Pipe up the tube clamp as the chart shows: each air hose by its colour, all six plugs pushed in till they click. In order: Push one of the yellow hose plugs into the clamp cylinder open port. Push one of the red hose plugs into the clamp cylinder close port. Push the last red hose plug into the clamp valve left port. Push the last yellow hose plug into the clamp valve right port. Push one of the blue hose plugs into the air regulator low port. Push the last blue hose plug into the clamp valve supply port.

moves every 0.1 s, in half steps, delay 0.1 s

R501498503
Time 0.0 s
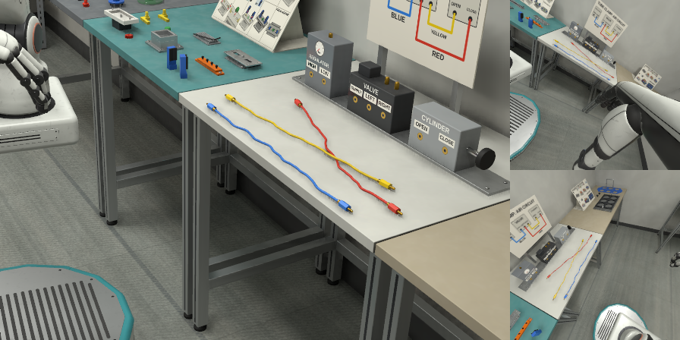C527 R386658607500600500593500537136t521485675i530648677m506649678r482650673l460647646e363581692

Ri499500500m500498500
Ri497500500m500473498r500485502l500497502
Ri494500500m501437479r501441491l502469509
Ri493500499m502424446r502417458l509424494
Rm503446440r503431425l510415454
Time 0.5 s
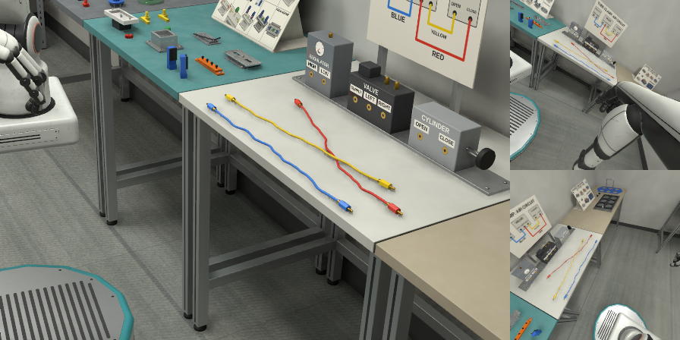C527 R386658607500600500593500537126t521485675i527648677m506615673r482625674l461637651e363581692

Rm502479458r502470436l506447436
Rm501496484l501488453
Rm500499491r501500492l500502479
Rm500500494r501500497
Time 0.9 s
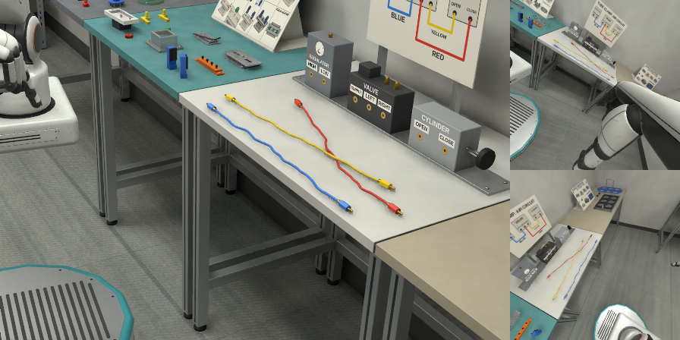C527 R386658607500600500593500537097t521484675i522643678m509562612r485557597l469554593e363581692

B501498500
Rl501500498 B504493500
B509486500
B513478500
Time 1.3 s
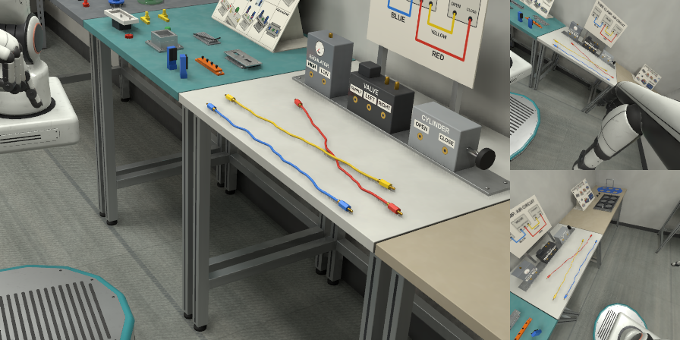C527 R387658606500600500593500537097t521484675i522643678m509562606r486557594l469555586e364581691

B516472500
B520466500
B524459499
B527454499
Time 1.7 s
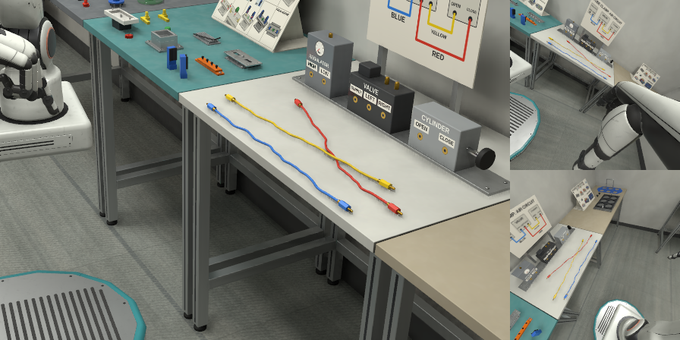C527 R398658598500600500593500537097t521484675i522643678m509562606r486557594l470555585e375581683

B529451500
B532447500
B534443500
B535441500
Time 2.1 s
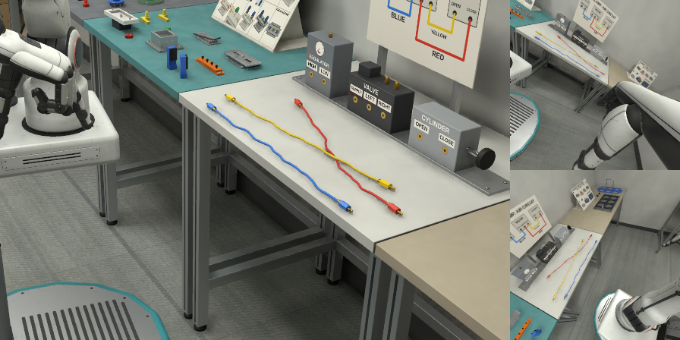C527 R417658583500600500593500537097t521484675i522643678m509562606r486557594l470555585e394581667

B535439500
B535440499
B535440499
B534442500
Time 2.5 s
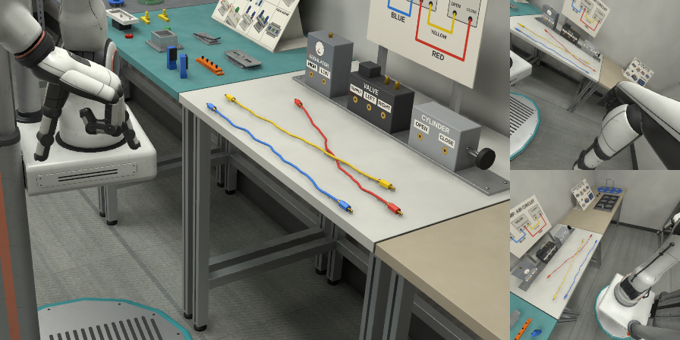C527 R442658563500600500593500537097t521484675i522643678m509562606r486557594l470555585e419581649

B533444500
B531447500
B528452500
B526457500
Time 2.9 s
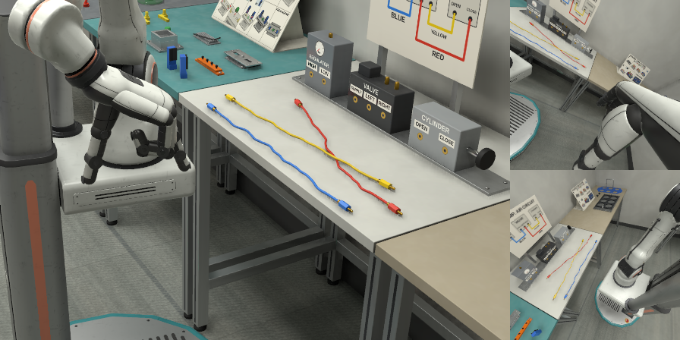C527 R465658546500600500593500537097t521484675i522643678m509562606r486557594l470555585e442581631

B523462500
B520467500
B516473499
B512480499
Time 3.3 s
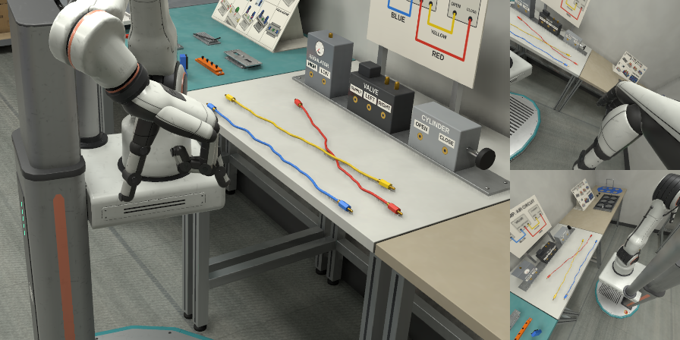C527 R481658534500600500593500537097t521484675i522643678m509562606r486557594l470555585e457581619

B507487500
B503494500
hold
hold
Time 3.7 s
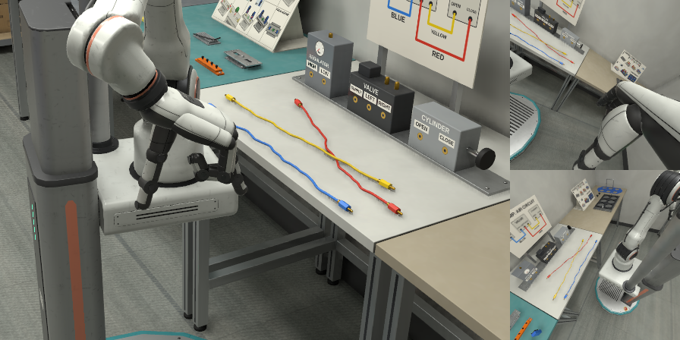C527 R486658529500600500593500537097t521484675i522643678m509562606r486557594l470555585e463581614

hold
hold
R501500503
R501508503e500510500
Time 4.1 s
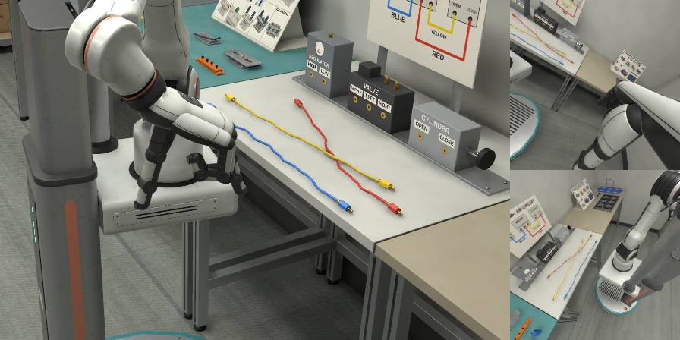C527 R486658529500600500593500536097t521484675i522643678m509562606r486557594l470555585e463581614

R501520503e500522500
R501534503e500534500
R501542503e500540500
R501552503e501542498
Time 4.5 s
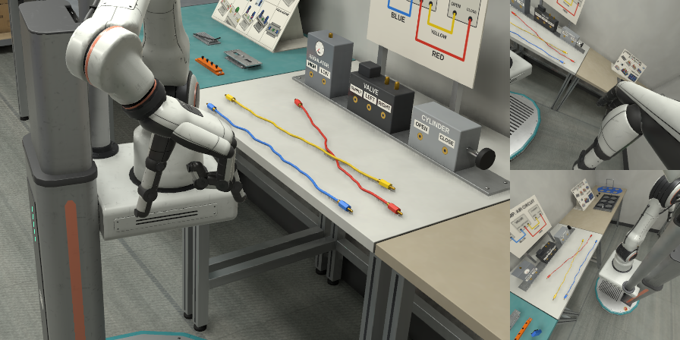C527 R486663529500600500593500536097t521484675i522643678m509562606r486557594l470555585e463585614

R501548503e500540500
R501540503e500540500
R501536503e500540500
R501538503e500540500
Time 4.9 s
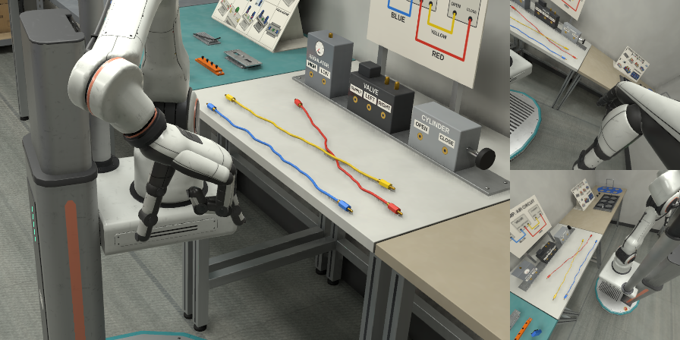C527 R486673529500600500593500536097t521484675i522643678m509562606r486557594l470555585e463594614

R501536503e500540500
R501536503e500540500
R501538503e500540500
R501540503e500540500
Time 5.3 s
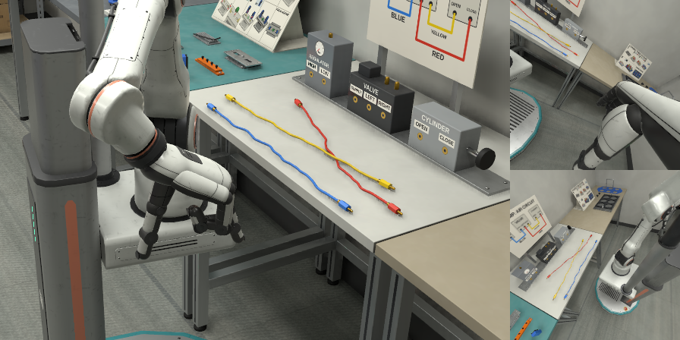C527 R486682529500600500593500536097t521484675i522643678m509562606r486557594l470555585e463603614

R502538501e500540500
R502536501e500540500
R501538503e500540500
R501536503e499540502
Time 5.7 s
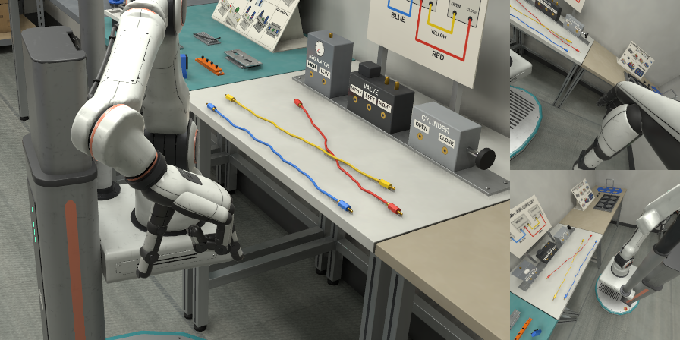C527 R486690529500600500593500536097t521484675i522643678m509562606r486557594l470555585e463612614

R501528503e501540503
R501516503e501528503
hold
hold
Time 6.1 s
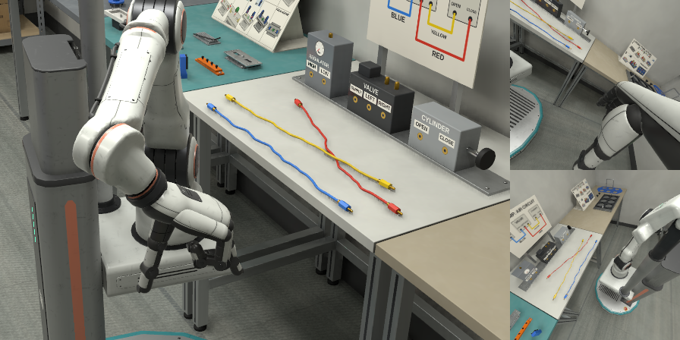C527 R486697529500600500593500536097t521484675i522643678m509562606r486557594l470555585e463620614

hold
hold
hold
R510500507504502502500t500505501i500497500
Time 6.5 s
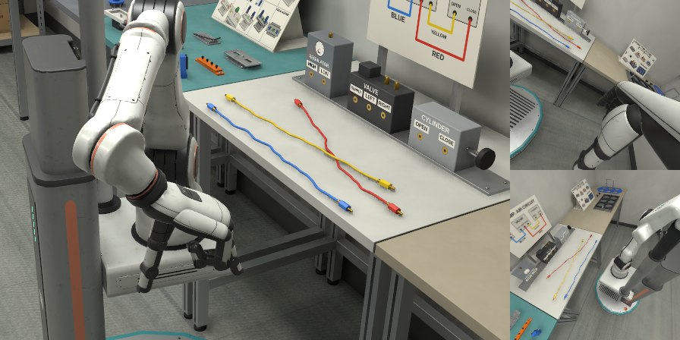C527 R486697529500600500593500536097t521484675i522643678m509562606r486557594l470555585e463620614

R519500515508504506500t500510501i500491500
R535500523514508512500t500514501i500492499
R547500531519510516500t500513500i500494498
R557502538523514521500t500512500i500493499
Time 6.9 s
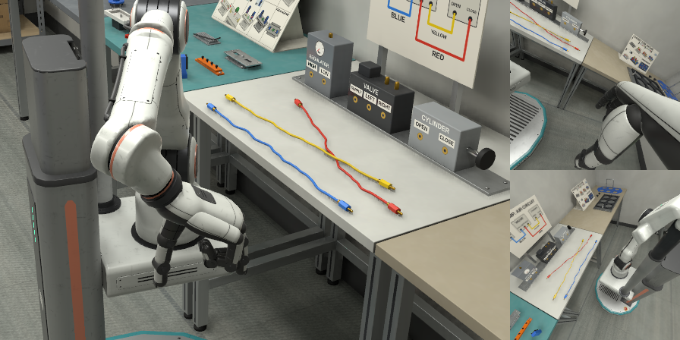C527 R491697533494599508595503532079t522497677i522633678m509562606r486557594l470555585e464620614

R561502543524516524500t500513500i500488500
R562502546523516525500t500513500i500486500
R559500546521516524500t500512500i500487499
R558502548518518525500t500509499i499487491
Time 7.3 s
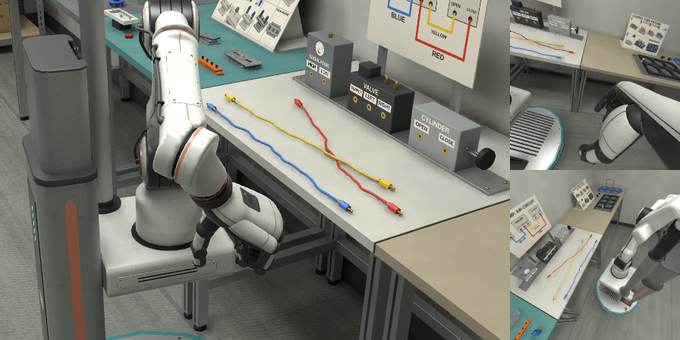C527 R503697543477593527596517523056t522513677i522618678m509562606r486557594l470555585e469620614

R558502548516518526500t500509493i500487483
R557502550515518528500t500510485i502489481
R557502550513518527500i502490488
R555502551510518528500t500503491i502492496
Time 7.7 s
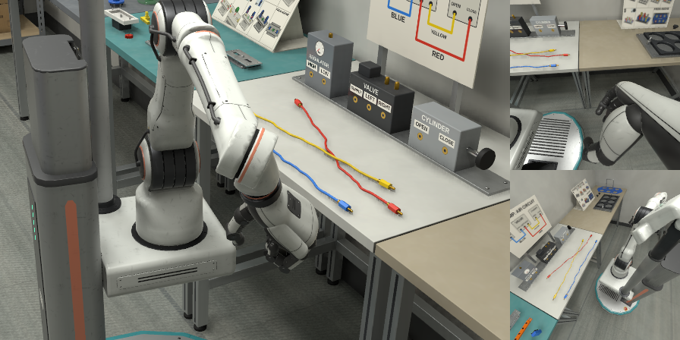C527 R515698555462582543592536513033t522527666i523601658m509562606r486557594l470555585e474620615

R554502553509520530500t502507491i501497499
R555502555507520531500t502509493i500497500
R553502554502520530500t500501500i500498499l500500499
R550502555500520530500t500503502i501493498m500500497r500501497l500501497
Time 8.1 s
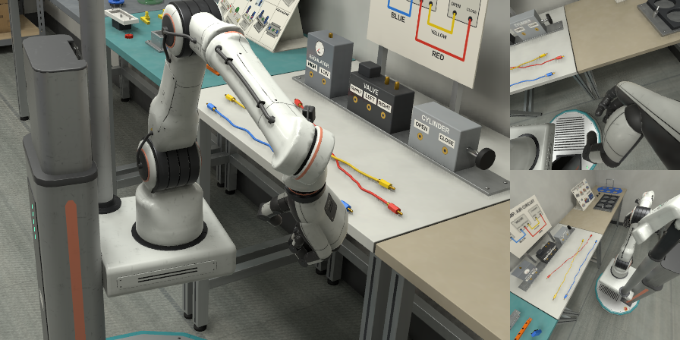C527 R526698567451569554582557503022t524535655i524595656m509562606r486557594l470555585e479620616

R550502555499520529500t500500499i500499500m500499500r499500500l500500499
R549504557496520529500t501502497m500500501l500500501
R547502556493520530500
R547502558492522529500t501502499i499500500
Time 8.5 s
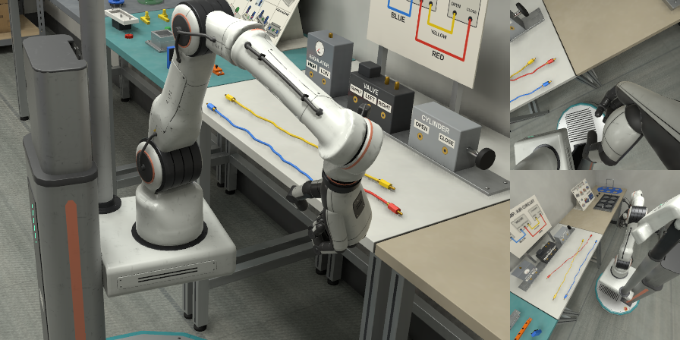C527 R537698579445557561566575490021t524535655i524593656m509562605r486557594l469556584e484620618

R544502559490522528500t501507498i501495498m500500497r500501498l501500498
R541502560488522528500t500503500i500501500m500500499r501500500l501500500
R541502560486522527500m500500501
R539502559484520526500r500500501
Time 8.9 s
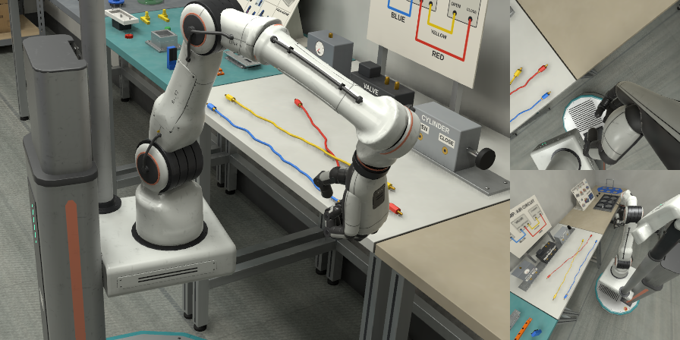C527 R547698592443550566544586473016t524540654i525592656m509562604r486557593l470556584e488620622

R538502558483520525500
R537502560479522523500
R533502558478522520500
R530502559477520518500i500499500
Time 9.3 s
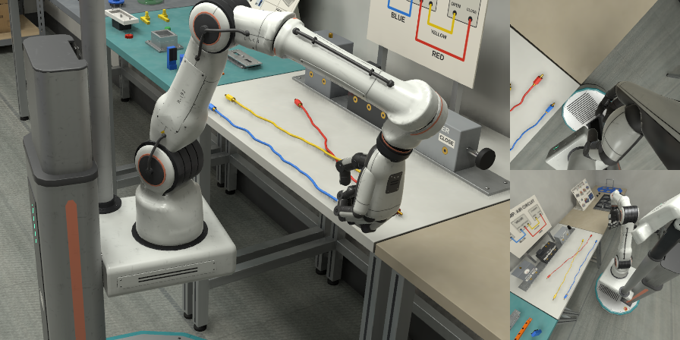C527 R555699605445549567522586454018t524539655i524594656m509562606r486557594l470556585e492621626

R529504558477520518500
R527504557476520517500
R527502557472520515500
R525502556471520512500
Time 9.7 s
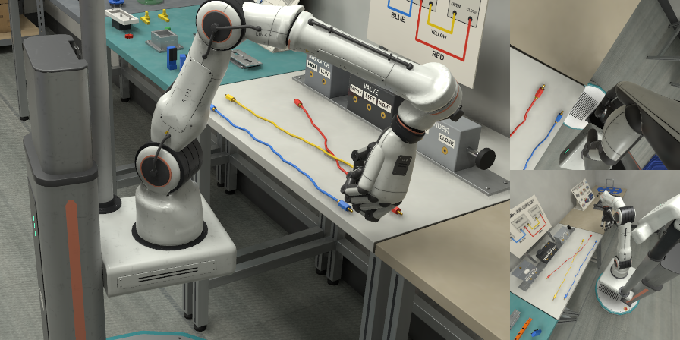C527 R562700618449555566502577437018t524539655i524594656m509562606r486557594l470556585e495621631

R522504554472520510500
R520504553471520508500
R518502552470520505500
R516502551470520502500
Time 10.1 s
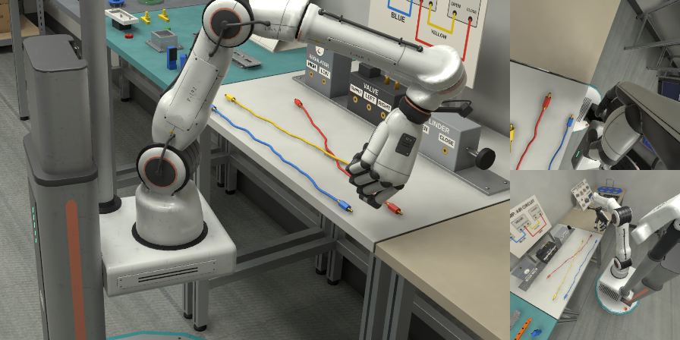C527 R567702629455567559486560421018t524539655i524594656m509562606r486557594l470556585e496621636

R516504551468520501500
R514504550469518500500
R513506549470518498500
R511506548470518493500
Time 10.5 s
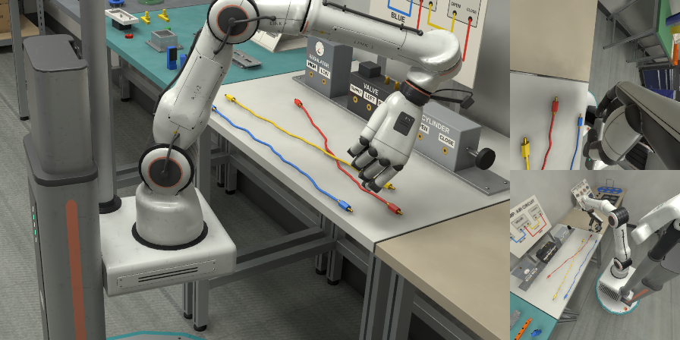C527 R571703640463580547473539412018t524539655i524594656m509562606r486557594l470556585e497621642

R509506548469518491500
R508504549470518489500
R508506549470516489500
R507508547471516487500
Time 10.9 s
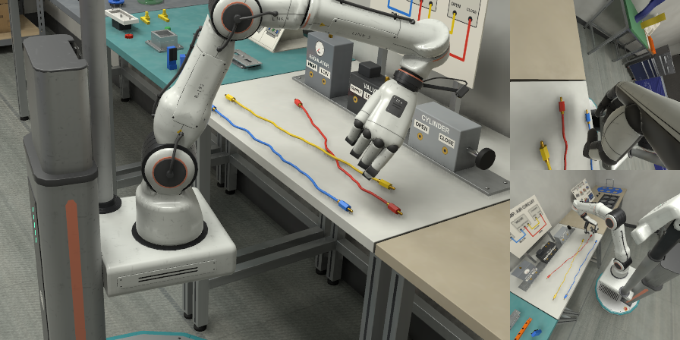C527 R574705650475592530463519409018t524539655i524594656m509562606r486557594l470556585e498621647

R506508546473516483500
R503506547474516480500
R503506547474516480500
R501508546475514478500
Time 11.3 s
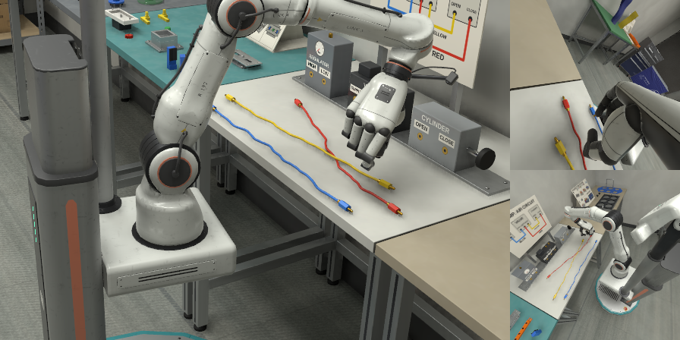C527 R577708659490599511453505412018t524539655i524594656m509562606r486557594l470556585e498621653

R500510547476514476500
R498508546478514473500
R497510548479514471500
R497512546482516475500
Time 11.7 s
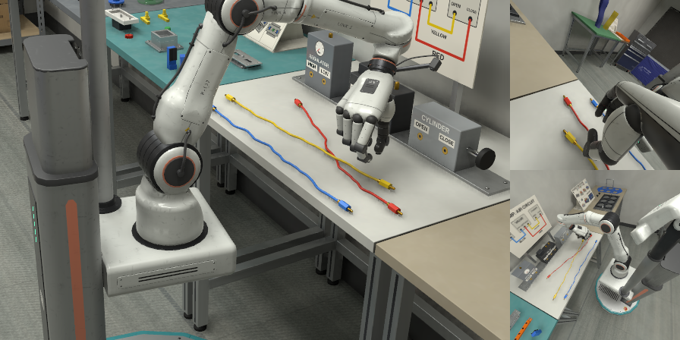C527 R578710669510599492444499417018t524539655i524594656m509562606r486557594l470556585e497622659

R498514542484518478500
R502518535490520484500
R505520525494522490500
R508516515498518495500
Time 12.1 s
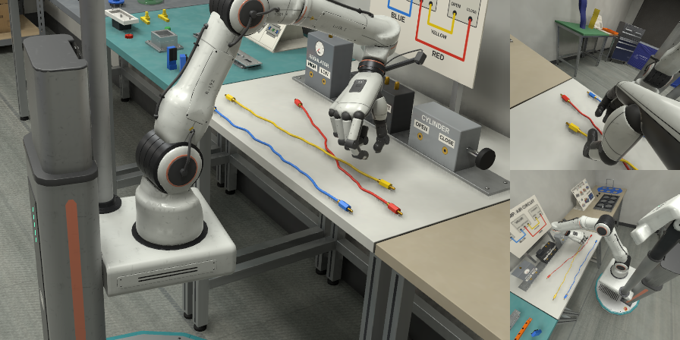C527 R579713677522595478432499427018t524539655i524594656m509562606r486557594l470556585e499625665

R504512509501512498500
R502504501503506499500
hold
hold
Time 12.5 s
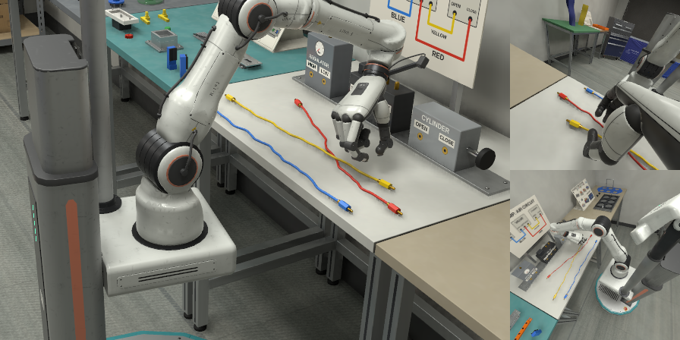C527 R580716679522594475426500433018t524539655i524594656m509562606r486557594l470556585e504627668

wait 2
R498498499500500500500
R500502496
R506510489
R514524478
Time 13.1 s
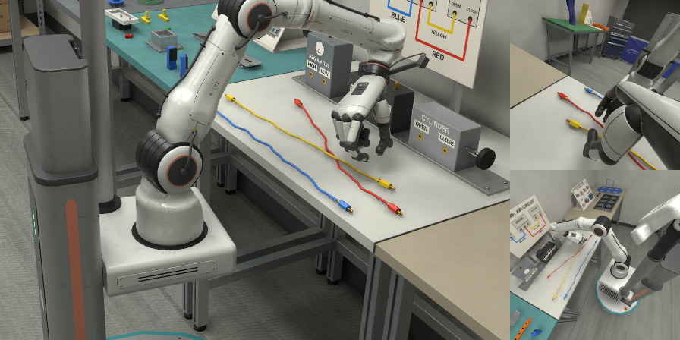C527 R580716679522594476426500432018t524539655i524594656m509562606r486557594l470556585e504627668

R520536465500502500500
R522542462
R519544467
R514538478
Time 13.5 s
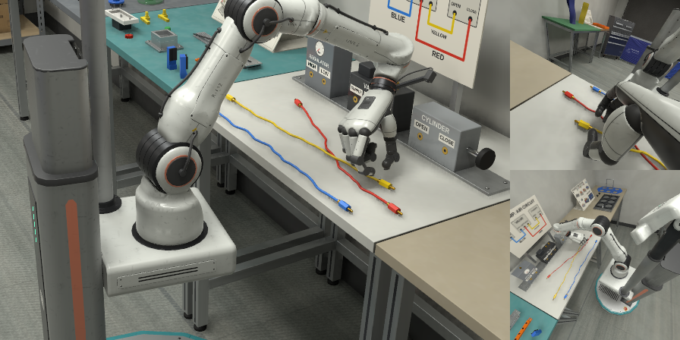C527 R584723673521595475425499433018t524539655i524594656m509562606r486557594l470556585e508629667

R506532489
R500520496
R497514496
Rt500500501
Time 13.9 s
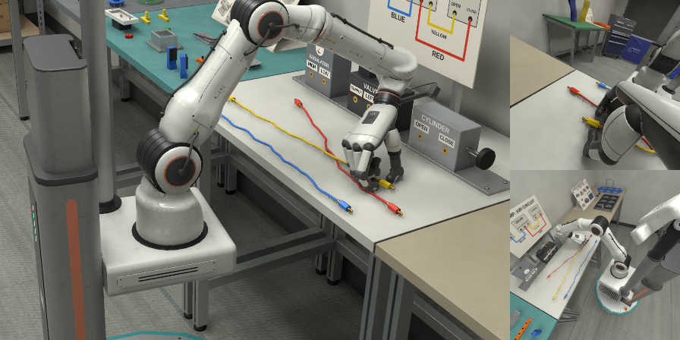C527 R587730670522594475426500433017t524539654i524594656m509562606r486557594l470556585e510631668

Ri500501501
Rt500502500i500498500m500500498r500500498l500500498
Rt500503500i500497500m500499495r500500496l501500496
Rt500504500r500500496
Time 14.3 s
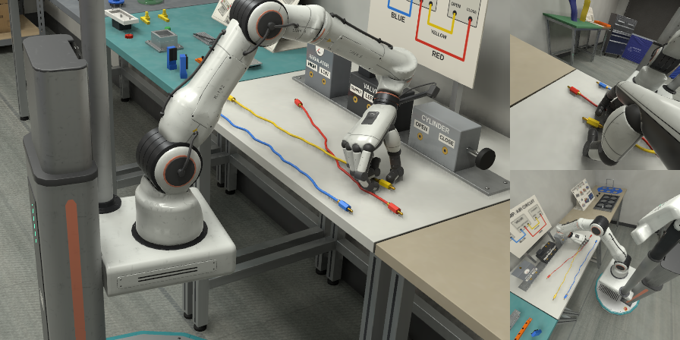C527 R587730670523594476426501433017t525539653i525593655m509562604r486557593l470556584e510631667

Rm500500495r500500496l501501496
Rt499504500i500497500m500500495r500500496l501501496
R499504497t500508498i501492498r500500496
R499498497t500513497i502487496m500500496r500501496l500501497
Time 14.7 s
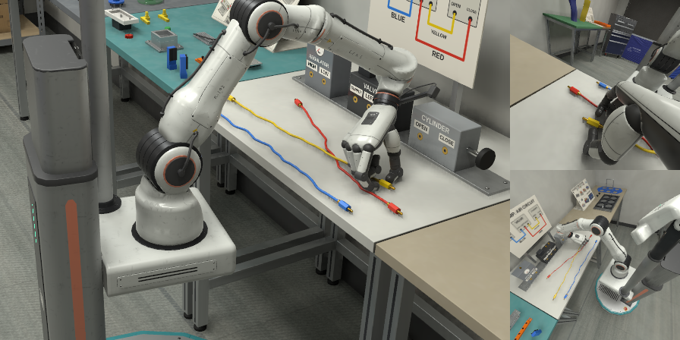C527 R587730670522594476426500433013t525542653i525592655m509561597r486557587l470557578e510631667

R498496499t501512497i502488496m500500496r500501496l500501497
Rt501509498i502490497m500500496r500501496l500501497
Rt501504500i501495500m500501496r499501497l500501497
Rt500501501i500498501m500501497r499501497l500501497
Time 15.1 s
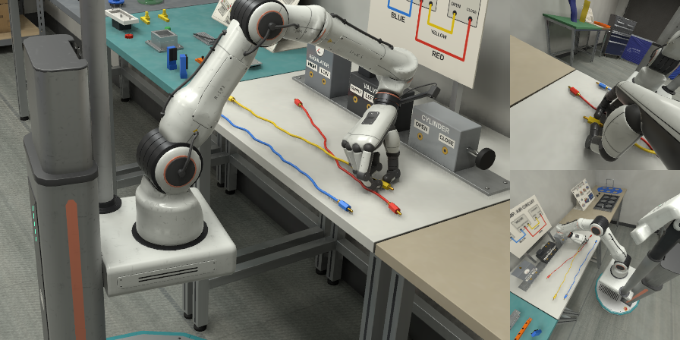C527 R587730670522594475426500433000t525552652i526583653m509561592r486558582l470558574e510631667

Rt500503500i500496500m500502498r499502498
Rt500505499i500494499m500502498l500501499
Rt500507498i501493498r500502499
Rt501508497i502492497r500502499
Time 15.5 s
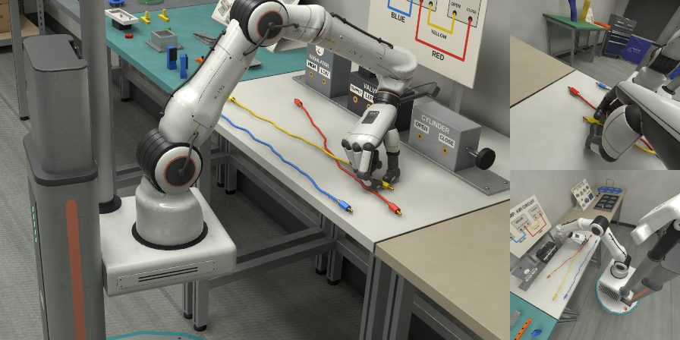C527 R586729670522594475426500433000t525552653i526582655m509564589r486559580l469559572e510631667

Rt501510496i502490496
Rt501511495i502489495
R499498497
R499494497t501513495i502487494
R499482497500498500500t501512495i501489495
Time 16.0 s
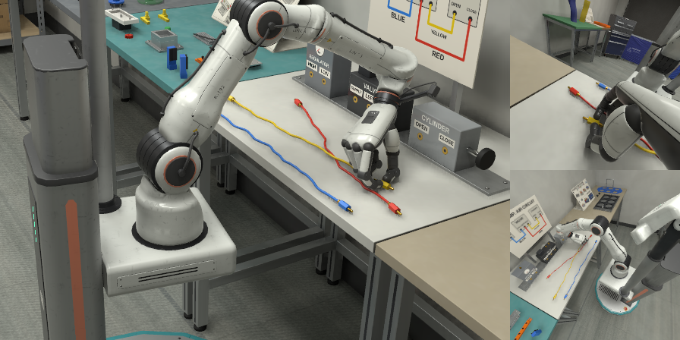C527 R586729670522594476426500433000t525552653i526582655m509564589r486561579l469560572e510631667

R500468500503496499500t501507497i501493497
R501458503503490499500t501505498i501495498
R501456507503484499500
R502460514504478497500i501494497
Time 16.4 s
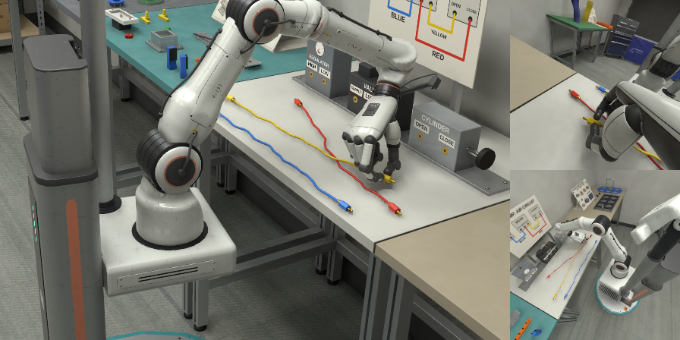C527 R587723670523595478428501430000t525552654i526582656m509564589r486561579l469560572e507629666

R505466521504472497500t501507497i501492496
R505472525505468498500t501509496i501491496
R506474528507466499500t501511495i502490495
R506474528508464497500t502512494i503488494
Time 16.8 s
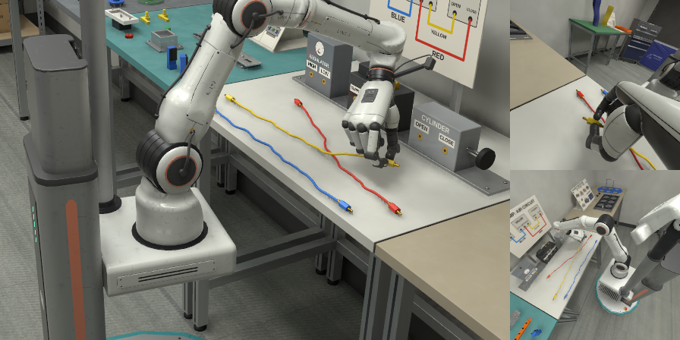C527 R588716675528595486444504417000t525552654i526582656m509564589r486561579l469560572e500625664

R507476526508464497500t502514494i503487493
R507476526507464499500
R506478528507464499500t502515493i502486492
R507482526507466499500
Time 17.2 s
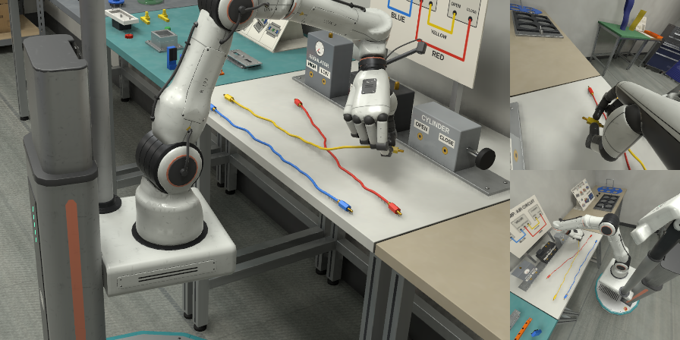C527 R590711682530595500469509405000t525552654i527582656m509564589r486561579l469560572e493621662

R503488524507466499500
R502492526509464500500
R501498525508464502500
R501502523508464502500
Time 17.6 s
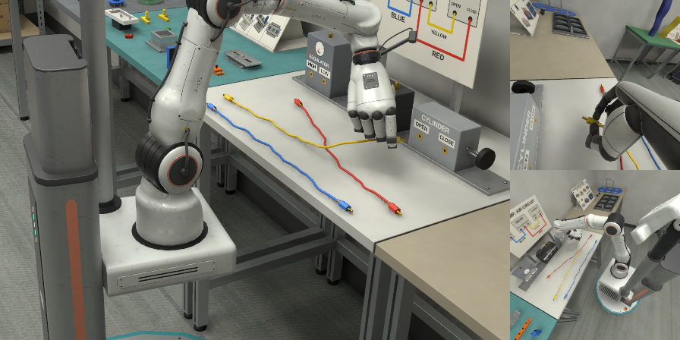C527 R591709689528595513496514401000t525553654i528582656m509564589r486561579l469560572e487619659

R500502522508466502500
R500502522508466502500
R501502523507466504500
R504506522507466504500
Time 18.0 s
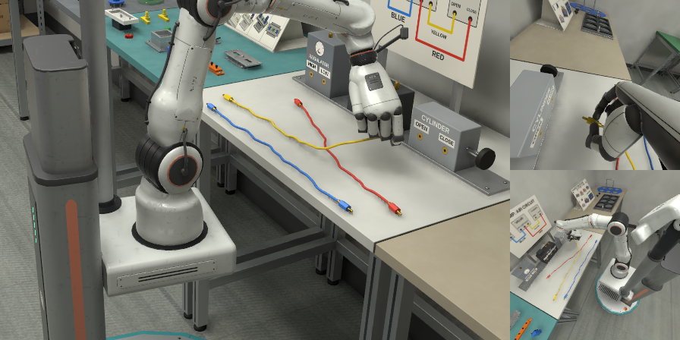C527 R591710695521595524522520404000t525553654i528582656m509564589r486561579l469560572e483617656

R509512522505468503500
R515518519505474503500
R517522515505482503500
R515518510504488500500
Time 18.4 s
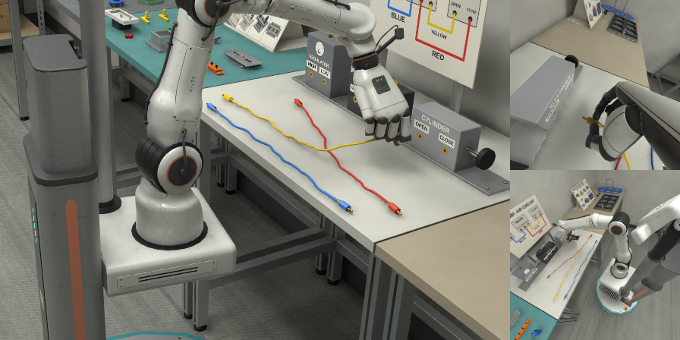C527 R593713701511594531543524413000t525553654i528582656m509564589r486561579l469560572e483617655

R511512506503494499500
R504506500
hold
R499498497t502510496i500489495
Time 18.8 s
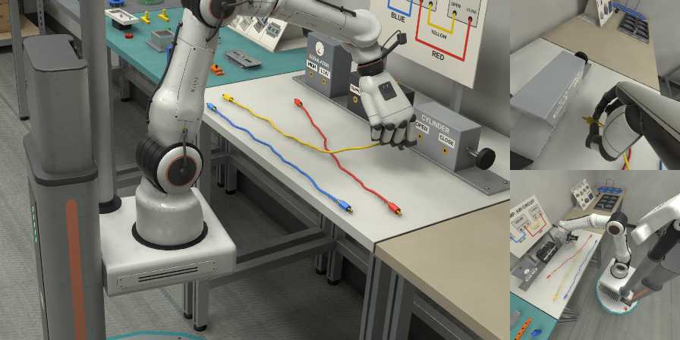C527 R595716703509594534548526416000t525553654i528582656m509564589r486561579l469560572e485618656

Rt501506498i499493497
hold
R499498497500498500500
hold
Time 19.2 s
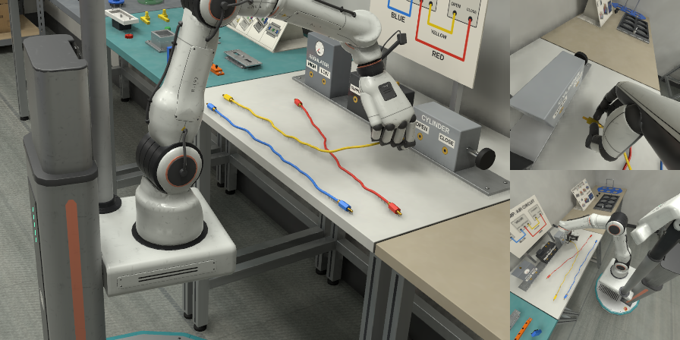C527 R596716703509594534548526416000t525552654i526582656m509564589r486561579l469560572e485618656

hold
hold
hold
R507502504
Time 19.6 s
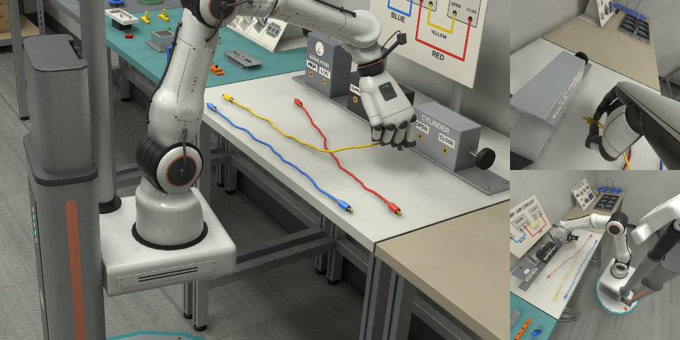C527 R596716703509594534549526417000t525552654i526582656m509564589r486561579l469560572e485618656

R519506512501496498500
R530510520501494498500
R539510525501494498500
R538508522
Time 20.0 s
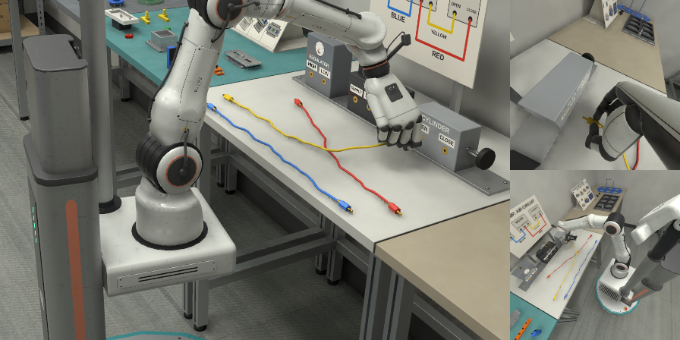C527 R601718707508594534551526418000t525552655i526582656m509564589r486561579l469560572e489619658

R527504517503498499500t501508496i501492496
R515500510t501510495i502491495
R507498504t501511494i502489494
Rt501510495i502490495
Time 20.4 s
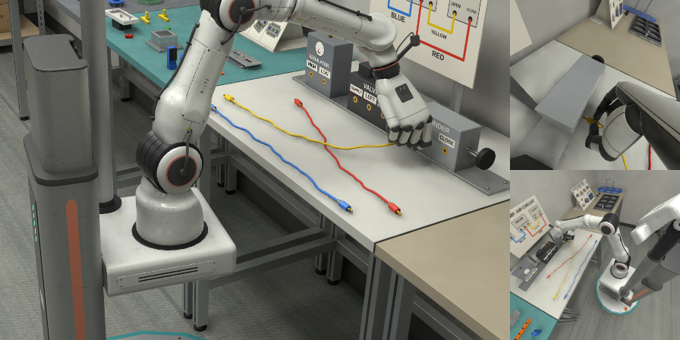C527 R606719710508593535552526419000t525552654i526582656m509564589r486561579l469560572e494622661

Rt501506497i501494497
R499498497
hold
hold
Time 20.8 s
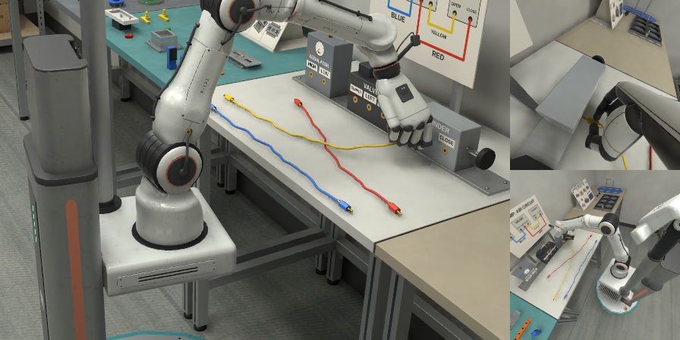C527 R607719710508593535552526419000t525552654i526582656m509564589r486561579l469560572e495622662

hold
R496496498
R497496496
hold
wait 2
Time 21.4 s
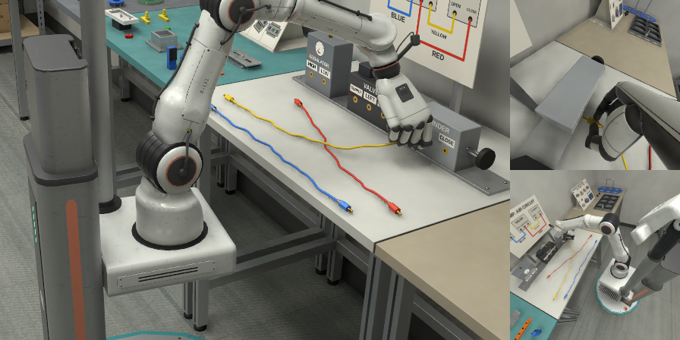C527 R606719710508593535552526419000t526552654i526582656m509564589r486561579l469560572e494622661

R500498500
R501498503
R503498504
R505498503
R507498504
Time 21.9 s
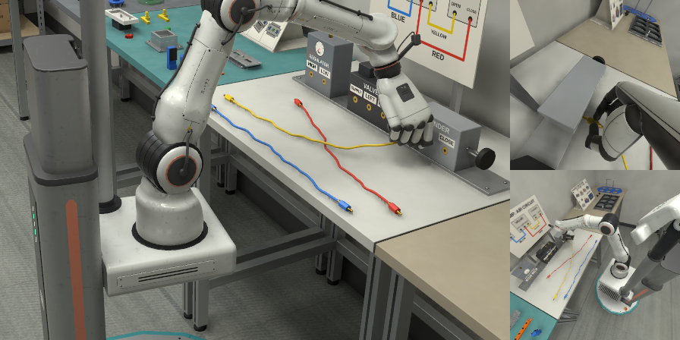C527 R607719711508593535552526419000t526552654i526582656m509564589r486561579l469560572e495622662

R507498504
R505498503t501508497i502493497
R505498503t501509496i502491496
Rt502511495i502490495
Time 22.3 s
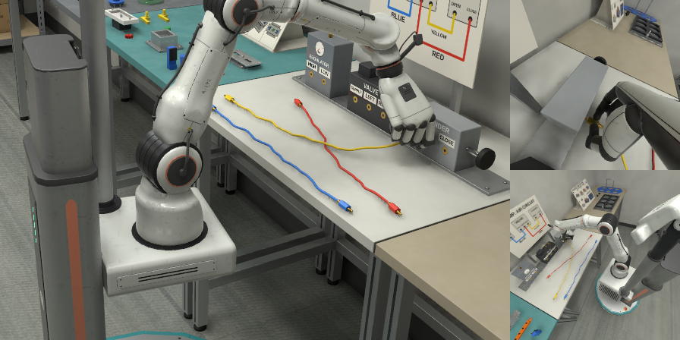C527 R608719712508593535552526419000t525552654i526582656m509564589r486561579l469560572e496623663

Rt502512495i502488494
Rt502513494i502487493
Rt503515493i503485492
Rt502511495i502489494
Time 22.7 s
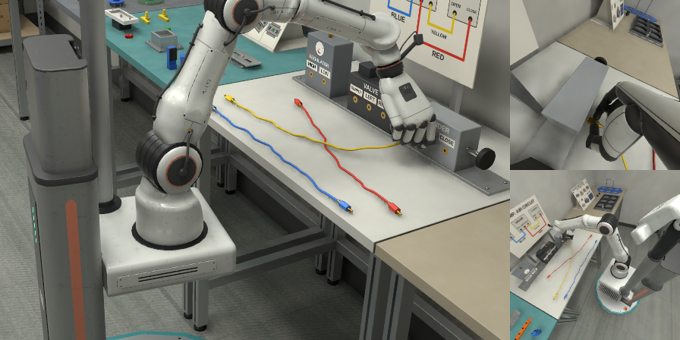C527 R609719712508593535552526419000t524552654i526582656m509564589r486561579l469560572e497623663

Rt500504498i500496498
Rt499499500i499500500
R500498500t500498500i500501500
Rt500498500i500502500
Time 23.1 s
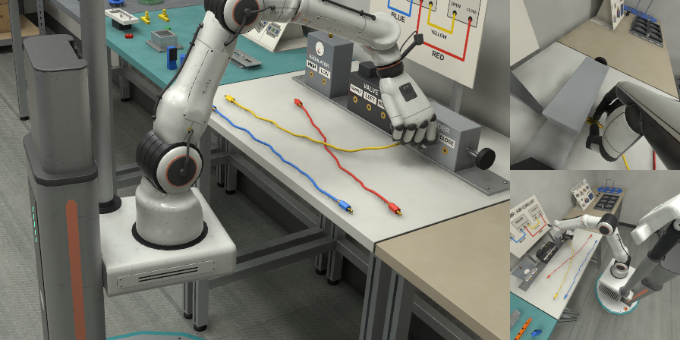C527 R609718712508593535552526419001t524551654i526582657m509564589r486561579l469560572e497623663

Rt501497500i500503500
Rt500498500
Rm500499503r500499502l500499502
Rt500499500i499500500m500498509r500498506l501498505
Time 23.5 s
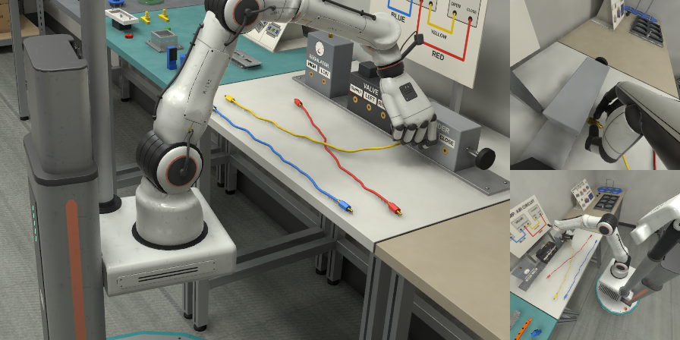C527 R609719712508593535553526419005t524549654i526585657m509564589r486561579l469560572e497623663

Rm500497511r500498505l502496506
Rm500499510r500498509l500499505
Rm500500503l500500505
Rm500500503r500499506l500500504
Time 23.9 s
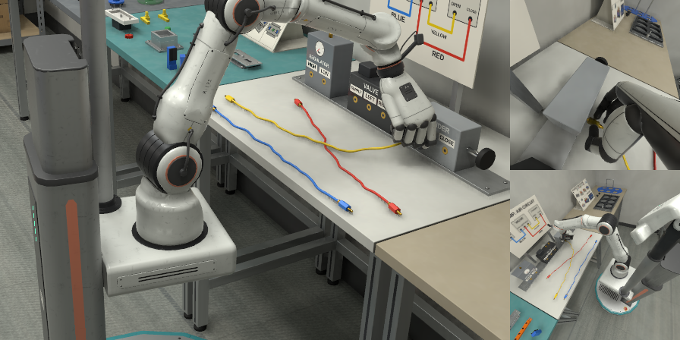C527 R609719712508593535553526419004t525548654i525586657m509561601r486558588l469557579e497623663

R496498495m500500503
R491500491r500500503l501500502
R486502488m500501503l501500502
R481504485
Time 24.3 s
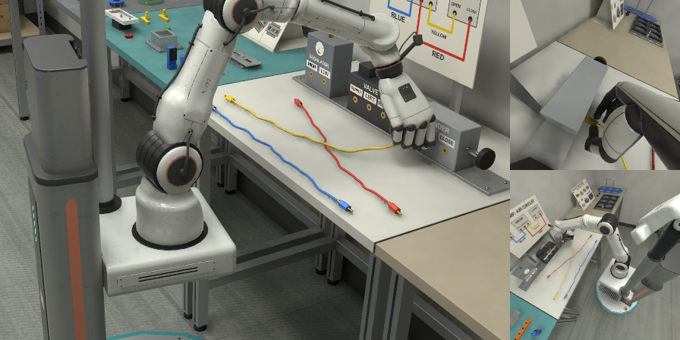C527 R608719711508593535553526419004t525548654i525586657m509561604r486557593l470556583e496622662

R482504486l500499501
R486504488l500499501
R493500492
hold
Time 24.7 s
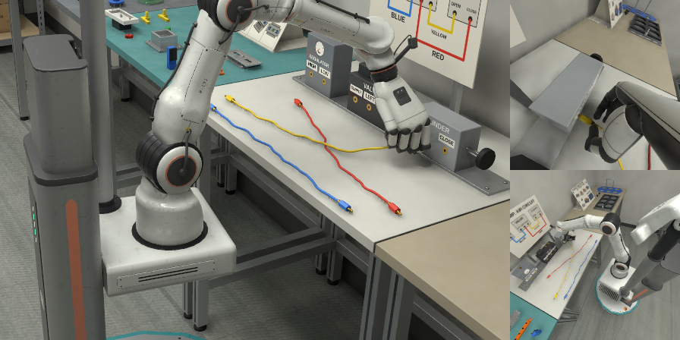C527 R605720709508593536553526419004t525548654i525586657m509562605r486557594l470555584e493621661

hold
R498498499
Rt500503500i500497500
Rt500505500i501495500
Ri501495500
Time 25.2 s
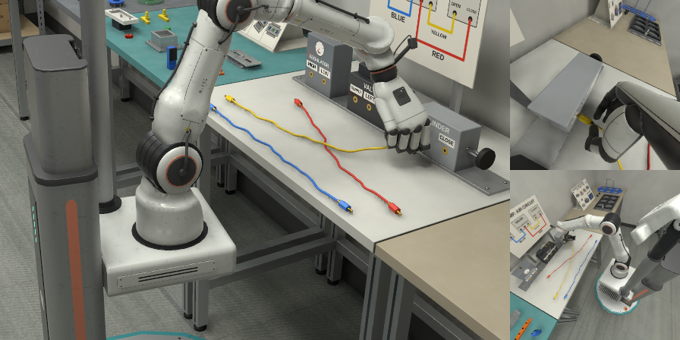C527 R605720708508593535553526419002t525549654i525584657m509562605r486557594l470555585e493621660

Rt500499500i501495500
Rt500497500i500495500
Ri500495500
Ri500495499
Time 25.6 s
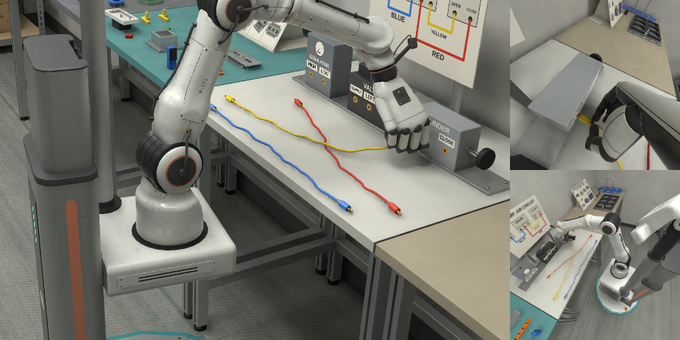C527 R605720709508593535553526419000t524549655i526578657m509562605r486557594l470555585e493621660

Ri501495499
Rt500501500i500499500
Rt501507498i501495497m500500498r500500498l501500499
R500498500t501513495i501491494m500499495r500500496l501501496
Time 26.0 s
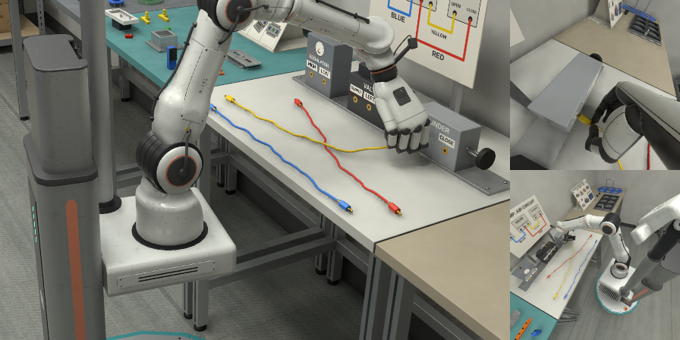C527 R605720708508593535552526419000t524549655i527575657m509562605r486557594l470555585e493621660

Rt501509497i501493496r500500496
Rt501505498i501496498m500500495r500500496l501501496
Rt501504499m500500495r500500496l500501497
Rm500501497r500501496l500501497
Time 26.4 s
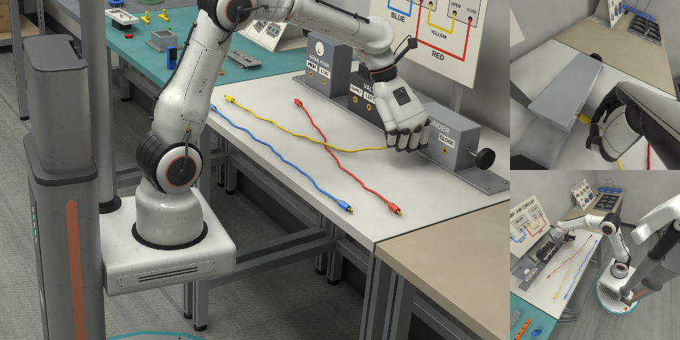C527 R605720709508593535552526419000t524551654i527574657m509561599r486557589l470557580e493621661

Rl500500499
Rm500501501r499501500
Rl500499501
Rm500500502r500500502l500500502
hold
Rl501500501
R500496500
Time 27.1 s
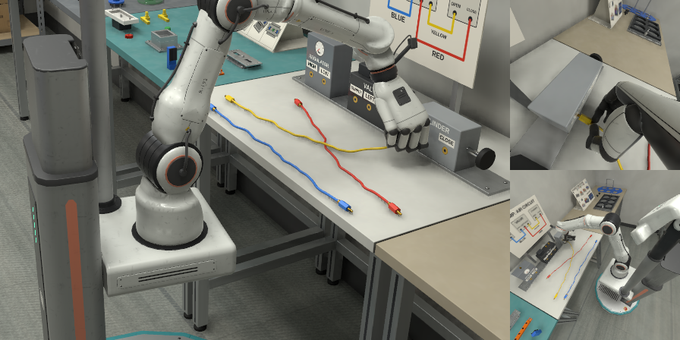C527 R605720709508593535552526419000t524551655i527574657m509562599r486558588l469557580e493621661

R502494501
R505492503
R509492505
R514494507
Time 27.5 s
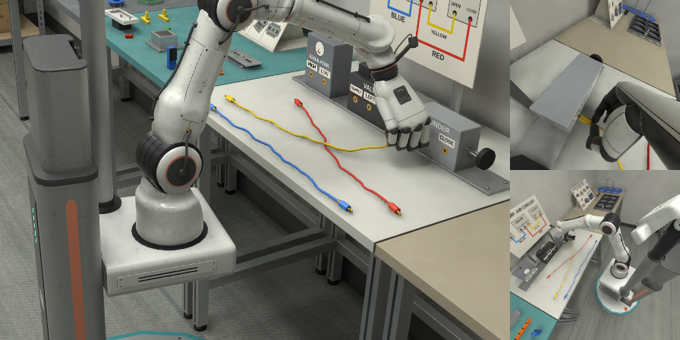C527 R605719709508593535552526419000t523551655i527574657m509562599r486558588l470557580e493621661

R518496509
R519496512
R522496514
R519498512
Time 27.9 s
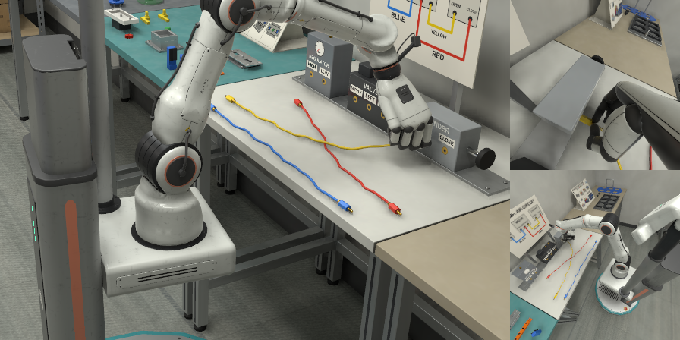C527 R607719710508593535552526419000t523551655i527575657m510562599r486558588l470557580e495622662

R515496510
R508496506499498497500
R501496503
R495498497
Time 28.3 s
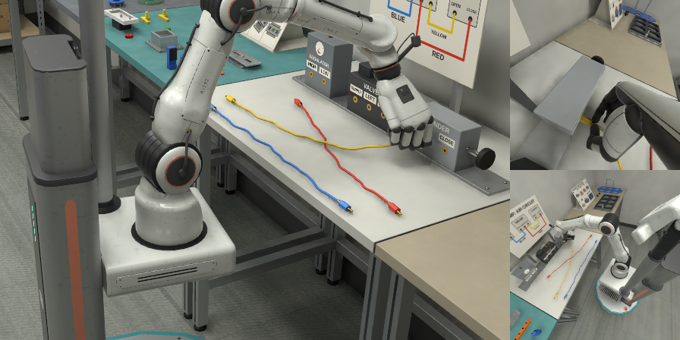C527 R607719710509593535553526419000t523551655i527575657m510562599r486558588l470557580e495622662

R489498494
R489500494
hold
hold
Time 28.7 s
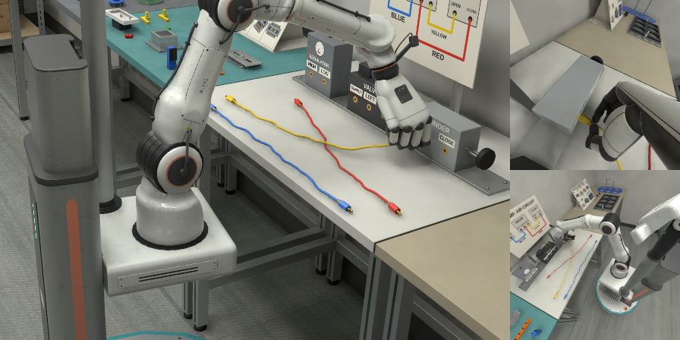C527 R606719709509593535553525419000t525552655i527574656m510562599r486558588l470557580e494621661

Ri500496499
Ri500497499m499500501
R496498498t499500499i499502500m499500502r500500502l500499501
R498498499t499492501i498513500m500500503r500500503l500500502
Rt499488502i498514500m500500503l500500502
R500498500t499489502i498514500m500500503r499500503l500500502
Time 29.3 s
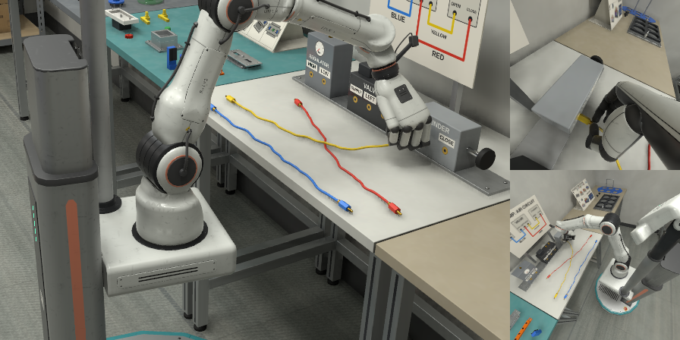C527 R606719709508593535553526419000t525550654i526577656m509562601r486558590l469556581e494621661

Rt500494500i499510500m500500503l500500502
Rm500500503r500499502
Rt500499499l501499502
R499496497t500500499
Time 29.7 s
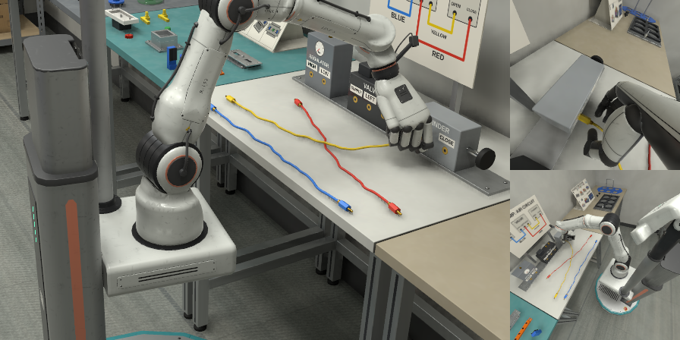C527 R606719709509593535553525419017t524539656i524593656m509562605r486557593l469556583e494621661

R496490495
R492482494
R485470490500504500500
R478460486500508500500
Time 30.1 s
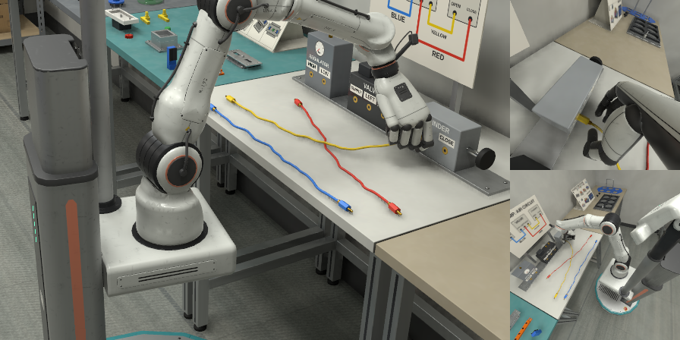C527 R605717709509593535553526419017t524539655i524594656m509562606r486557594l470555585e493621660

R469456482498516499500
R465460475496526498500
R468472470495532497500
R475482465494536499500
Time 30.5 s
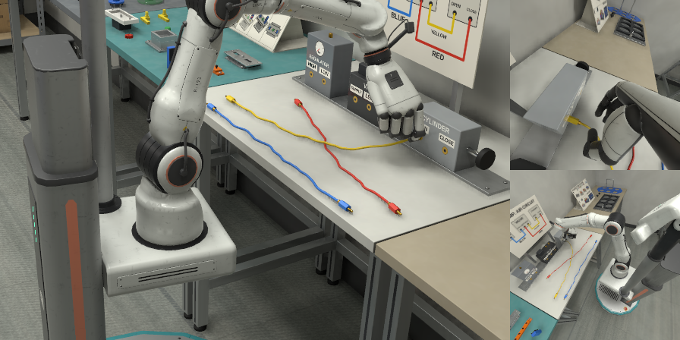C527 R600708705514593533542524413017t524539655i524594656m509562606r486557594l470555585e487618657

R481490459494538499500
R485496456494538499500
R485498454494540499500
R486498452494540499500
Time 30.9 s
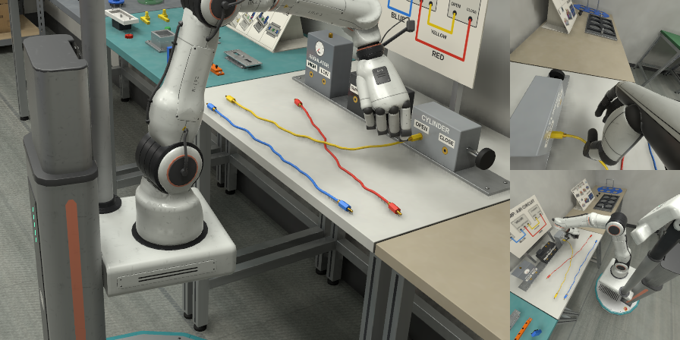C527 R596706696524594524517520404017t524539655i524594656m509562606r486557594l470555585e485618657

R488498453493538501500
R488498453493538501500
R488500453493538501500
R486500452493540501500
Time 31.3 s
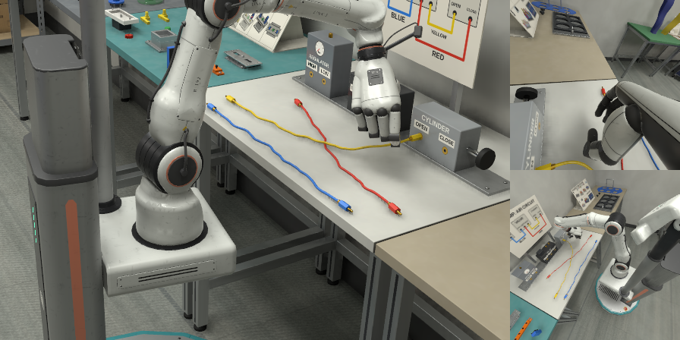C527 R593705685530594512488517402017t524539655i524594656m509562606r486557594l470555585e487619658

R487502455493540501500
R490504459492538503500
R490506459492538503500
R490508459492540503500
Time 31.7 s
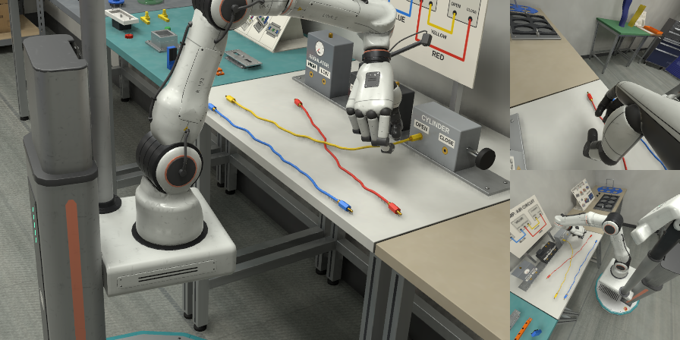C527 R591705675532595499460512409017t524539655i524594656m509562606r486557594l470555585e492620659

R490510459494540503500
R491510461494538503500
R492510460494538503500
R492508460494538503500
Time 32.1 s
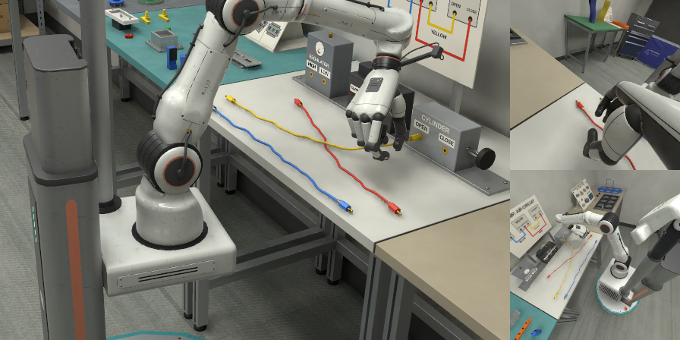C527 R588707666528595486435507424017t524539655i524594656m509562606r486557594l470555585e498623660

R492510460494538503500
R489512460495538504500
R491518461495536504500
R492522467496530503500
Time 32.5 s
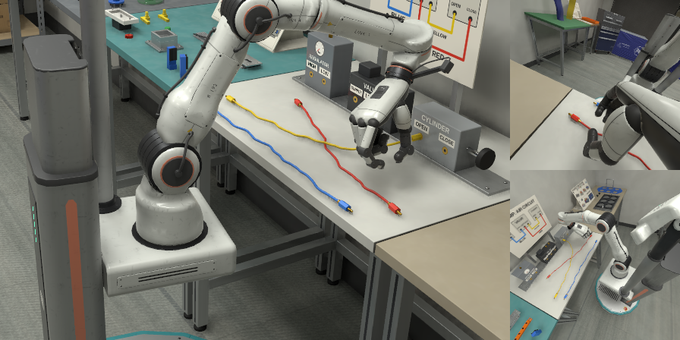C527 R586710657519595475416503447017t524539655i524594656m509562606r486557594l470555585e506626659

R493520474496522503500
R496514482499514502500
hold
R497500496
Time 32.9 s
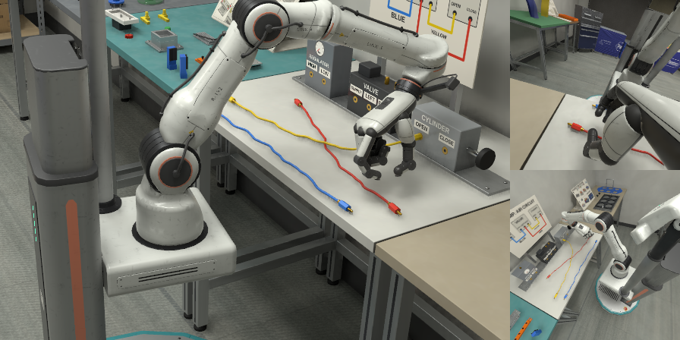C527 R585714651512595470407500463017t524539655i524594656m509562606r486557594l470555585e511629658

hold
hold
R501508494
R502518488500498500500
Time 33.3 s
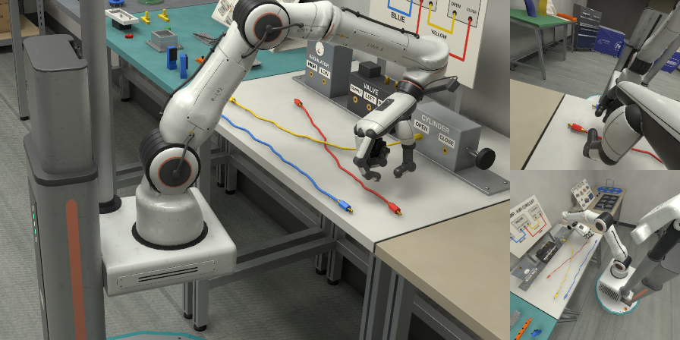C527 R585714650512595470407500463017t524539655i524594656m509562606r486557594l470555585e511629658

R506530476500496500500
R508540468500496500500
R508546468500496500500
R506542476
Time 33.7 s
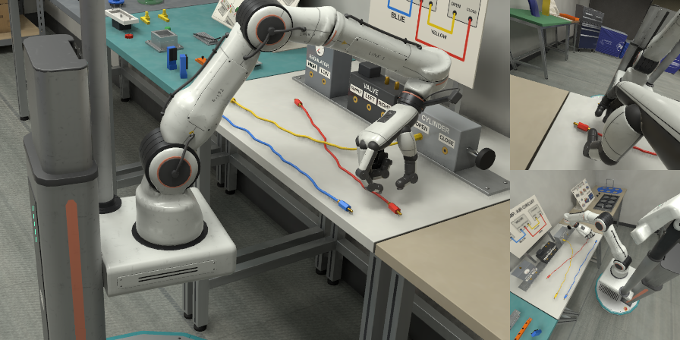C527 R586721646512595470408499461017t524539655i524594656m509562606r486557594l470555585e513630657

R501534485501498498500
R499524493
R499516497
R498508499
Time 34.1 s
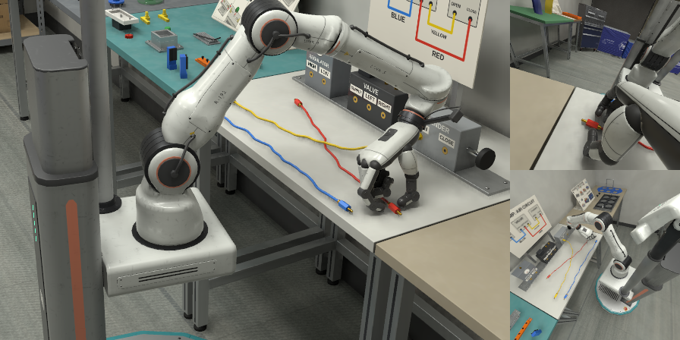C527 R587729642513595470408500460017t524539655i524594656m509562606r486557594l470555585e515631656

R498506499
hold
hold
R498500499t500504501i500496501
R498496499
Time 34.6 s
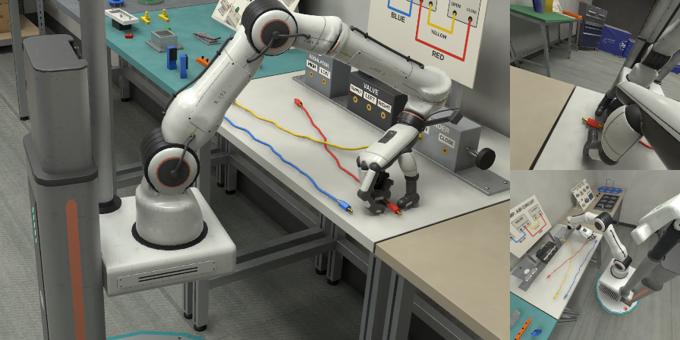C527 R588730642513595471409500459017t524540654i525594656m509562606r486557594l470555585e515631656

Ri500496500
Rt500502500i501495500
Rt500502500i501495500
Rt500502500i501495500
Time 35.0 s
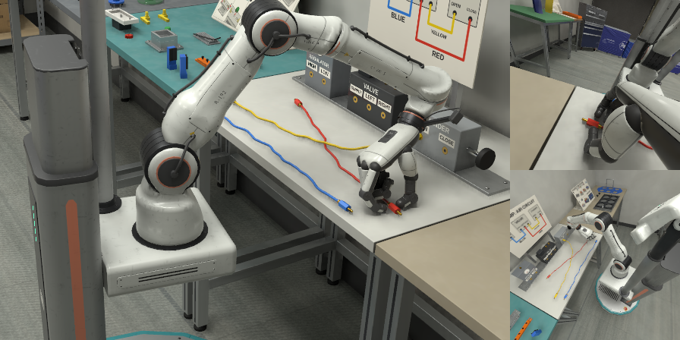C527 R588729642513595470409500460010t525544655i525588657m509562606r486557594l470555585e515631656

Rt500503500i500495500
Rt500503500i500495500
Rt500504500i500495500
Rt500504500i501495500
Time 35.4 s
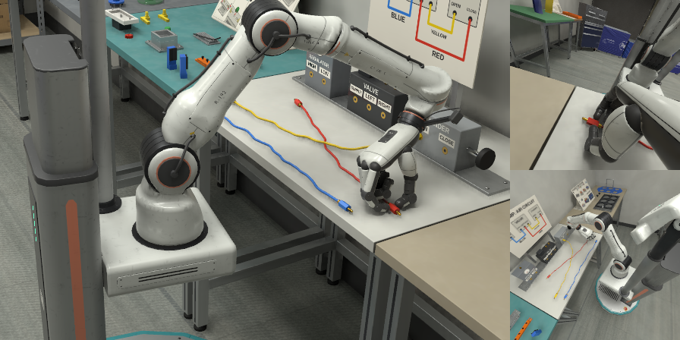C527 R588729642513595470409500460004t525547655i526582657m509562605r486557594l470555585e515631656

Rt500501499i500498499
Rt501507496i502493495m500500496r500501497l500501497
R498496499t501513493i502488492m500499495r500500496l501501496
R498490499500498500500t502515493i503487492r500500496
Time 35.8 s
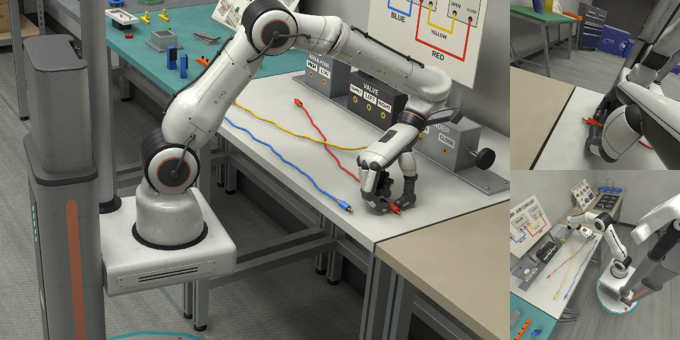C527 R588729642513595470409500460001t525549654i526580656m509562603r486557592l470556583e515631656

R498476499500496500500i502486494m500500495r500500496l501501496
R498464499500494500500t502514494m500500495r500500496
R502456505501488498500i502486493m500500496r500501496l501501497
R503456511502480496500m500500496r500501496l500501497
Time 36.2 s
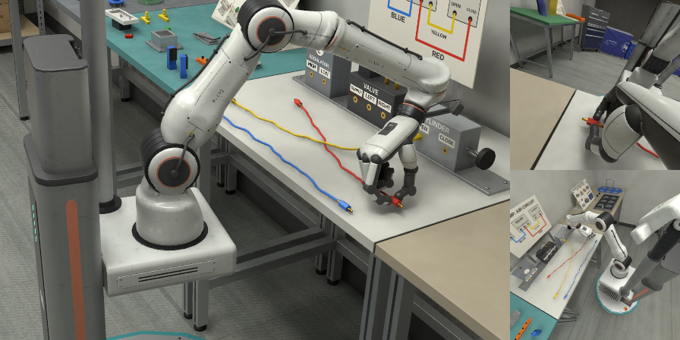C527 R588724642514595471410500456000t525550654i526579656m509561597r486557587l470557578e513630656

R506462519502472496500m500500496r500501496l500501497
R509470525504468497500m500500496r499501496l500501497
R514476530505464496500m500501497r499501497l500501497
R512478529505462496500
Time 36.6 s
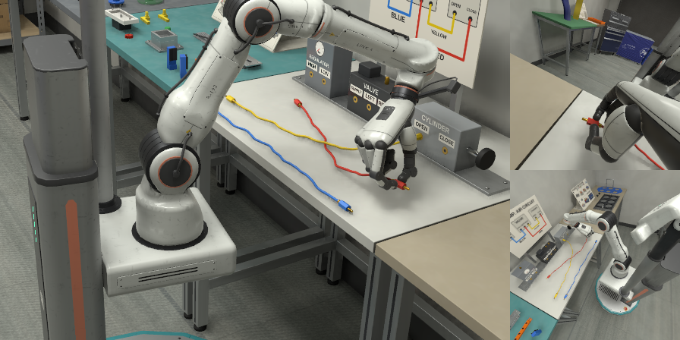C527 R590716648522595478422504437000t524550654i526579656m509561592r486558582l470558574e506626656

R511478531505462496500m500502498r500502498l500501498
R512478529505464496500
R514478530506462497500
R514478530505462498500
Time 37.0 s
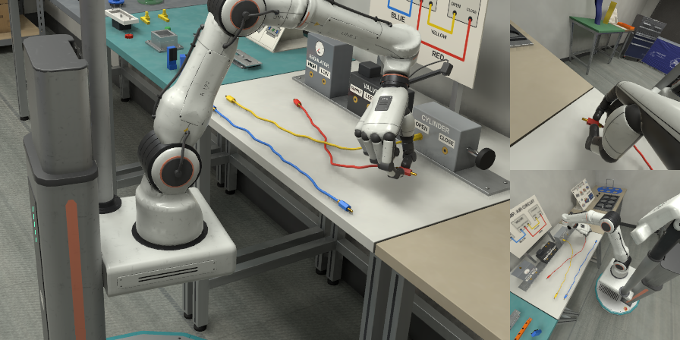C527 R594712655530595489443508418000t524550654i526579656m509563590r486560580l469560572e498622656

R513480531505462498500
R512484529508464497500
R510488528508462497500
R510494528507462499500
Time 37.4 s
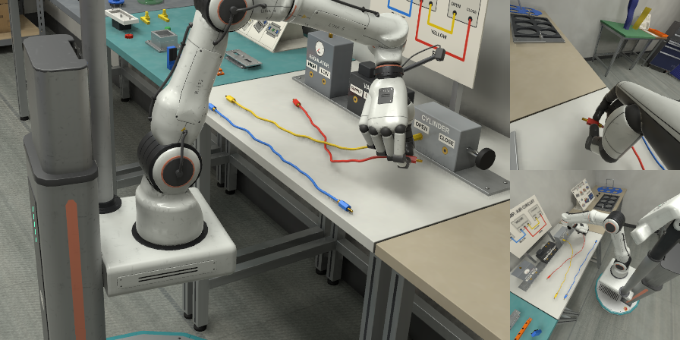C527 R597708662532595502470513406000t524550654i526579656m509563590r486560580l469560572e491619655

R509498527507464499500
R509500527507462499500
R509500527507462499500
R509502527506462501500
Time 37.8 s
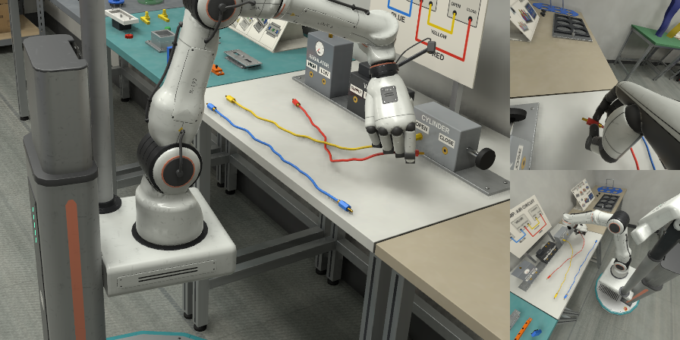C527 R599709670529594516498517401000t524550654i526579656m509563590r486560580l469560572e486618653

R509502525506462501500
R509504525508464502500
R511506526508464502500
R514510525506466501500
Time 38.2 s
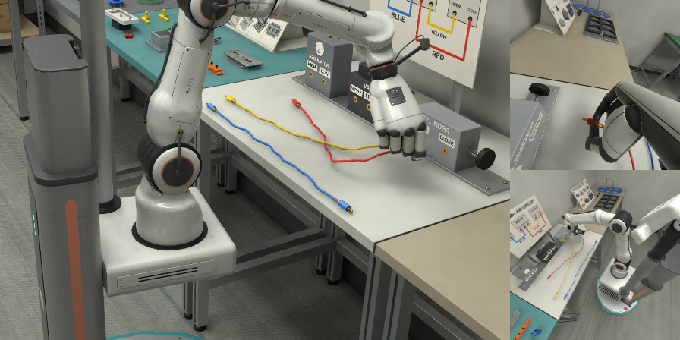C527 R601710677521594527526521406000t524550654i526579656m509563590r486560580l469560572e483617651

R518516521506470501500
R520522517506476501500
R517520511504484500500
R511516506503490499500
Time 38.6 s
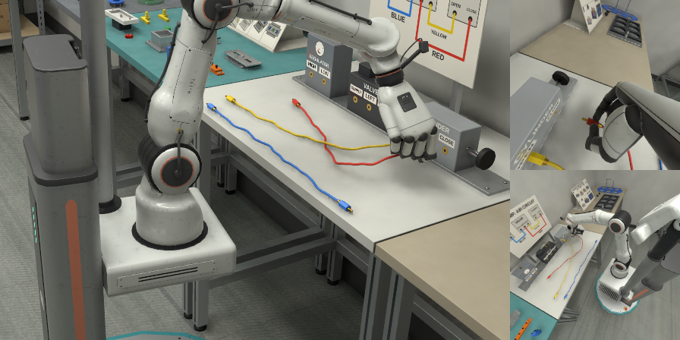C527 R605714682513593534545525414000t524550654i526579656m509563590r486560580l469560572e485617651

R506508501
R501500498
hold
hold
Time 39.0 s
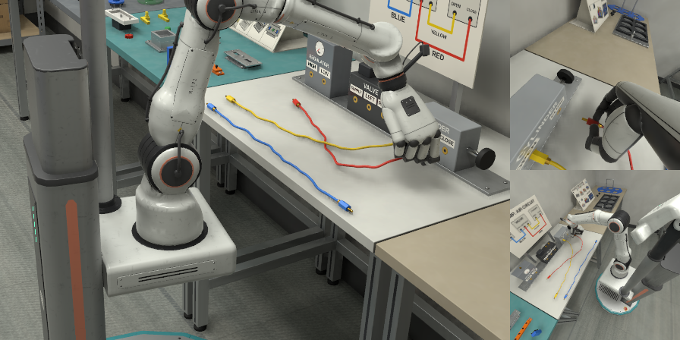C527 R606715683512593535547526416000t524550654i526579656m509563590r486560580l469560572e486618652

R508504506
R518508514
R532512521499502502500
R543514527
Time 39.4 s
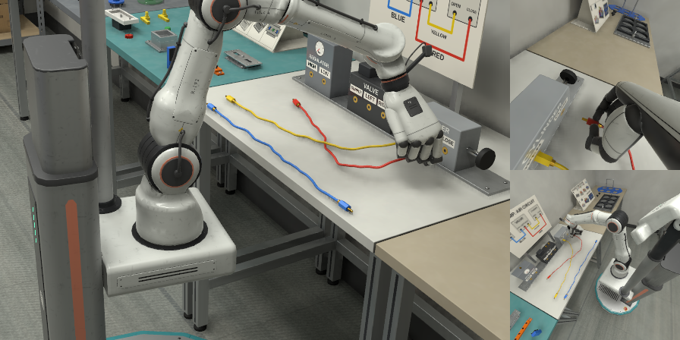C527 R609717685512593535547526416000t524550654i526579656m509563590r486560580l469560572e489618653

R540512527
R530506520
R519500512
R509500505
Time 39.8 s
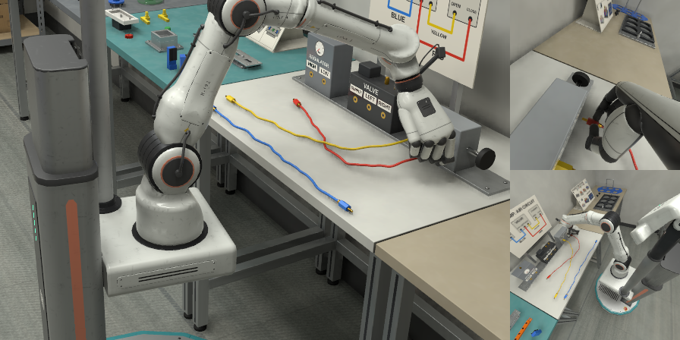C527 R617719690511593534546526415000t524550654i526579656m509563590r486560580l469560572e498622657

hold
hold
hold
hold
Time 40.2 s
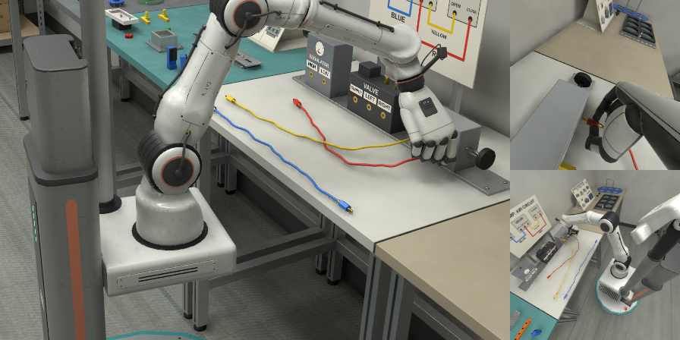C527 R618719691512593535546526415000t524550654i526579656m509563590r486560580l469560572e499623658

R500498500
R502498501
R505498503
R507498504
R507498504
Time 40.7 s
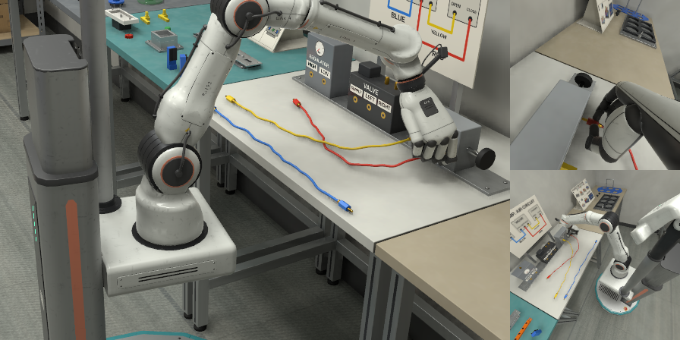C527 R619719691512593535546526415000t524550654i526579656m509563590r486560580l469560572e500623658

R507498504
R505498503
R504498502
R504498502
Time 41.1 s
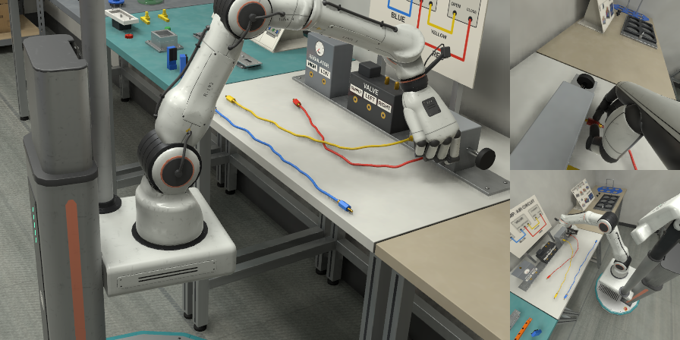C527 R620719692512593535546526415000t524550654i526579656m509563590r486560580l469560572e501624659

hold
hold
hold
Rt502507497i501493496
Rt499500500i500499500
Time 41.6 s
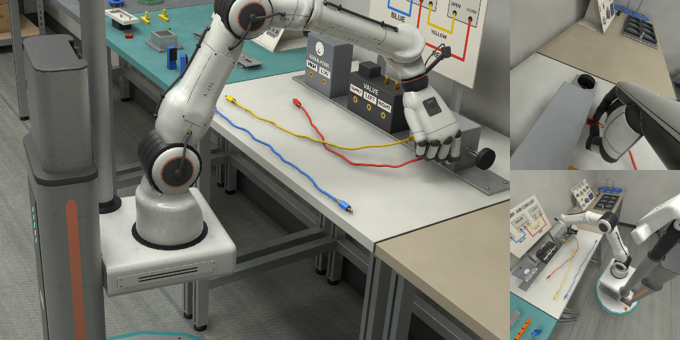C527 R621719692512593535546526415000t524550654i526579656m509563590r486560580l469560572e501624659

Rt500499500i500501500
Rt500499500i500501500
Rt501498499i500502499
hold
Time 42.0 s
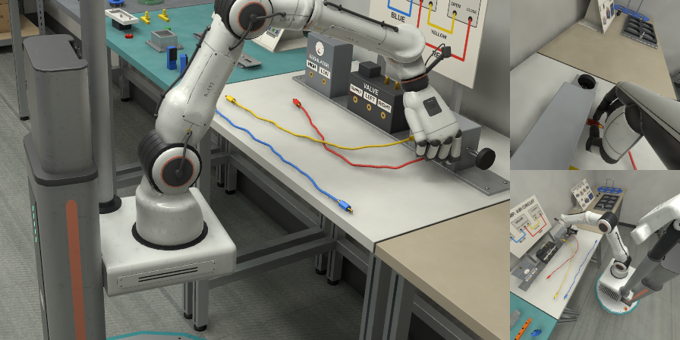C527 R621719692512593535546526415003t523548654i526581657m509563590r486560580l469560572e502624659

hold
Rt500500501i499503500m500499504r500499502l500499502
Rt500501501m500499508r500496505l501496504
Ri500502501m500500508r500498508l500498506
Rm499500509r500499506l501497505
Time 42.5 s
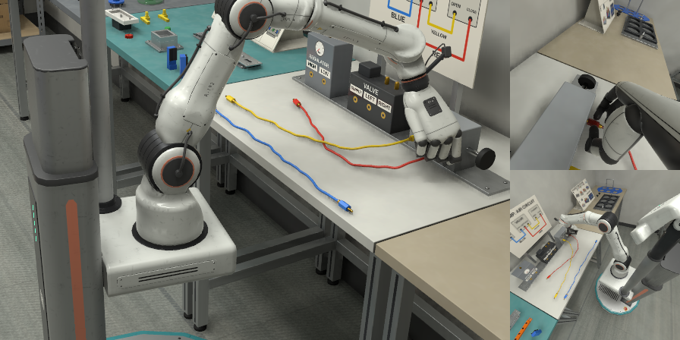C527 R621719692512593535546526415006t524547654i525585656m509562594r486558582l469558574e502624659

Rm499500503r500499504l501498504
R496498498m500500503r500500503l501499504
R493500496t501501500m500500502r500500503
R487500491
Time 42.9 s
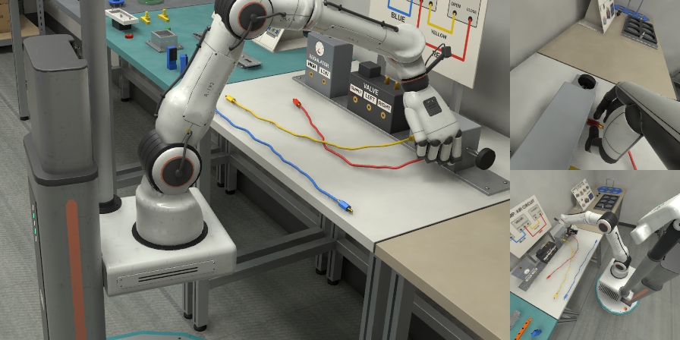C527 R621719692512593535546526415006t524547654i526586657m509562601r486556589l470555581e502624659

R481500488m500500502r500500502l500501501
R480502487
R482502491m500500501
R488500494l501500501
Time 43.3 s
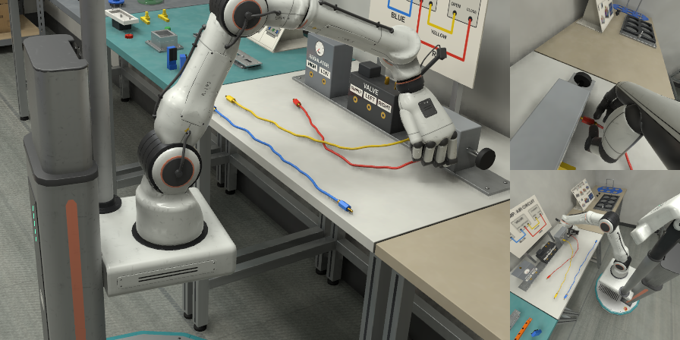C527 R618720690512593535546526415005t525548654i526586657m509562603r486557592l469556583e499622657

Rm500500501r500500501
Rl501499501
Rm500500502r500500501l500500501
Rl500500501
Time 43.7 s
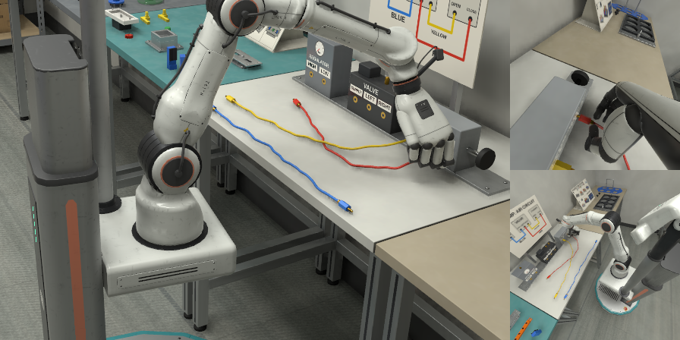C527 R616720690512593535546526415004t525548654i526586657m509562604r486557593l470555584e497622657

Rt499505501i500495500r500500501
R500498500
Rt500504500i501494500
Rt501499500i501494500
Ri501494500
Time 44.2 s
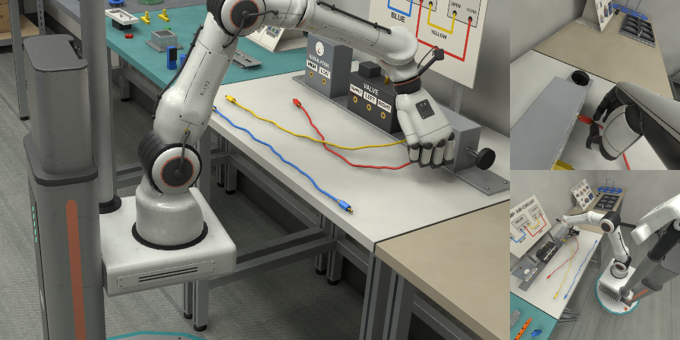C527 R616720690512593535546526415000t524552655i526581657m509562605r486557594l470556585e498622657

Ri500494499
R501498498t500505498i500496497m500500499r500500499l500500499
Rt501510496i501493495m500499495r500500496l501500496
Rt502512495i502492495
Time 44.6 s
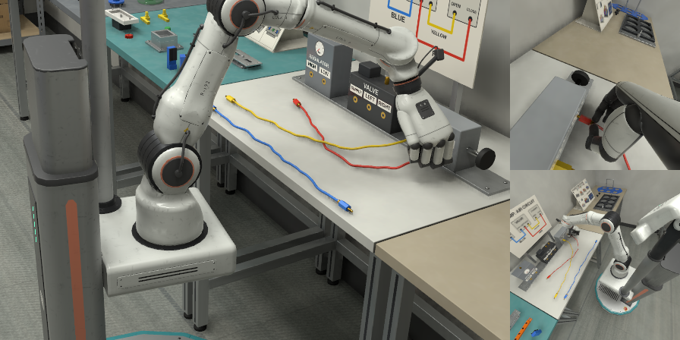C527 R617720690512593535546526415000t524550655i526576657m509562605r486557594l470556584e498622657

R498498499t502511495i502491495m500500495r500500496l501501496
R500498500t502512495i502489494m500500495r500500496l501501496
R502496501t502513494i502488493r500500496
R504494502t502515493i502486492m500500496r499501496l500501497
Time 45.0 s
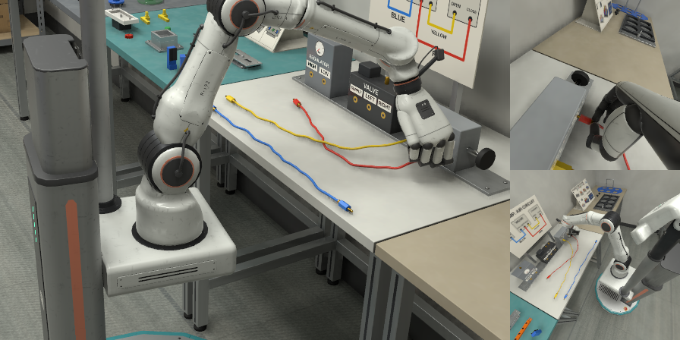C527 R617720690512593535546526415000t524553654i527576656m509561599r486557588l470556579e498622657

R506492505t503516492i503485491m500500496r499501496l500501497
R510492507m500500496r500501496l500501497
R515494510m500500496r500501496l500501497
R519496512m500501497
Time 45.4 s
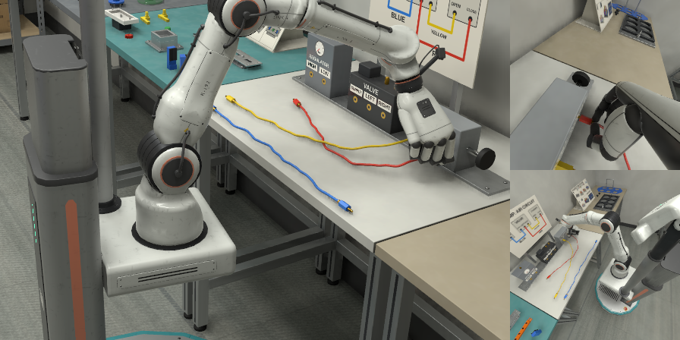C527 R617719690512593535546526415000t523554654i528576656m509561593r486557583l470558575e499622657

R520496513r499502498l500501498
R519496512m500502498l500501499
hold
R513496509r500502499
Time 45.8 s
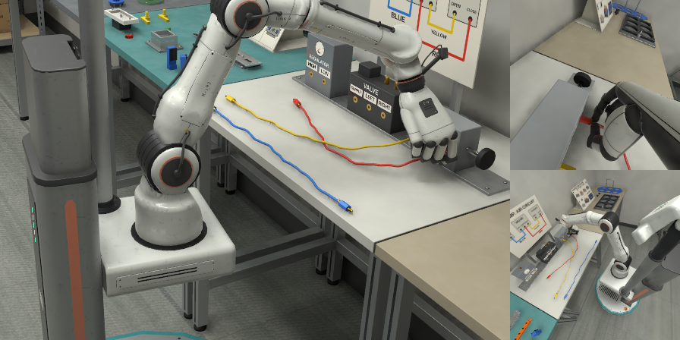C527 R618719691512593534545526415000t523554654i528576656m509563590r486559580l469559573e500623658

R506496505
R499496502
R493496496
R491498495499498502500
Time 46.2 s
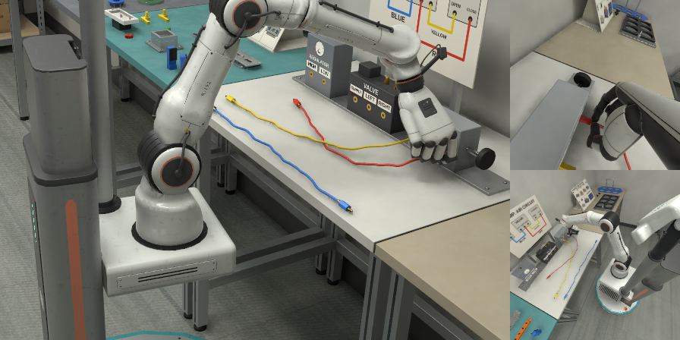C527 R618719691512593535546526415000t523554654i528576656m509564589r486561579l469560572e499623658

R493498496
hold
Ri501486492
hold
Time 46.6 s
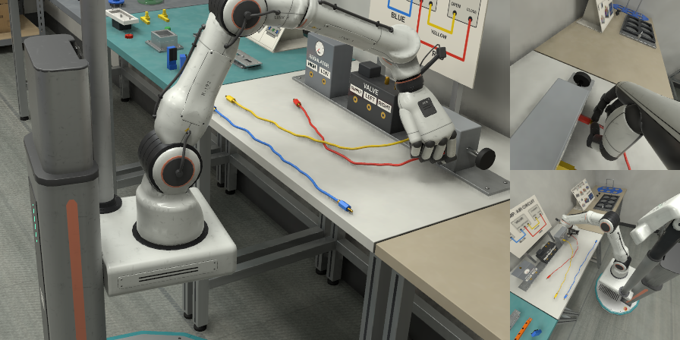C527 R618719690511593535547526415000t524554654i529575656m509564589r486561579l469560572e499622657

Rt502512494i501489494m500500501r500500501l501499501
R498498499t501501499i500502498m500501505r500497504l501499502
Rt500490500i498514500m499499512r500498507l501498506
R498498499t501485502i498518501m499498513r500498512l501498507
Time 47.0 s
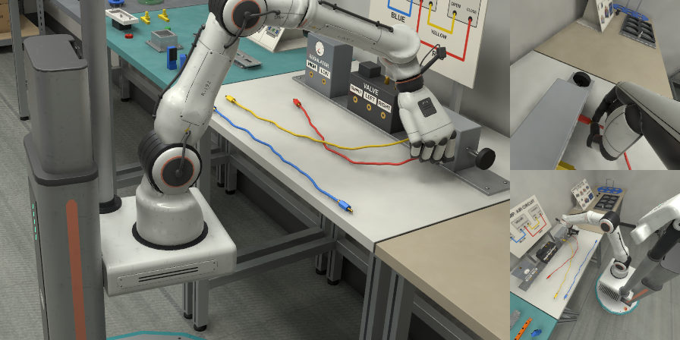C527 R618719690511593534547526415000t524554654i527575656m509564591r486560581l469559573e499622657

Rt500485502i498516501r500499509
Rt500493501i499508501m500499505r500499506l500499502
Rm500500503l500500502
Rt500501499l500500502
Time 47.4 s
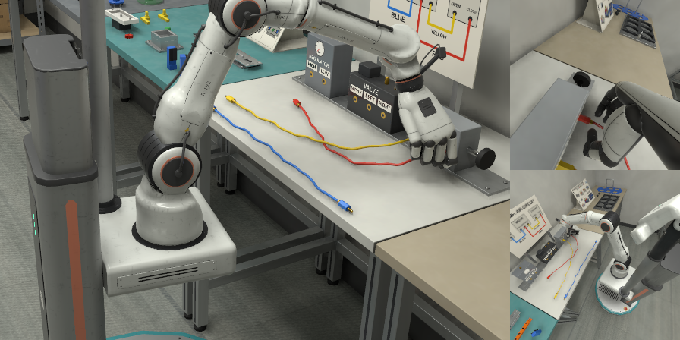C527 R617719690511593534547526415018t524538656i524594656m509561604r486557592l470557580e499622657

R496496498l500500502
R495488497i500499500l500500502
R488476492
R481464488498496499500l501499502
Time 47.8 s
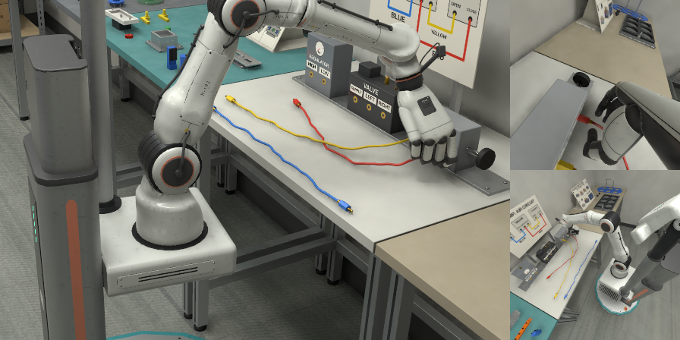C527 R617717690511593535547526415017t524539655i524594657m509562605r486557593l469556583e498622657

R473458486498490499500
R464456491499482497500
R451462504497474496500
R440472525496468495500
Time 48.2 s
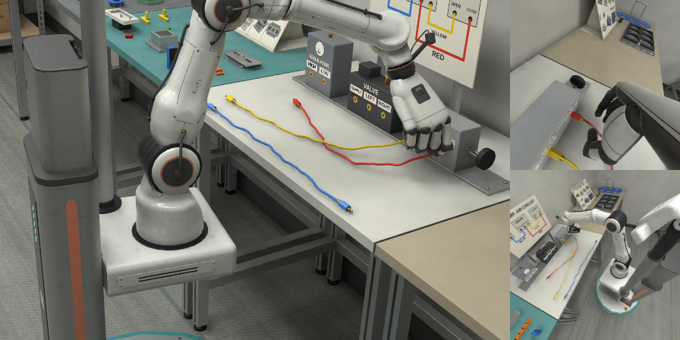C527 R610709688510593535555524420017t524539655i524594657m509562605r486557593l470555585e490619654

R434484549496466495500
R429492567496468495500
R426496574497468496500
R424496578497466496500
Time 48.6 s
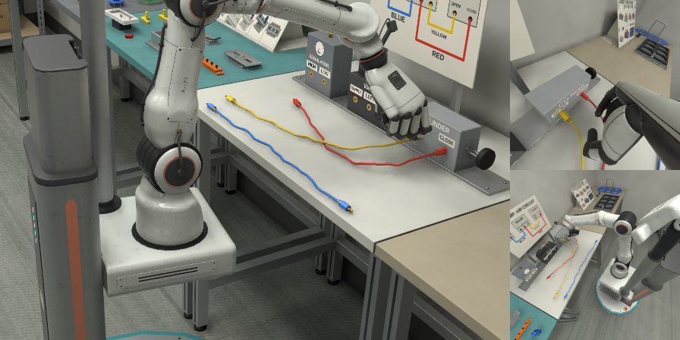C527 R595706700505594533574518436017t524539655i524594657m509562605r486557593l470555585e477616650

R425494579500466496500
R425496579500468496500
R427498579500466496500
R431498581502466496500
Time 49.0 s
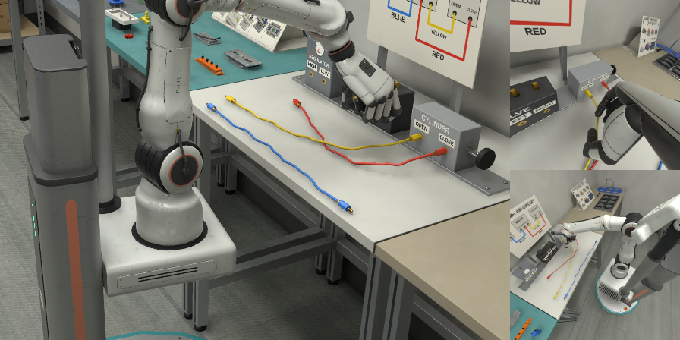C527 R578706717501595531589513456017t524539655i524594657m509562605r486557593l470555585e468615646

R435500586502466496500
R442504589502464496500
R447506594502464496500
R451508594503464495500
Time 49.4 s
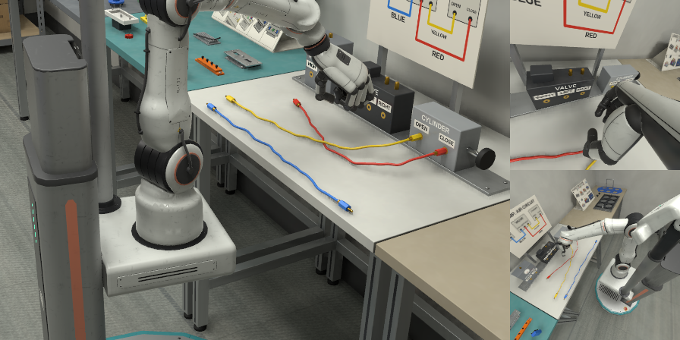C527 R565706736497595530598509481017t524539655i524594657m509562605r486557593l470555585e466615645

R452510597505464496500
R453508595505464496500
R455508596505464496500
R454510593506464497500
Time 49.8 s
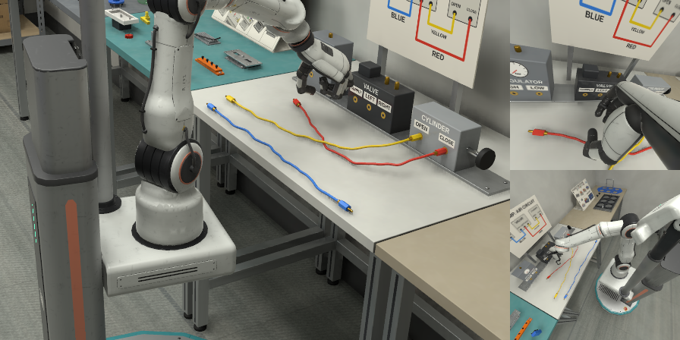C527 R553708757493595529600505508017t524539655i524594657m509562605r486557593l470555585e469615650

R459516583506466497500
R465520567506470497500
R476520546506478497500
R487516525505486498500
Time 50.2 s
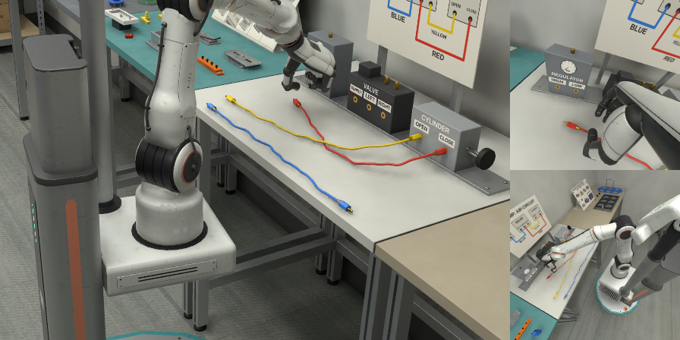C527 R545712774489595529595501532017t524539655i524594657m509562605r486557593l470555585e473616657

R495510509504492500500
R499502502
hold
R501498498
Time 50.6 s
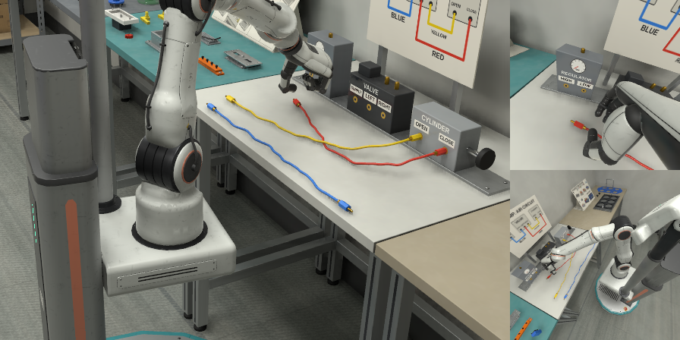C527 R543714777488595530593500537017t524539655i524594657m509562605r486557593l470555585e473616659

hold
hold
hold
R501498498
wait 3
R499506502
R499516511500502500500
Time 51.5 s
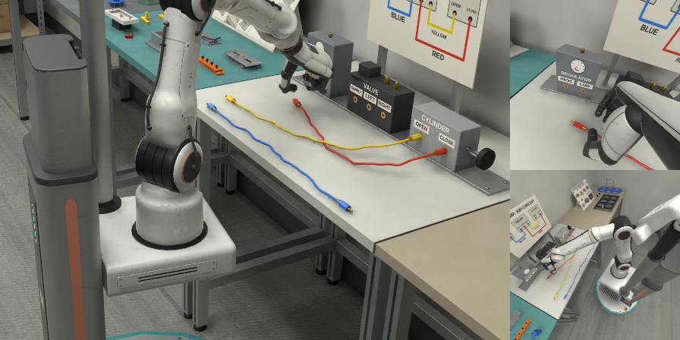C527 R543715777488595530593500537017t524539655i524594657m509562605r486557593l470555585e474616659

R498530521500504500500
R495540527500506500500
R494544524
R496544521503504499500
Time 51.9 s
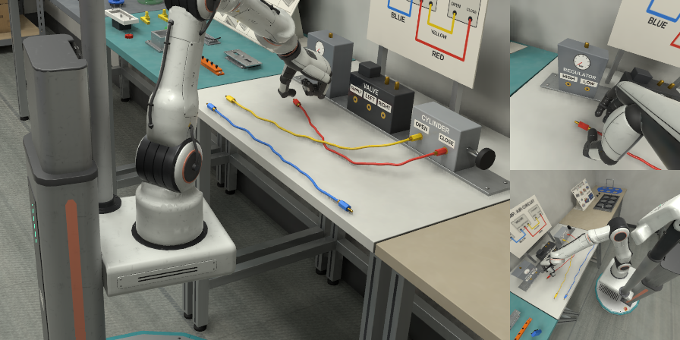C527 R543721782489595530594500534017t524539655i524594657m509562605r486557593l470555585e476618664

R498536512
R497526505
R498512499
R499506497
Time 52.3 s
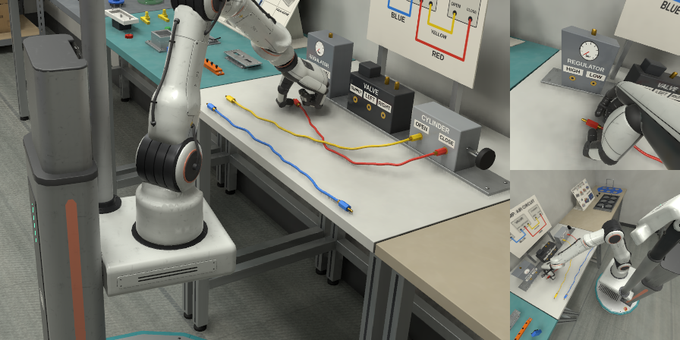C527 R543729785489595531595500533017t524539655i524594657m509562605r486557593l470555585e478620670

R499506497
hold
hold
R499500497t500504500i500495500
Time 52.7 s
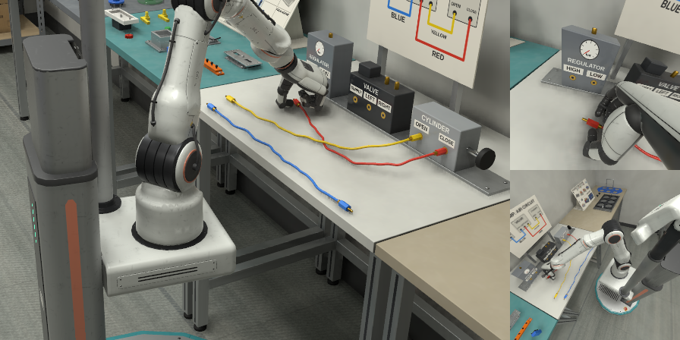C527 R543730785490594531595499533017t524539654i524594656m509562605r486557593l470555585e478620670

R499498497
R499498497t500504500
Ri501495500
Rt500502500
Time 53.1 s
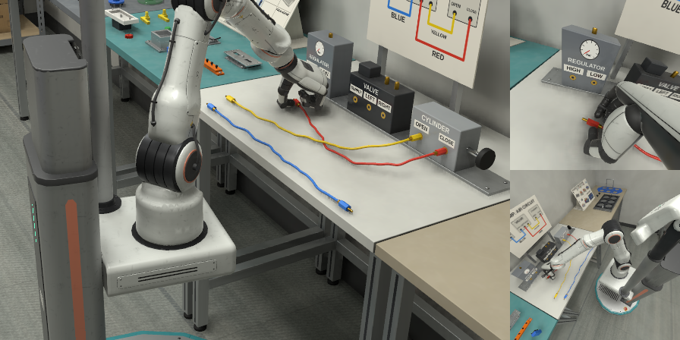C527 R542729785490595531595500533011t525543655i525590656m509561605r486557593l470555585e478620670

Rt500502500i501495500
Rt500503500i500495500
Rt500504500i500495500
Rt500504500i500495500
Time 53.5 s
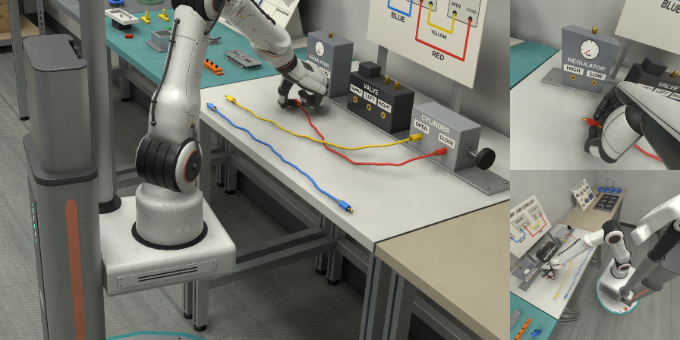C527 R542729785490594531595500533005t525546655i526583657m509561605r486557593l470555585e478620670

Rt500504500i501495500
Rt500501499i500497498
R499498497t501507496i502492495m500500496r500501497l500501497
R499496497t501513493i502487492r500500496l501500496
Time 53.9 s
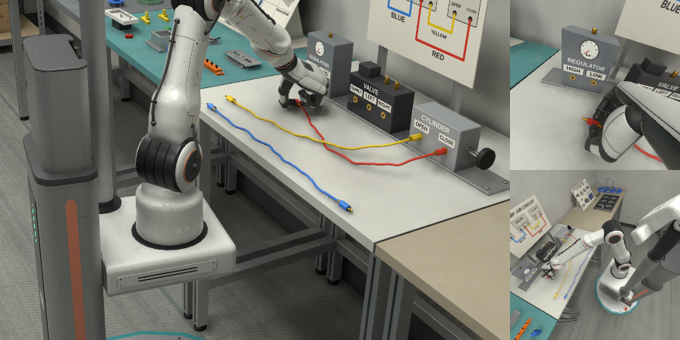C527 R543729785490594531595500533002t525548655i526581657m509561605r486557593l470555585e478620670

R499490497t501514493m500500495r500500496l501501496
R499478497500502500500t502515494i503486493m500500495r500500496l501501496
R499466497499504502500r500500496
R500456491499510502500m500500496r500501496l500501497
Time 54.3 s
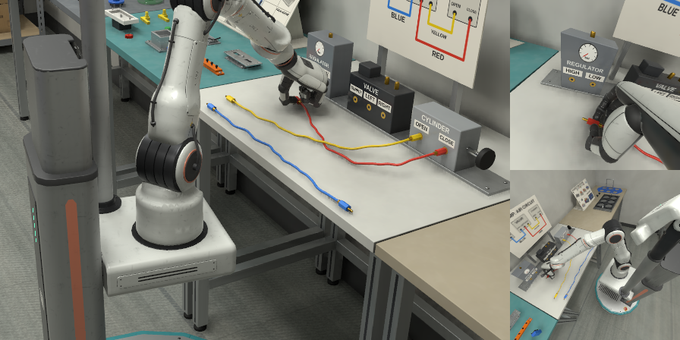C527 R542726785490594531595500532000t524550654i527579656m509562598r486557588l470557579e478619669

R502454483499516502500m500500496r499501496l500501497
R504460471496524503500
R505466460497530505500m500500496r499501496l500501497
R505472455496532507500m500500496l500501497
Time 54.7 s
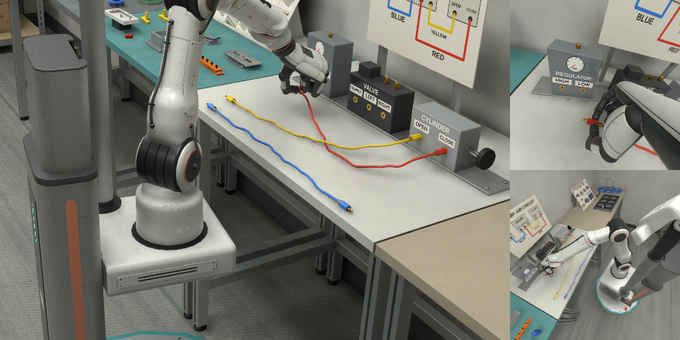C527 R543718780492595531599502517000t524550654i528579656m509562594r486558583l470558576e475618665

R505476451496534507500
R506478449496536507500m500502498r500502498l500501498
R506478449496536507500
R506478449496536507500
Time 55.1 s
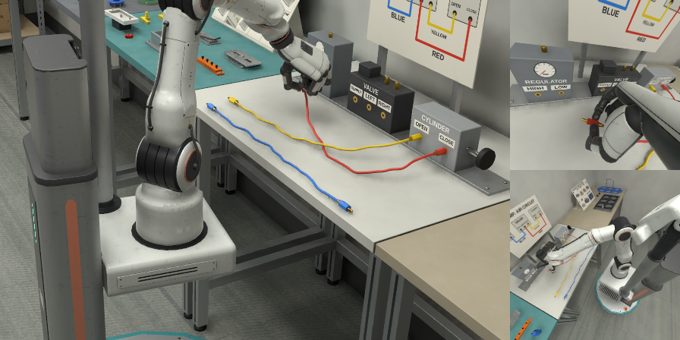C527 R545712770496595532599508490000t524550654i528579656m509563590r486560580l469560572e473616660

R508478450496536507500
R513484453498536508500
R518490457499536506500
R526496459499536506500t504515493m500500499r500501499
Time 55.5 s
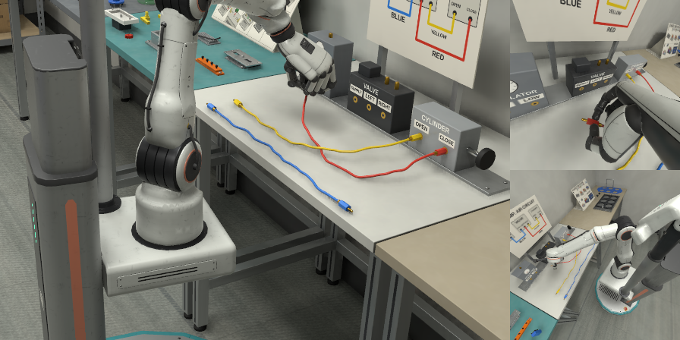C527 R547708760499594533592513464000t524550654i528579656m509564590r486560580l469560572e471616658

R532500460501536507500
R535502462501534507500
R533504463501534507500
R532504465502536505500
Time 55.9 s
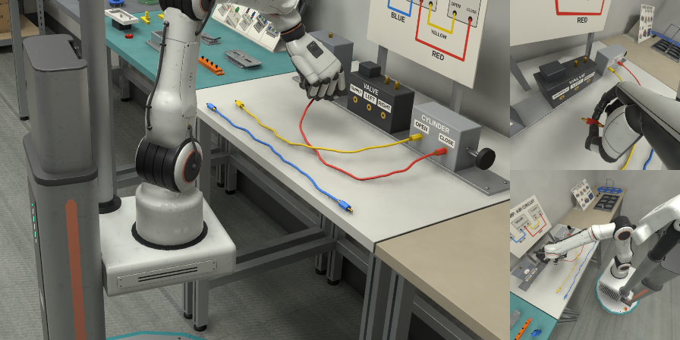C527 R554709752503594534578519441000t525550654i528579656m509564589r486561579l469560572e473616659

R534504466502536505500
R534508470502534505500
R533512476503530504500
R531520489503526504500
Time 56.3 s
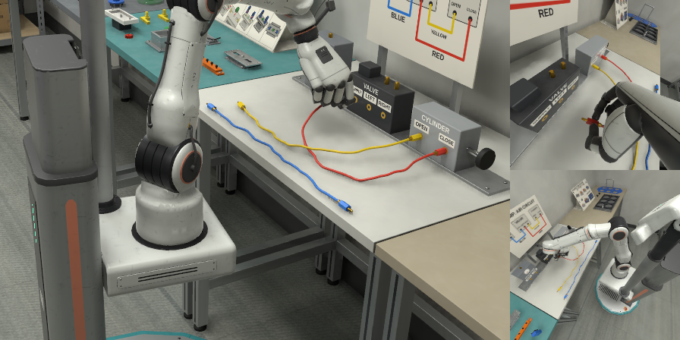C527 R562710746508593535559523423000t525550654i528579656m509564589r486561579l469560572e477617663

R526522498501520503500
R519520503500512500500
R512512504500508500500
hold
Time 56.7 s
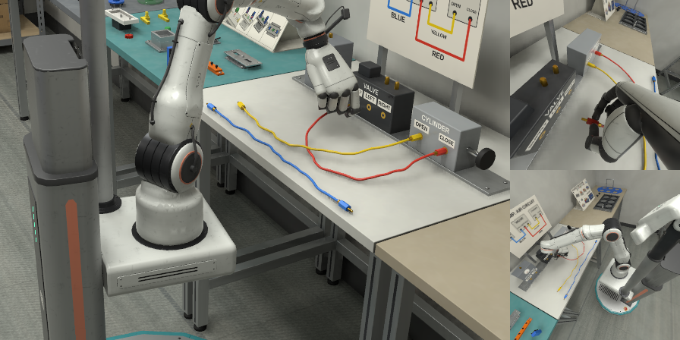C527 R567715746511593534548525416000t525550654i528579656m509564589r486561579l469560572e482620668

R501500498
hold
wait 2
R507502504
R519508512500504500500
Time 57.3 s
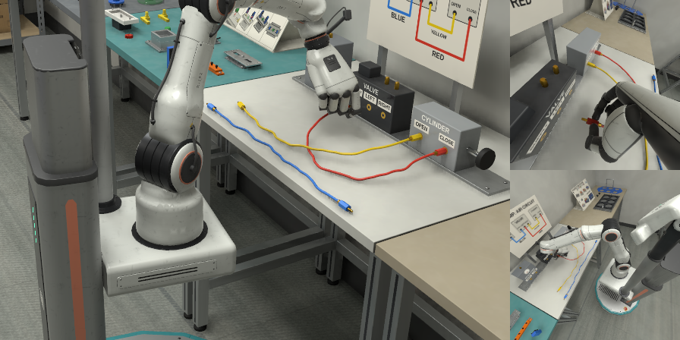C527 R568715746512593534547525415000t525550654i528579656m509564589r486561579l469560572e483620669

R535514520499506502500
R543516527499506502500t504515494
R540510523
R529504517502502501500
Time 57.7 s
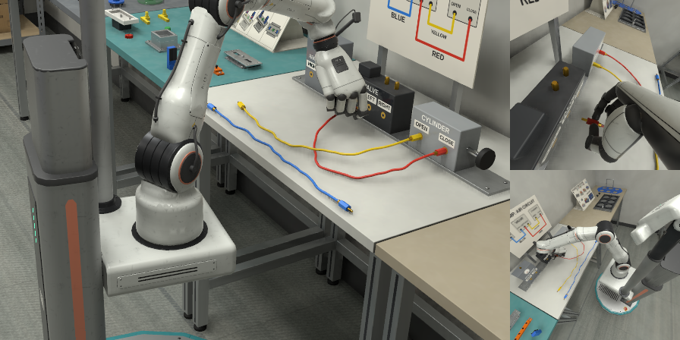C527 R575718750512594533544525413000t525550654i528579656m509564589r486561579l469560572e489624676

R520500510
R509498505
R503498499501500498500
hold
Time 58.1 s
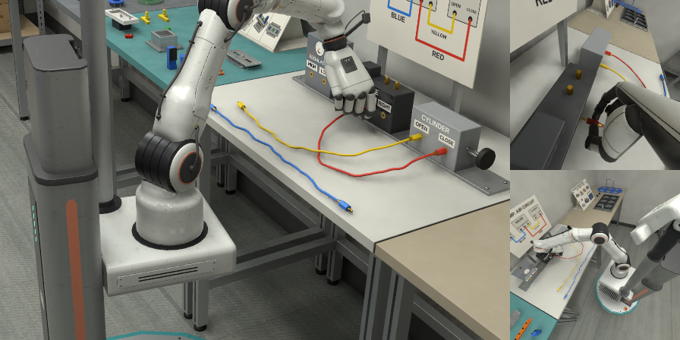C527 R580719754511594533543525413000t525550654i528580656m509564589r486561579l469560572e492627680

hold
hold
hold
R500498500
R502498501t505515493
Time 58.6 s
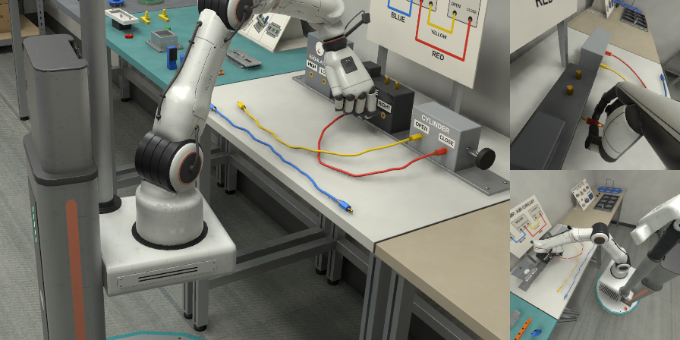C527 R580719754512594533543525413000t525550654i528580656m509564589r486561579l469560572e492627680

R504498500
R506498501
R508498502
R508498502
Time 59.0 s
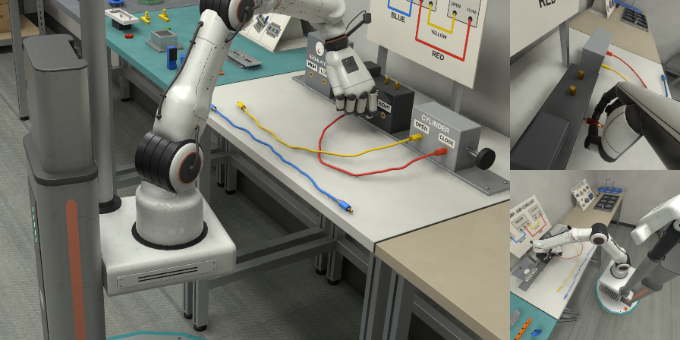C527 R581719755512594533543525413000t527550654i528580656m509564589r486561579l469560572e493628681

R508498502
R506498501
hold
hold
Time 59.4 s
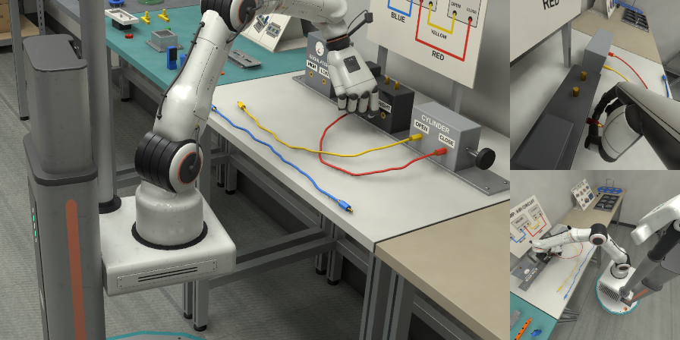C527 R582719755512594533543525413000t526550654i528580656m509564589r486561579l469560572e494629681

Rt503511495i500489494
Rt501504498i500496498
Rt500499500i501500500
Ri501501500
Rt500499500i500502500
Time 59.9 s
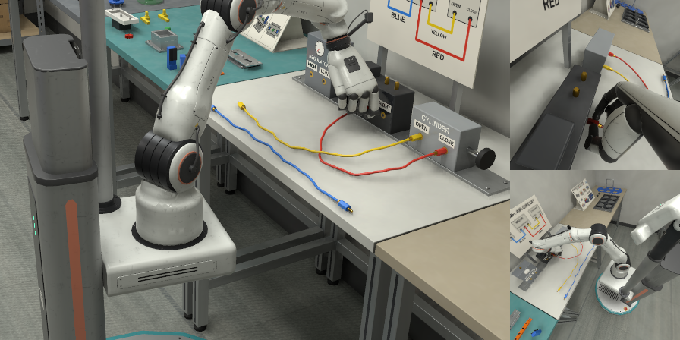C527 R582719755512594533543525413002t526549654i528580657m509564589r486561579l469560572e494629681

Rt501498500i500502500
hold
Rt501498500i500501500
Rt500499500
Rt499500500i499502500m500499503r500499502l500499502
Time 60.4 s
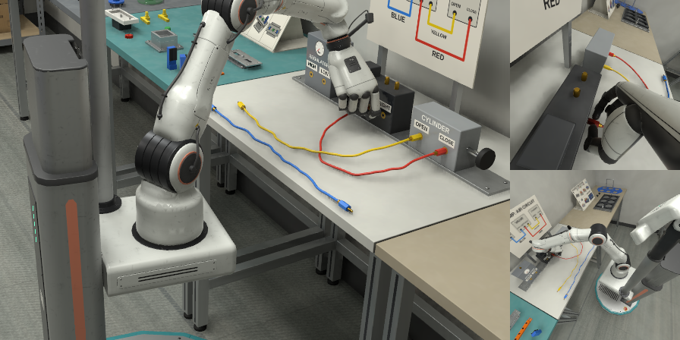C527 R582719755512594533543525413006t526546654i528583657m509564589r486561579l469560572e494629682

Rt499502501i498502500m500499508r500498506l500499504
Rm500499508r500498505l501497508
Rt499501500m500500509r500498509l501498505
R496498495i499501500m500499507
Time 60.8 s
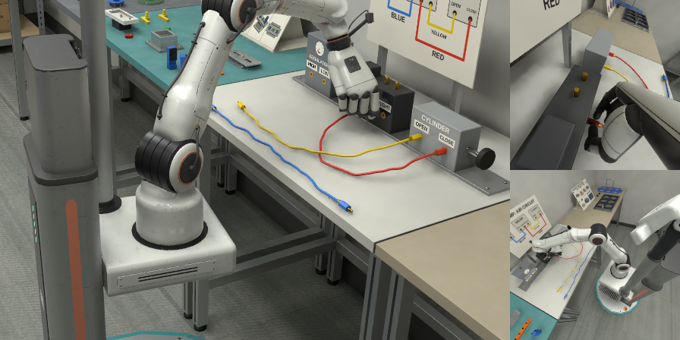C527 R582719755512594533543525413005t525547655i526585657m509562597r486559585l469557578e494629682

R492500494r500499506l500500502
R485500490t499501500
R482502486l501500502
R484500487l501500502
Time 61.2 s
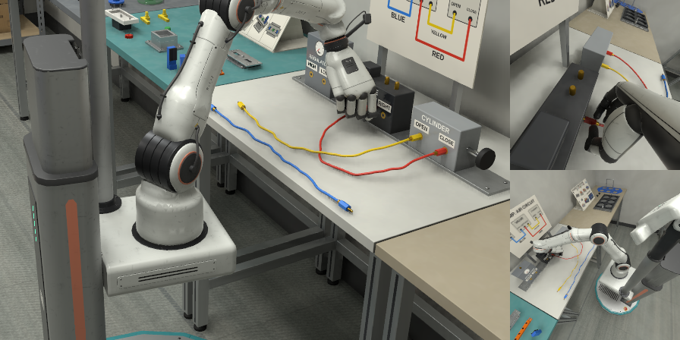C527 R580720754512594533543525413005t524548654i525586657m509561603r486557592l469557581e493628681

R487500491l501499501
R492500494m500500501l500499501
R496498495m500500502r500500501l500499502
hold
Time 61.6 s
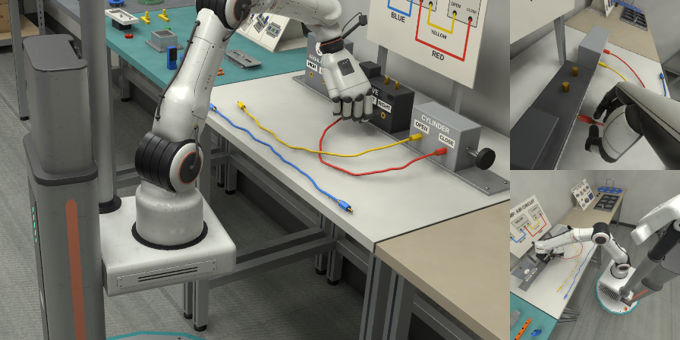C527 R578720753512594533543525413004t524548654i525586657m509561603r486557592l469556582e491626679

Rm500501502r500500501
Rl501500501
hold
R501498498t500504500i500494500
hold
R501498498t500504500i500494500
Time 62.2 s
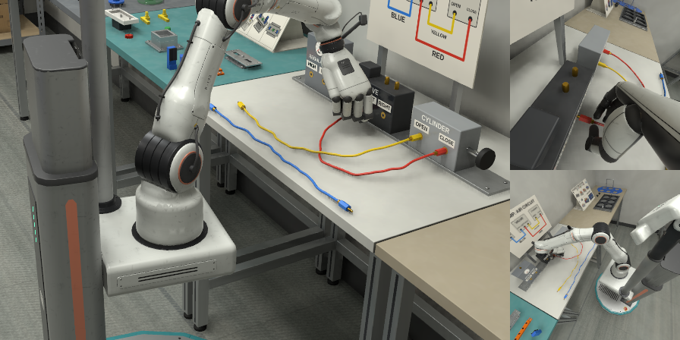C527 R578720753512594533543525413003t524549655i525585657m509562605r486557593l470556584e491626679

Rt500503500i501494499
Rt500498500i501494499
Rt500499500i500499499
Rt501506497i501494496m500500498r500500499l500500499
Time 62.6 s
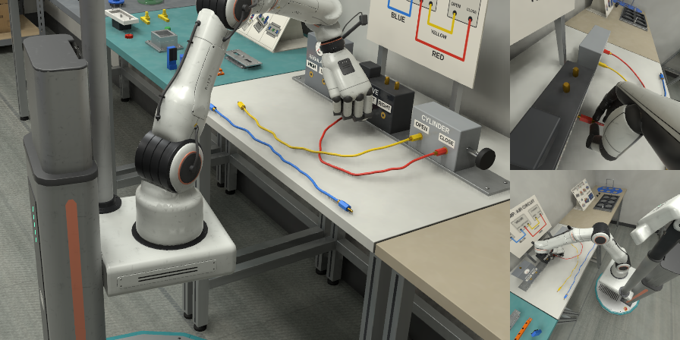C527 R578720753512594533543525413000t524552655i526578657m509562605r486557593l470556584e491626679

Rt502513495i502489494m500499495r500500496l500500496
Rt502516493i503485492l501500496
Rt502515493m500500495r500500496l501501496
R501496498t502515493m500500495r500500496l501501496
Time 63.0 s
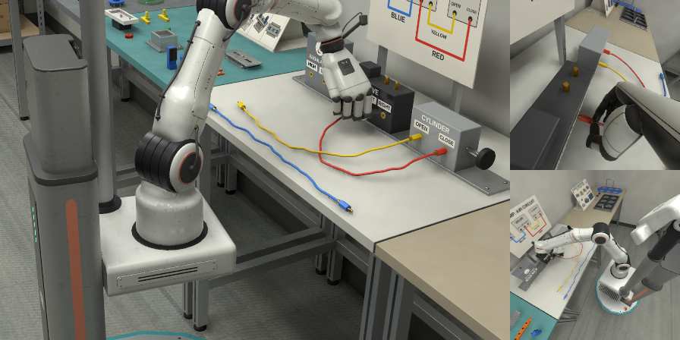C527 R578720753512594533543525413000t524553654i526577656m509561601r486557590l470556581e491626679

R503494499i503486492r500500496
R504492500m500500496r500501496l500501497
R508492502m500500496r499501496l500501497
R512494506
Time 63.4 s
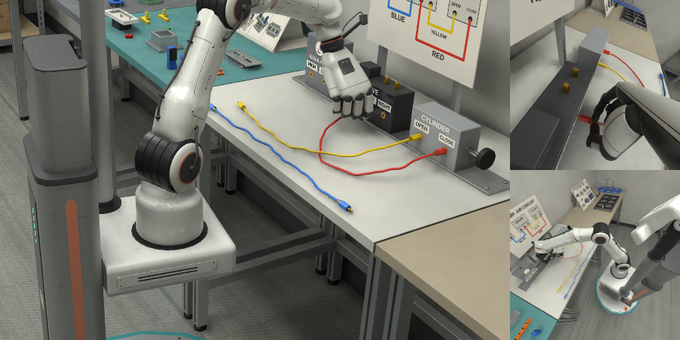C527 R578720753512594533543525413000t524554654i530577656m509561596r487557585l470557577e491626679

R516496508m500501496r499501497l500501497
R520496510
R520496513
R519496512m500502498r500502498l500501499
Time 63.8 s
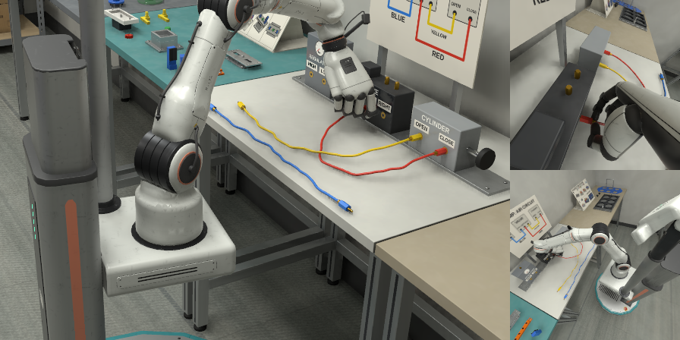C527 R580719754512594533542525413000t522554654i530577656m509562591r486558581l469558573e493628680

hold
R512494506
R505494503i499485492r500502499
R498494499
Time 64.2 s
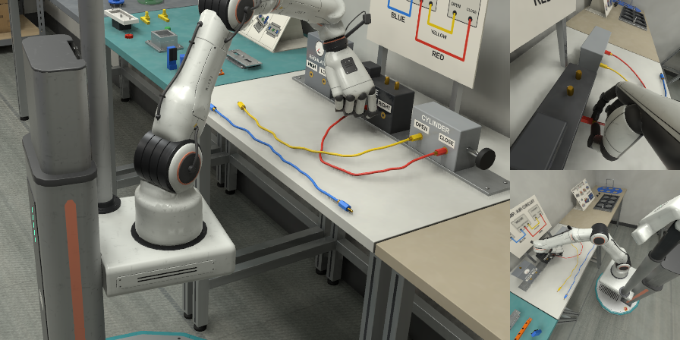C527 R580720754512594533542525413000t522554654i530577656m509564589r486560580l469559572e493628681

R491496495
R488498492
hold
R496496495t505515493i503486492
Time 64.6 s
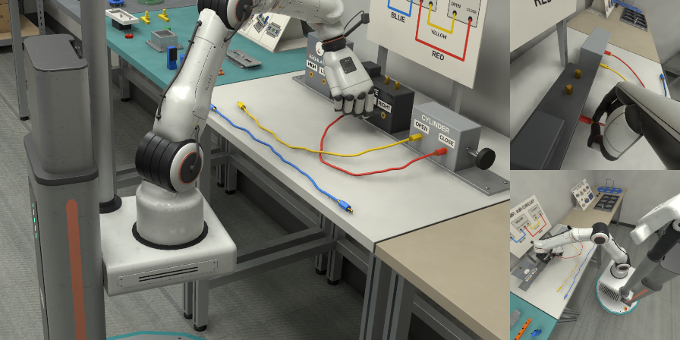C527 R579719753512594533543525413000t522555654i527575656m509564589r486561579l469559572e492627679

hold
Rt504515493
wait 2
R499498497
R503496499
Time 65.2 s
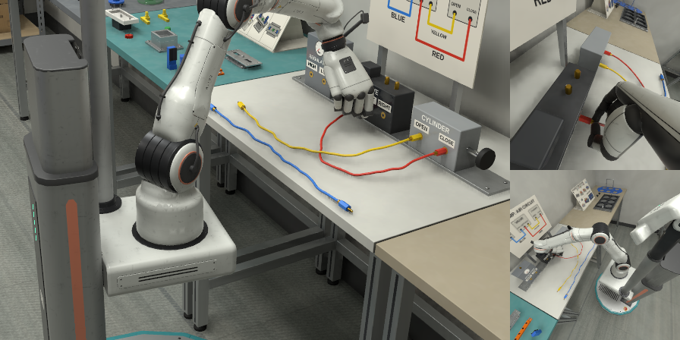C527 R579719753512594533543525413000t522555654i527575656m509564589r486561579l469559572e492627679

R509494505
R512494506t504511495i502490494
R516494508t504512495i502488494
R516496508t505514494i503487493
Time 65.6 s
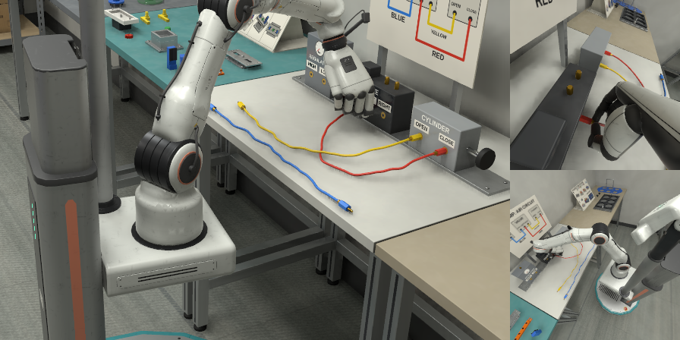C527 R579719754512594533542525413000t522555654i526576656m509564589r486561579l469559572e492627680

R515498506t506515492i503485491
R515500506i503484491
R516500508
R517502507
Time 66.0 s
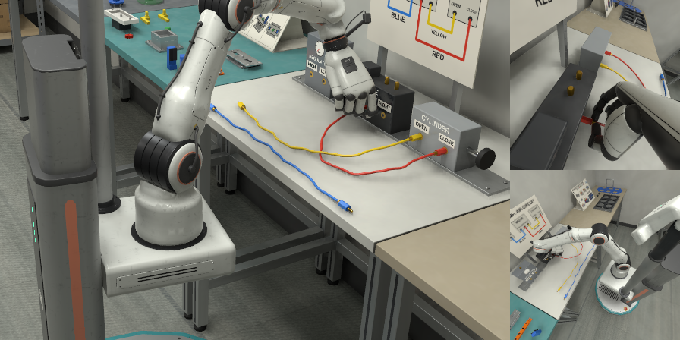C527 R580719754512594533542525413000t520555654i528576657m509564589r486561579l469559572e493628681

hold
R514500507
R514498507
R514496507
hold
R512496506
R505496503
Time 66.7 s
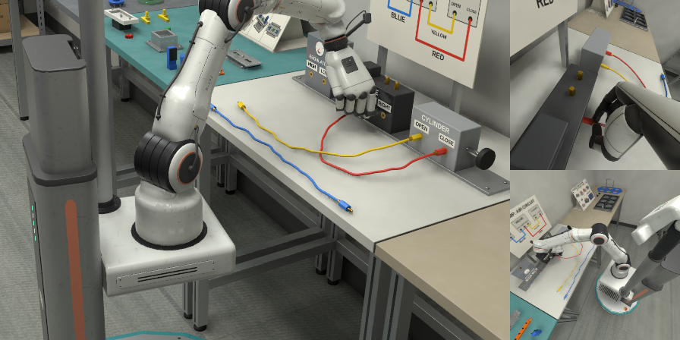C527 R580719754512594533542525413000t519554654i526576657m509564589r486561579l469559572e493628681

R499498497
R492498494
R487496491
hold
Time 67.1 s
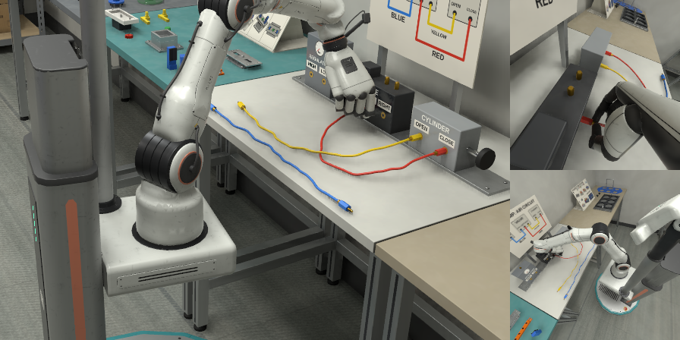C527 R580719754513593533543525413000t520554654i526575656m509564589r486561579l469559572e492627680

Rt505516493
hold
R494498495
hold
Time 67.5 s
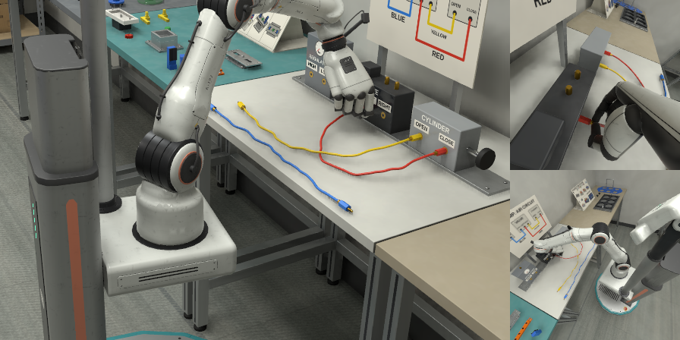C527 R579719753512594533543525413000t521555654i527574656m509564589r486561579l469559572e492627679

Ri503487492m500500501
R497498496t504507496i501495495m500498504r500499502l501499502
R499498497t503494499i499510499m500495508r500497509l501497508
Rt502485502i498518500m499500510r500498509l501498508
R499498497t502484503i498516501m500500507r500498506l500498505
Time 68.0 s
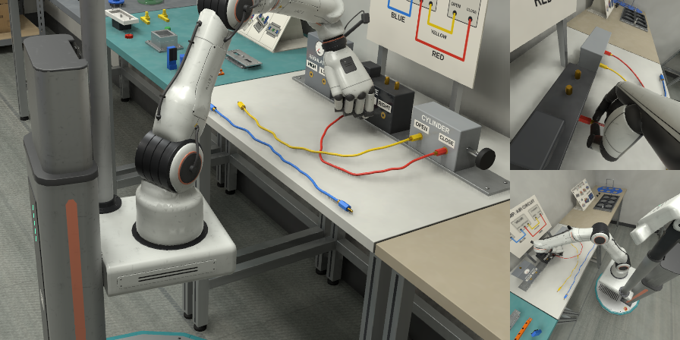C527 R579719753512594533543525413000t524552654i526580655m509561595r486559585l469557578e492627680

Rt500489502i498511501m500500504r500500503l500500502
Rt500497500m500500503r500500503l500500502
Rt500500498i500501500m500500506r500500503l501500502
R499496497r500500503l501500502
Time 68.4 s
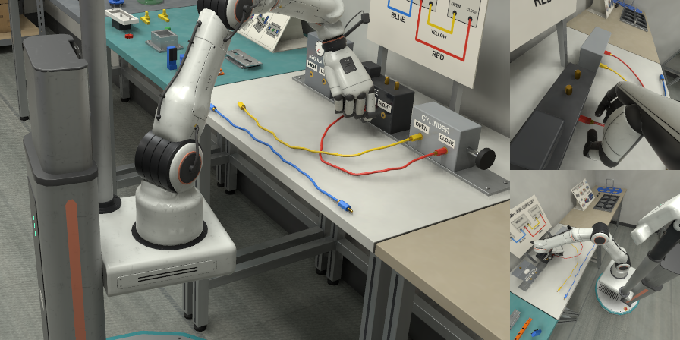C527 R579719753512594533543525413018t524538656i524594656m509562601r486558591l469557582e492627680

R496490495t500501499m500500503r500499502l500500502
R492482494r500499502l500499502
R485470490500498500500
R478460486498494499500
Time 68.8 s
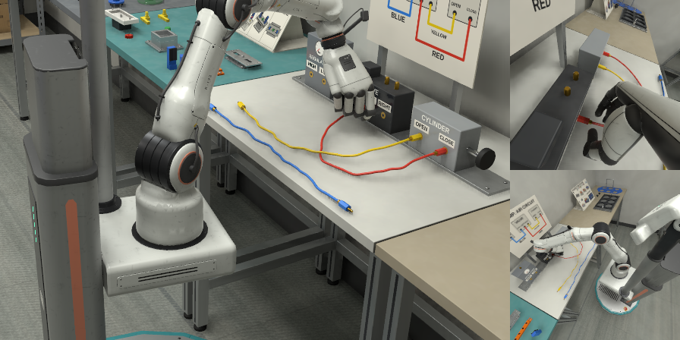C527 R578717753512594533543525413017t524539654i524594656m509562606r486557593l469556584e491626679

R471458483498486499500
R464460483496476498500
R456468489497470496500
R451478495497466496500
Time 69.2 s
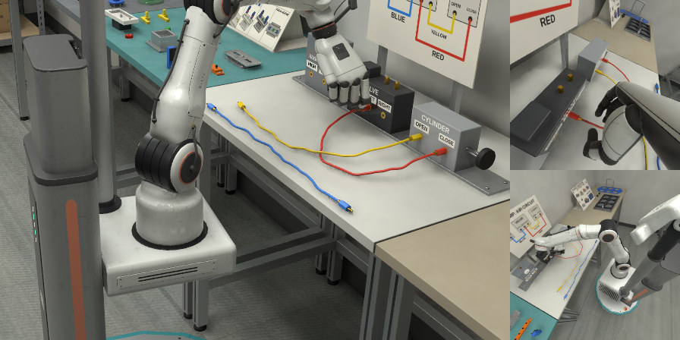C527 R571708750509594533555523420017t524539654i524594656m509562606r486557594l469555585e485622672

R448486505496464495500
R444492512497464494500
R443496513498466495500
R443496515499464497500
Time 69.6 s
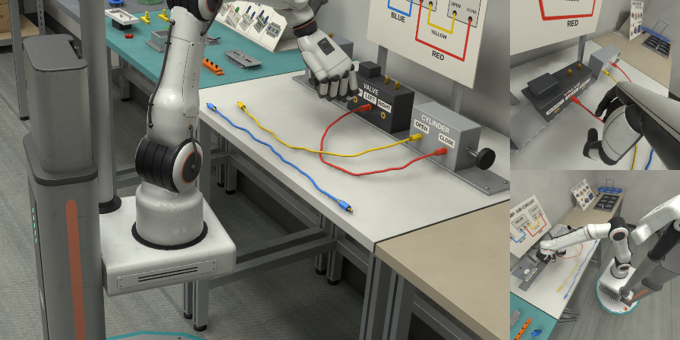C527 R559706751504595532576518437017t524539654i524594656m509562606r486557594l469555585e477618663

R443494518499464497500
R444496516498464495500
R443496515500464496500
R444496516500464496500
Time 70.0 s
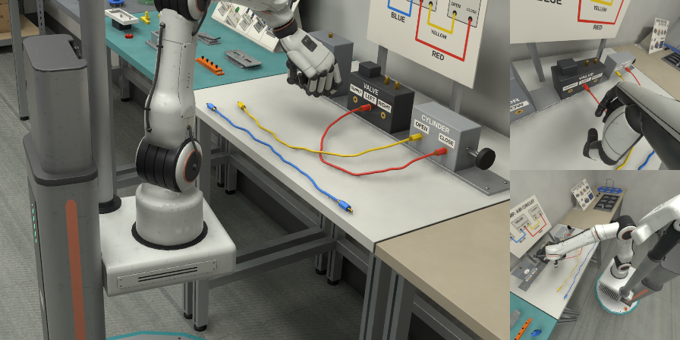C527 R546706756499595531591514460017t524540654i524594656m509562606r486557594l469555585e471616656

R447498515501464494500
R447502515503464495500
R450504514502464496500
R451506513502464496500
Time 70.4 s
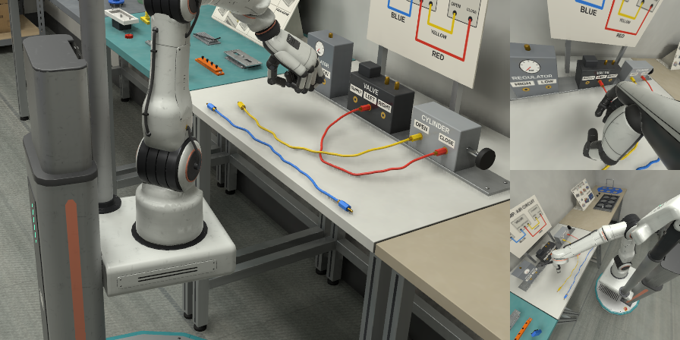C527 R534706759495595530599509487017t524539654i524594656m509562606r486557594l469555585e467615649

R450506514504464497500
R450506514504464497500
R451506515505464496500
R452508514505464496500
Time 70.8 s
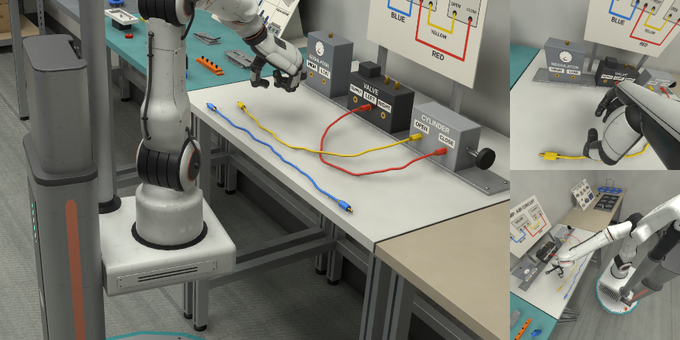C527 R523708763490595529599506515017t524539654i524594656m509562606r486557594l469555585e465615643

R452508514504464497500
R452512514505464498500
R459516515505468498500
R465520511505474498500
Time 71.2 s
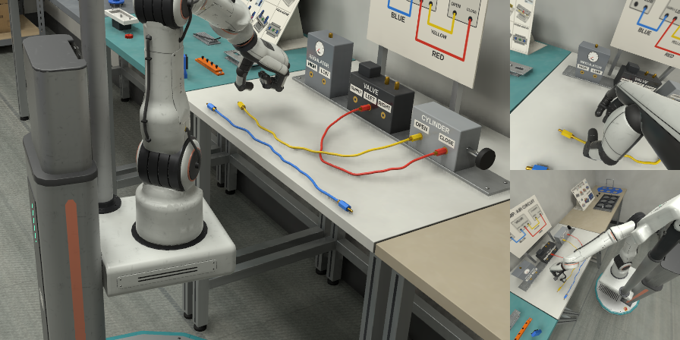C527 R512711767486595527591502541017t524539654i524594656m509562606r486557594l469555585e463615639

R477518506504482500500
R487512502503488499500
R496506500
hold
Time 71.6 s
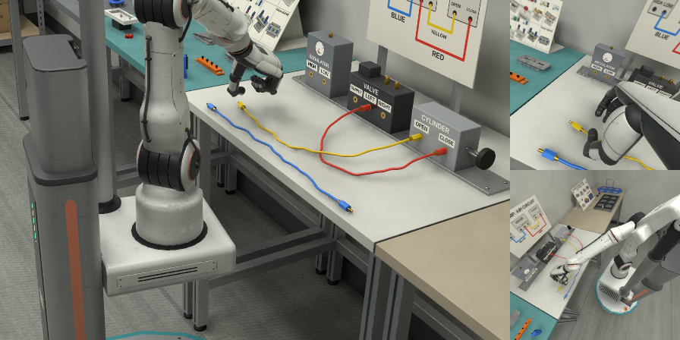C527 R507714768484595527585499553017t524540654i524594656m509562606r486557594l469555585e463615639

hold
hold
R498506504502504501500
R494514511502508501500
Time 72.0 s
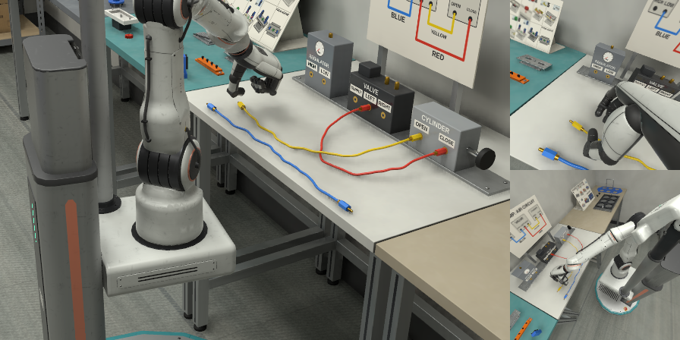C527 R507715768484595528586500552017t524540654i524594656m509562606r486557594l469555585e463615639

R488528519500514500500
R484540526500520500500
R484546526500518500500
R489544521500514500500
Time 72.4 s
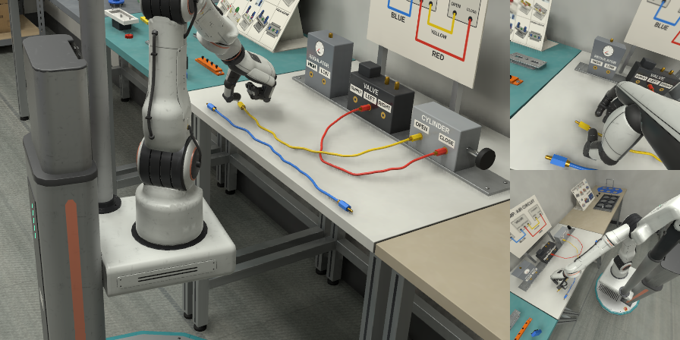C527 R505722773487595529591500542017t524540654i524594656m509562606r486557594l469555585e465615646

R494534512
R495526504502502501500
R498516499
R501508498
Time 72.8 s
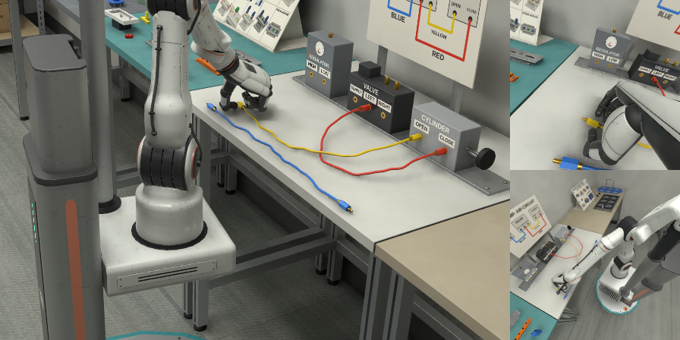C527 R503729776488595530593500537017t524540654i524594656m509562606r486557594l469555585e467615654

hold
hold
R501500498t500502501i500498501
R501496498t500504501i500496501
Rt500504500i500496500
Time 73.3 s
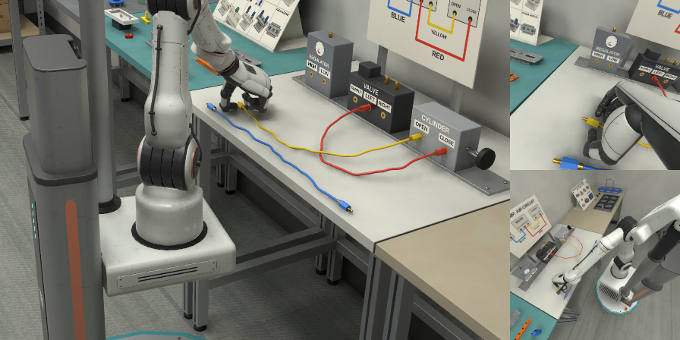C527 R503729776488594530593500537015t524540655i524593656m509562606r486557594l469555585e467615654

Rt500503500i500495500
Rt500502500i501495500
Rt500502500i500495500
Rt500503500i501495500
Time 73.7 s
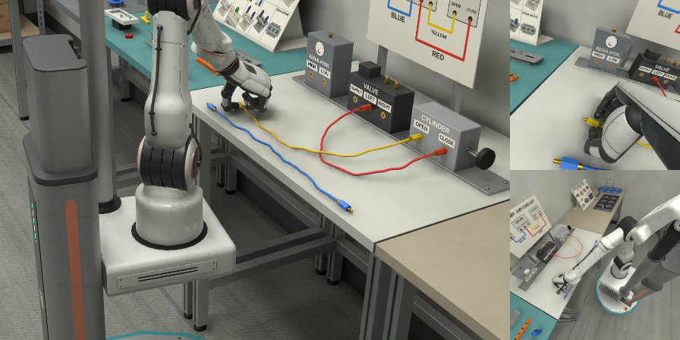C527 R503729776488594530593500537009t524544655i525587657m509561606r486557594l469555585e467615654

Rt500503500i500495500
Rt500504500i501495500
Rt500504500i500494500
Rt500499499i500499499
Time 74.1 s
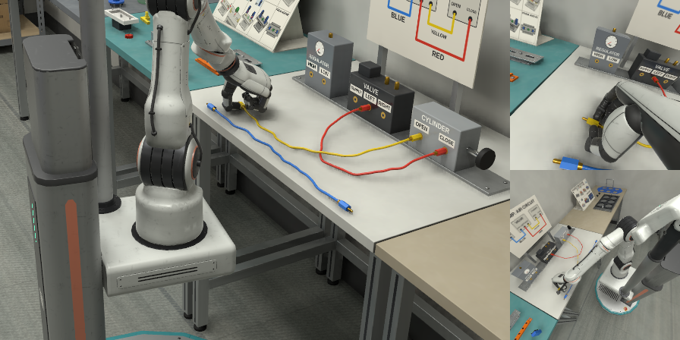C527 R503729776488594530593500537003t524548655i526582657m509561606r486557594l469555585e467615654

Rt501505497i501495496m500500498r500500498l501500498
R499496497t501511494i502489493m500499495r500500496l501501496
R499490497500502500500t502515493i503486492r500500496
R501478498500504500500m500500495r500500496l501501496
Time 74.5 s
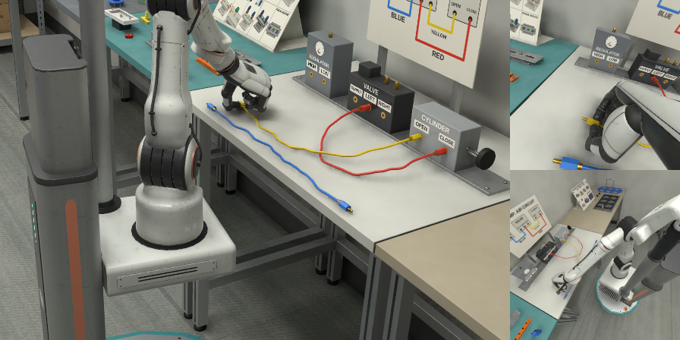C527 R503729776488594530593500537000t524549654i526580656m509561602r486557591l470556582e467615654

R504466497499506502500t502515494i502487494m500500495r500500496l501501497
R512456490499510502500r500500496l501501497
R524454483498516504500m500500496r499501496l500501497
R541460474497524505500i503486493m500500496r499501496l500500497
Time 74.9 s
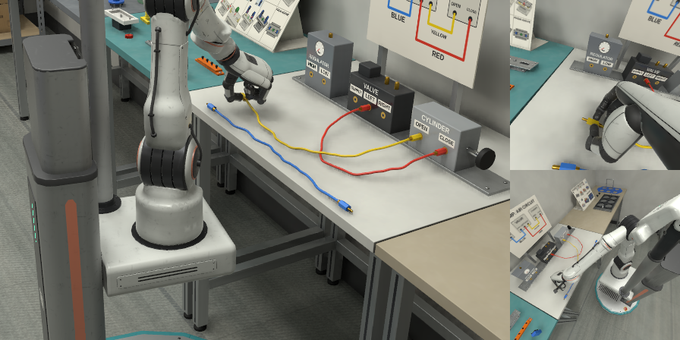C527 R505721775489594531595501531000t524550654i526579656m509561597r486557586l470557578e466615651

R554470465496532507500m500500496r500501496l500501497
R564476459495536509500m500501496r500501496l500501497
R567476458495536509500
R568476456498536508500m500502498r499502498l500501498
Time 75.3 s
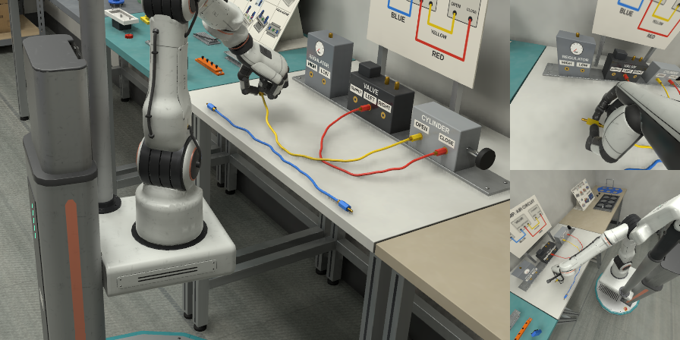C527 R517715767490594531599508507000t524550654i527579656m509562591r486558581l469559574e466615648

R568478456498536508500
R568478456498536508500
R568480456498538508500t503515493m500501499r500502499
R566484455499538506500
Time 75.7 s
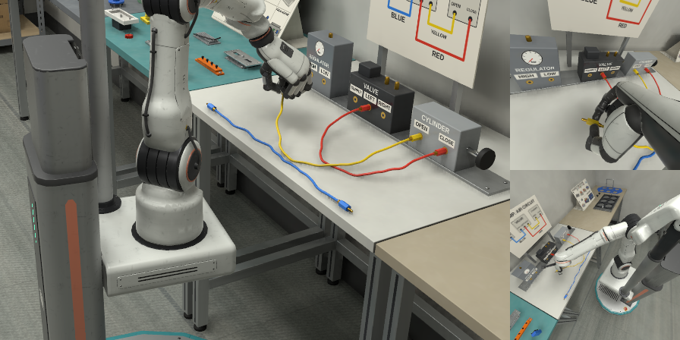C527 R532710758492594533597515480000t524550654i527579656m509563590r486560580l469559572e466615648

R567490454501538507500
R566496451501536507500
R565500448501536507500
R564502450502538505500
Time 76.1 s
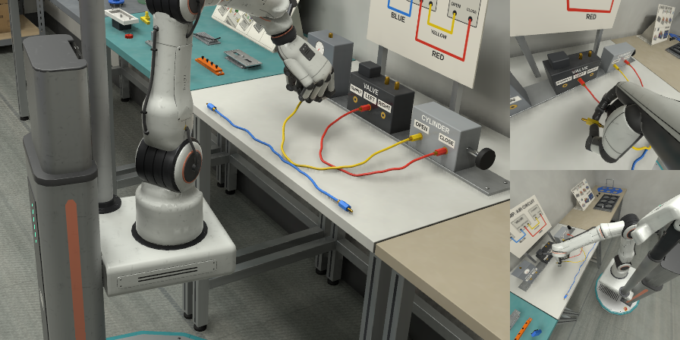C527 R547708748496593536586522454001t524550654i527579656m509564589r486561579l469559572e468615650

R565504448503538506500
R562504449503536506500
R562504451504536505500
R559508456504536505500
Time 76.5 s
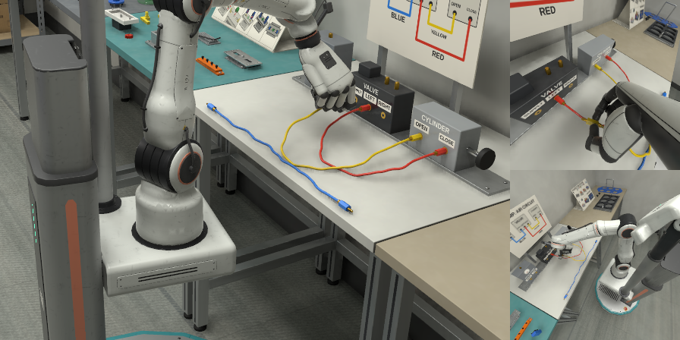C527 R561709738501592540569529433001t524550654i527579656m509564589r486561579l469559572e472615653

R554512465504532505500
R547520479503528504500
R537522494502522501500
R524520501502514501500
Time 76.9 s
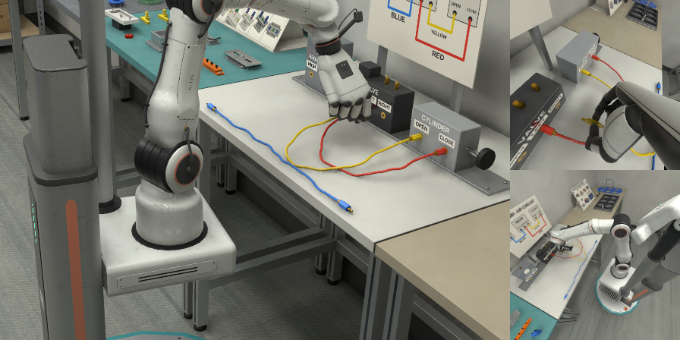C527 R573713732507590542550534420001t524550654i527579656m509564589r486561579l469559572e477617657

R512512504500508500500
R504504502
hold
R499498497501500498500
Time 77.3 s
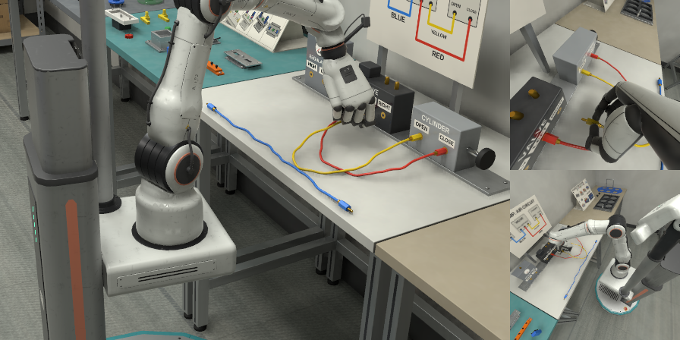C527 R575715733509590542546534418001t524550654i527579656m509564589r486561579l469559572e481618661

hold
R499498497
Rt504515493
hold
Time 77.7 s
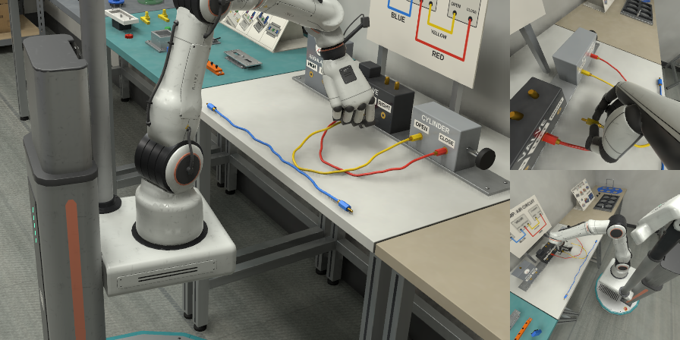C527 R575715733509590542546534418001t524550654i527579656m509564589r486561579l469559572e481618660

R505500503
R514504507
R527510517499502502500
R542516524
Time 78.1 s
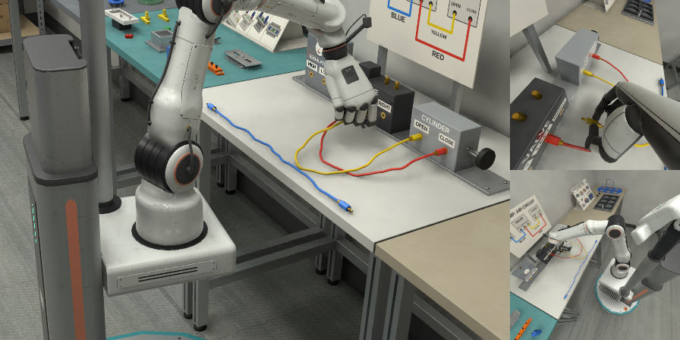C527 R578716735509590542546534418001t525550654i527579656m509564589r486561579l469559572e482618662

R543514525
R535508520
R522500514
R512498506
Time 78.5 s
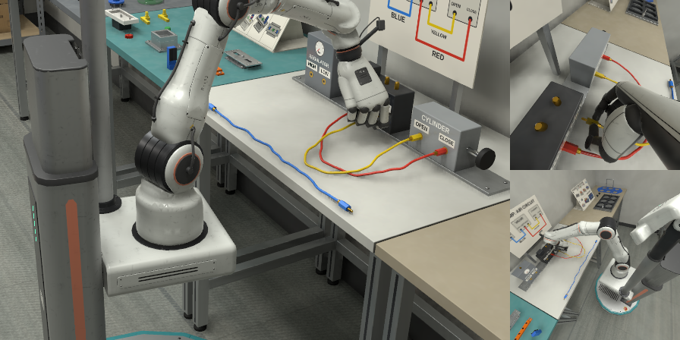C527 R586719740509591541545534417001t525550654i527579656m509564589r486561579l469559572e490622669

hold
R501498498
hold
hold
R499498497500502500500
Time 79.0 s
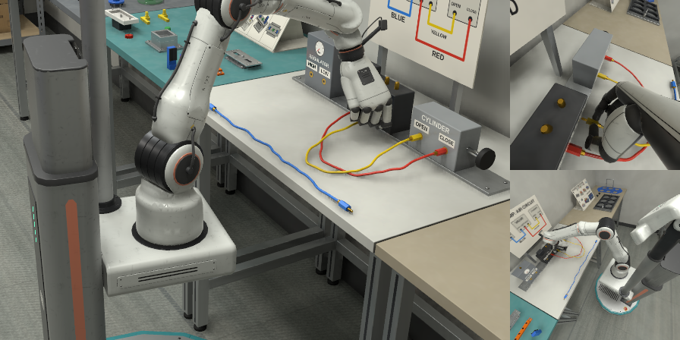C527 R587719741509590542545534417001t525550654i527579656m509564589r486561579l469559572e491623670

hold
R498498499
R500498500
R502498501
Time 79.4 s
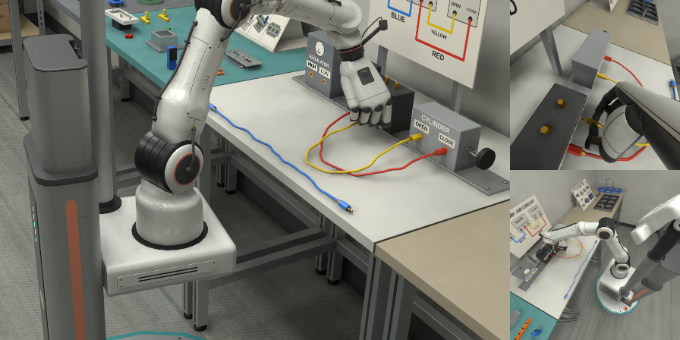C527 R587719741509590542544534417001t525550654i527579656m509564589r486561579l469559572e491623670

R504498502
R505498503
R507498504
R507496504
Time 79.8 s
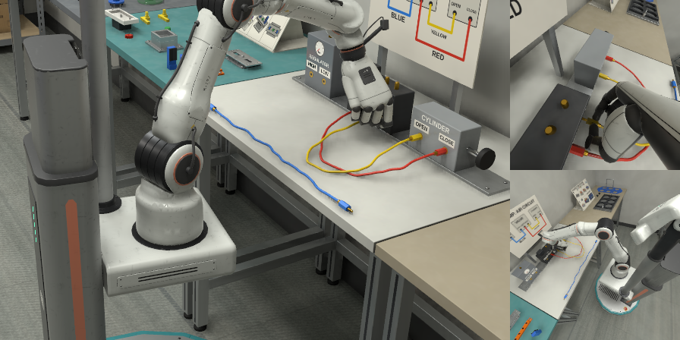C527 R589719742509591541544534417001t525550654i527579656m509564589r486561579l469559572e492624671

R505496503
R506496501
R504498500
hold
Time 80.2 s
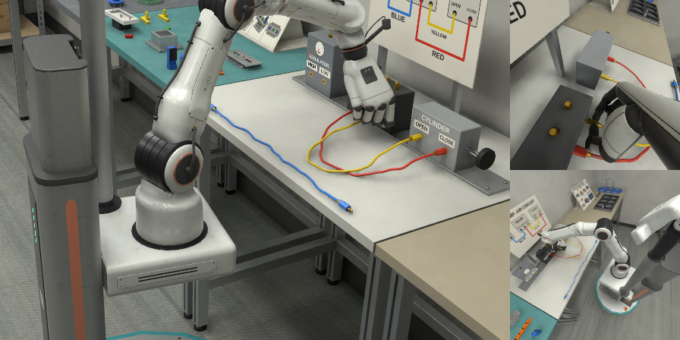C527 R590719742509591541544534417000t525550654i527579656m509564589r486561579l469559572e493624672

hold
Rt504514494i502487493
Rt502507497i501494497
Rt500499500i499500500
Ri499501500
Rt500498500i500501500
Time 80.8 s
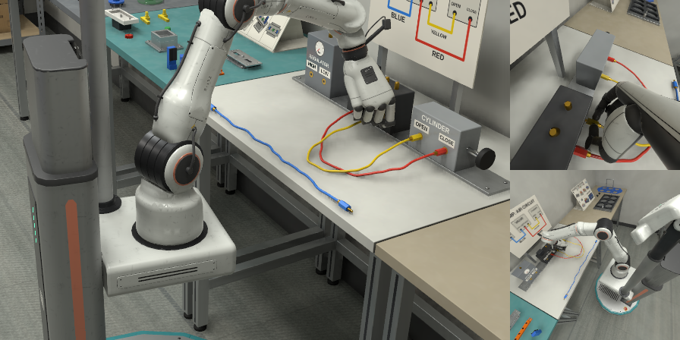C527 R590719743510590542544534417002t525548654i527580657m509564589r486561579l469559572e493624672

Rt500498500i500502500
Rt500498500
Rt500498500
Rt500499500i499503500m500499505r500498503l501498503
Rt500502500m500499508r500499505l500498505
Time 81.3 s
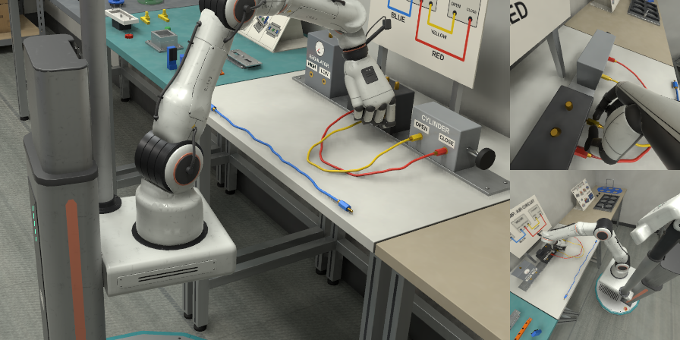C527 R590719743509590542544534417006t525546654i527582657m509564589r486561579l469559572e494624672

Rm500499508r500496507l501497508
Rm499500508r500498508l501498507
Rm499499507r500499506l500500504
Rm500500503r500501504l500500502
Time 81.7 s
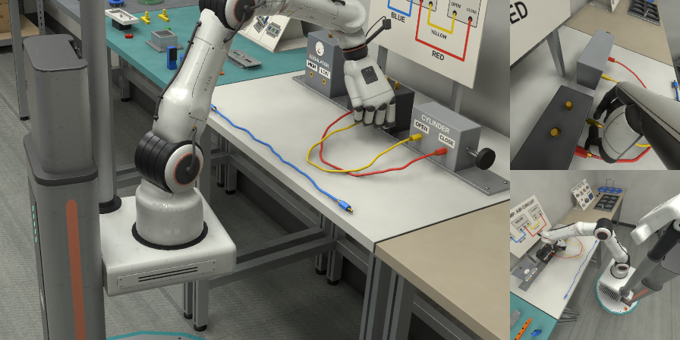C527 R590719743509590542544534417005t525548654i526585657m509563600r486557589l470556581e494624672

Rm500500502r500500503l501500502
R496498495
R492500494m500500502
R488500492t499500501
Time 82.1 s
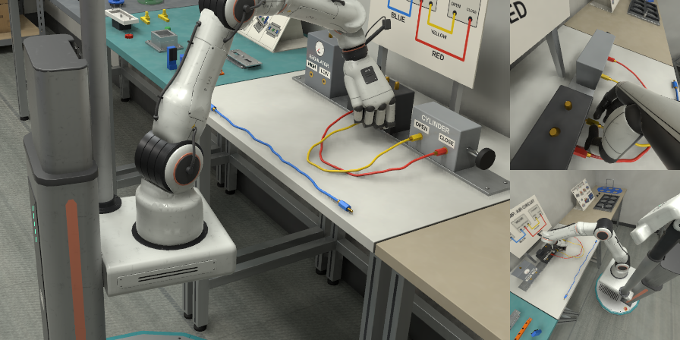C527 R590719742509590542544534417005t525548654i526585657m509562603r486557592l470556583e493624672

R483502489
R481502488
R483502489t500501500
R488500492
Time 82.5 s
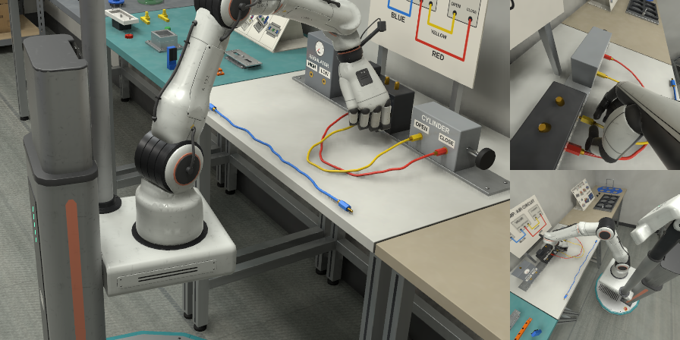C527 R586720741510590542544534417005t524547655i526585657m509562604r486557592l470556583e491623670

Rm500500501r500500501l500500501
Ri499500500
Rm500500501
Ri500499500m500500501
Rt501505500i501494500
R501498498
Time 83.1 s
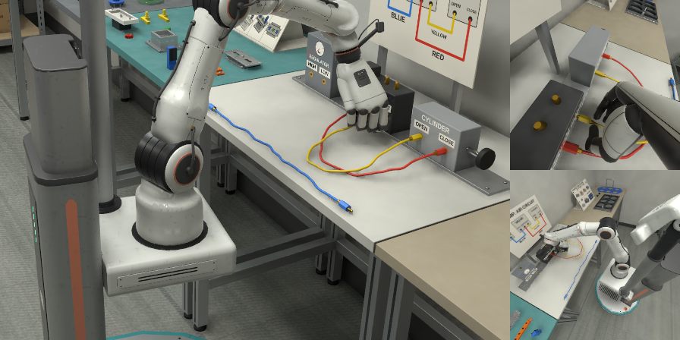C527 R585720740509590542544534417004t524548655i525585657m509562605r486557593l470556584e490622669

Rt500505499i500494499
Rt500499499i501494499
hold
Rt500500499i500499500
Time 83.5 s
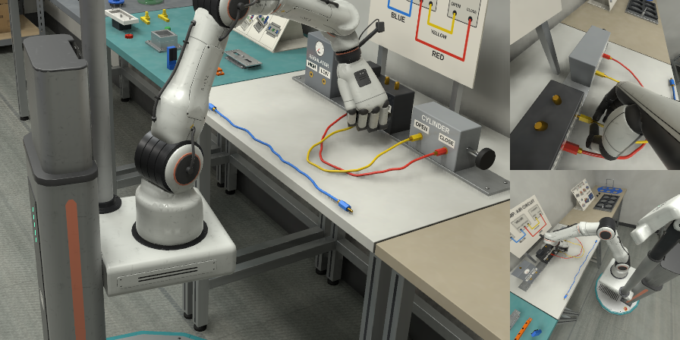C527 R586720740509590542544534417000t524552655i526579657m509562605r486557593l470556584e490622669

Rt501507498i501496498m500500498r500500498l500500499
Rt501509497i501494496m500499495r500500496l501500496
Rr500500496
Rt501507497m500500495r500500496l501501496
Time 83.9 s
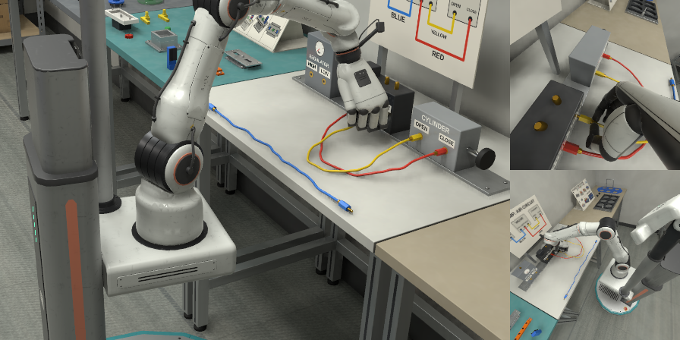C527 R586720740509590542544534417000t524552654i527577657m509562603r486557591l470556583e490622669

R501496498t501507497i501493497m500500495r500500496l501501496
R503494499t501508497r500501496
R506492501i501493496m500500496r500501496l500501497
R507492504t502510496i502491495m500500496r499501496l500501497
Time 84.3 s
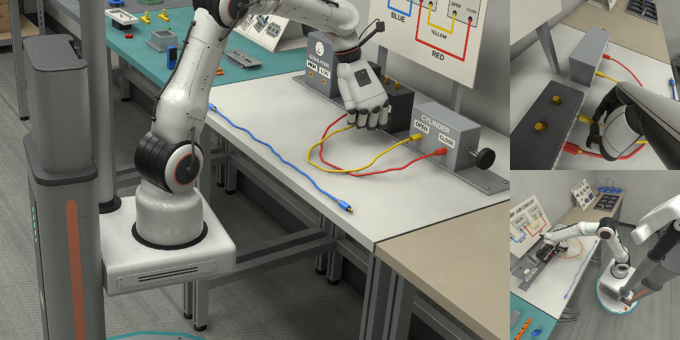C527 R586720740509590542544534417000t524553654i526577657m509561597r486557586l470557577e491622669

R511494506t502511495i502489494m500500496r499501496l500501497
R516496508t502513494i502488493m500501496r499501497l500501497
R520498510t503514493i503486492r500502498l500501498
R521498511t505515493i503485492m500502498r500502498
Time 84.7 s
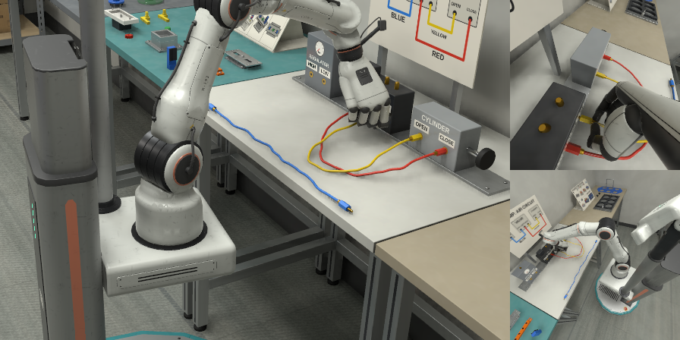C527 R587719741509591541544534417000t522554654i526577657m509562592r486558581l470558574e491623670

R518498509m500502498
Rr499502499
R506496505
R500496500
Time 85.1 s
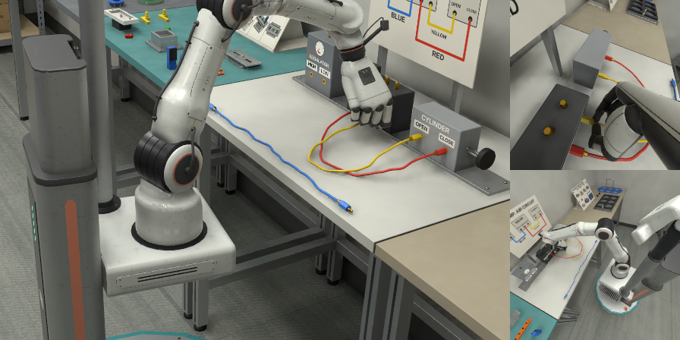C527 R588719741510590541543534416000t520554654i526577656m509564589r486560580l469559573e493624671

R493496496
R488498492
R488498492
hold
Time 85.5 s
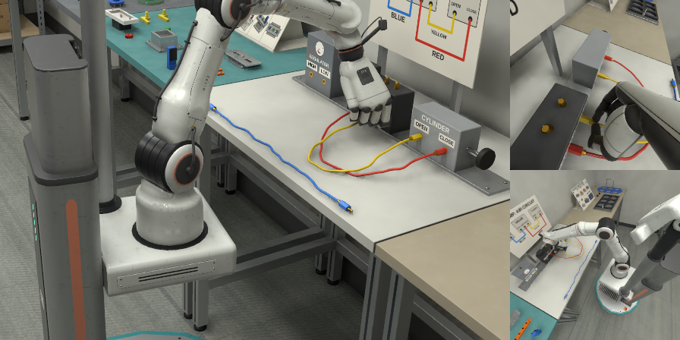C527 R587719741510590542544534417000t521554654i527575656m509564589r485561580l469559573e491623670

R495498497t505515493i503487492
hold
hold
R497496496
R501496498
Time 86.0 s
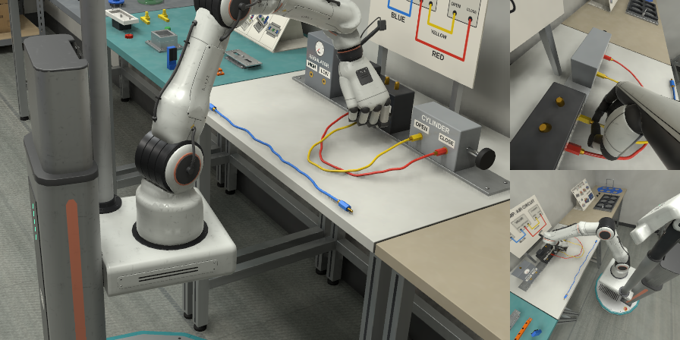C527 R587719741509590542544534417000t522555654i527574656m509564589r485561580l469559573e491623670

R505496503
R511494506t504513494i502489494
R514494507t504511495i502490495r500500499
R516496508t504513494i502488493
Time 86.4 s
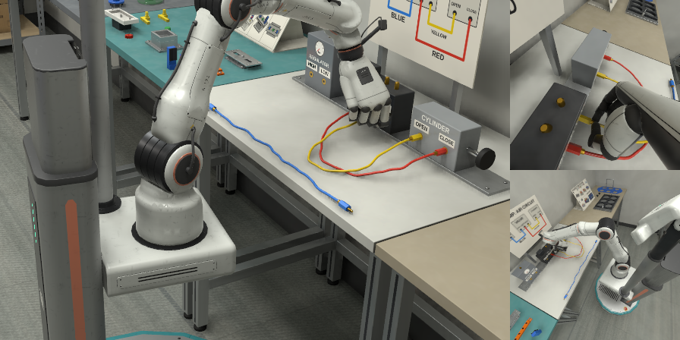C527 R587719741509591541544534417000t522555654i527575656m509564589r485561580l469559573e492623670

R518498509t505514493i503486492
R516500508t506515493
R516500508i503485492
R516502508
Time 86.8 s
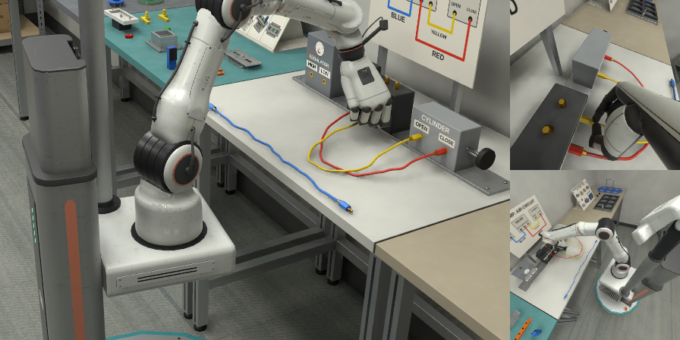C527 R588719741509590542544534417000t520556654i526576656m509564589r486561579l469559572e492624671

R518502509
hold
R519498512
R519496512
hold
R519496512
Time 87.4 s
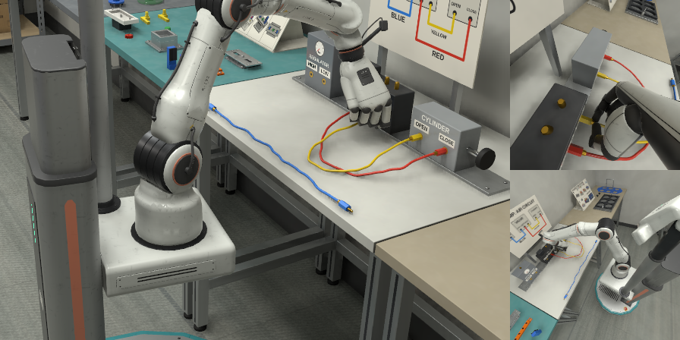C527 R588719741510590542543534416000t520556654i527576656m509564589r486561579l469559572e492624671

R513496509
R507496504
R500496500
R493496496
R491498495
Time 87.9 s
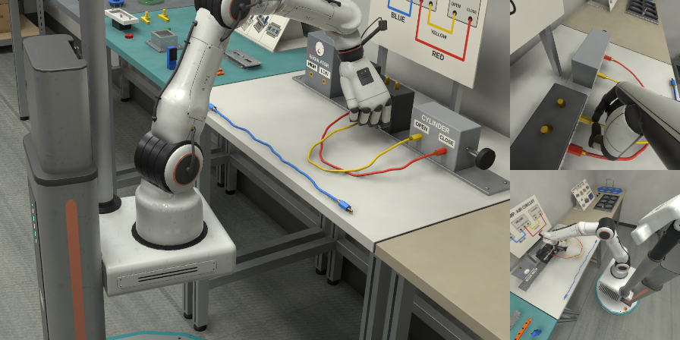C527 R587719741510590542544534417000t520556654i528575656m509564589r486561579l469559572e491623670

R493498496i502485491
Rt505515492
hold
hold
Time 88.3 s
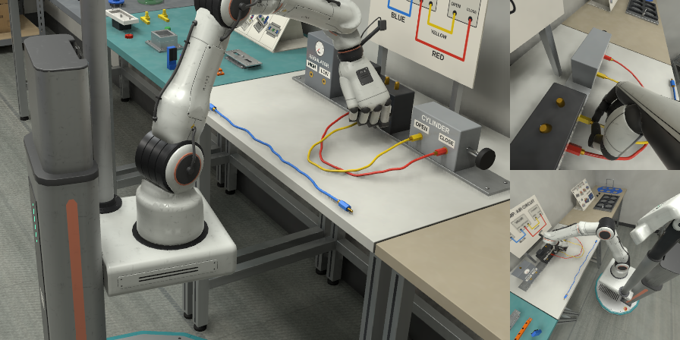C527 R587719741510590542544534417000t521556654i527575656m509564589r486561579l469559572e491623670

R496498495t505512493i502489493m500499502r500500501l500500501
R497498496t504500499i500502497m500500503r500500504l500500504
R498498499t503488502i499514500m500496510r500497511l501497509
Rt502484503i498518501m499498514r500497512l501497510
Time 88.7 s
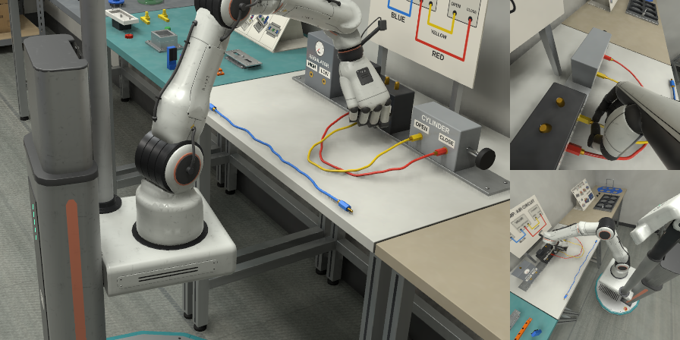C527 R587719741509591542544534417000t523554654i526577655m509564591r486561582l469559575e491623670

R501498498t500484502i498516502
Rt500493500i499507500m500501507r500499504l501499503
Ri499502500l501499502
Rt500501498
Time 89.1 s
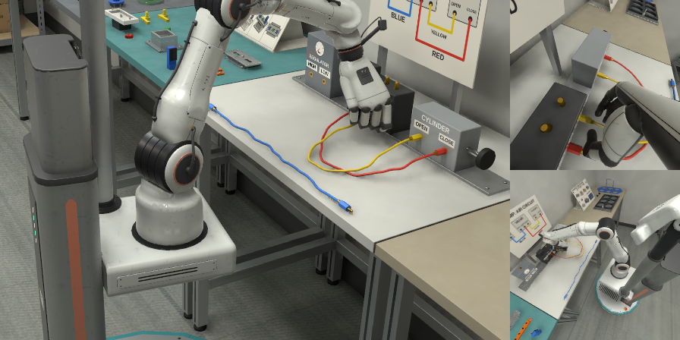C527 R587719741509591542544534417019t524538656i524594656m509561605r486557593l470555584e491623670

R496494495
R494488495t500501499
R488478492500498500500
R481466488500496500500
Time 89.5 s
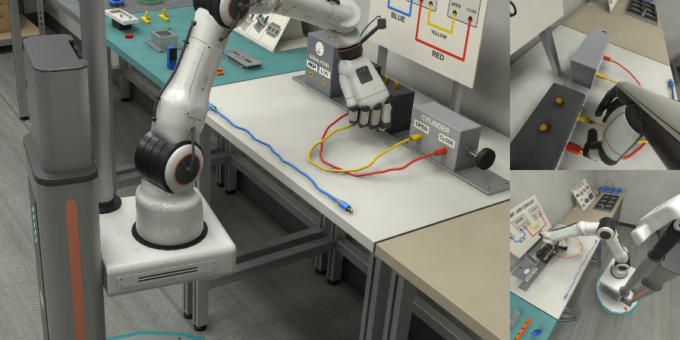C527 R586718740509590542544534417018t524539655i524595657m509561606r486557594l470555585e491623670

R474458484498490499500
R466458483496482498500
R455464486497474496500
R445472494496468495500
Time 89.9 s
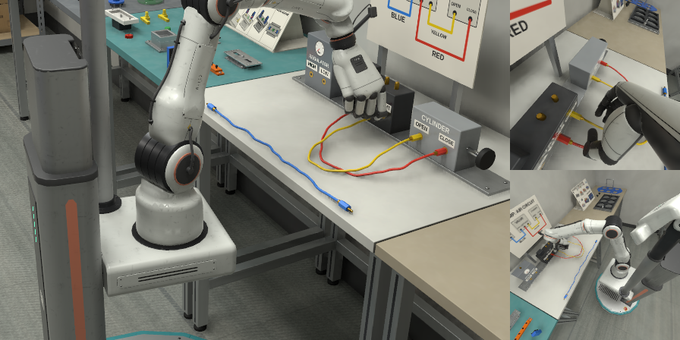C527 R580709738506591541553532422017t524539655i524595657m509561606r486557594l470555585e485619664

R434482506494466495500
R424490517494466495500
R420494524496466495500
R417496525496464495500
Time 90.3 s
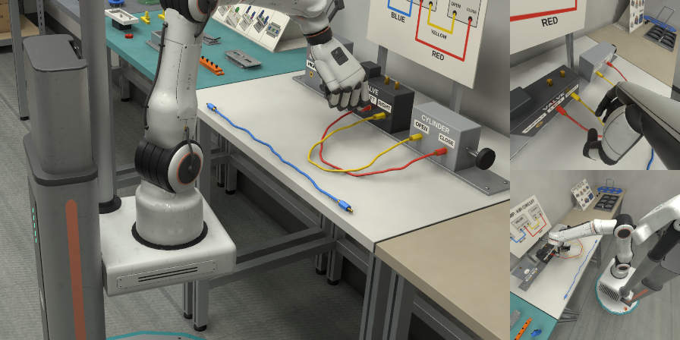C527 R564706740500593538573526437017t524539655i524595657m509561606r486557594l470555585e475616656

R418496523498464495500
R417496525498464495500
R419496526498464495500
R420496524498464495500
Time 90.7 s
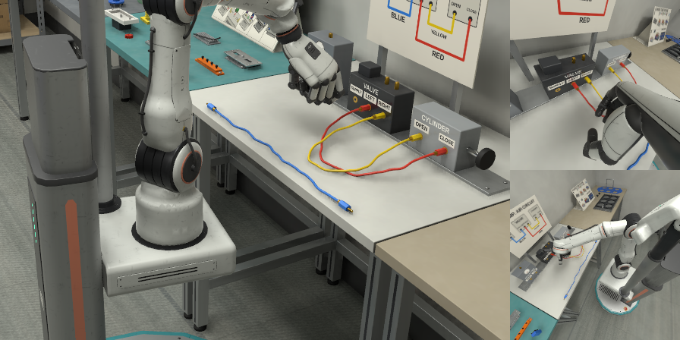C527 R546706745495594535589520459017t524539655i524595657m509561606r486557594l470555585e467615647

R420498524500464496500
R422500525500464496500
R422504525500464496500
R425506524503464495500
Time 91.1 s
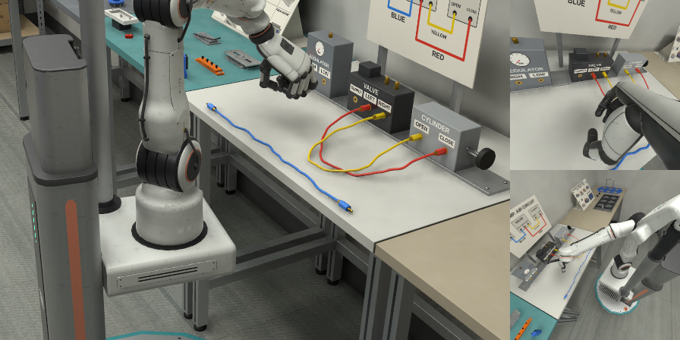C527 R528706751491595531598514485017t524539655i524595657m509561606r486557594l470555585e463615640

R425506522503464495500
R425506522503464495500
R425506524503464495500
R424506526505464496500
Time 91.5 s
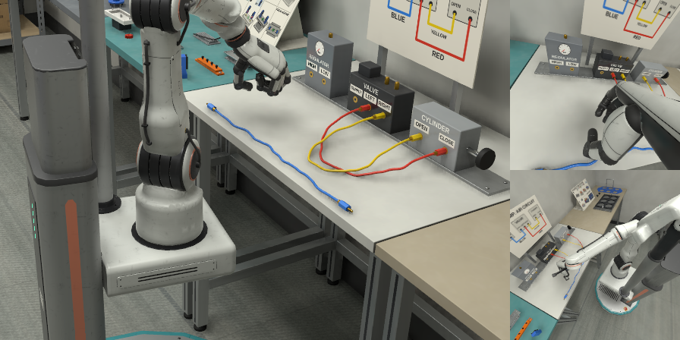C527 R511708756489595529599508512017t524539655i524595657m509561606r486557594l470555585e462615634

R426508525505464496500
R429510524504464497500
R435514521504466497500
R446520517505470498500
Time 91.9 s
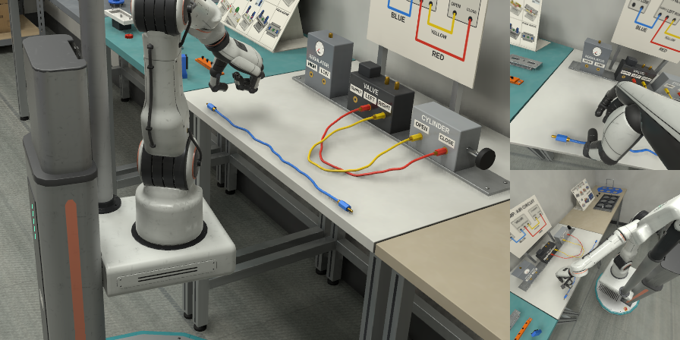C527 R494710762486595527592503538017t524539655i524595657m509561606r486557594l470555585e463616631

R463520510505476498500
R478516507504484500500
R492508503
R500502500502498501500
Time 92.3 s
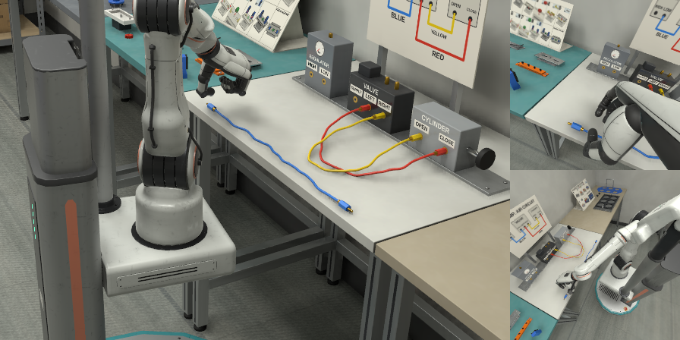C527 R487714764484595527585500552017t524539655i524595657m509561606r486557594l470555585e464616630

hold
hold
hold
R500500500
R498506504
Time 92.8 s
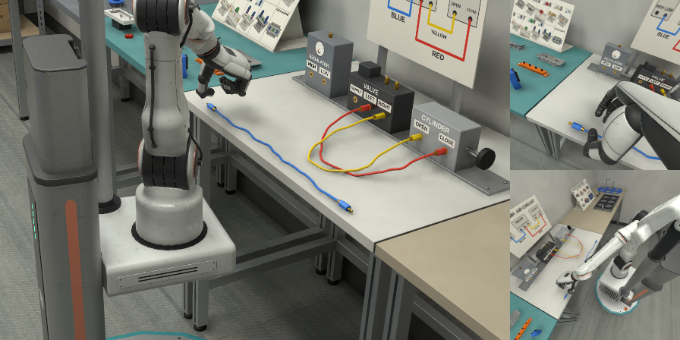C527 R487714764483595528585500553017t524539655i524595657m509561606r486557594l470555585e464616630

R495516509
R490530520
R484542526
R484544526
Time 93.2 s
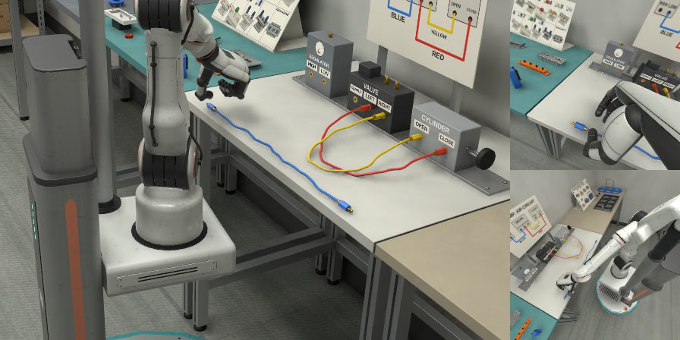C527 R485718767483595527585500552017t524539655i524595657m509561606r486557594l470555585e464615635

R490542520502500501500
R494534511
R496526503
R498514499
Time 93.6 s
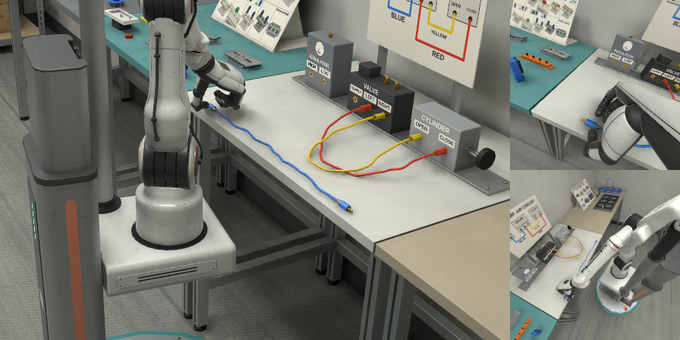C527 R483728772483595527585500553017t524539655i524595657m509561606r486557594l470555585e465615645

R501508498
R501504498
hold
hold
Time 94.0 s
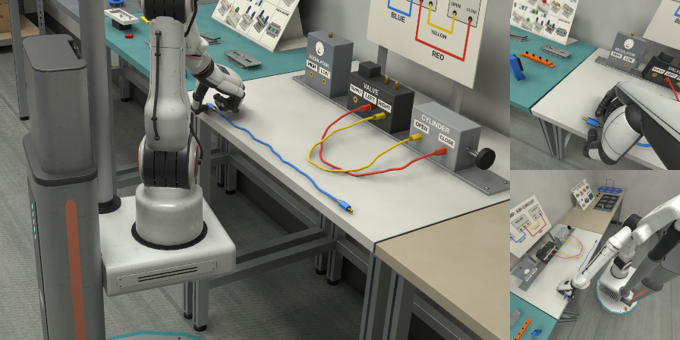C527 R483730772483594528585500552017t524539654i524594656m509561606r486557594l470555585e465615646

R499500497t500504500i500496500
R499498497
R501498498i500495500
Rt500502500i500496500
Rt500502500i501495500
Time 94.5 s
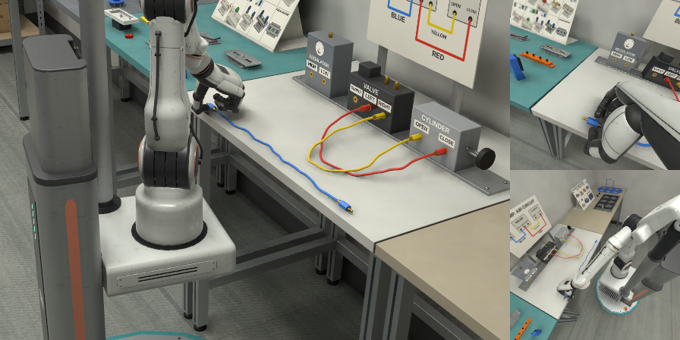C527 R483730772483595528585500552011t524543654i525590656m509561606r486557594l470555585e465615646

Rt500502500i501495500
Rt500503500i501495500
Rt500503500i500495500
Rt500504500i500495500
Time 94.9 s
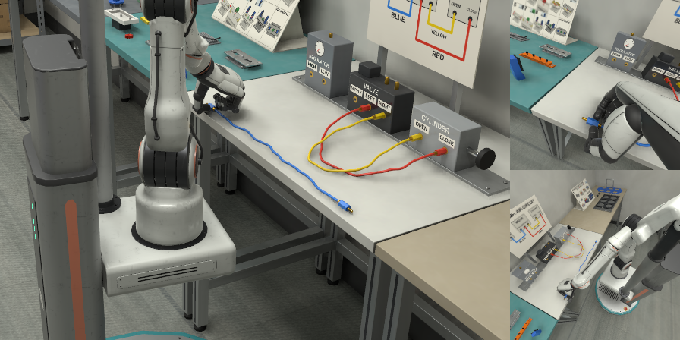C527 R483730772483595528585500552005t524546654i526584656m509561606r486557594l470555585e465615646

Rt500504500i500495500
Rt500499500i500499500
Rt501504498i501495497m500500498r500500498l500501498
R501496498t501511495i502490494m500499495r500500496l501500496
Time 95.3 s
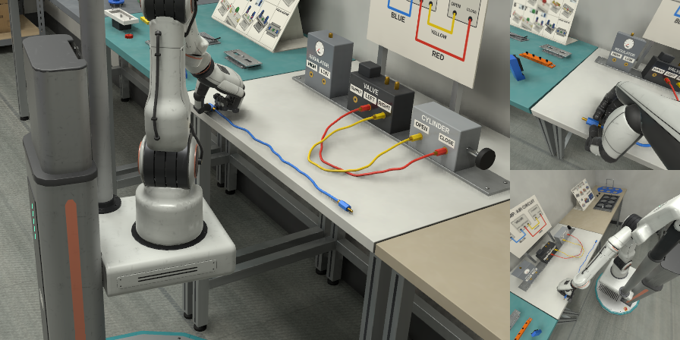C527 R483729772483595528585500552003t524547655i526581657m509561606r486557594l470555585e465615646

R501490498t502515493i503486492r500500496l501501496
R501476498500502500500m500500495r500500496l501501496
R501466498499506502500t502515494i503486493m500500495r500500496l501501496
R508458502499512502500m500500495r500501496
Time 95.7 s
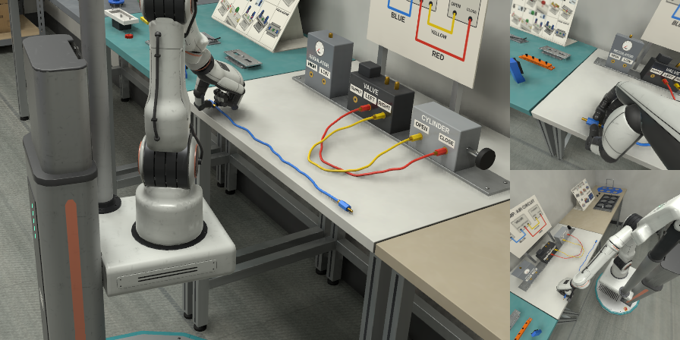C527 R483726772483595528586500551000t524549654i527579656m509561599r486557589l470556580e465615644

R518456505496518503500m500500496r500501496l500501497
R528462508496524503500m500500496r500501496l500501497
R538472509495530504500m500500496r500501496l500501497
R545478512497536505500m500501496r500501496l500501497
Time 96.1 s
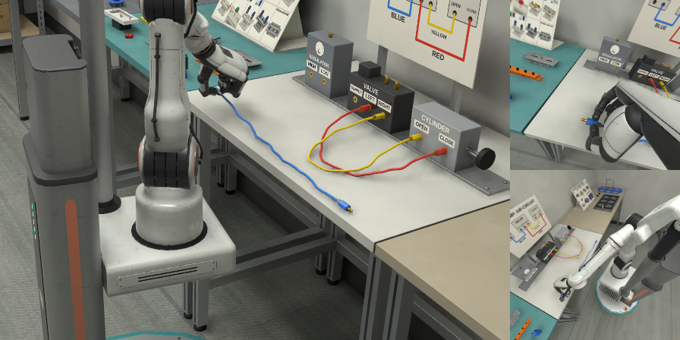C527 R487718773485595529593503537000t524550654i528579656m509561593r486558583l470558575e465615644

R549480514497538505500
R550480512497538505500t503515493m500502498r499502498l500501498
R550480512498536504500
R549478514498536504500
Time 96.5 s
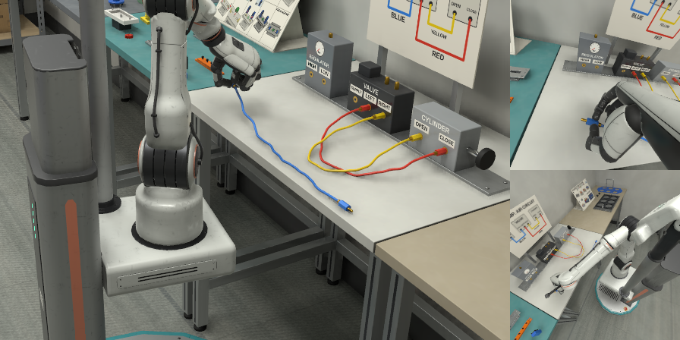C527 R498713776489595531599509509000t524550654i528579656m509563590r486559580l469559573e465615651

R549480514497536505500
R550484512497538505500
R547486513500538504500
R545490512500538504500
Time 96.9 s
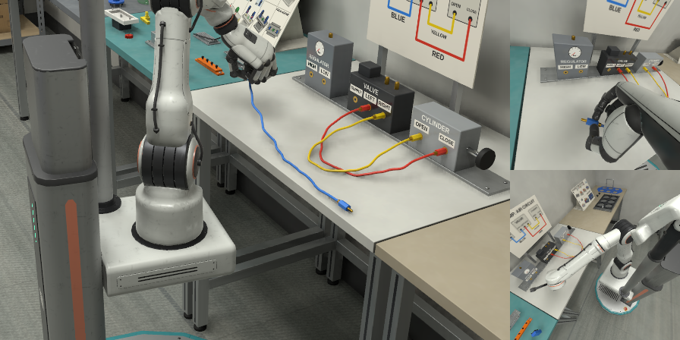C527 R509709780494595532597513481000t524550654i528579656m509563589r486560580l469559572e467616661

R545494510500536504500
R545500510500536504500
R545502510502536505500
R544504511503536504500
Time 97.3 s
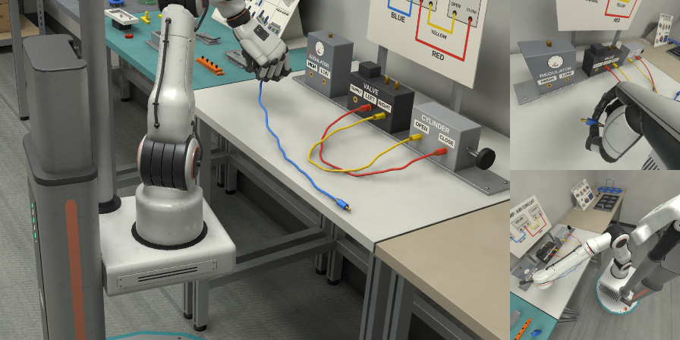C527 R519708783499594533588517455000t524550654i528579656m509563589r486560580l469559572e470619672

R544502511503538504500
R542502510503538504500t504515493m500501499r500502499
R545504510503536504500
R542508510504534505500
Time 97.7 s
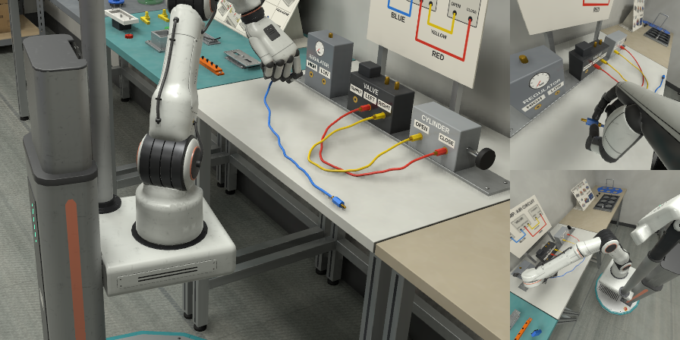C527 R529709785505594534570521432000t524550654i528579656m509564589r486561579l469559572e474624683

R541512512504532505500
R536518514503528504500
R529522513504522502500
R520520508502516501500
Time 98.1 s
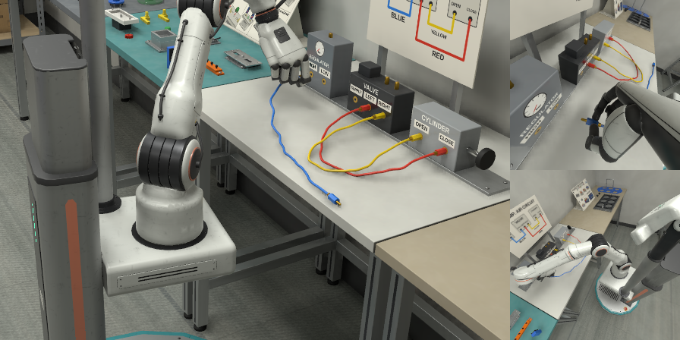C527 R538713789510593535552525418001t525550654i528579656m509564589r486561579l469559572e479631692

R512512504502508501500
R506504501
hold
R499496497501500498500
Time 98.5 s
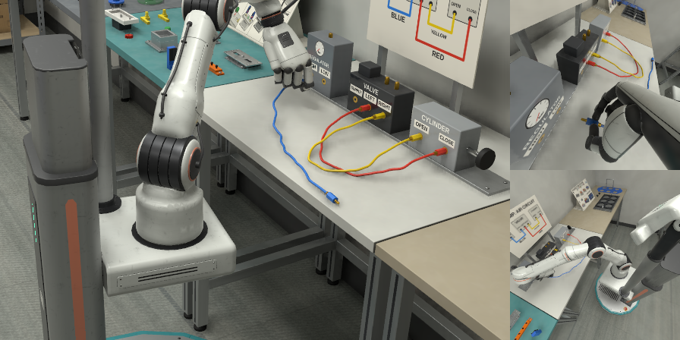C527 R540716790511593535547526416001t525550654i528579656m509564589r486561579l469559572e481634696

hold
hold
Rt505515493
hold
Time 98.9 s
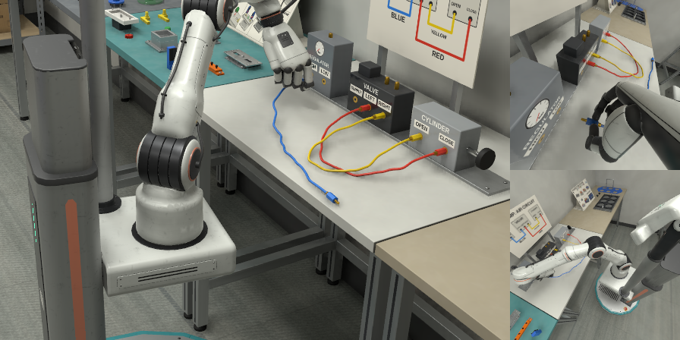C527 R540715790512593535547526416001t525550654i528579656m509564589r486561579l469559572e481634696

R504500502500502500500
R513504509499504502500
R527510517499506502500
R541514526499508502500
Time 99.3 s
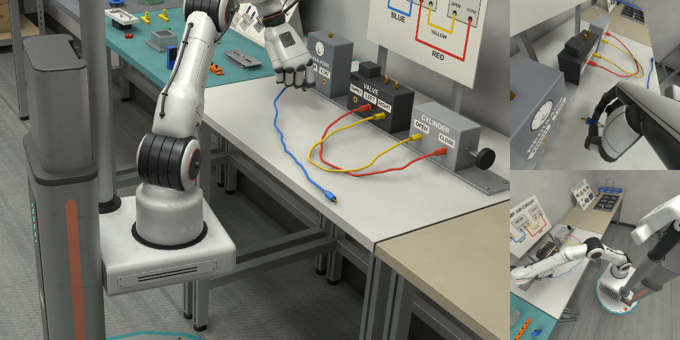C527 R543716792512593534545526415001t526550654i528579656m509564589r486561579l469559572e482635698

R543512527499508502500
R536508521500506500500
R525502513
R512500506
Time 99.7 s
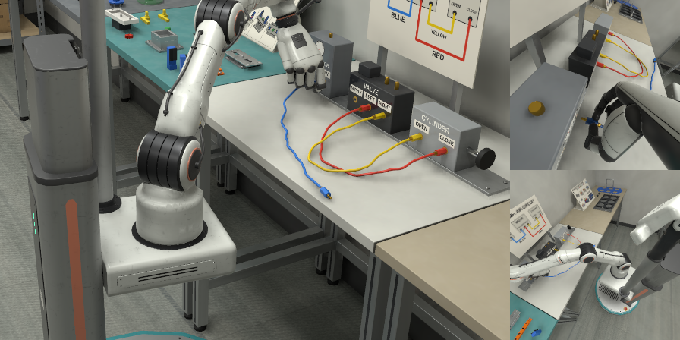C527 R551719797513594532540525412000t526550654i528579656m509564589r486561579l469559572e488645706

R504496502
R500496500
hold
hold
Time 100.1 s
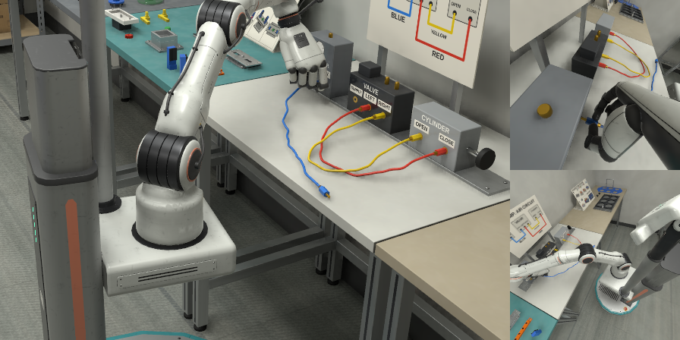C527 R552719798513593533541525412000t526550654i528579656m509564589r486561579l469559572e489647708

hold
hold
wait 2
R497496496
hold
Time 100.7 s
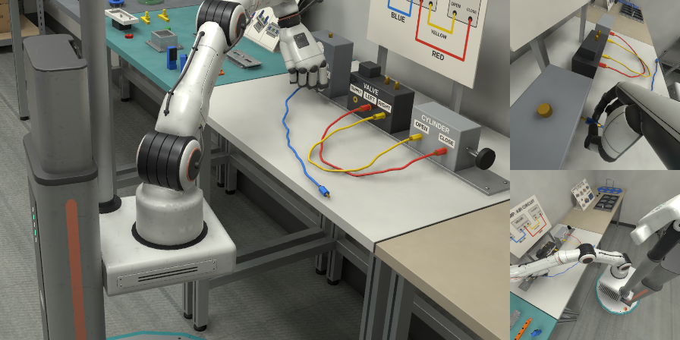C527 R552719798513593533541525412000t527550654i528579656m509564589r486561579l469559572e489647708

hold
hold
hold
R500498500500496500500
R502498501501494498500
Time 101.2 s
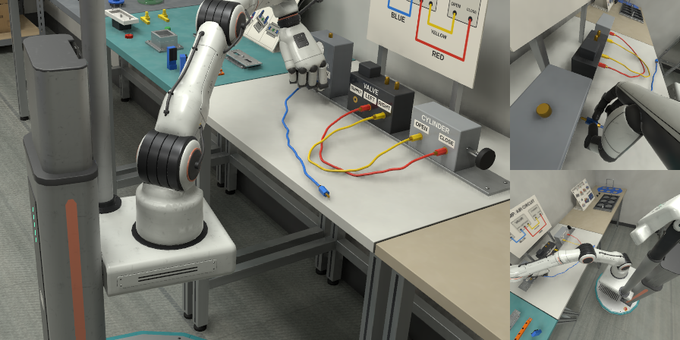C527 R552719798513593533541525412000t527550654i528579656m509564589r486561579l469559572e489646707

R504498500503496499500
R504496502502496501500
R506496501500498500500
R508498502
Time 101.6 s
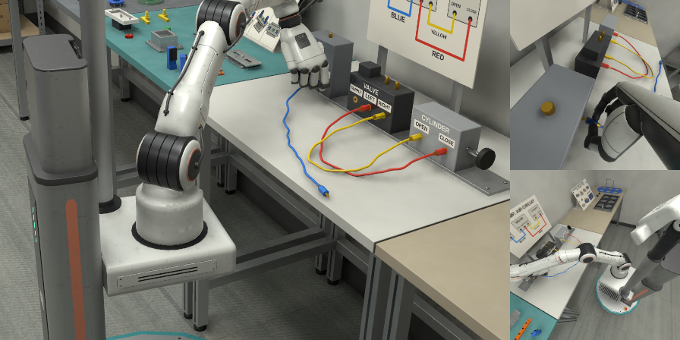C527 R553719799512593534544526414000t527550654i528579656m509564589r486561579l469559572e489646707

R508498502
hold
R504496500
hold
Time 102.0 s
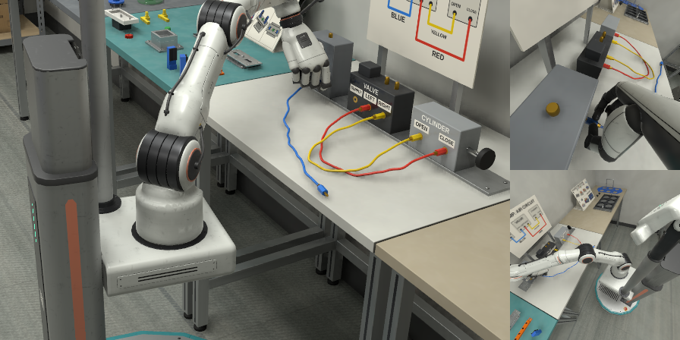C527 R554719799512593534544526414000t527550654i528579656m509564589r486561579l469559572e489647708

R503498499
hold
Rt502511495i500490495
Rt501504498i500496498
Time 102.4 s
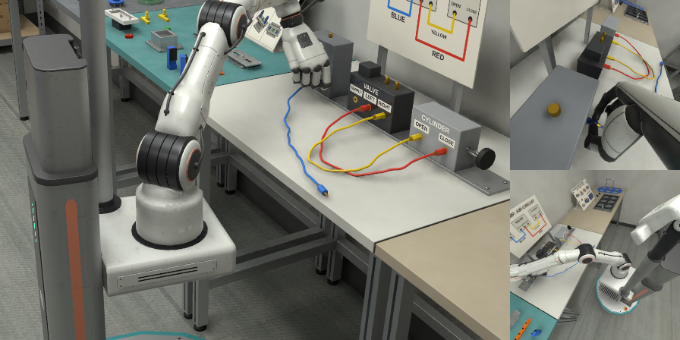C527 R554719799513593534544526414000t527550654i528579656m509564589r486561579l469559572e489647708

R503498499t500499500i501500500
Rt500499500i500501500
Rt500498500i500502500
Rt500498500i500502500
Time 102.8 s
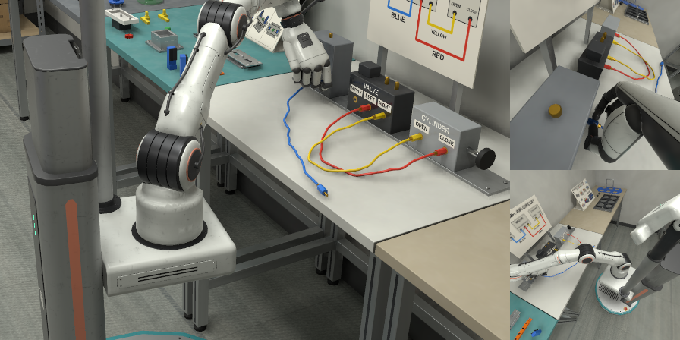C527 R555719800513593534544526414003t526549654i527581657m509564589r486561579l469559572e490647708

Rt501498500i501502500
hold
Rt500501500
Ri499502500m500499503r500499502l500499502
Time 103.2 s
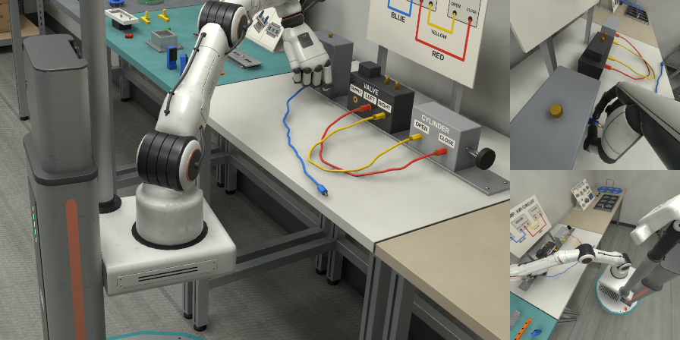C527 R555719800513593534544526414006t527547654i528583657m509564589r486561579l469559572e490648708

Rt498501500i498502500m500499508
Ri498502500m500499508r500497508l500499506
Ri498501500m499500509r500498505l502496506
Rt499500500m499499508r500498509l501498507
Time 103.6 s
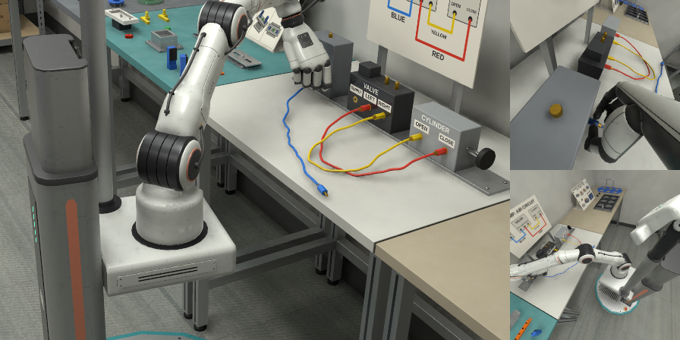C527 R555719800513593534544526414005t525548654i526585657m509563597r486559585l469557576e490648708

Rm500499507r500499507l500501504
R496498495r500499506l500501504
R490500493m500500502
R485502490
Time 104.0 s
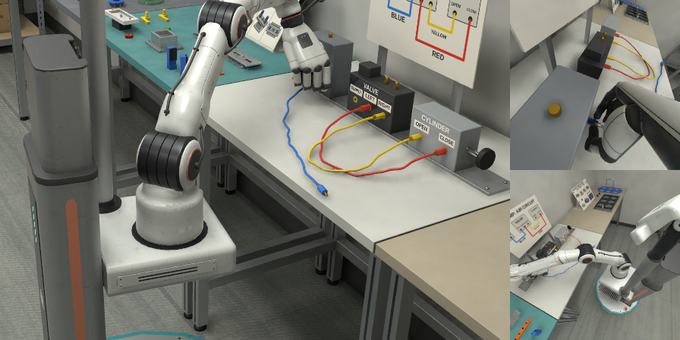C527 R554719799513593534544526414005t525548654i525586657m509562604r486557593l469556583e489647708

R482504486l501499501
R484502487
R488500489
R492500494
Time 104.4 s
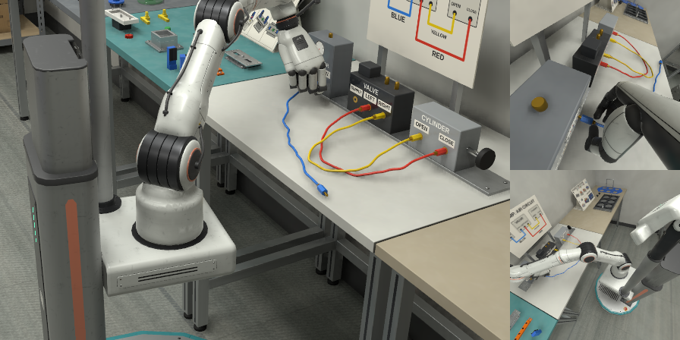C527 R551720797513593534544526414005t525548654i525586657m509561605r486557594l470555584e488644706

R496498495
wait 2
Rt500503500i500497500
R501498498t500505500i501495500
Ri501495500
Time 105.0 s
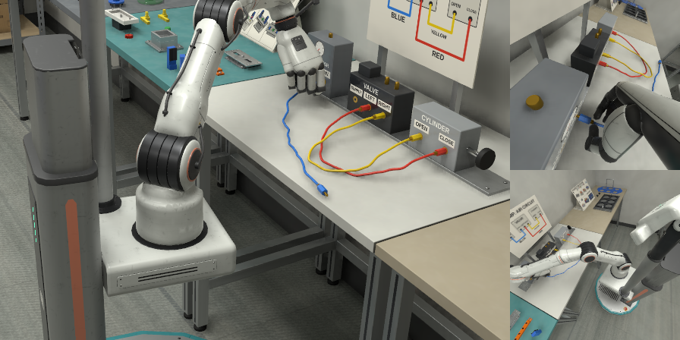C527 R550720797513593534544526414002t525549654i525585657m509561605r486557594l470555584e487643705

Rt500503500i501495500
Rt500498500i500495500
Ri500495500
Rt500499500i500499499
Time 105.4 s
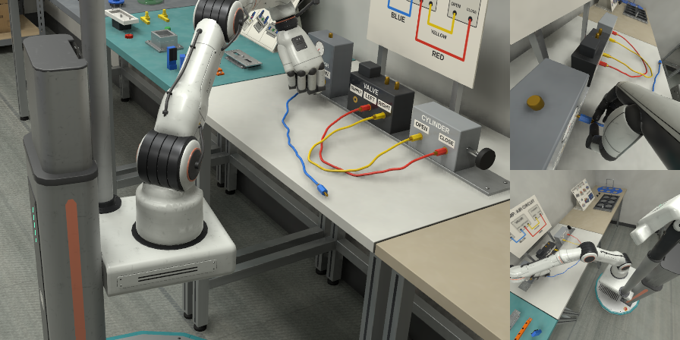C527 R551720797513593534544526414000t524551654i526579657m509562605r486557594l470555584e487643705

Rt501505498i501496497m500500499r500500498l500500499
Rt501508497i501494496m500500495r500500496l501500496
R498496499r500500496l501501496
R500494500i501494497m500500495r500500496l501501496
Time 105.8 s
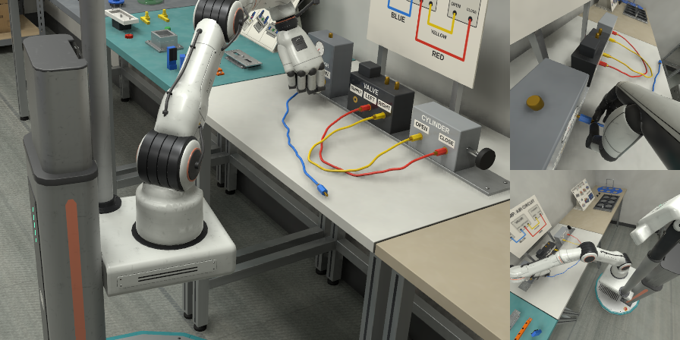C527 R551720797513593534544526414000t525553654i526577656m509562602r486557591l470555582e487643705

R503494499t501507497m500500496r500500496l501501496
R506492501t501508497i501493497m500500496r500500496
R510492503t501509496i501491496m500500496r500501496l500501497
R515494506t502511496i502490495m500500496r499501496l500501497
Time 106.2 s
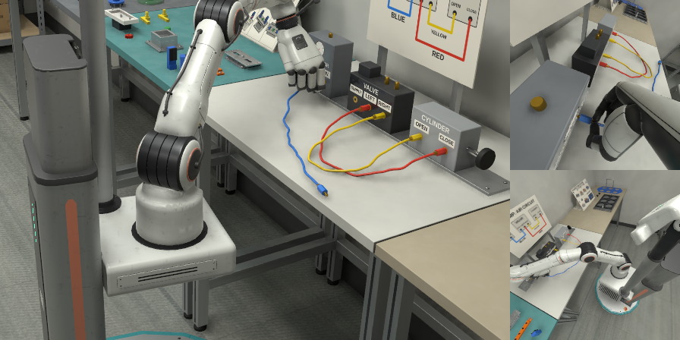C527 R551719797512593534544526414000t524553654i526577656m509562596r487557586l470557577e488644706

R519496507t502512495i502488494m500500496r499501496l500501497
R522498509t503514494i503486493m500501496l500501497
R522498509t504515493i503485492m500501497r500502498l500501498
R519498507m500502498r500502498l500501499
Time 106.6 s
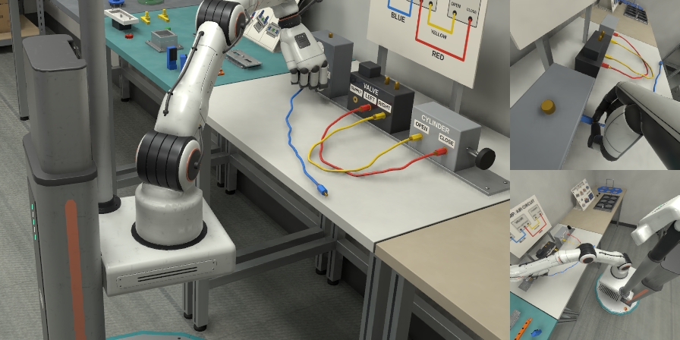C527 R553719799512593534544526414000t521555654i527578657m509562591r486558581l469558573e489646707

R513498505m500501498l500501499
R507498499r499502499
R498498495
R491498491
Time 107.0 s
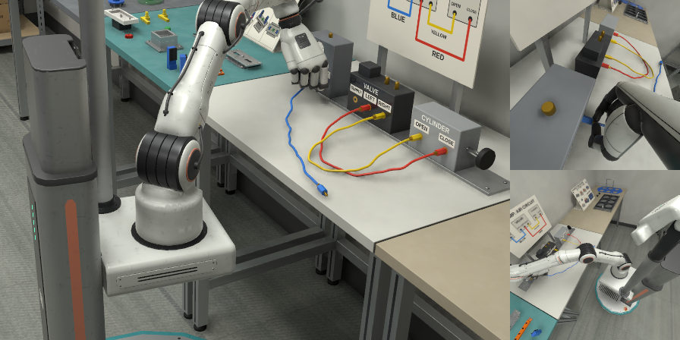C527 R553719799513593534544526414000t521555654i526577656m509564589r486560580l469559572e489646707

R488498489
R488498492t505513494i503487493r500501499
Rt505515493i503486492
Rt503512494i501488493m500500501
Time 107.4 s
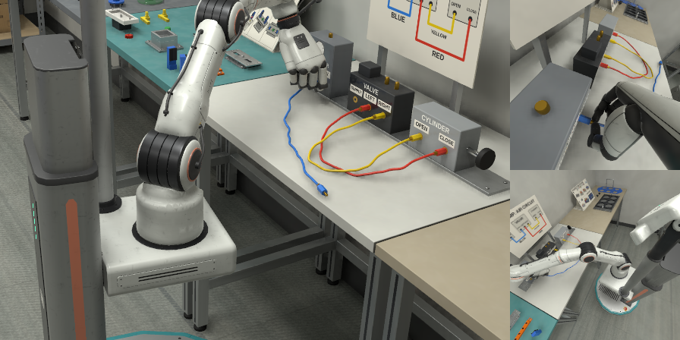C527 R552719798513593534544526414000t523555654i529576656m509564589r486561580l469560572e488644706

Rt502511495i499489494r500500501l501499501
Rm500500502
Rt502505497i501496497m500500503r500499502l501498503
R497498496t502494500i499509499m500499505r500495505l501498504
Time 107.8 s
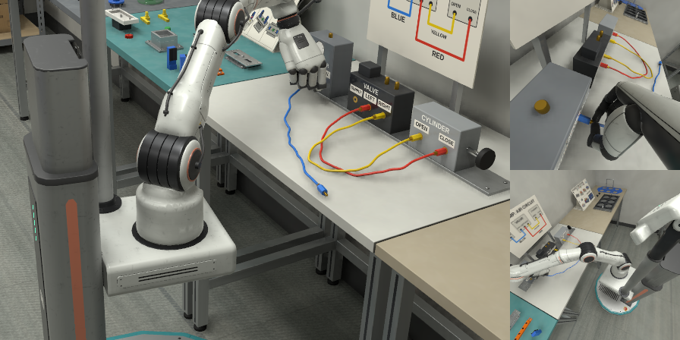C527 R552719798513593534544526414000t523555654i527575656m509564590r486561581l469559573e488644706

Rt501485500i498518500m500499513r500498507l501498509
Rt500485501r500499506l500499506
R499498497i498511501r500500504
Rt500497500i499503500m499500503r500500503l500500503
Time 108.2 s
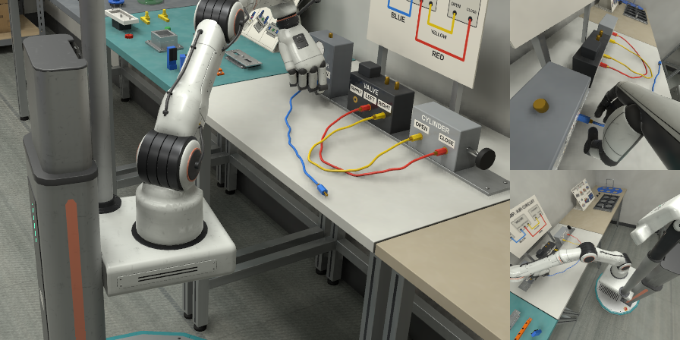C527 R551719798512593534544526414015t524541655i525592656m509562603r486558588l469556581e488644706

Rm499500502r500500503
Rr500500503
R497492496m500500501r500500503l501499502
R492482494
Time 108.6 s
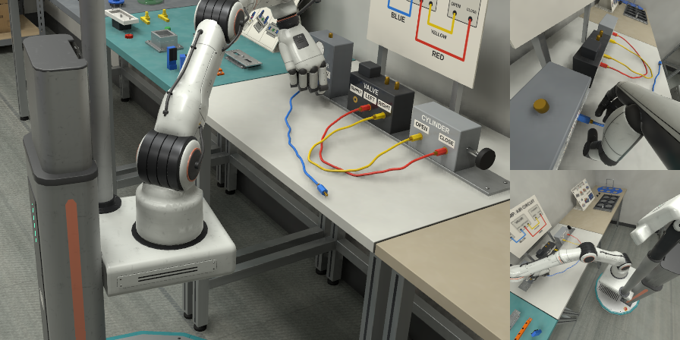C527 R551719798512593534544526414018t524539654i524594656m508562605r486557592l469556584e488644706

R485468490500502500500
R478458486498508499500r500500501
R473456479498516499500
R469462468496522498500
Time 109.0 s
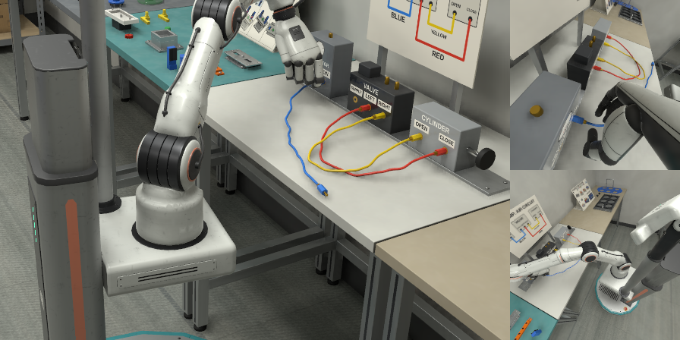C527 R548712795514593533541525412017t524539654i524594656m509562605r486557594l470555585e486642704

R473470448495530497500
R480480429495536497500
R491488410494538499500
R498492395494536499500
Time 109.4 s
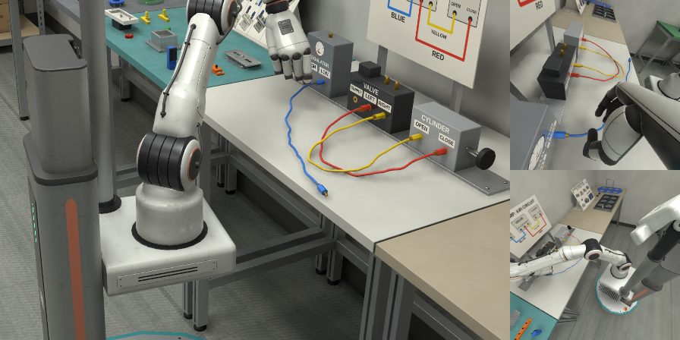C527 R544706783523593527520522405017t524539654i524594656m509562605r486557594l470555585e484638700

R503496391491536500500
R501496390491538500500
R501498390491538500500
R500496392490536502500
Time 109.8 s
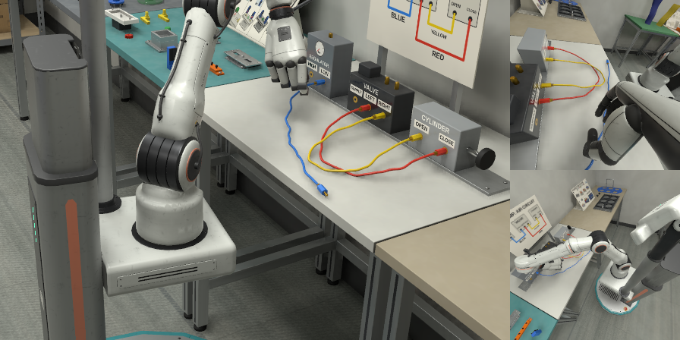C527 R544706759530594516494519402017t524539654i524594656m509562605r486557594l470555585e483629689

R503498389490538502500
R503498391492538503500
R503500391492538503500
R503502391490540502500
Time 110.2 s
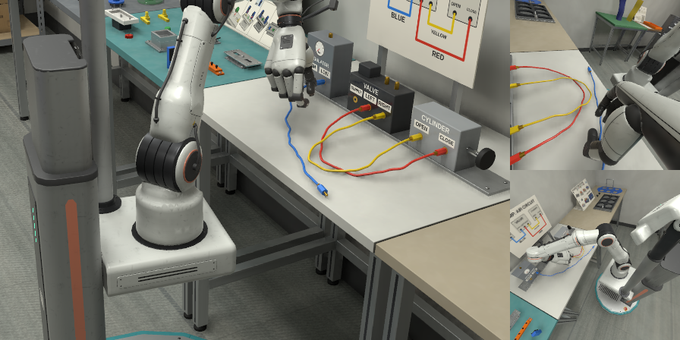C527 R545705735532595504468515407017t524539654i524594656m509562605r486557594l470555585e482623678

R504506392490540502500
R503508394492538503500
R503508394491538504500
R502506393491540504500
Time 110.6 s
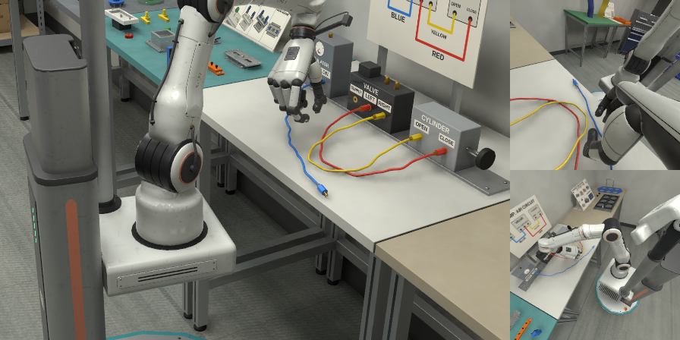C527 R546707711530595491443510419017t524539654i524594656m509562605r486557594l470555585e482620668

R504508392493540505500
R504508392494540503500
R505510395494540503500
R502514400493538505500
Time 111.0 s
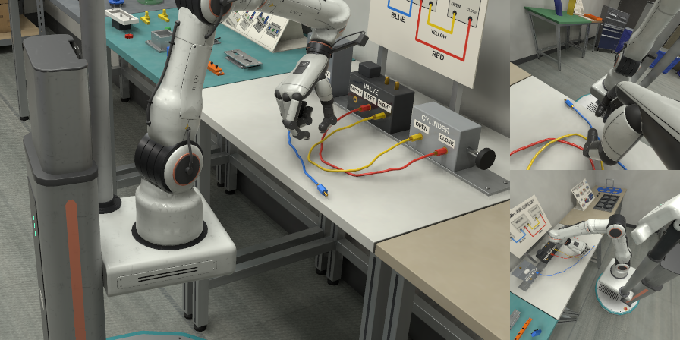C527 R547709688523595479421506439017t524539654i524594656m509562605r486557594l470555585e482618660

R504518414493534505500
R504522432494530503500
R502520456495524502500
R499514475496514503500
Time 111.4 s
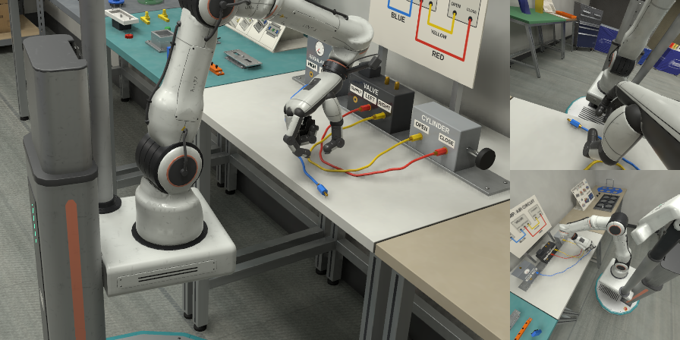C527 R547713671514595471409501459017t524539654i524594656m509562605r486557594l470555585e484618656

R498508490
hold
hold
R499498497
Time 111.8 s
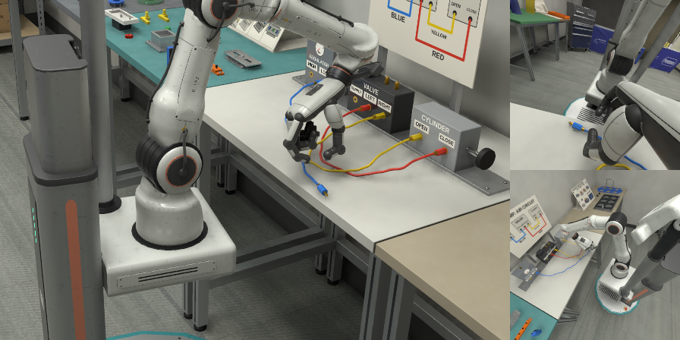C527 R547715669512594470407500463017t524539654i524594656m509562605r486557594l470555585e486618656

hold
R502506492500502500500
R503516486
R506530476500502500500
R508542468501502498500
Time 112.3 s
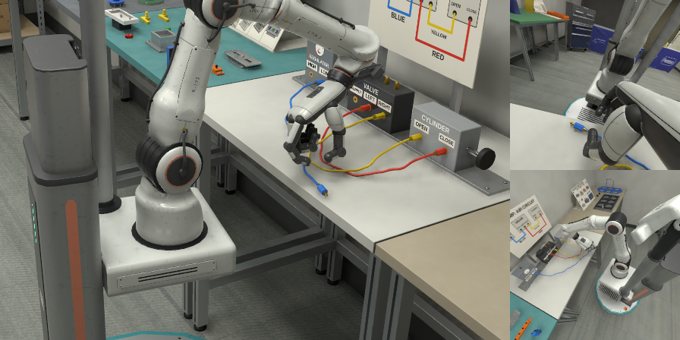C527 R547716668512594469407500464017t524539654i524594656m509562605r486557594l470555585e487618656

R508546468501502498500
R504542475
R501534485
R502524492
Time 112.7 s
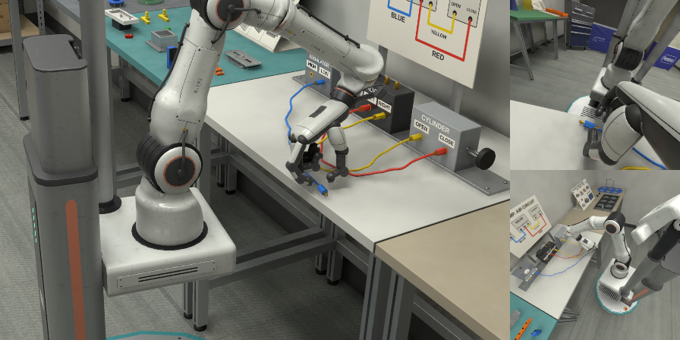C527 R549726661512594469406500465017t524539654i524594656m509562605r486557594l470555585e490619656

R499516497
R498508499
Ri500500501
Rt499500501
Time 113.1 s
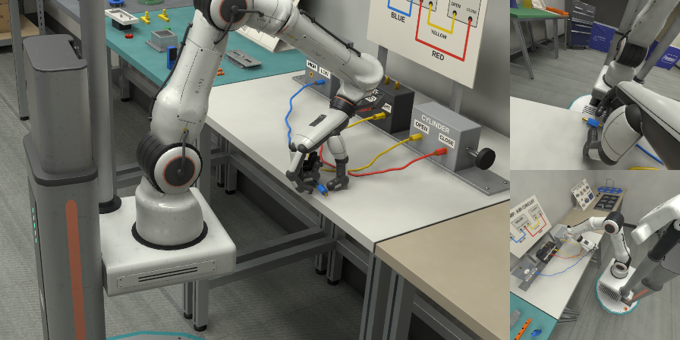C527 R549730661512594469406501465017t525539654i524594655m509562605r486557594l470555585e491620657

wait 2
R499500497t499504501i500496501
R499498497
Rt500504500i500495500
Rt500503500i500495500
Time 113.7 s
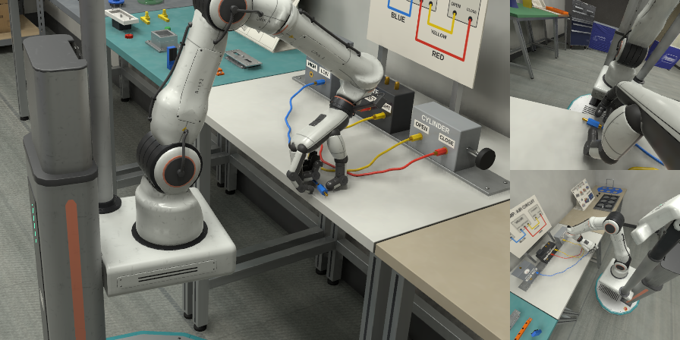C527 R549730661512594469406501465013t524542655i525591657m509562605r486557594l470555585e491620657

R500498500i500495500
Rt500502500i501495500
Rt500503500i501495500
Rt500503500i501495500
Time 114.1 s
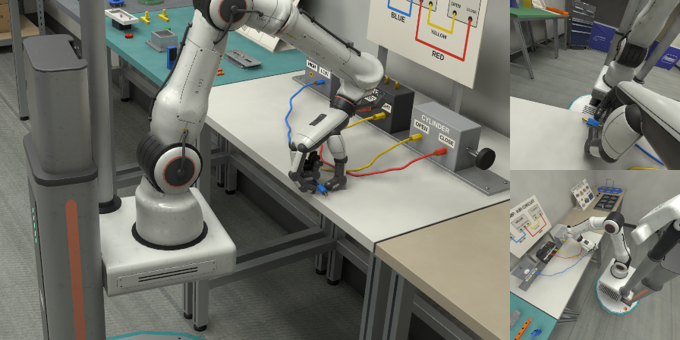C527 R549730661512594469406501465008t524545655i525586657m509562605r486557594l470555585e491620657

Rt500504500i500495500
Rt500504500i500495500
Rt500500499i500499499
Rt501505497i501494496m500500498r500500498l500501498
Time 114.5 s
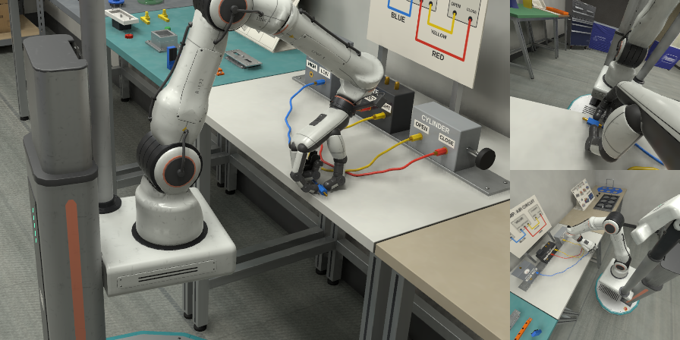C527 R549729661512594469406501465002t524548655i526582658m509562605r486557594l470555585e491620657

R499498497t501511494i502489493m500500495r500500496l501500496
R499492497t502515493i503486492r500500496l501501496
R498480499500498500500m500500495r500500496l501501496
R499468502500494500500t502515494i502486493m500500496r500500496l501501496
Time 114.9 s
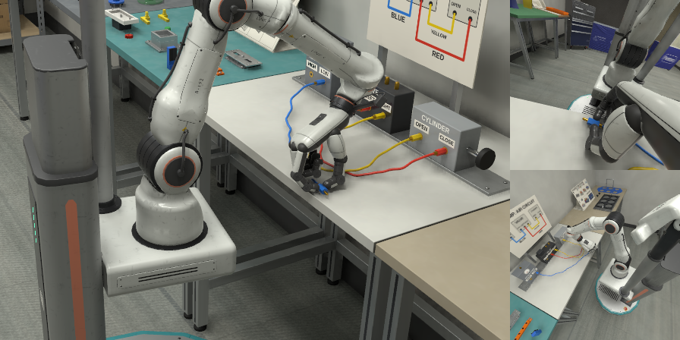C527 R549729661512594469406501465000t524549654i526580656m509562601r486557590l470556582e491619657

R499458511500490500500t502514494i502486493m500500496r500500496
R501456523499484502500m500500496r500501496l500501497
R503462542499476502500m500500496r500501496l500501497
R505472556499468502500m500500496r500501496l500501497
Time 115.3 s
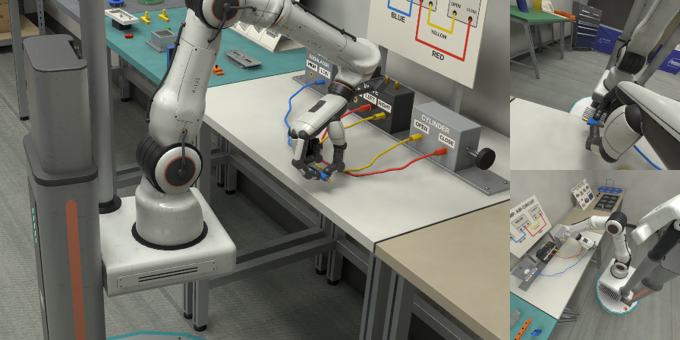C527 R550721663514595471409500458000t524550654i527580656m509562596r486558586l470557577e487618656

R506478566499466502500m500500496r499501496l500501497
R505482573499466502500
R506482575500464500500m500502498r499502498l500501498
R507480573500462500500
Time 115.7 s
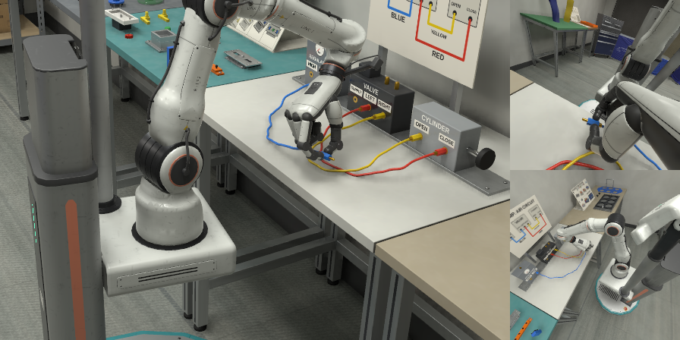C527 R551715678519595474423499436000t524550654i527579656m509562591r486559581l469558573e486619660

R507480573501462503500
R506482571502464501500
R508482572502464501500
R506482571500464500500
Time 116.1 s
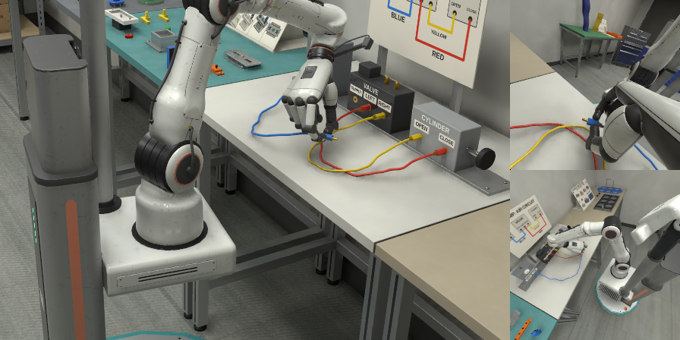C527 R553711695525595481444498417000t524550654i527579656m509564590r486560580l469559572e485620666

R505486573500464500500
R503490572502464501500
R503496572502464501500
R502498573500462500500
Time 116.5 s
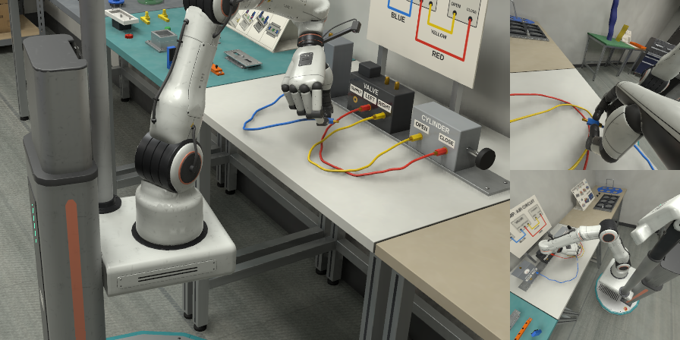C527 R554708712528595487469496405000t524550654i527579656m509564590r486560580l469559572e485622672

R502502571500462500500
R501502572503462499500
R502502571503464499500
R503502572502464501500
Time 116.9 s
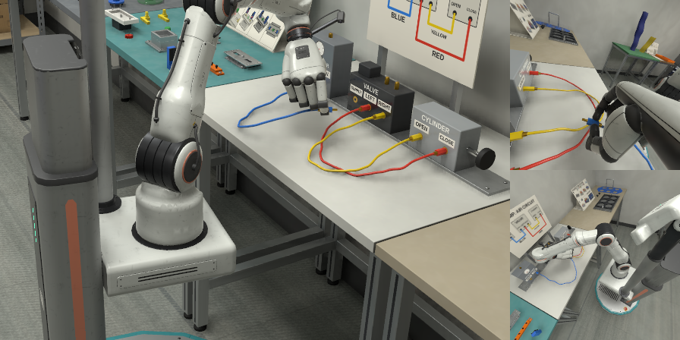C527 R555709729530595494497495400000t524550654i527579656m509564590r486560580l469559572e484624678

R502502573502462501500t504514494m500500499r500501499
R503502572502462501500
R506506566503464499500
R510512559503466499500
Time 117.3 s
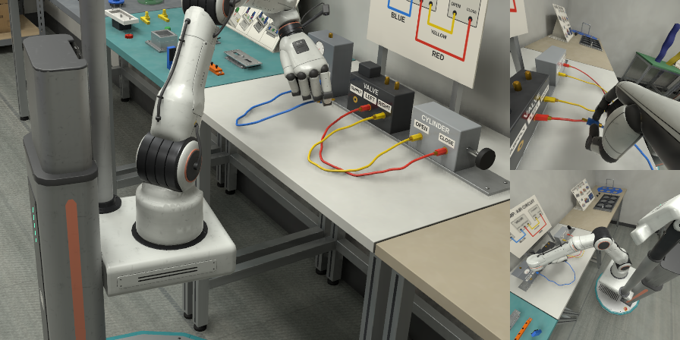C527 R555710746529596502524495403001t524550654i527579656m509564589r486561579l469559572e483626684

R515518544501470498500
R519522528501476498500
R517518515503484499500
R511512506503492499500
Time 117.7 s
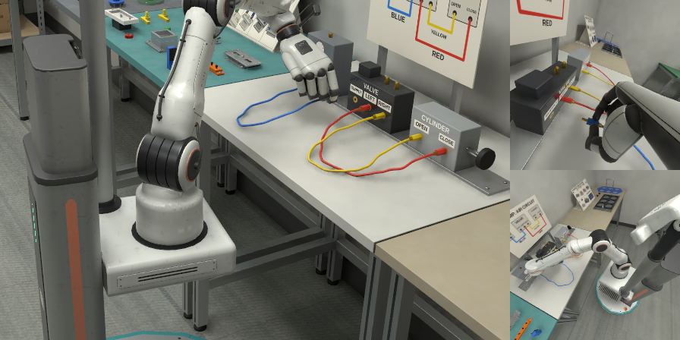C527 R558714757528596507545493411000t525550654i527579656m509564589r486561579l469559572e483628688

R505506498502496501500
hold
hold
hold
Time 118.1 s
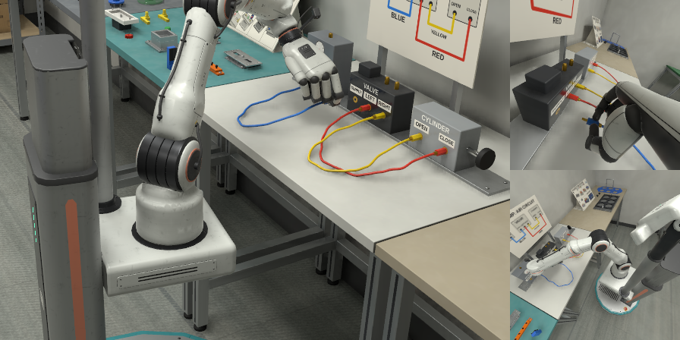C527 R560716758527596509549494413000t525550654i527579656m509564589r486561579l469559572e483628688

hold
hold
R501498498
hold
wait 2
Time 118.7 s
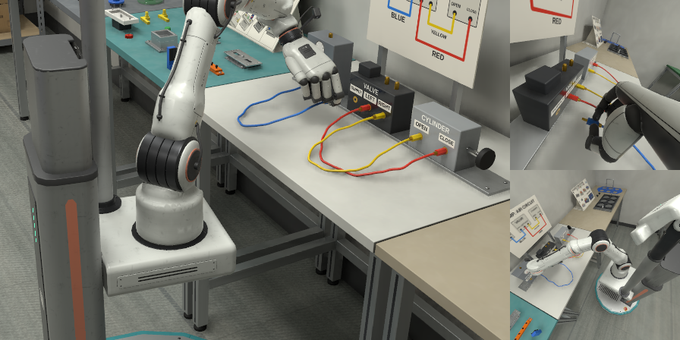C527 R560716758527596509549494413000t525550654i527579656m509564589r486561579l469559572e483628687

R510502503
R521506511501502498500
R535510520501504498500
R543512527500504500500
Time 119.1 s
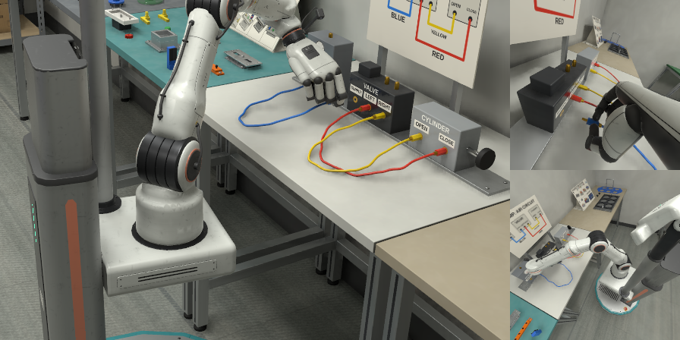C527 R563717760528596509548494412000t525550654i527579656m509564589r486561579l469559572e485630689

R542510524
R534504517503502499500
R518498509
R507498504
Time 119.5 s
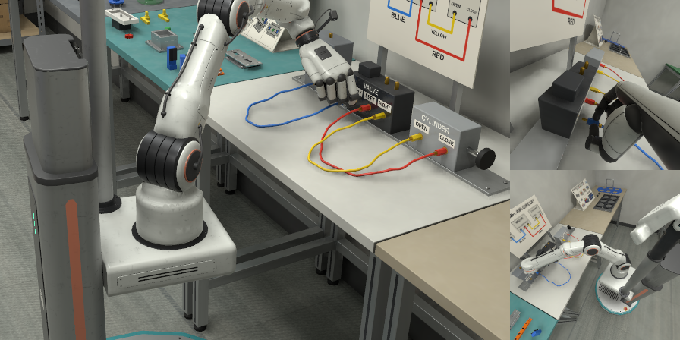C527 R572719765528596508545495411000t525550654i527579656m509564589r486561579l469559572e490637696

R502498501
hold
hold
hold
hold
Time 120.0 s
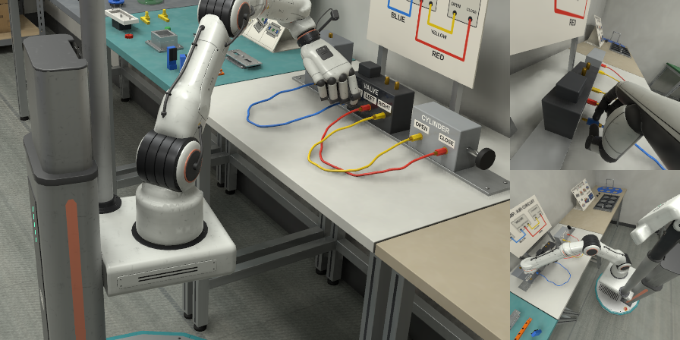C527 R572719766528595509546495411000t525550654i527579656m509564589r486561579l469559572e491637697

R501498498
R503498499
R504498500
R505498503
R507498504
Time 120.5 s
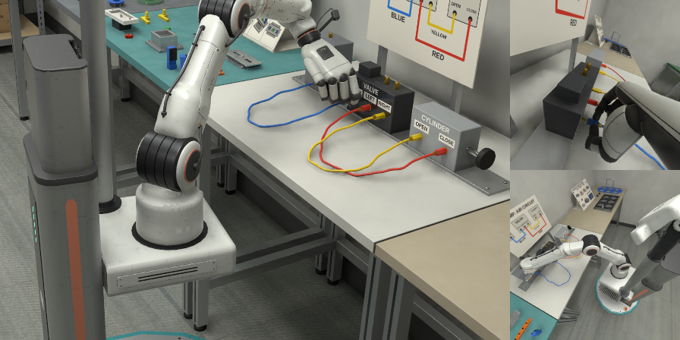C527 R573719766528595509546495411000t525550654i527579656m509564589r486561579l469559572e491638697

R508498502
R506498501
R506498501
hold
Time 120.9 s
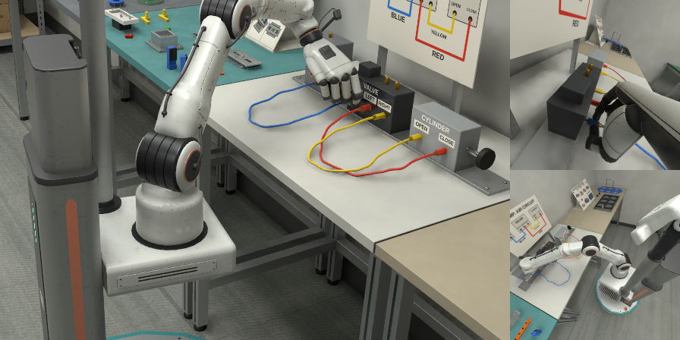C527 R574719767528596509546495411000t524550654i527579656m509564589r486561579l469559572e492639698

hold
hold
Rt502507497i500493496
Rt500501500i500499500
Rt500499500i500501500
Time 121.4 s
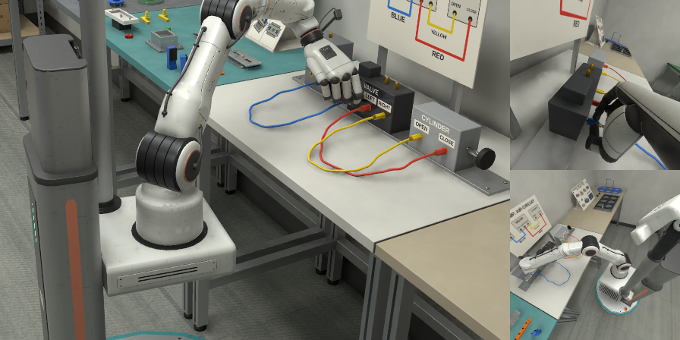C527 R575719767528595509546495411001t524550654i527580656m509564589r486561579l469559572e492639698

Rt501499500i501501500
Rt500498499i500502499
hold
Rt500498500
hold
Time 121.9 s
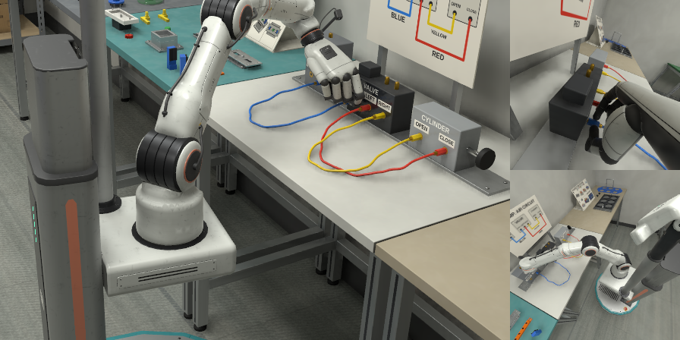C527 R575719767528595509546495411006t524546654i527583656m509564589r486561579l469559572e492639699

Rt501501501i500502501m500498506r500500504l501498504
Ri499502501m500497510r500498505l500498505
Ri499502500m500499512r500497510l501498508
Rt500501500i499501500m500500508l501499506
R497498496m500500503r500499506l501499505
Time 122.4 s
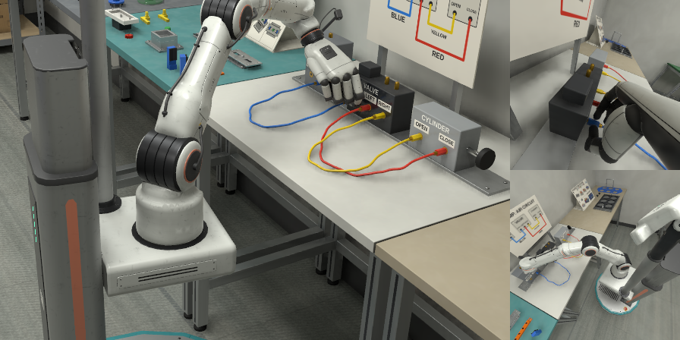C527 R575719767528595509546495411005t525547654i526585657m509562600r486558588l469556579e492639699

R494500495m500500502
R487500491m500500501
R481502488
R480502487
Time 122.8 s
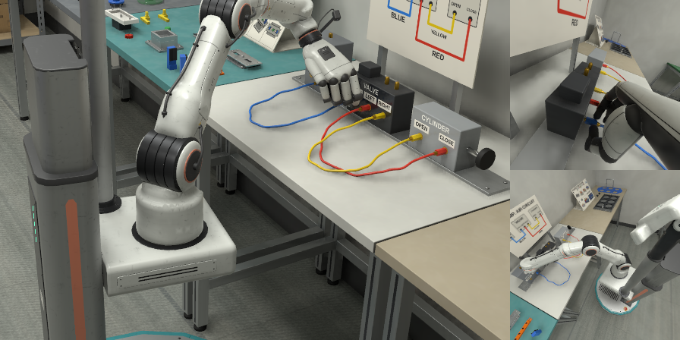C527 R573719766529595509546495411005t525548654i525585657m509561603r486557592l470556583e491638698

R483502489
R488500494
R493500496m500500502r500500501l500500501
Rr500500502l500500502
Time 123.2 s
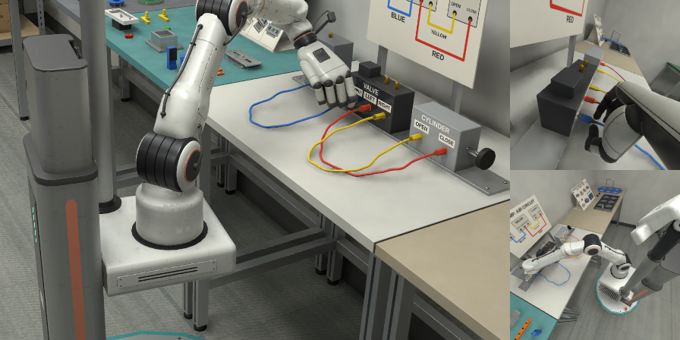C527 R570720765529595509546495411004t525548654i525585657m509561603r486557592l470556583e489636696

hold
Rm500501501
Rt500503500i500497500
Rt500505500i501495500
R501496498
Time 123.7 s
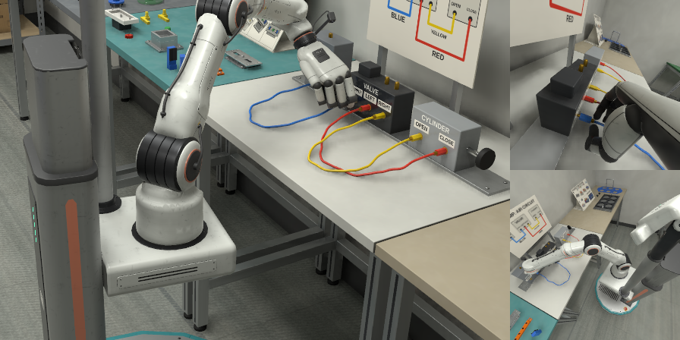C527 R570720765528595509546495411002t525549654i525584657m509562605r486557593l469556584e489636696

Rt500503500i501495500
Rt500503500i500495500
Ri500495500
Rt500504498i500495497m500500499r500500499l501500499
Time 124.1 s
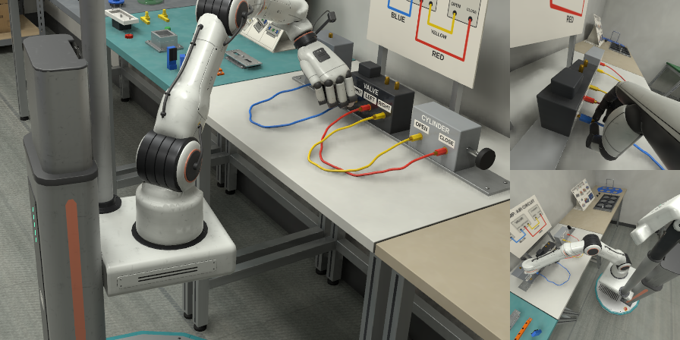C527 R570720765528595509546495411000t524553655i526579657m509562605r486557593l469556584e490636696

Rt501510495i502490494m500500496r500500496l501501496
Rt502515493i503485492m500500495
Ri503486492m500500495r500500496l501501496
Rt502514493i503486492m500500496r500500496l501501497
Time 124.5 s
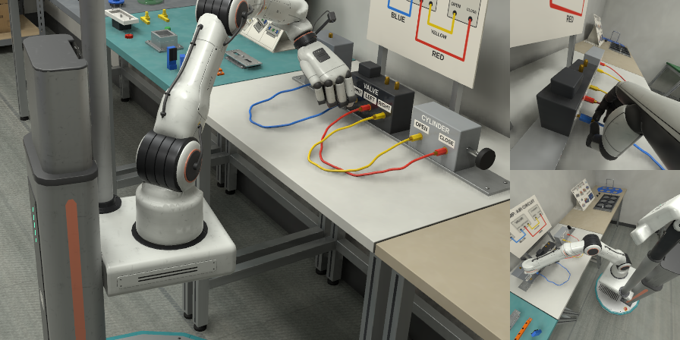C527 R570720765528595509546495411000t525554654i527577657m509562601r486557590l470557581e490636696

R502496501t502515492i503485491m500500496r500501496l501501497
R504492502m500500496r500501496l500501497
R507490504i497486492m500500496r500501496l500500497
R515486510500498500500t501513494i493490494m500500496r500501496l500501497
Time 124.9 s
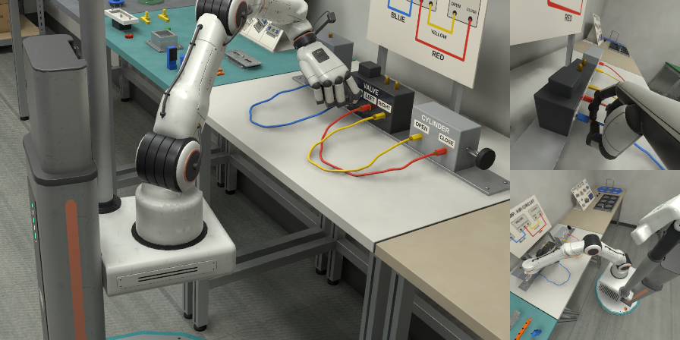C527 R570720764528596509545495411000t525557653i536573655m509562595r486558585l470558577e489636696

R519490512m500500496r499501496l500501497
R521494511i497488493m500501496l500501497
R523494512t505512495i501486492r499502498
R523496512m500501498
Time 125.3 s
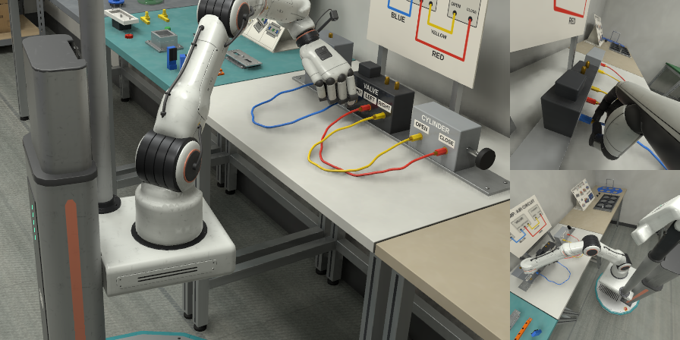C527 R572719766528596509545495411000t520558652i526575656m509563590r486559580l469559573e491638697

R522496509m500501499r500502499
R517496507t508512495
R510496503
R501496498
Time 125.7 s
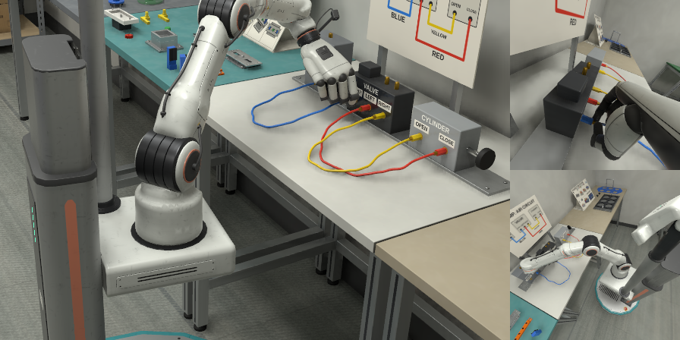C527 R572719766528595509545495411000t517558652i526576657m509564589r486561580l469559572e491638698

R495496493
R491498491
R490498493
Rt507513494i503485491
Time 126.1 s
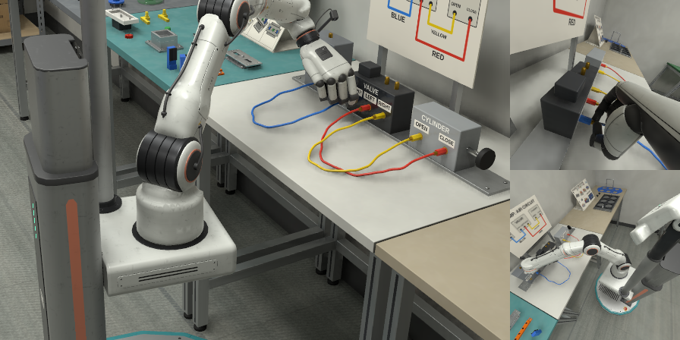C527 R572719765528595509546495411000t519558653i527575657m509564589r486561580l469559572e490637697

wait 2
R496498498t506511495i502489493m500500502r500500501l500500501
R499498497t505499499i500501497m500498507r500497504l501498505
Rt503487503i498514500m500499508r500499507l501497510
R499498497t502483501i498514499m500499508r500498507l500499507
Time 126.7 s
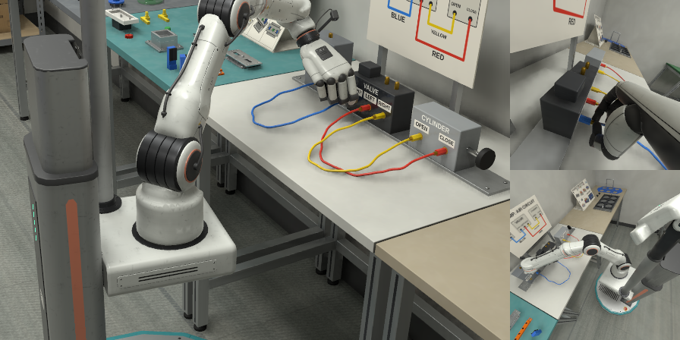C527 R572719765528596509546495411000t520557653i527576656m509563591r486560581l469558574e490637697

Rt502484501i498516500r500499505l500499503
Rt502492500i499508500m500500503r500500503l500500502
Rm499500507r500500503l501500502
Rt500501500i500500501r500500503l501500502
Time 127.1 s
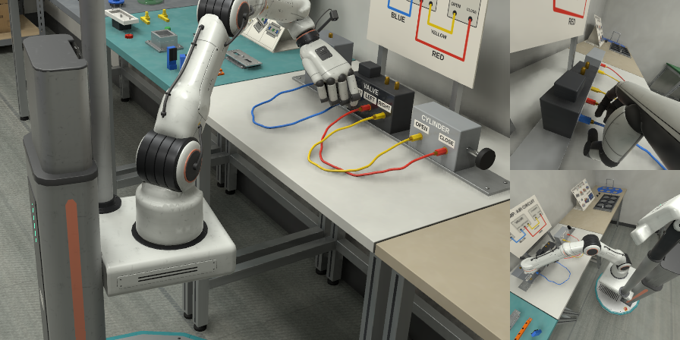C527 R572719765528596509546495411018t524539654i524594656m509562599r486558589l469556581e490637697

R497492496r500500503l501500502
R492484494m500500501r500499502
R485470490r500499502l500499501
R476460485
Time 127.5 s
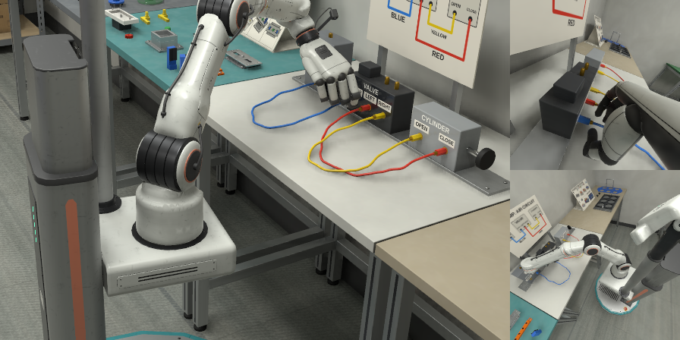C527 R571718765528596509546495411017t524539654i524594657m509562605r486558593l470556584e490636696

R463452476
R452448466
R443446453l501500500
R437450443
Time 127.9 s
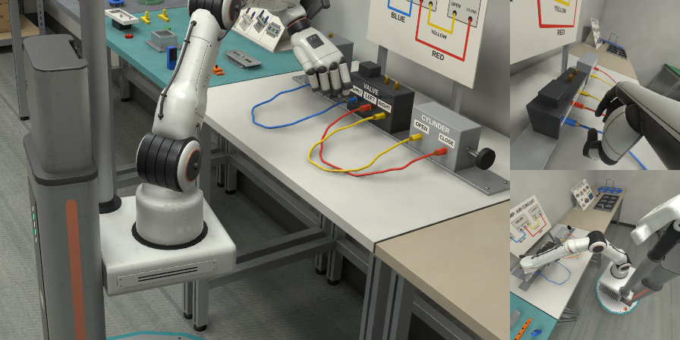C527 R564708760528596509546495411017t524540654i524594657m509562605r486557594l469555584e485630689

R435454435
R436458433
R442462438
R451468447
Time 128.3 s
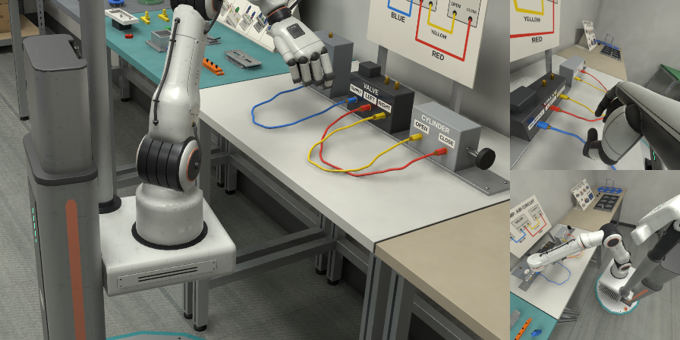C527 R550698747529595510546495412017t524540654i524594657m509562605r486557594l470555584e476620673

R464476461
R479486476
R490494488
hold
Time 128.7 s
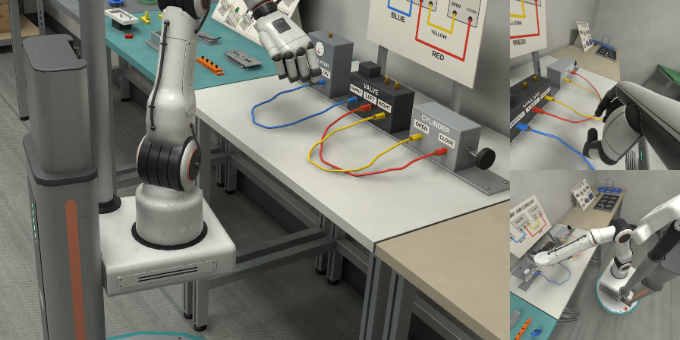C527 R542693738528595510546495411017t524540654i524594657m509562605r486557594l470555584e471617663

hold
hold
hold
hold
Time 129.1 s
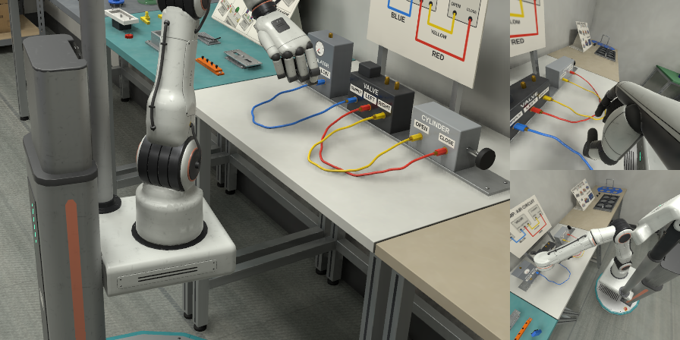C527 R541693738528596509546495411017t524540654i524594657m509562605r486557594l470555584e471617663

hold
hold
hold
hold
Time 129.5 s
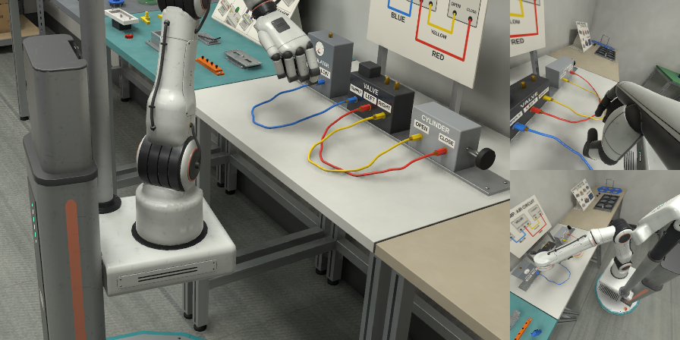C527 R541693738528596509546495411017t524540654i524594657m509562605r486557594l470555584e471617663

hold
hold
hold
hold
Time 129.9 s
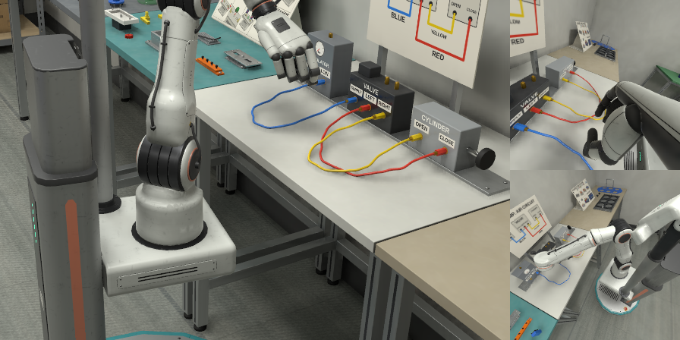C527 R541693738528596509546495411017t524540654i524594657m509562605r486557594l470555584e471617663

done
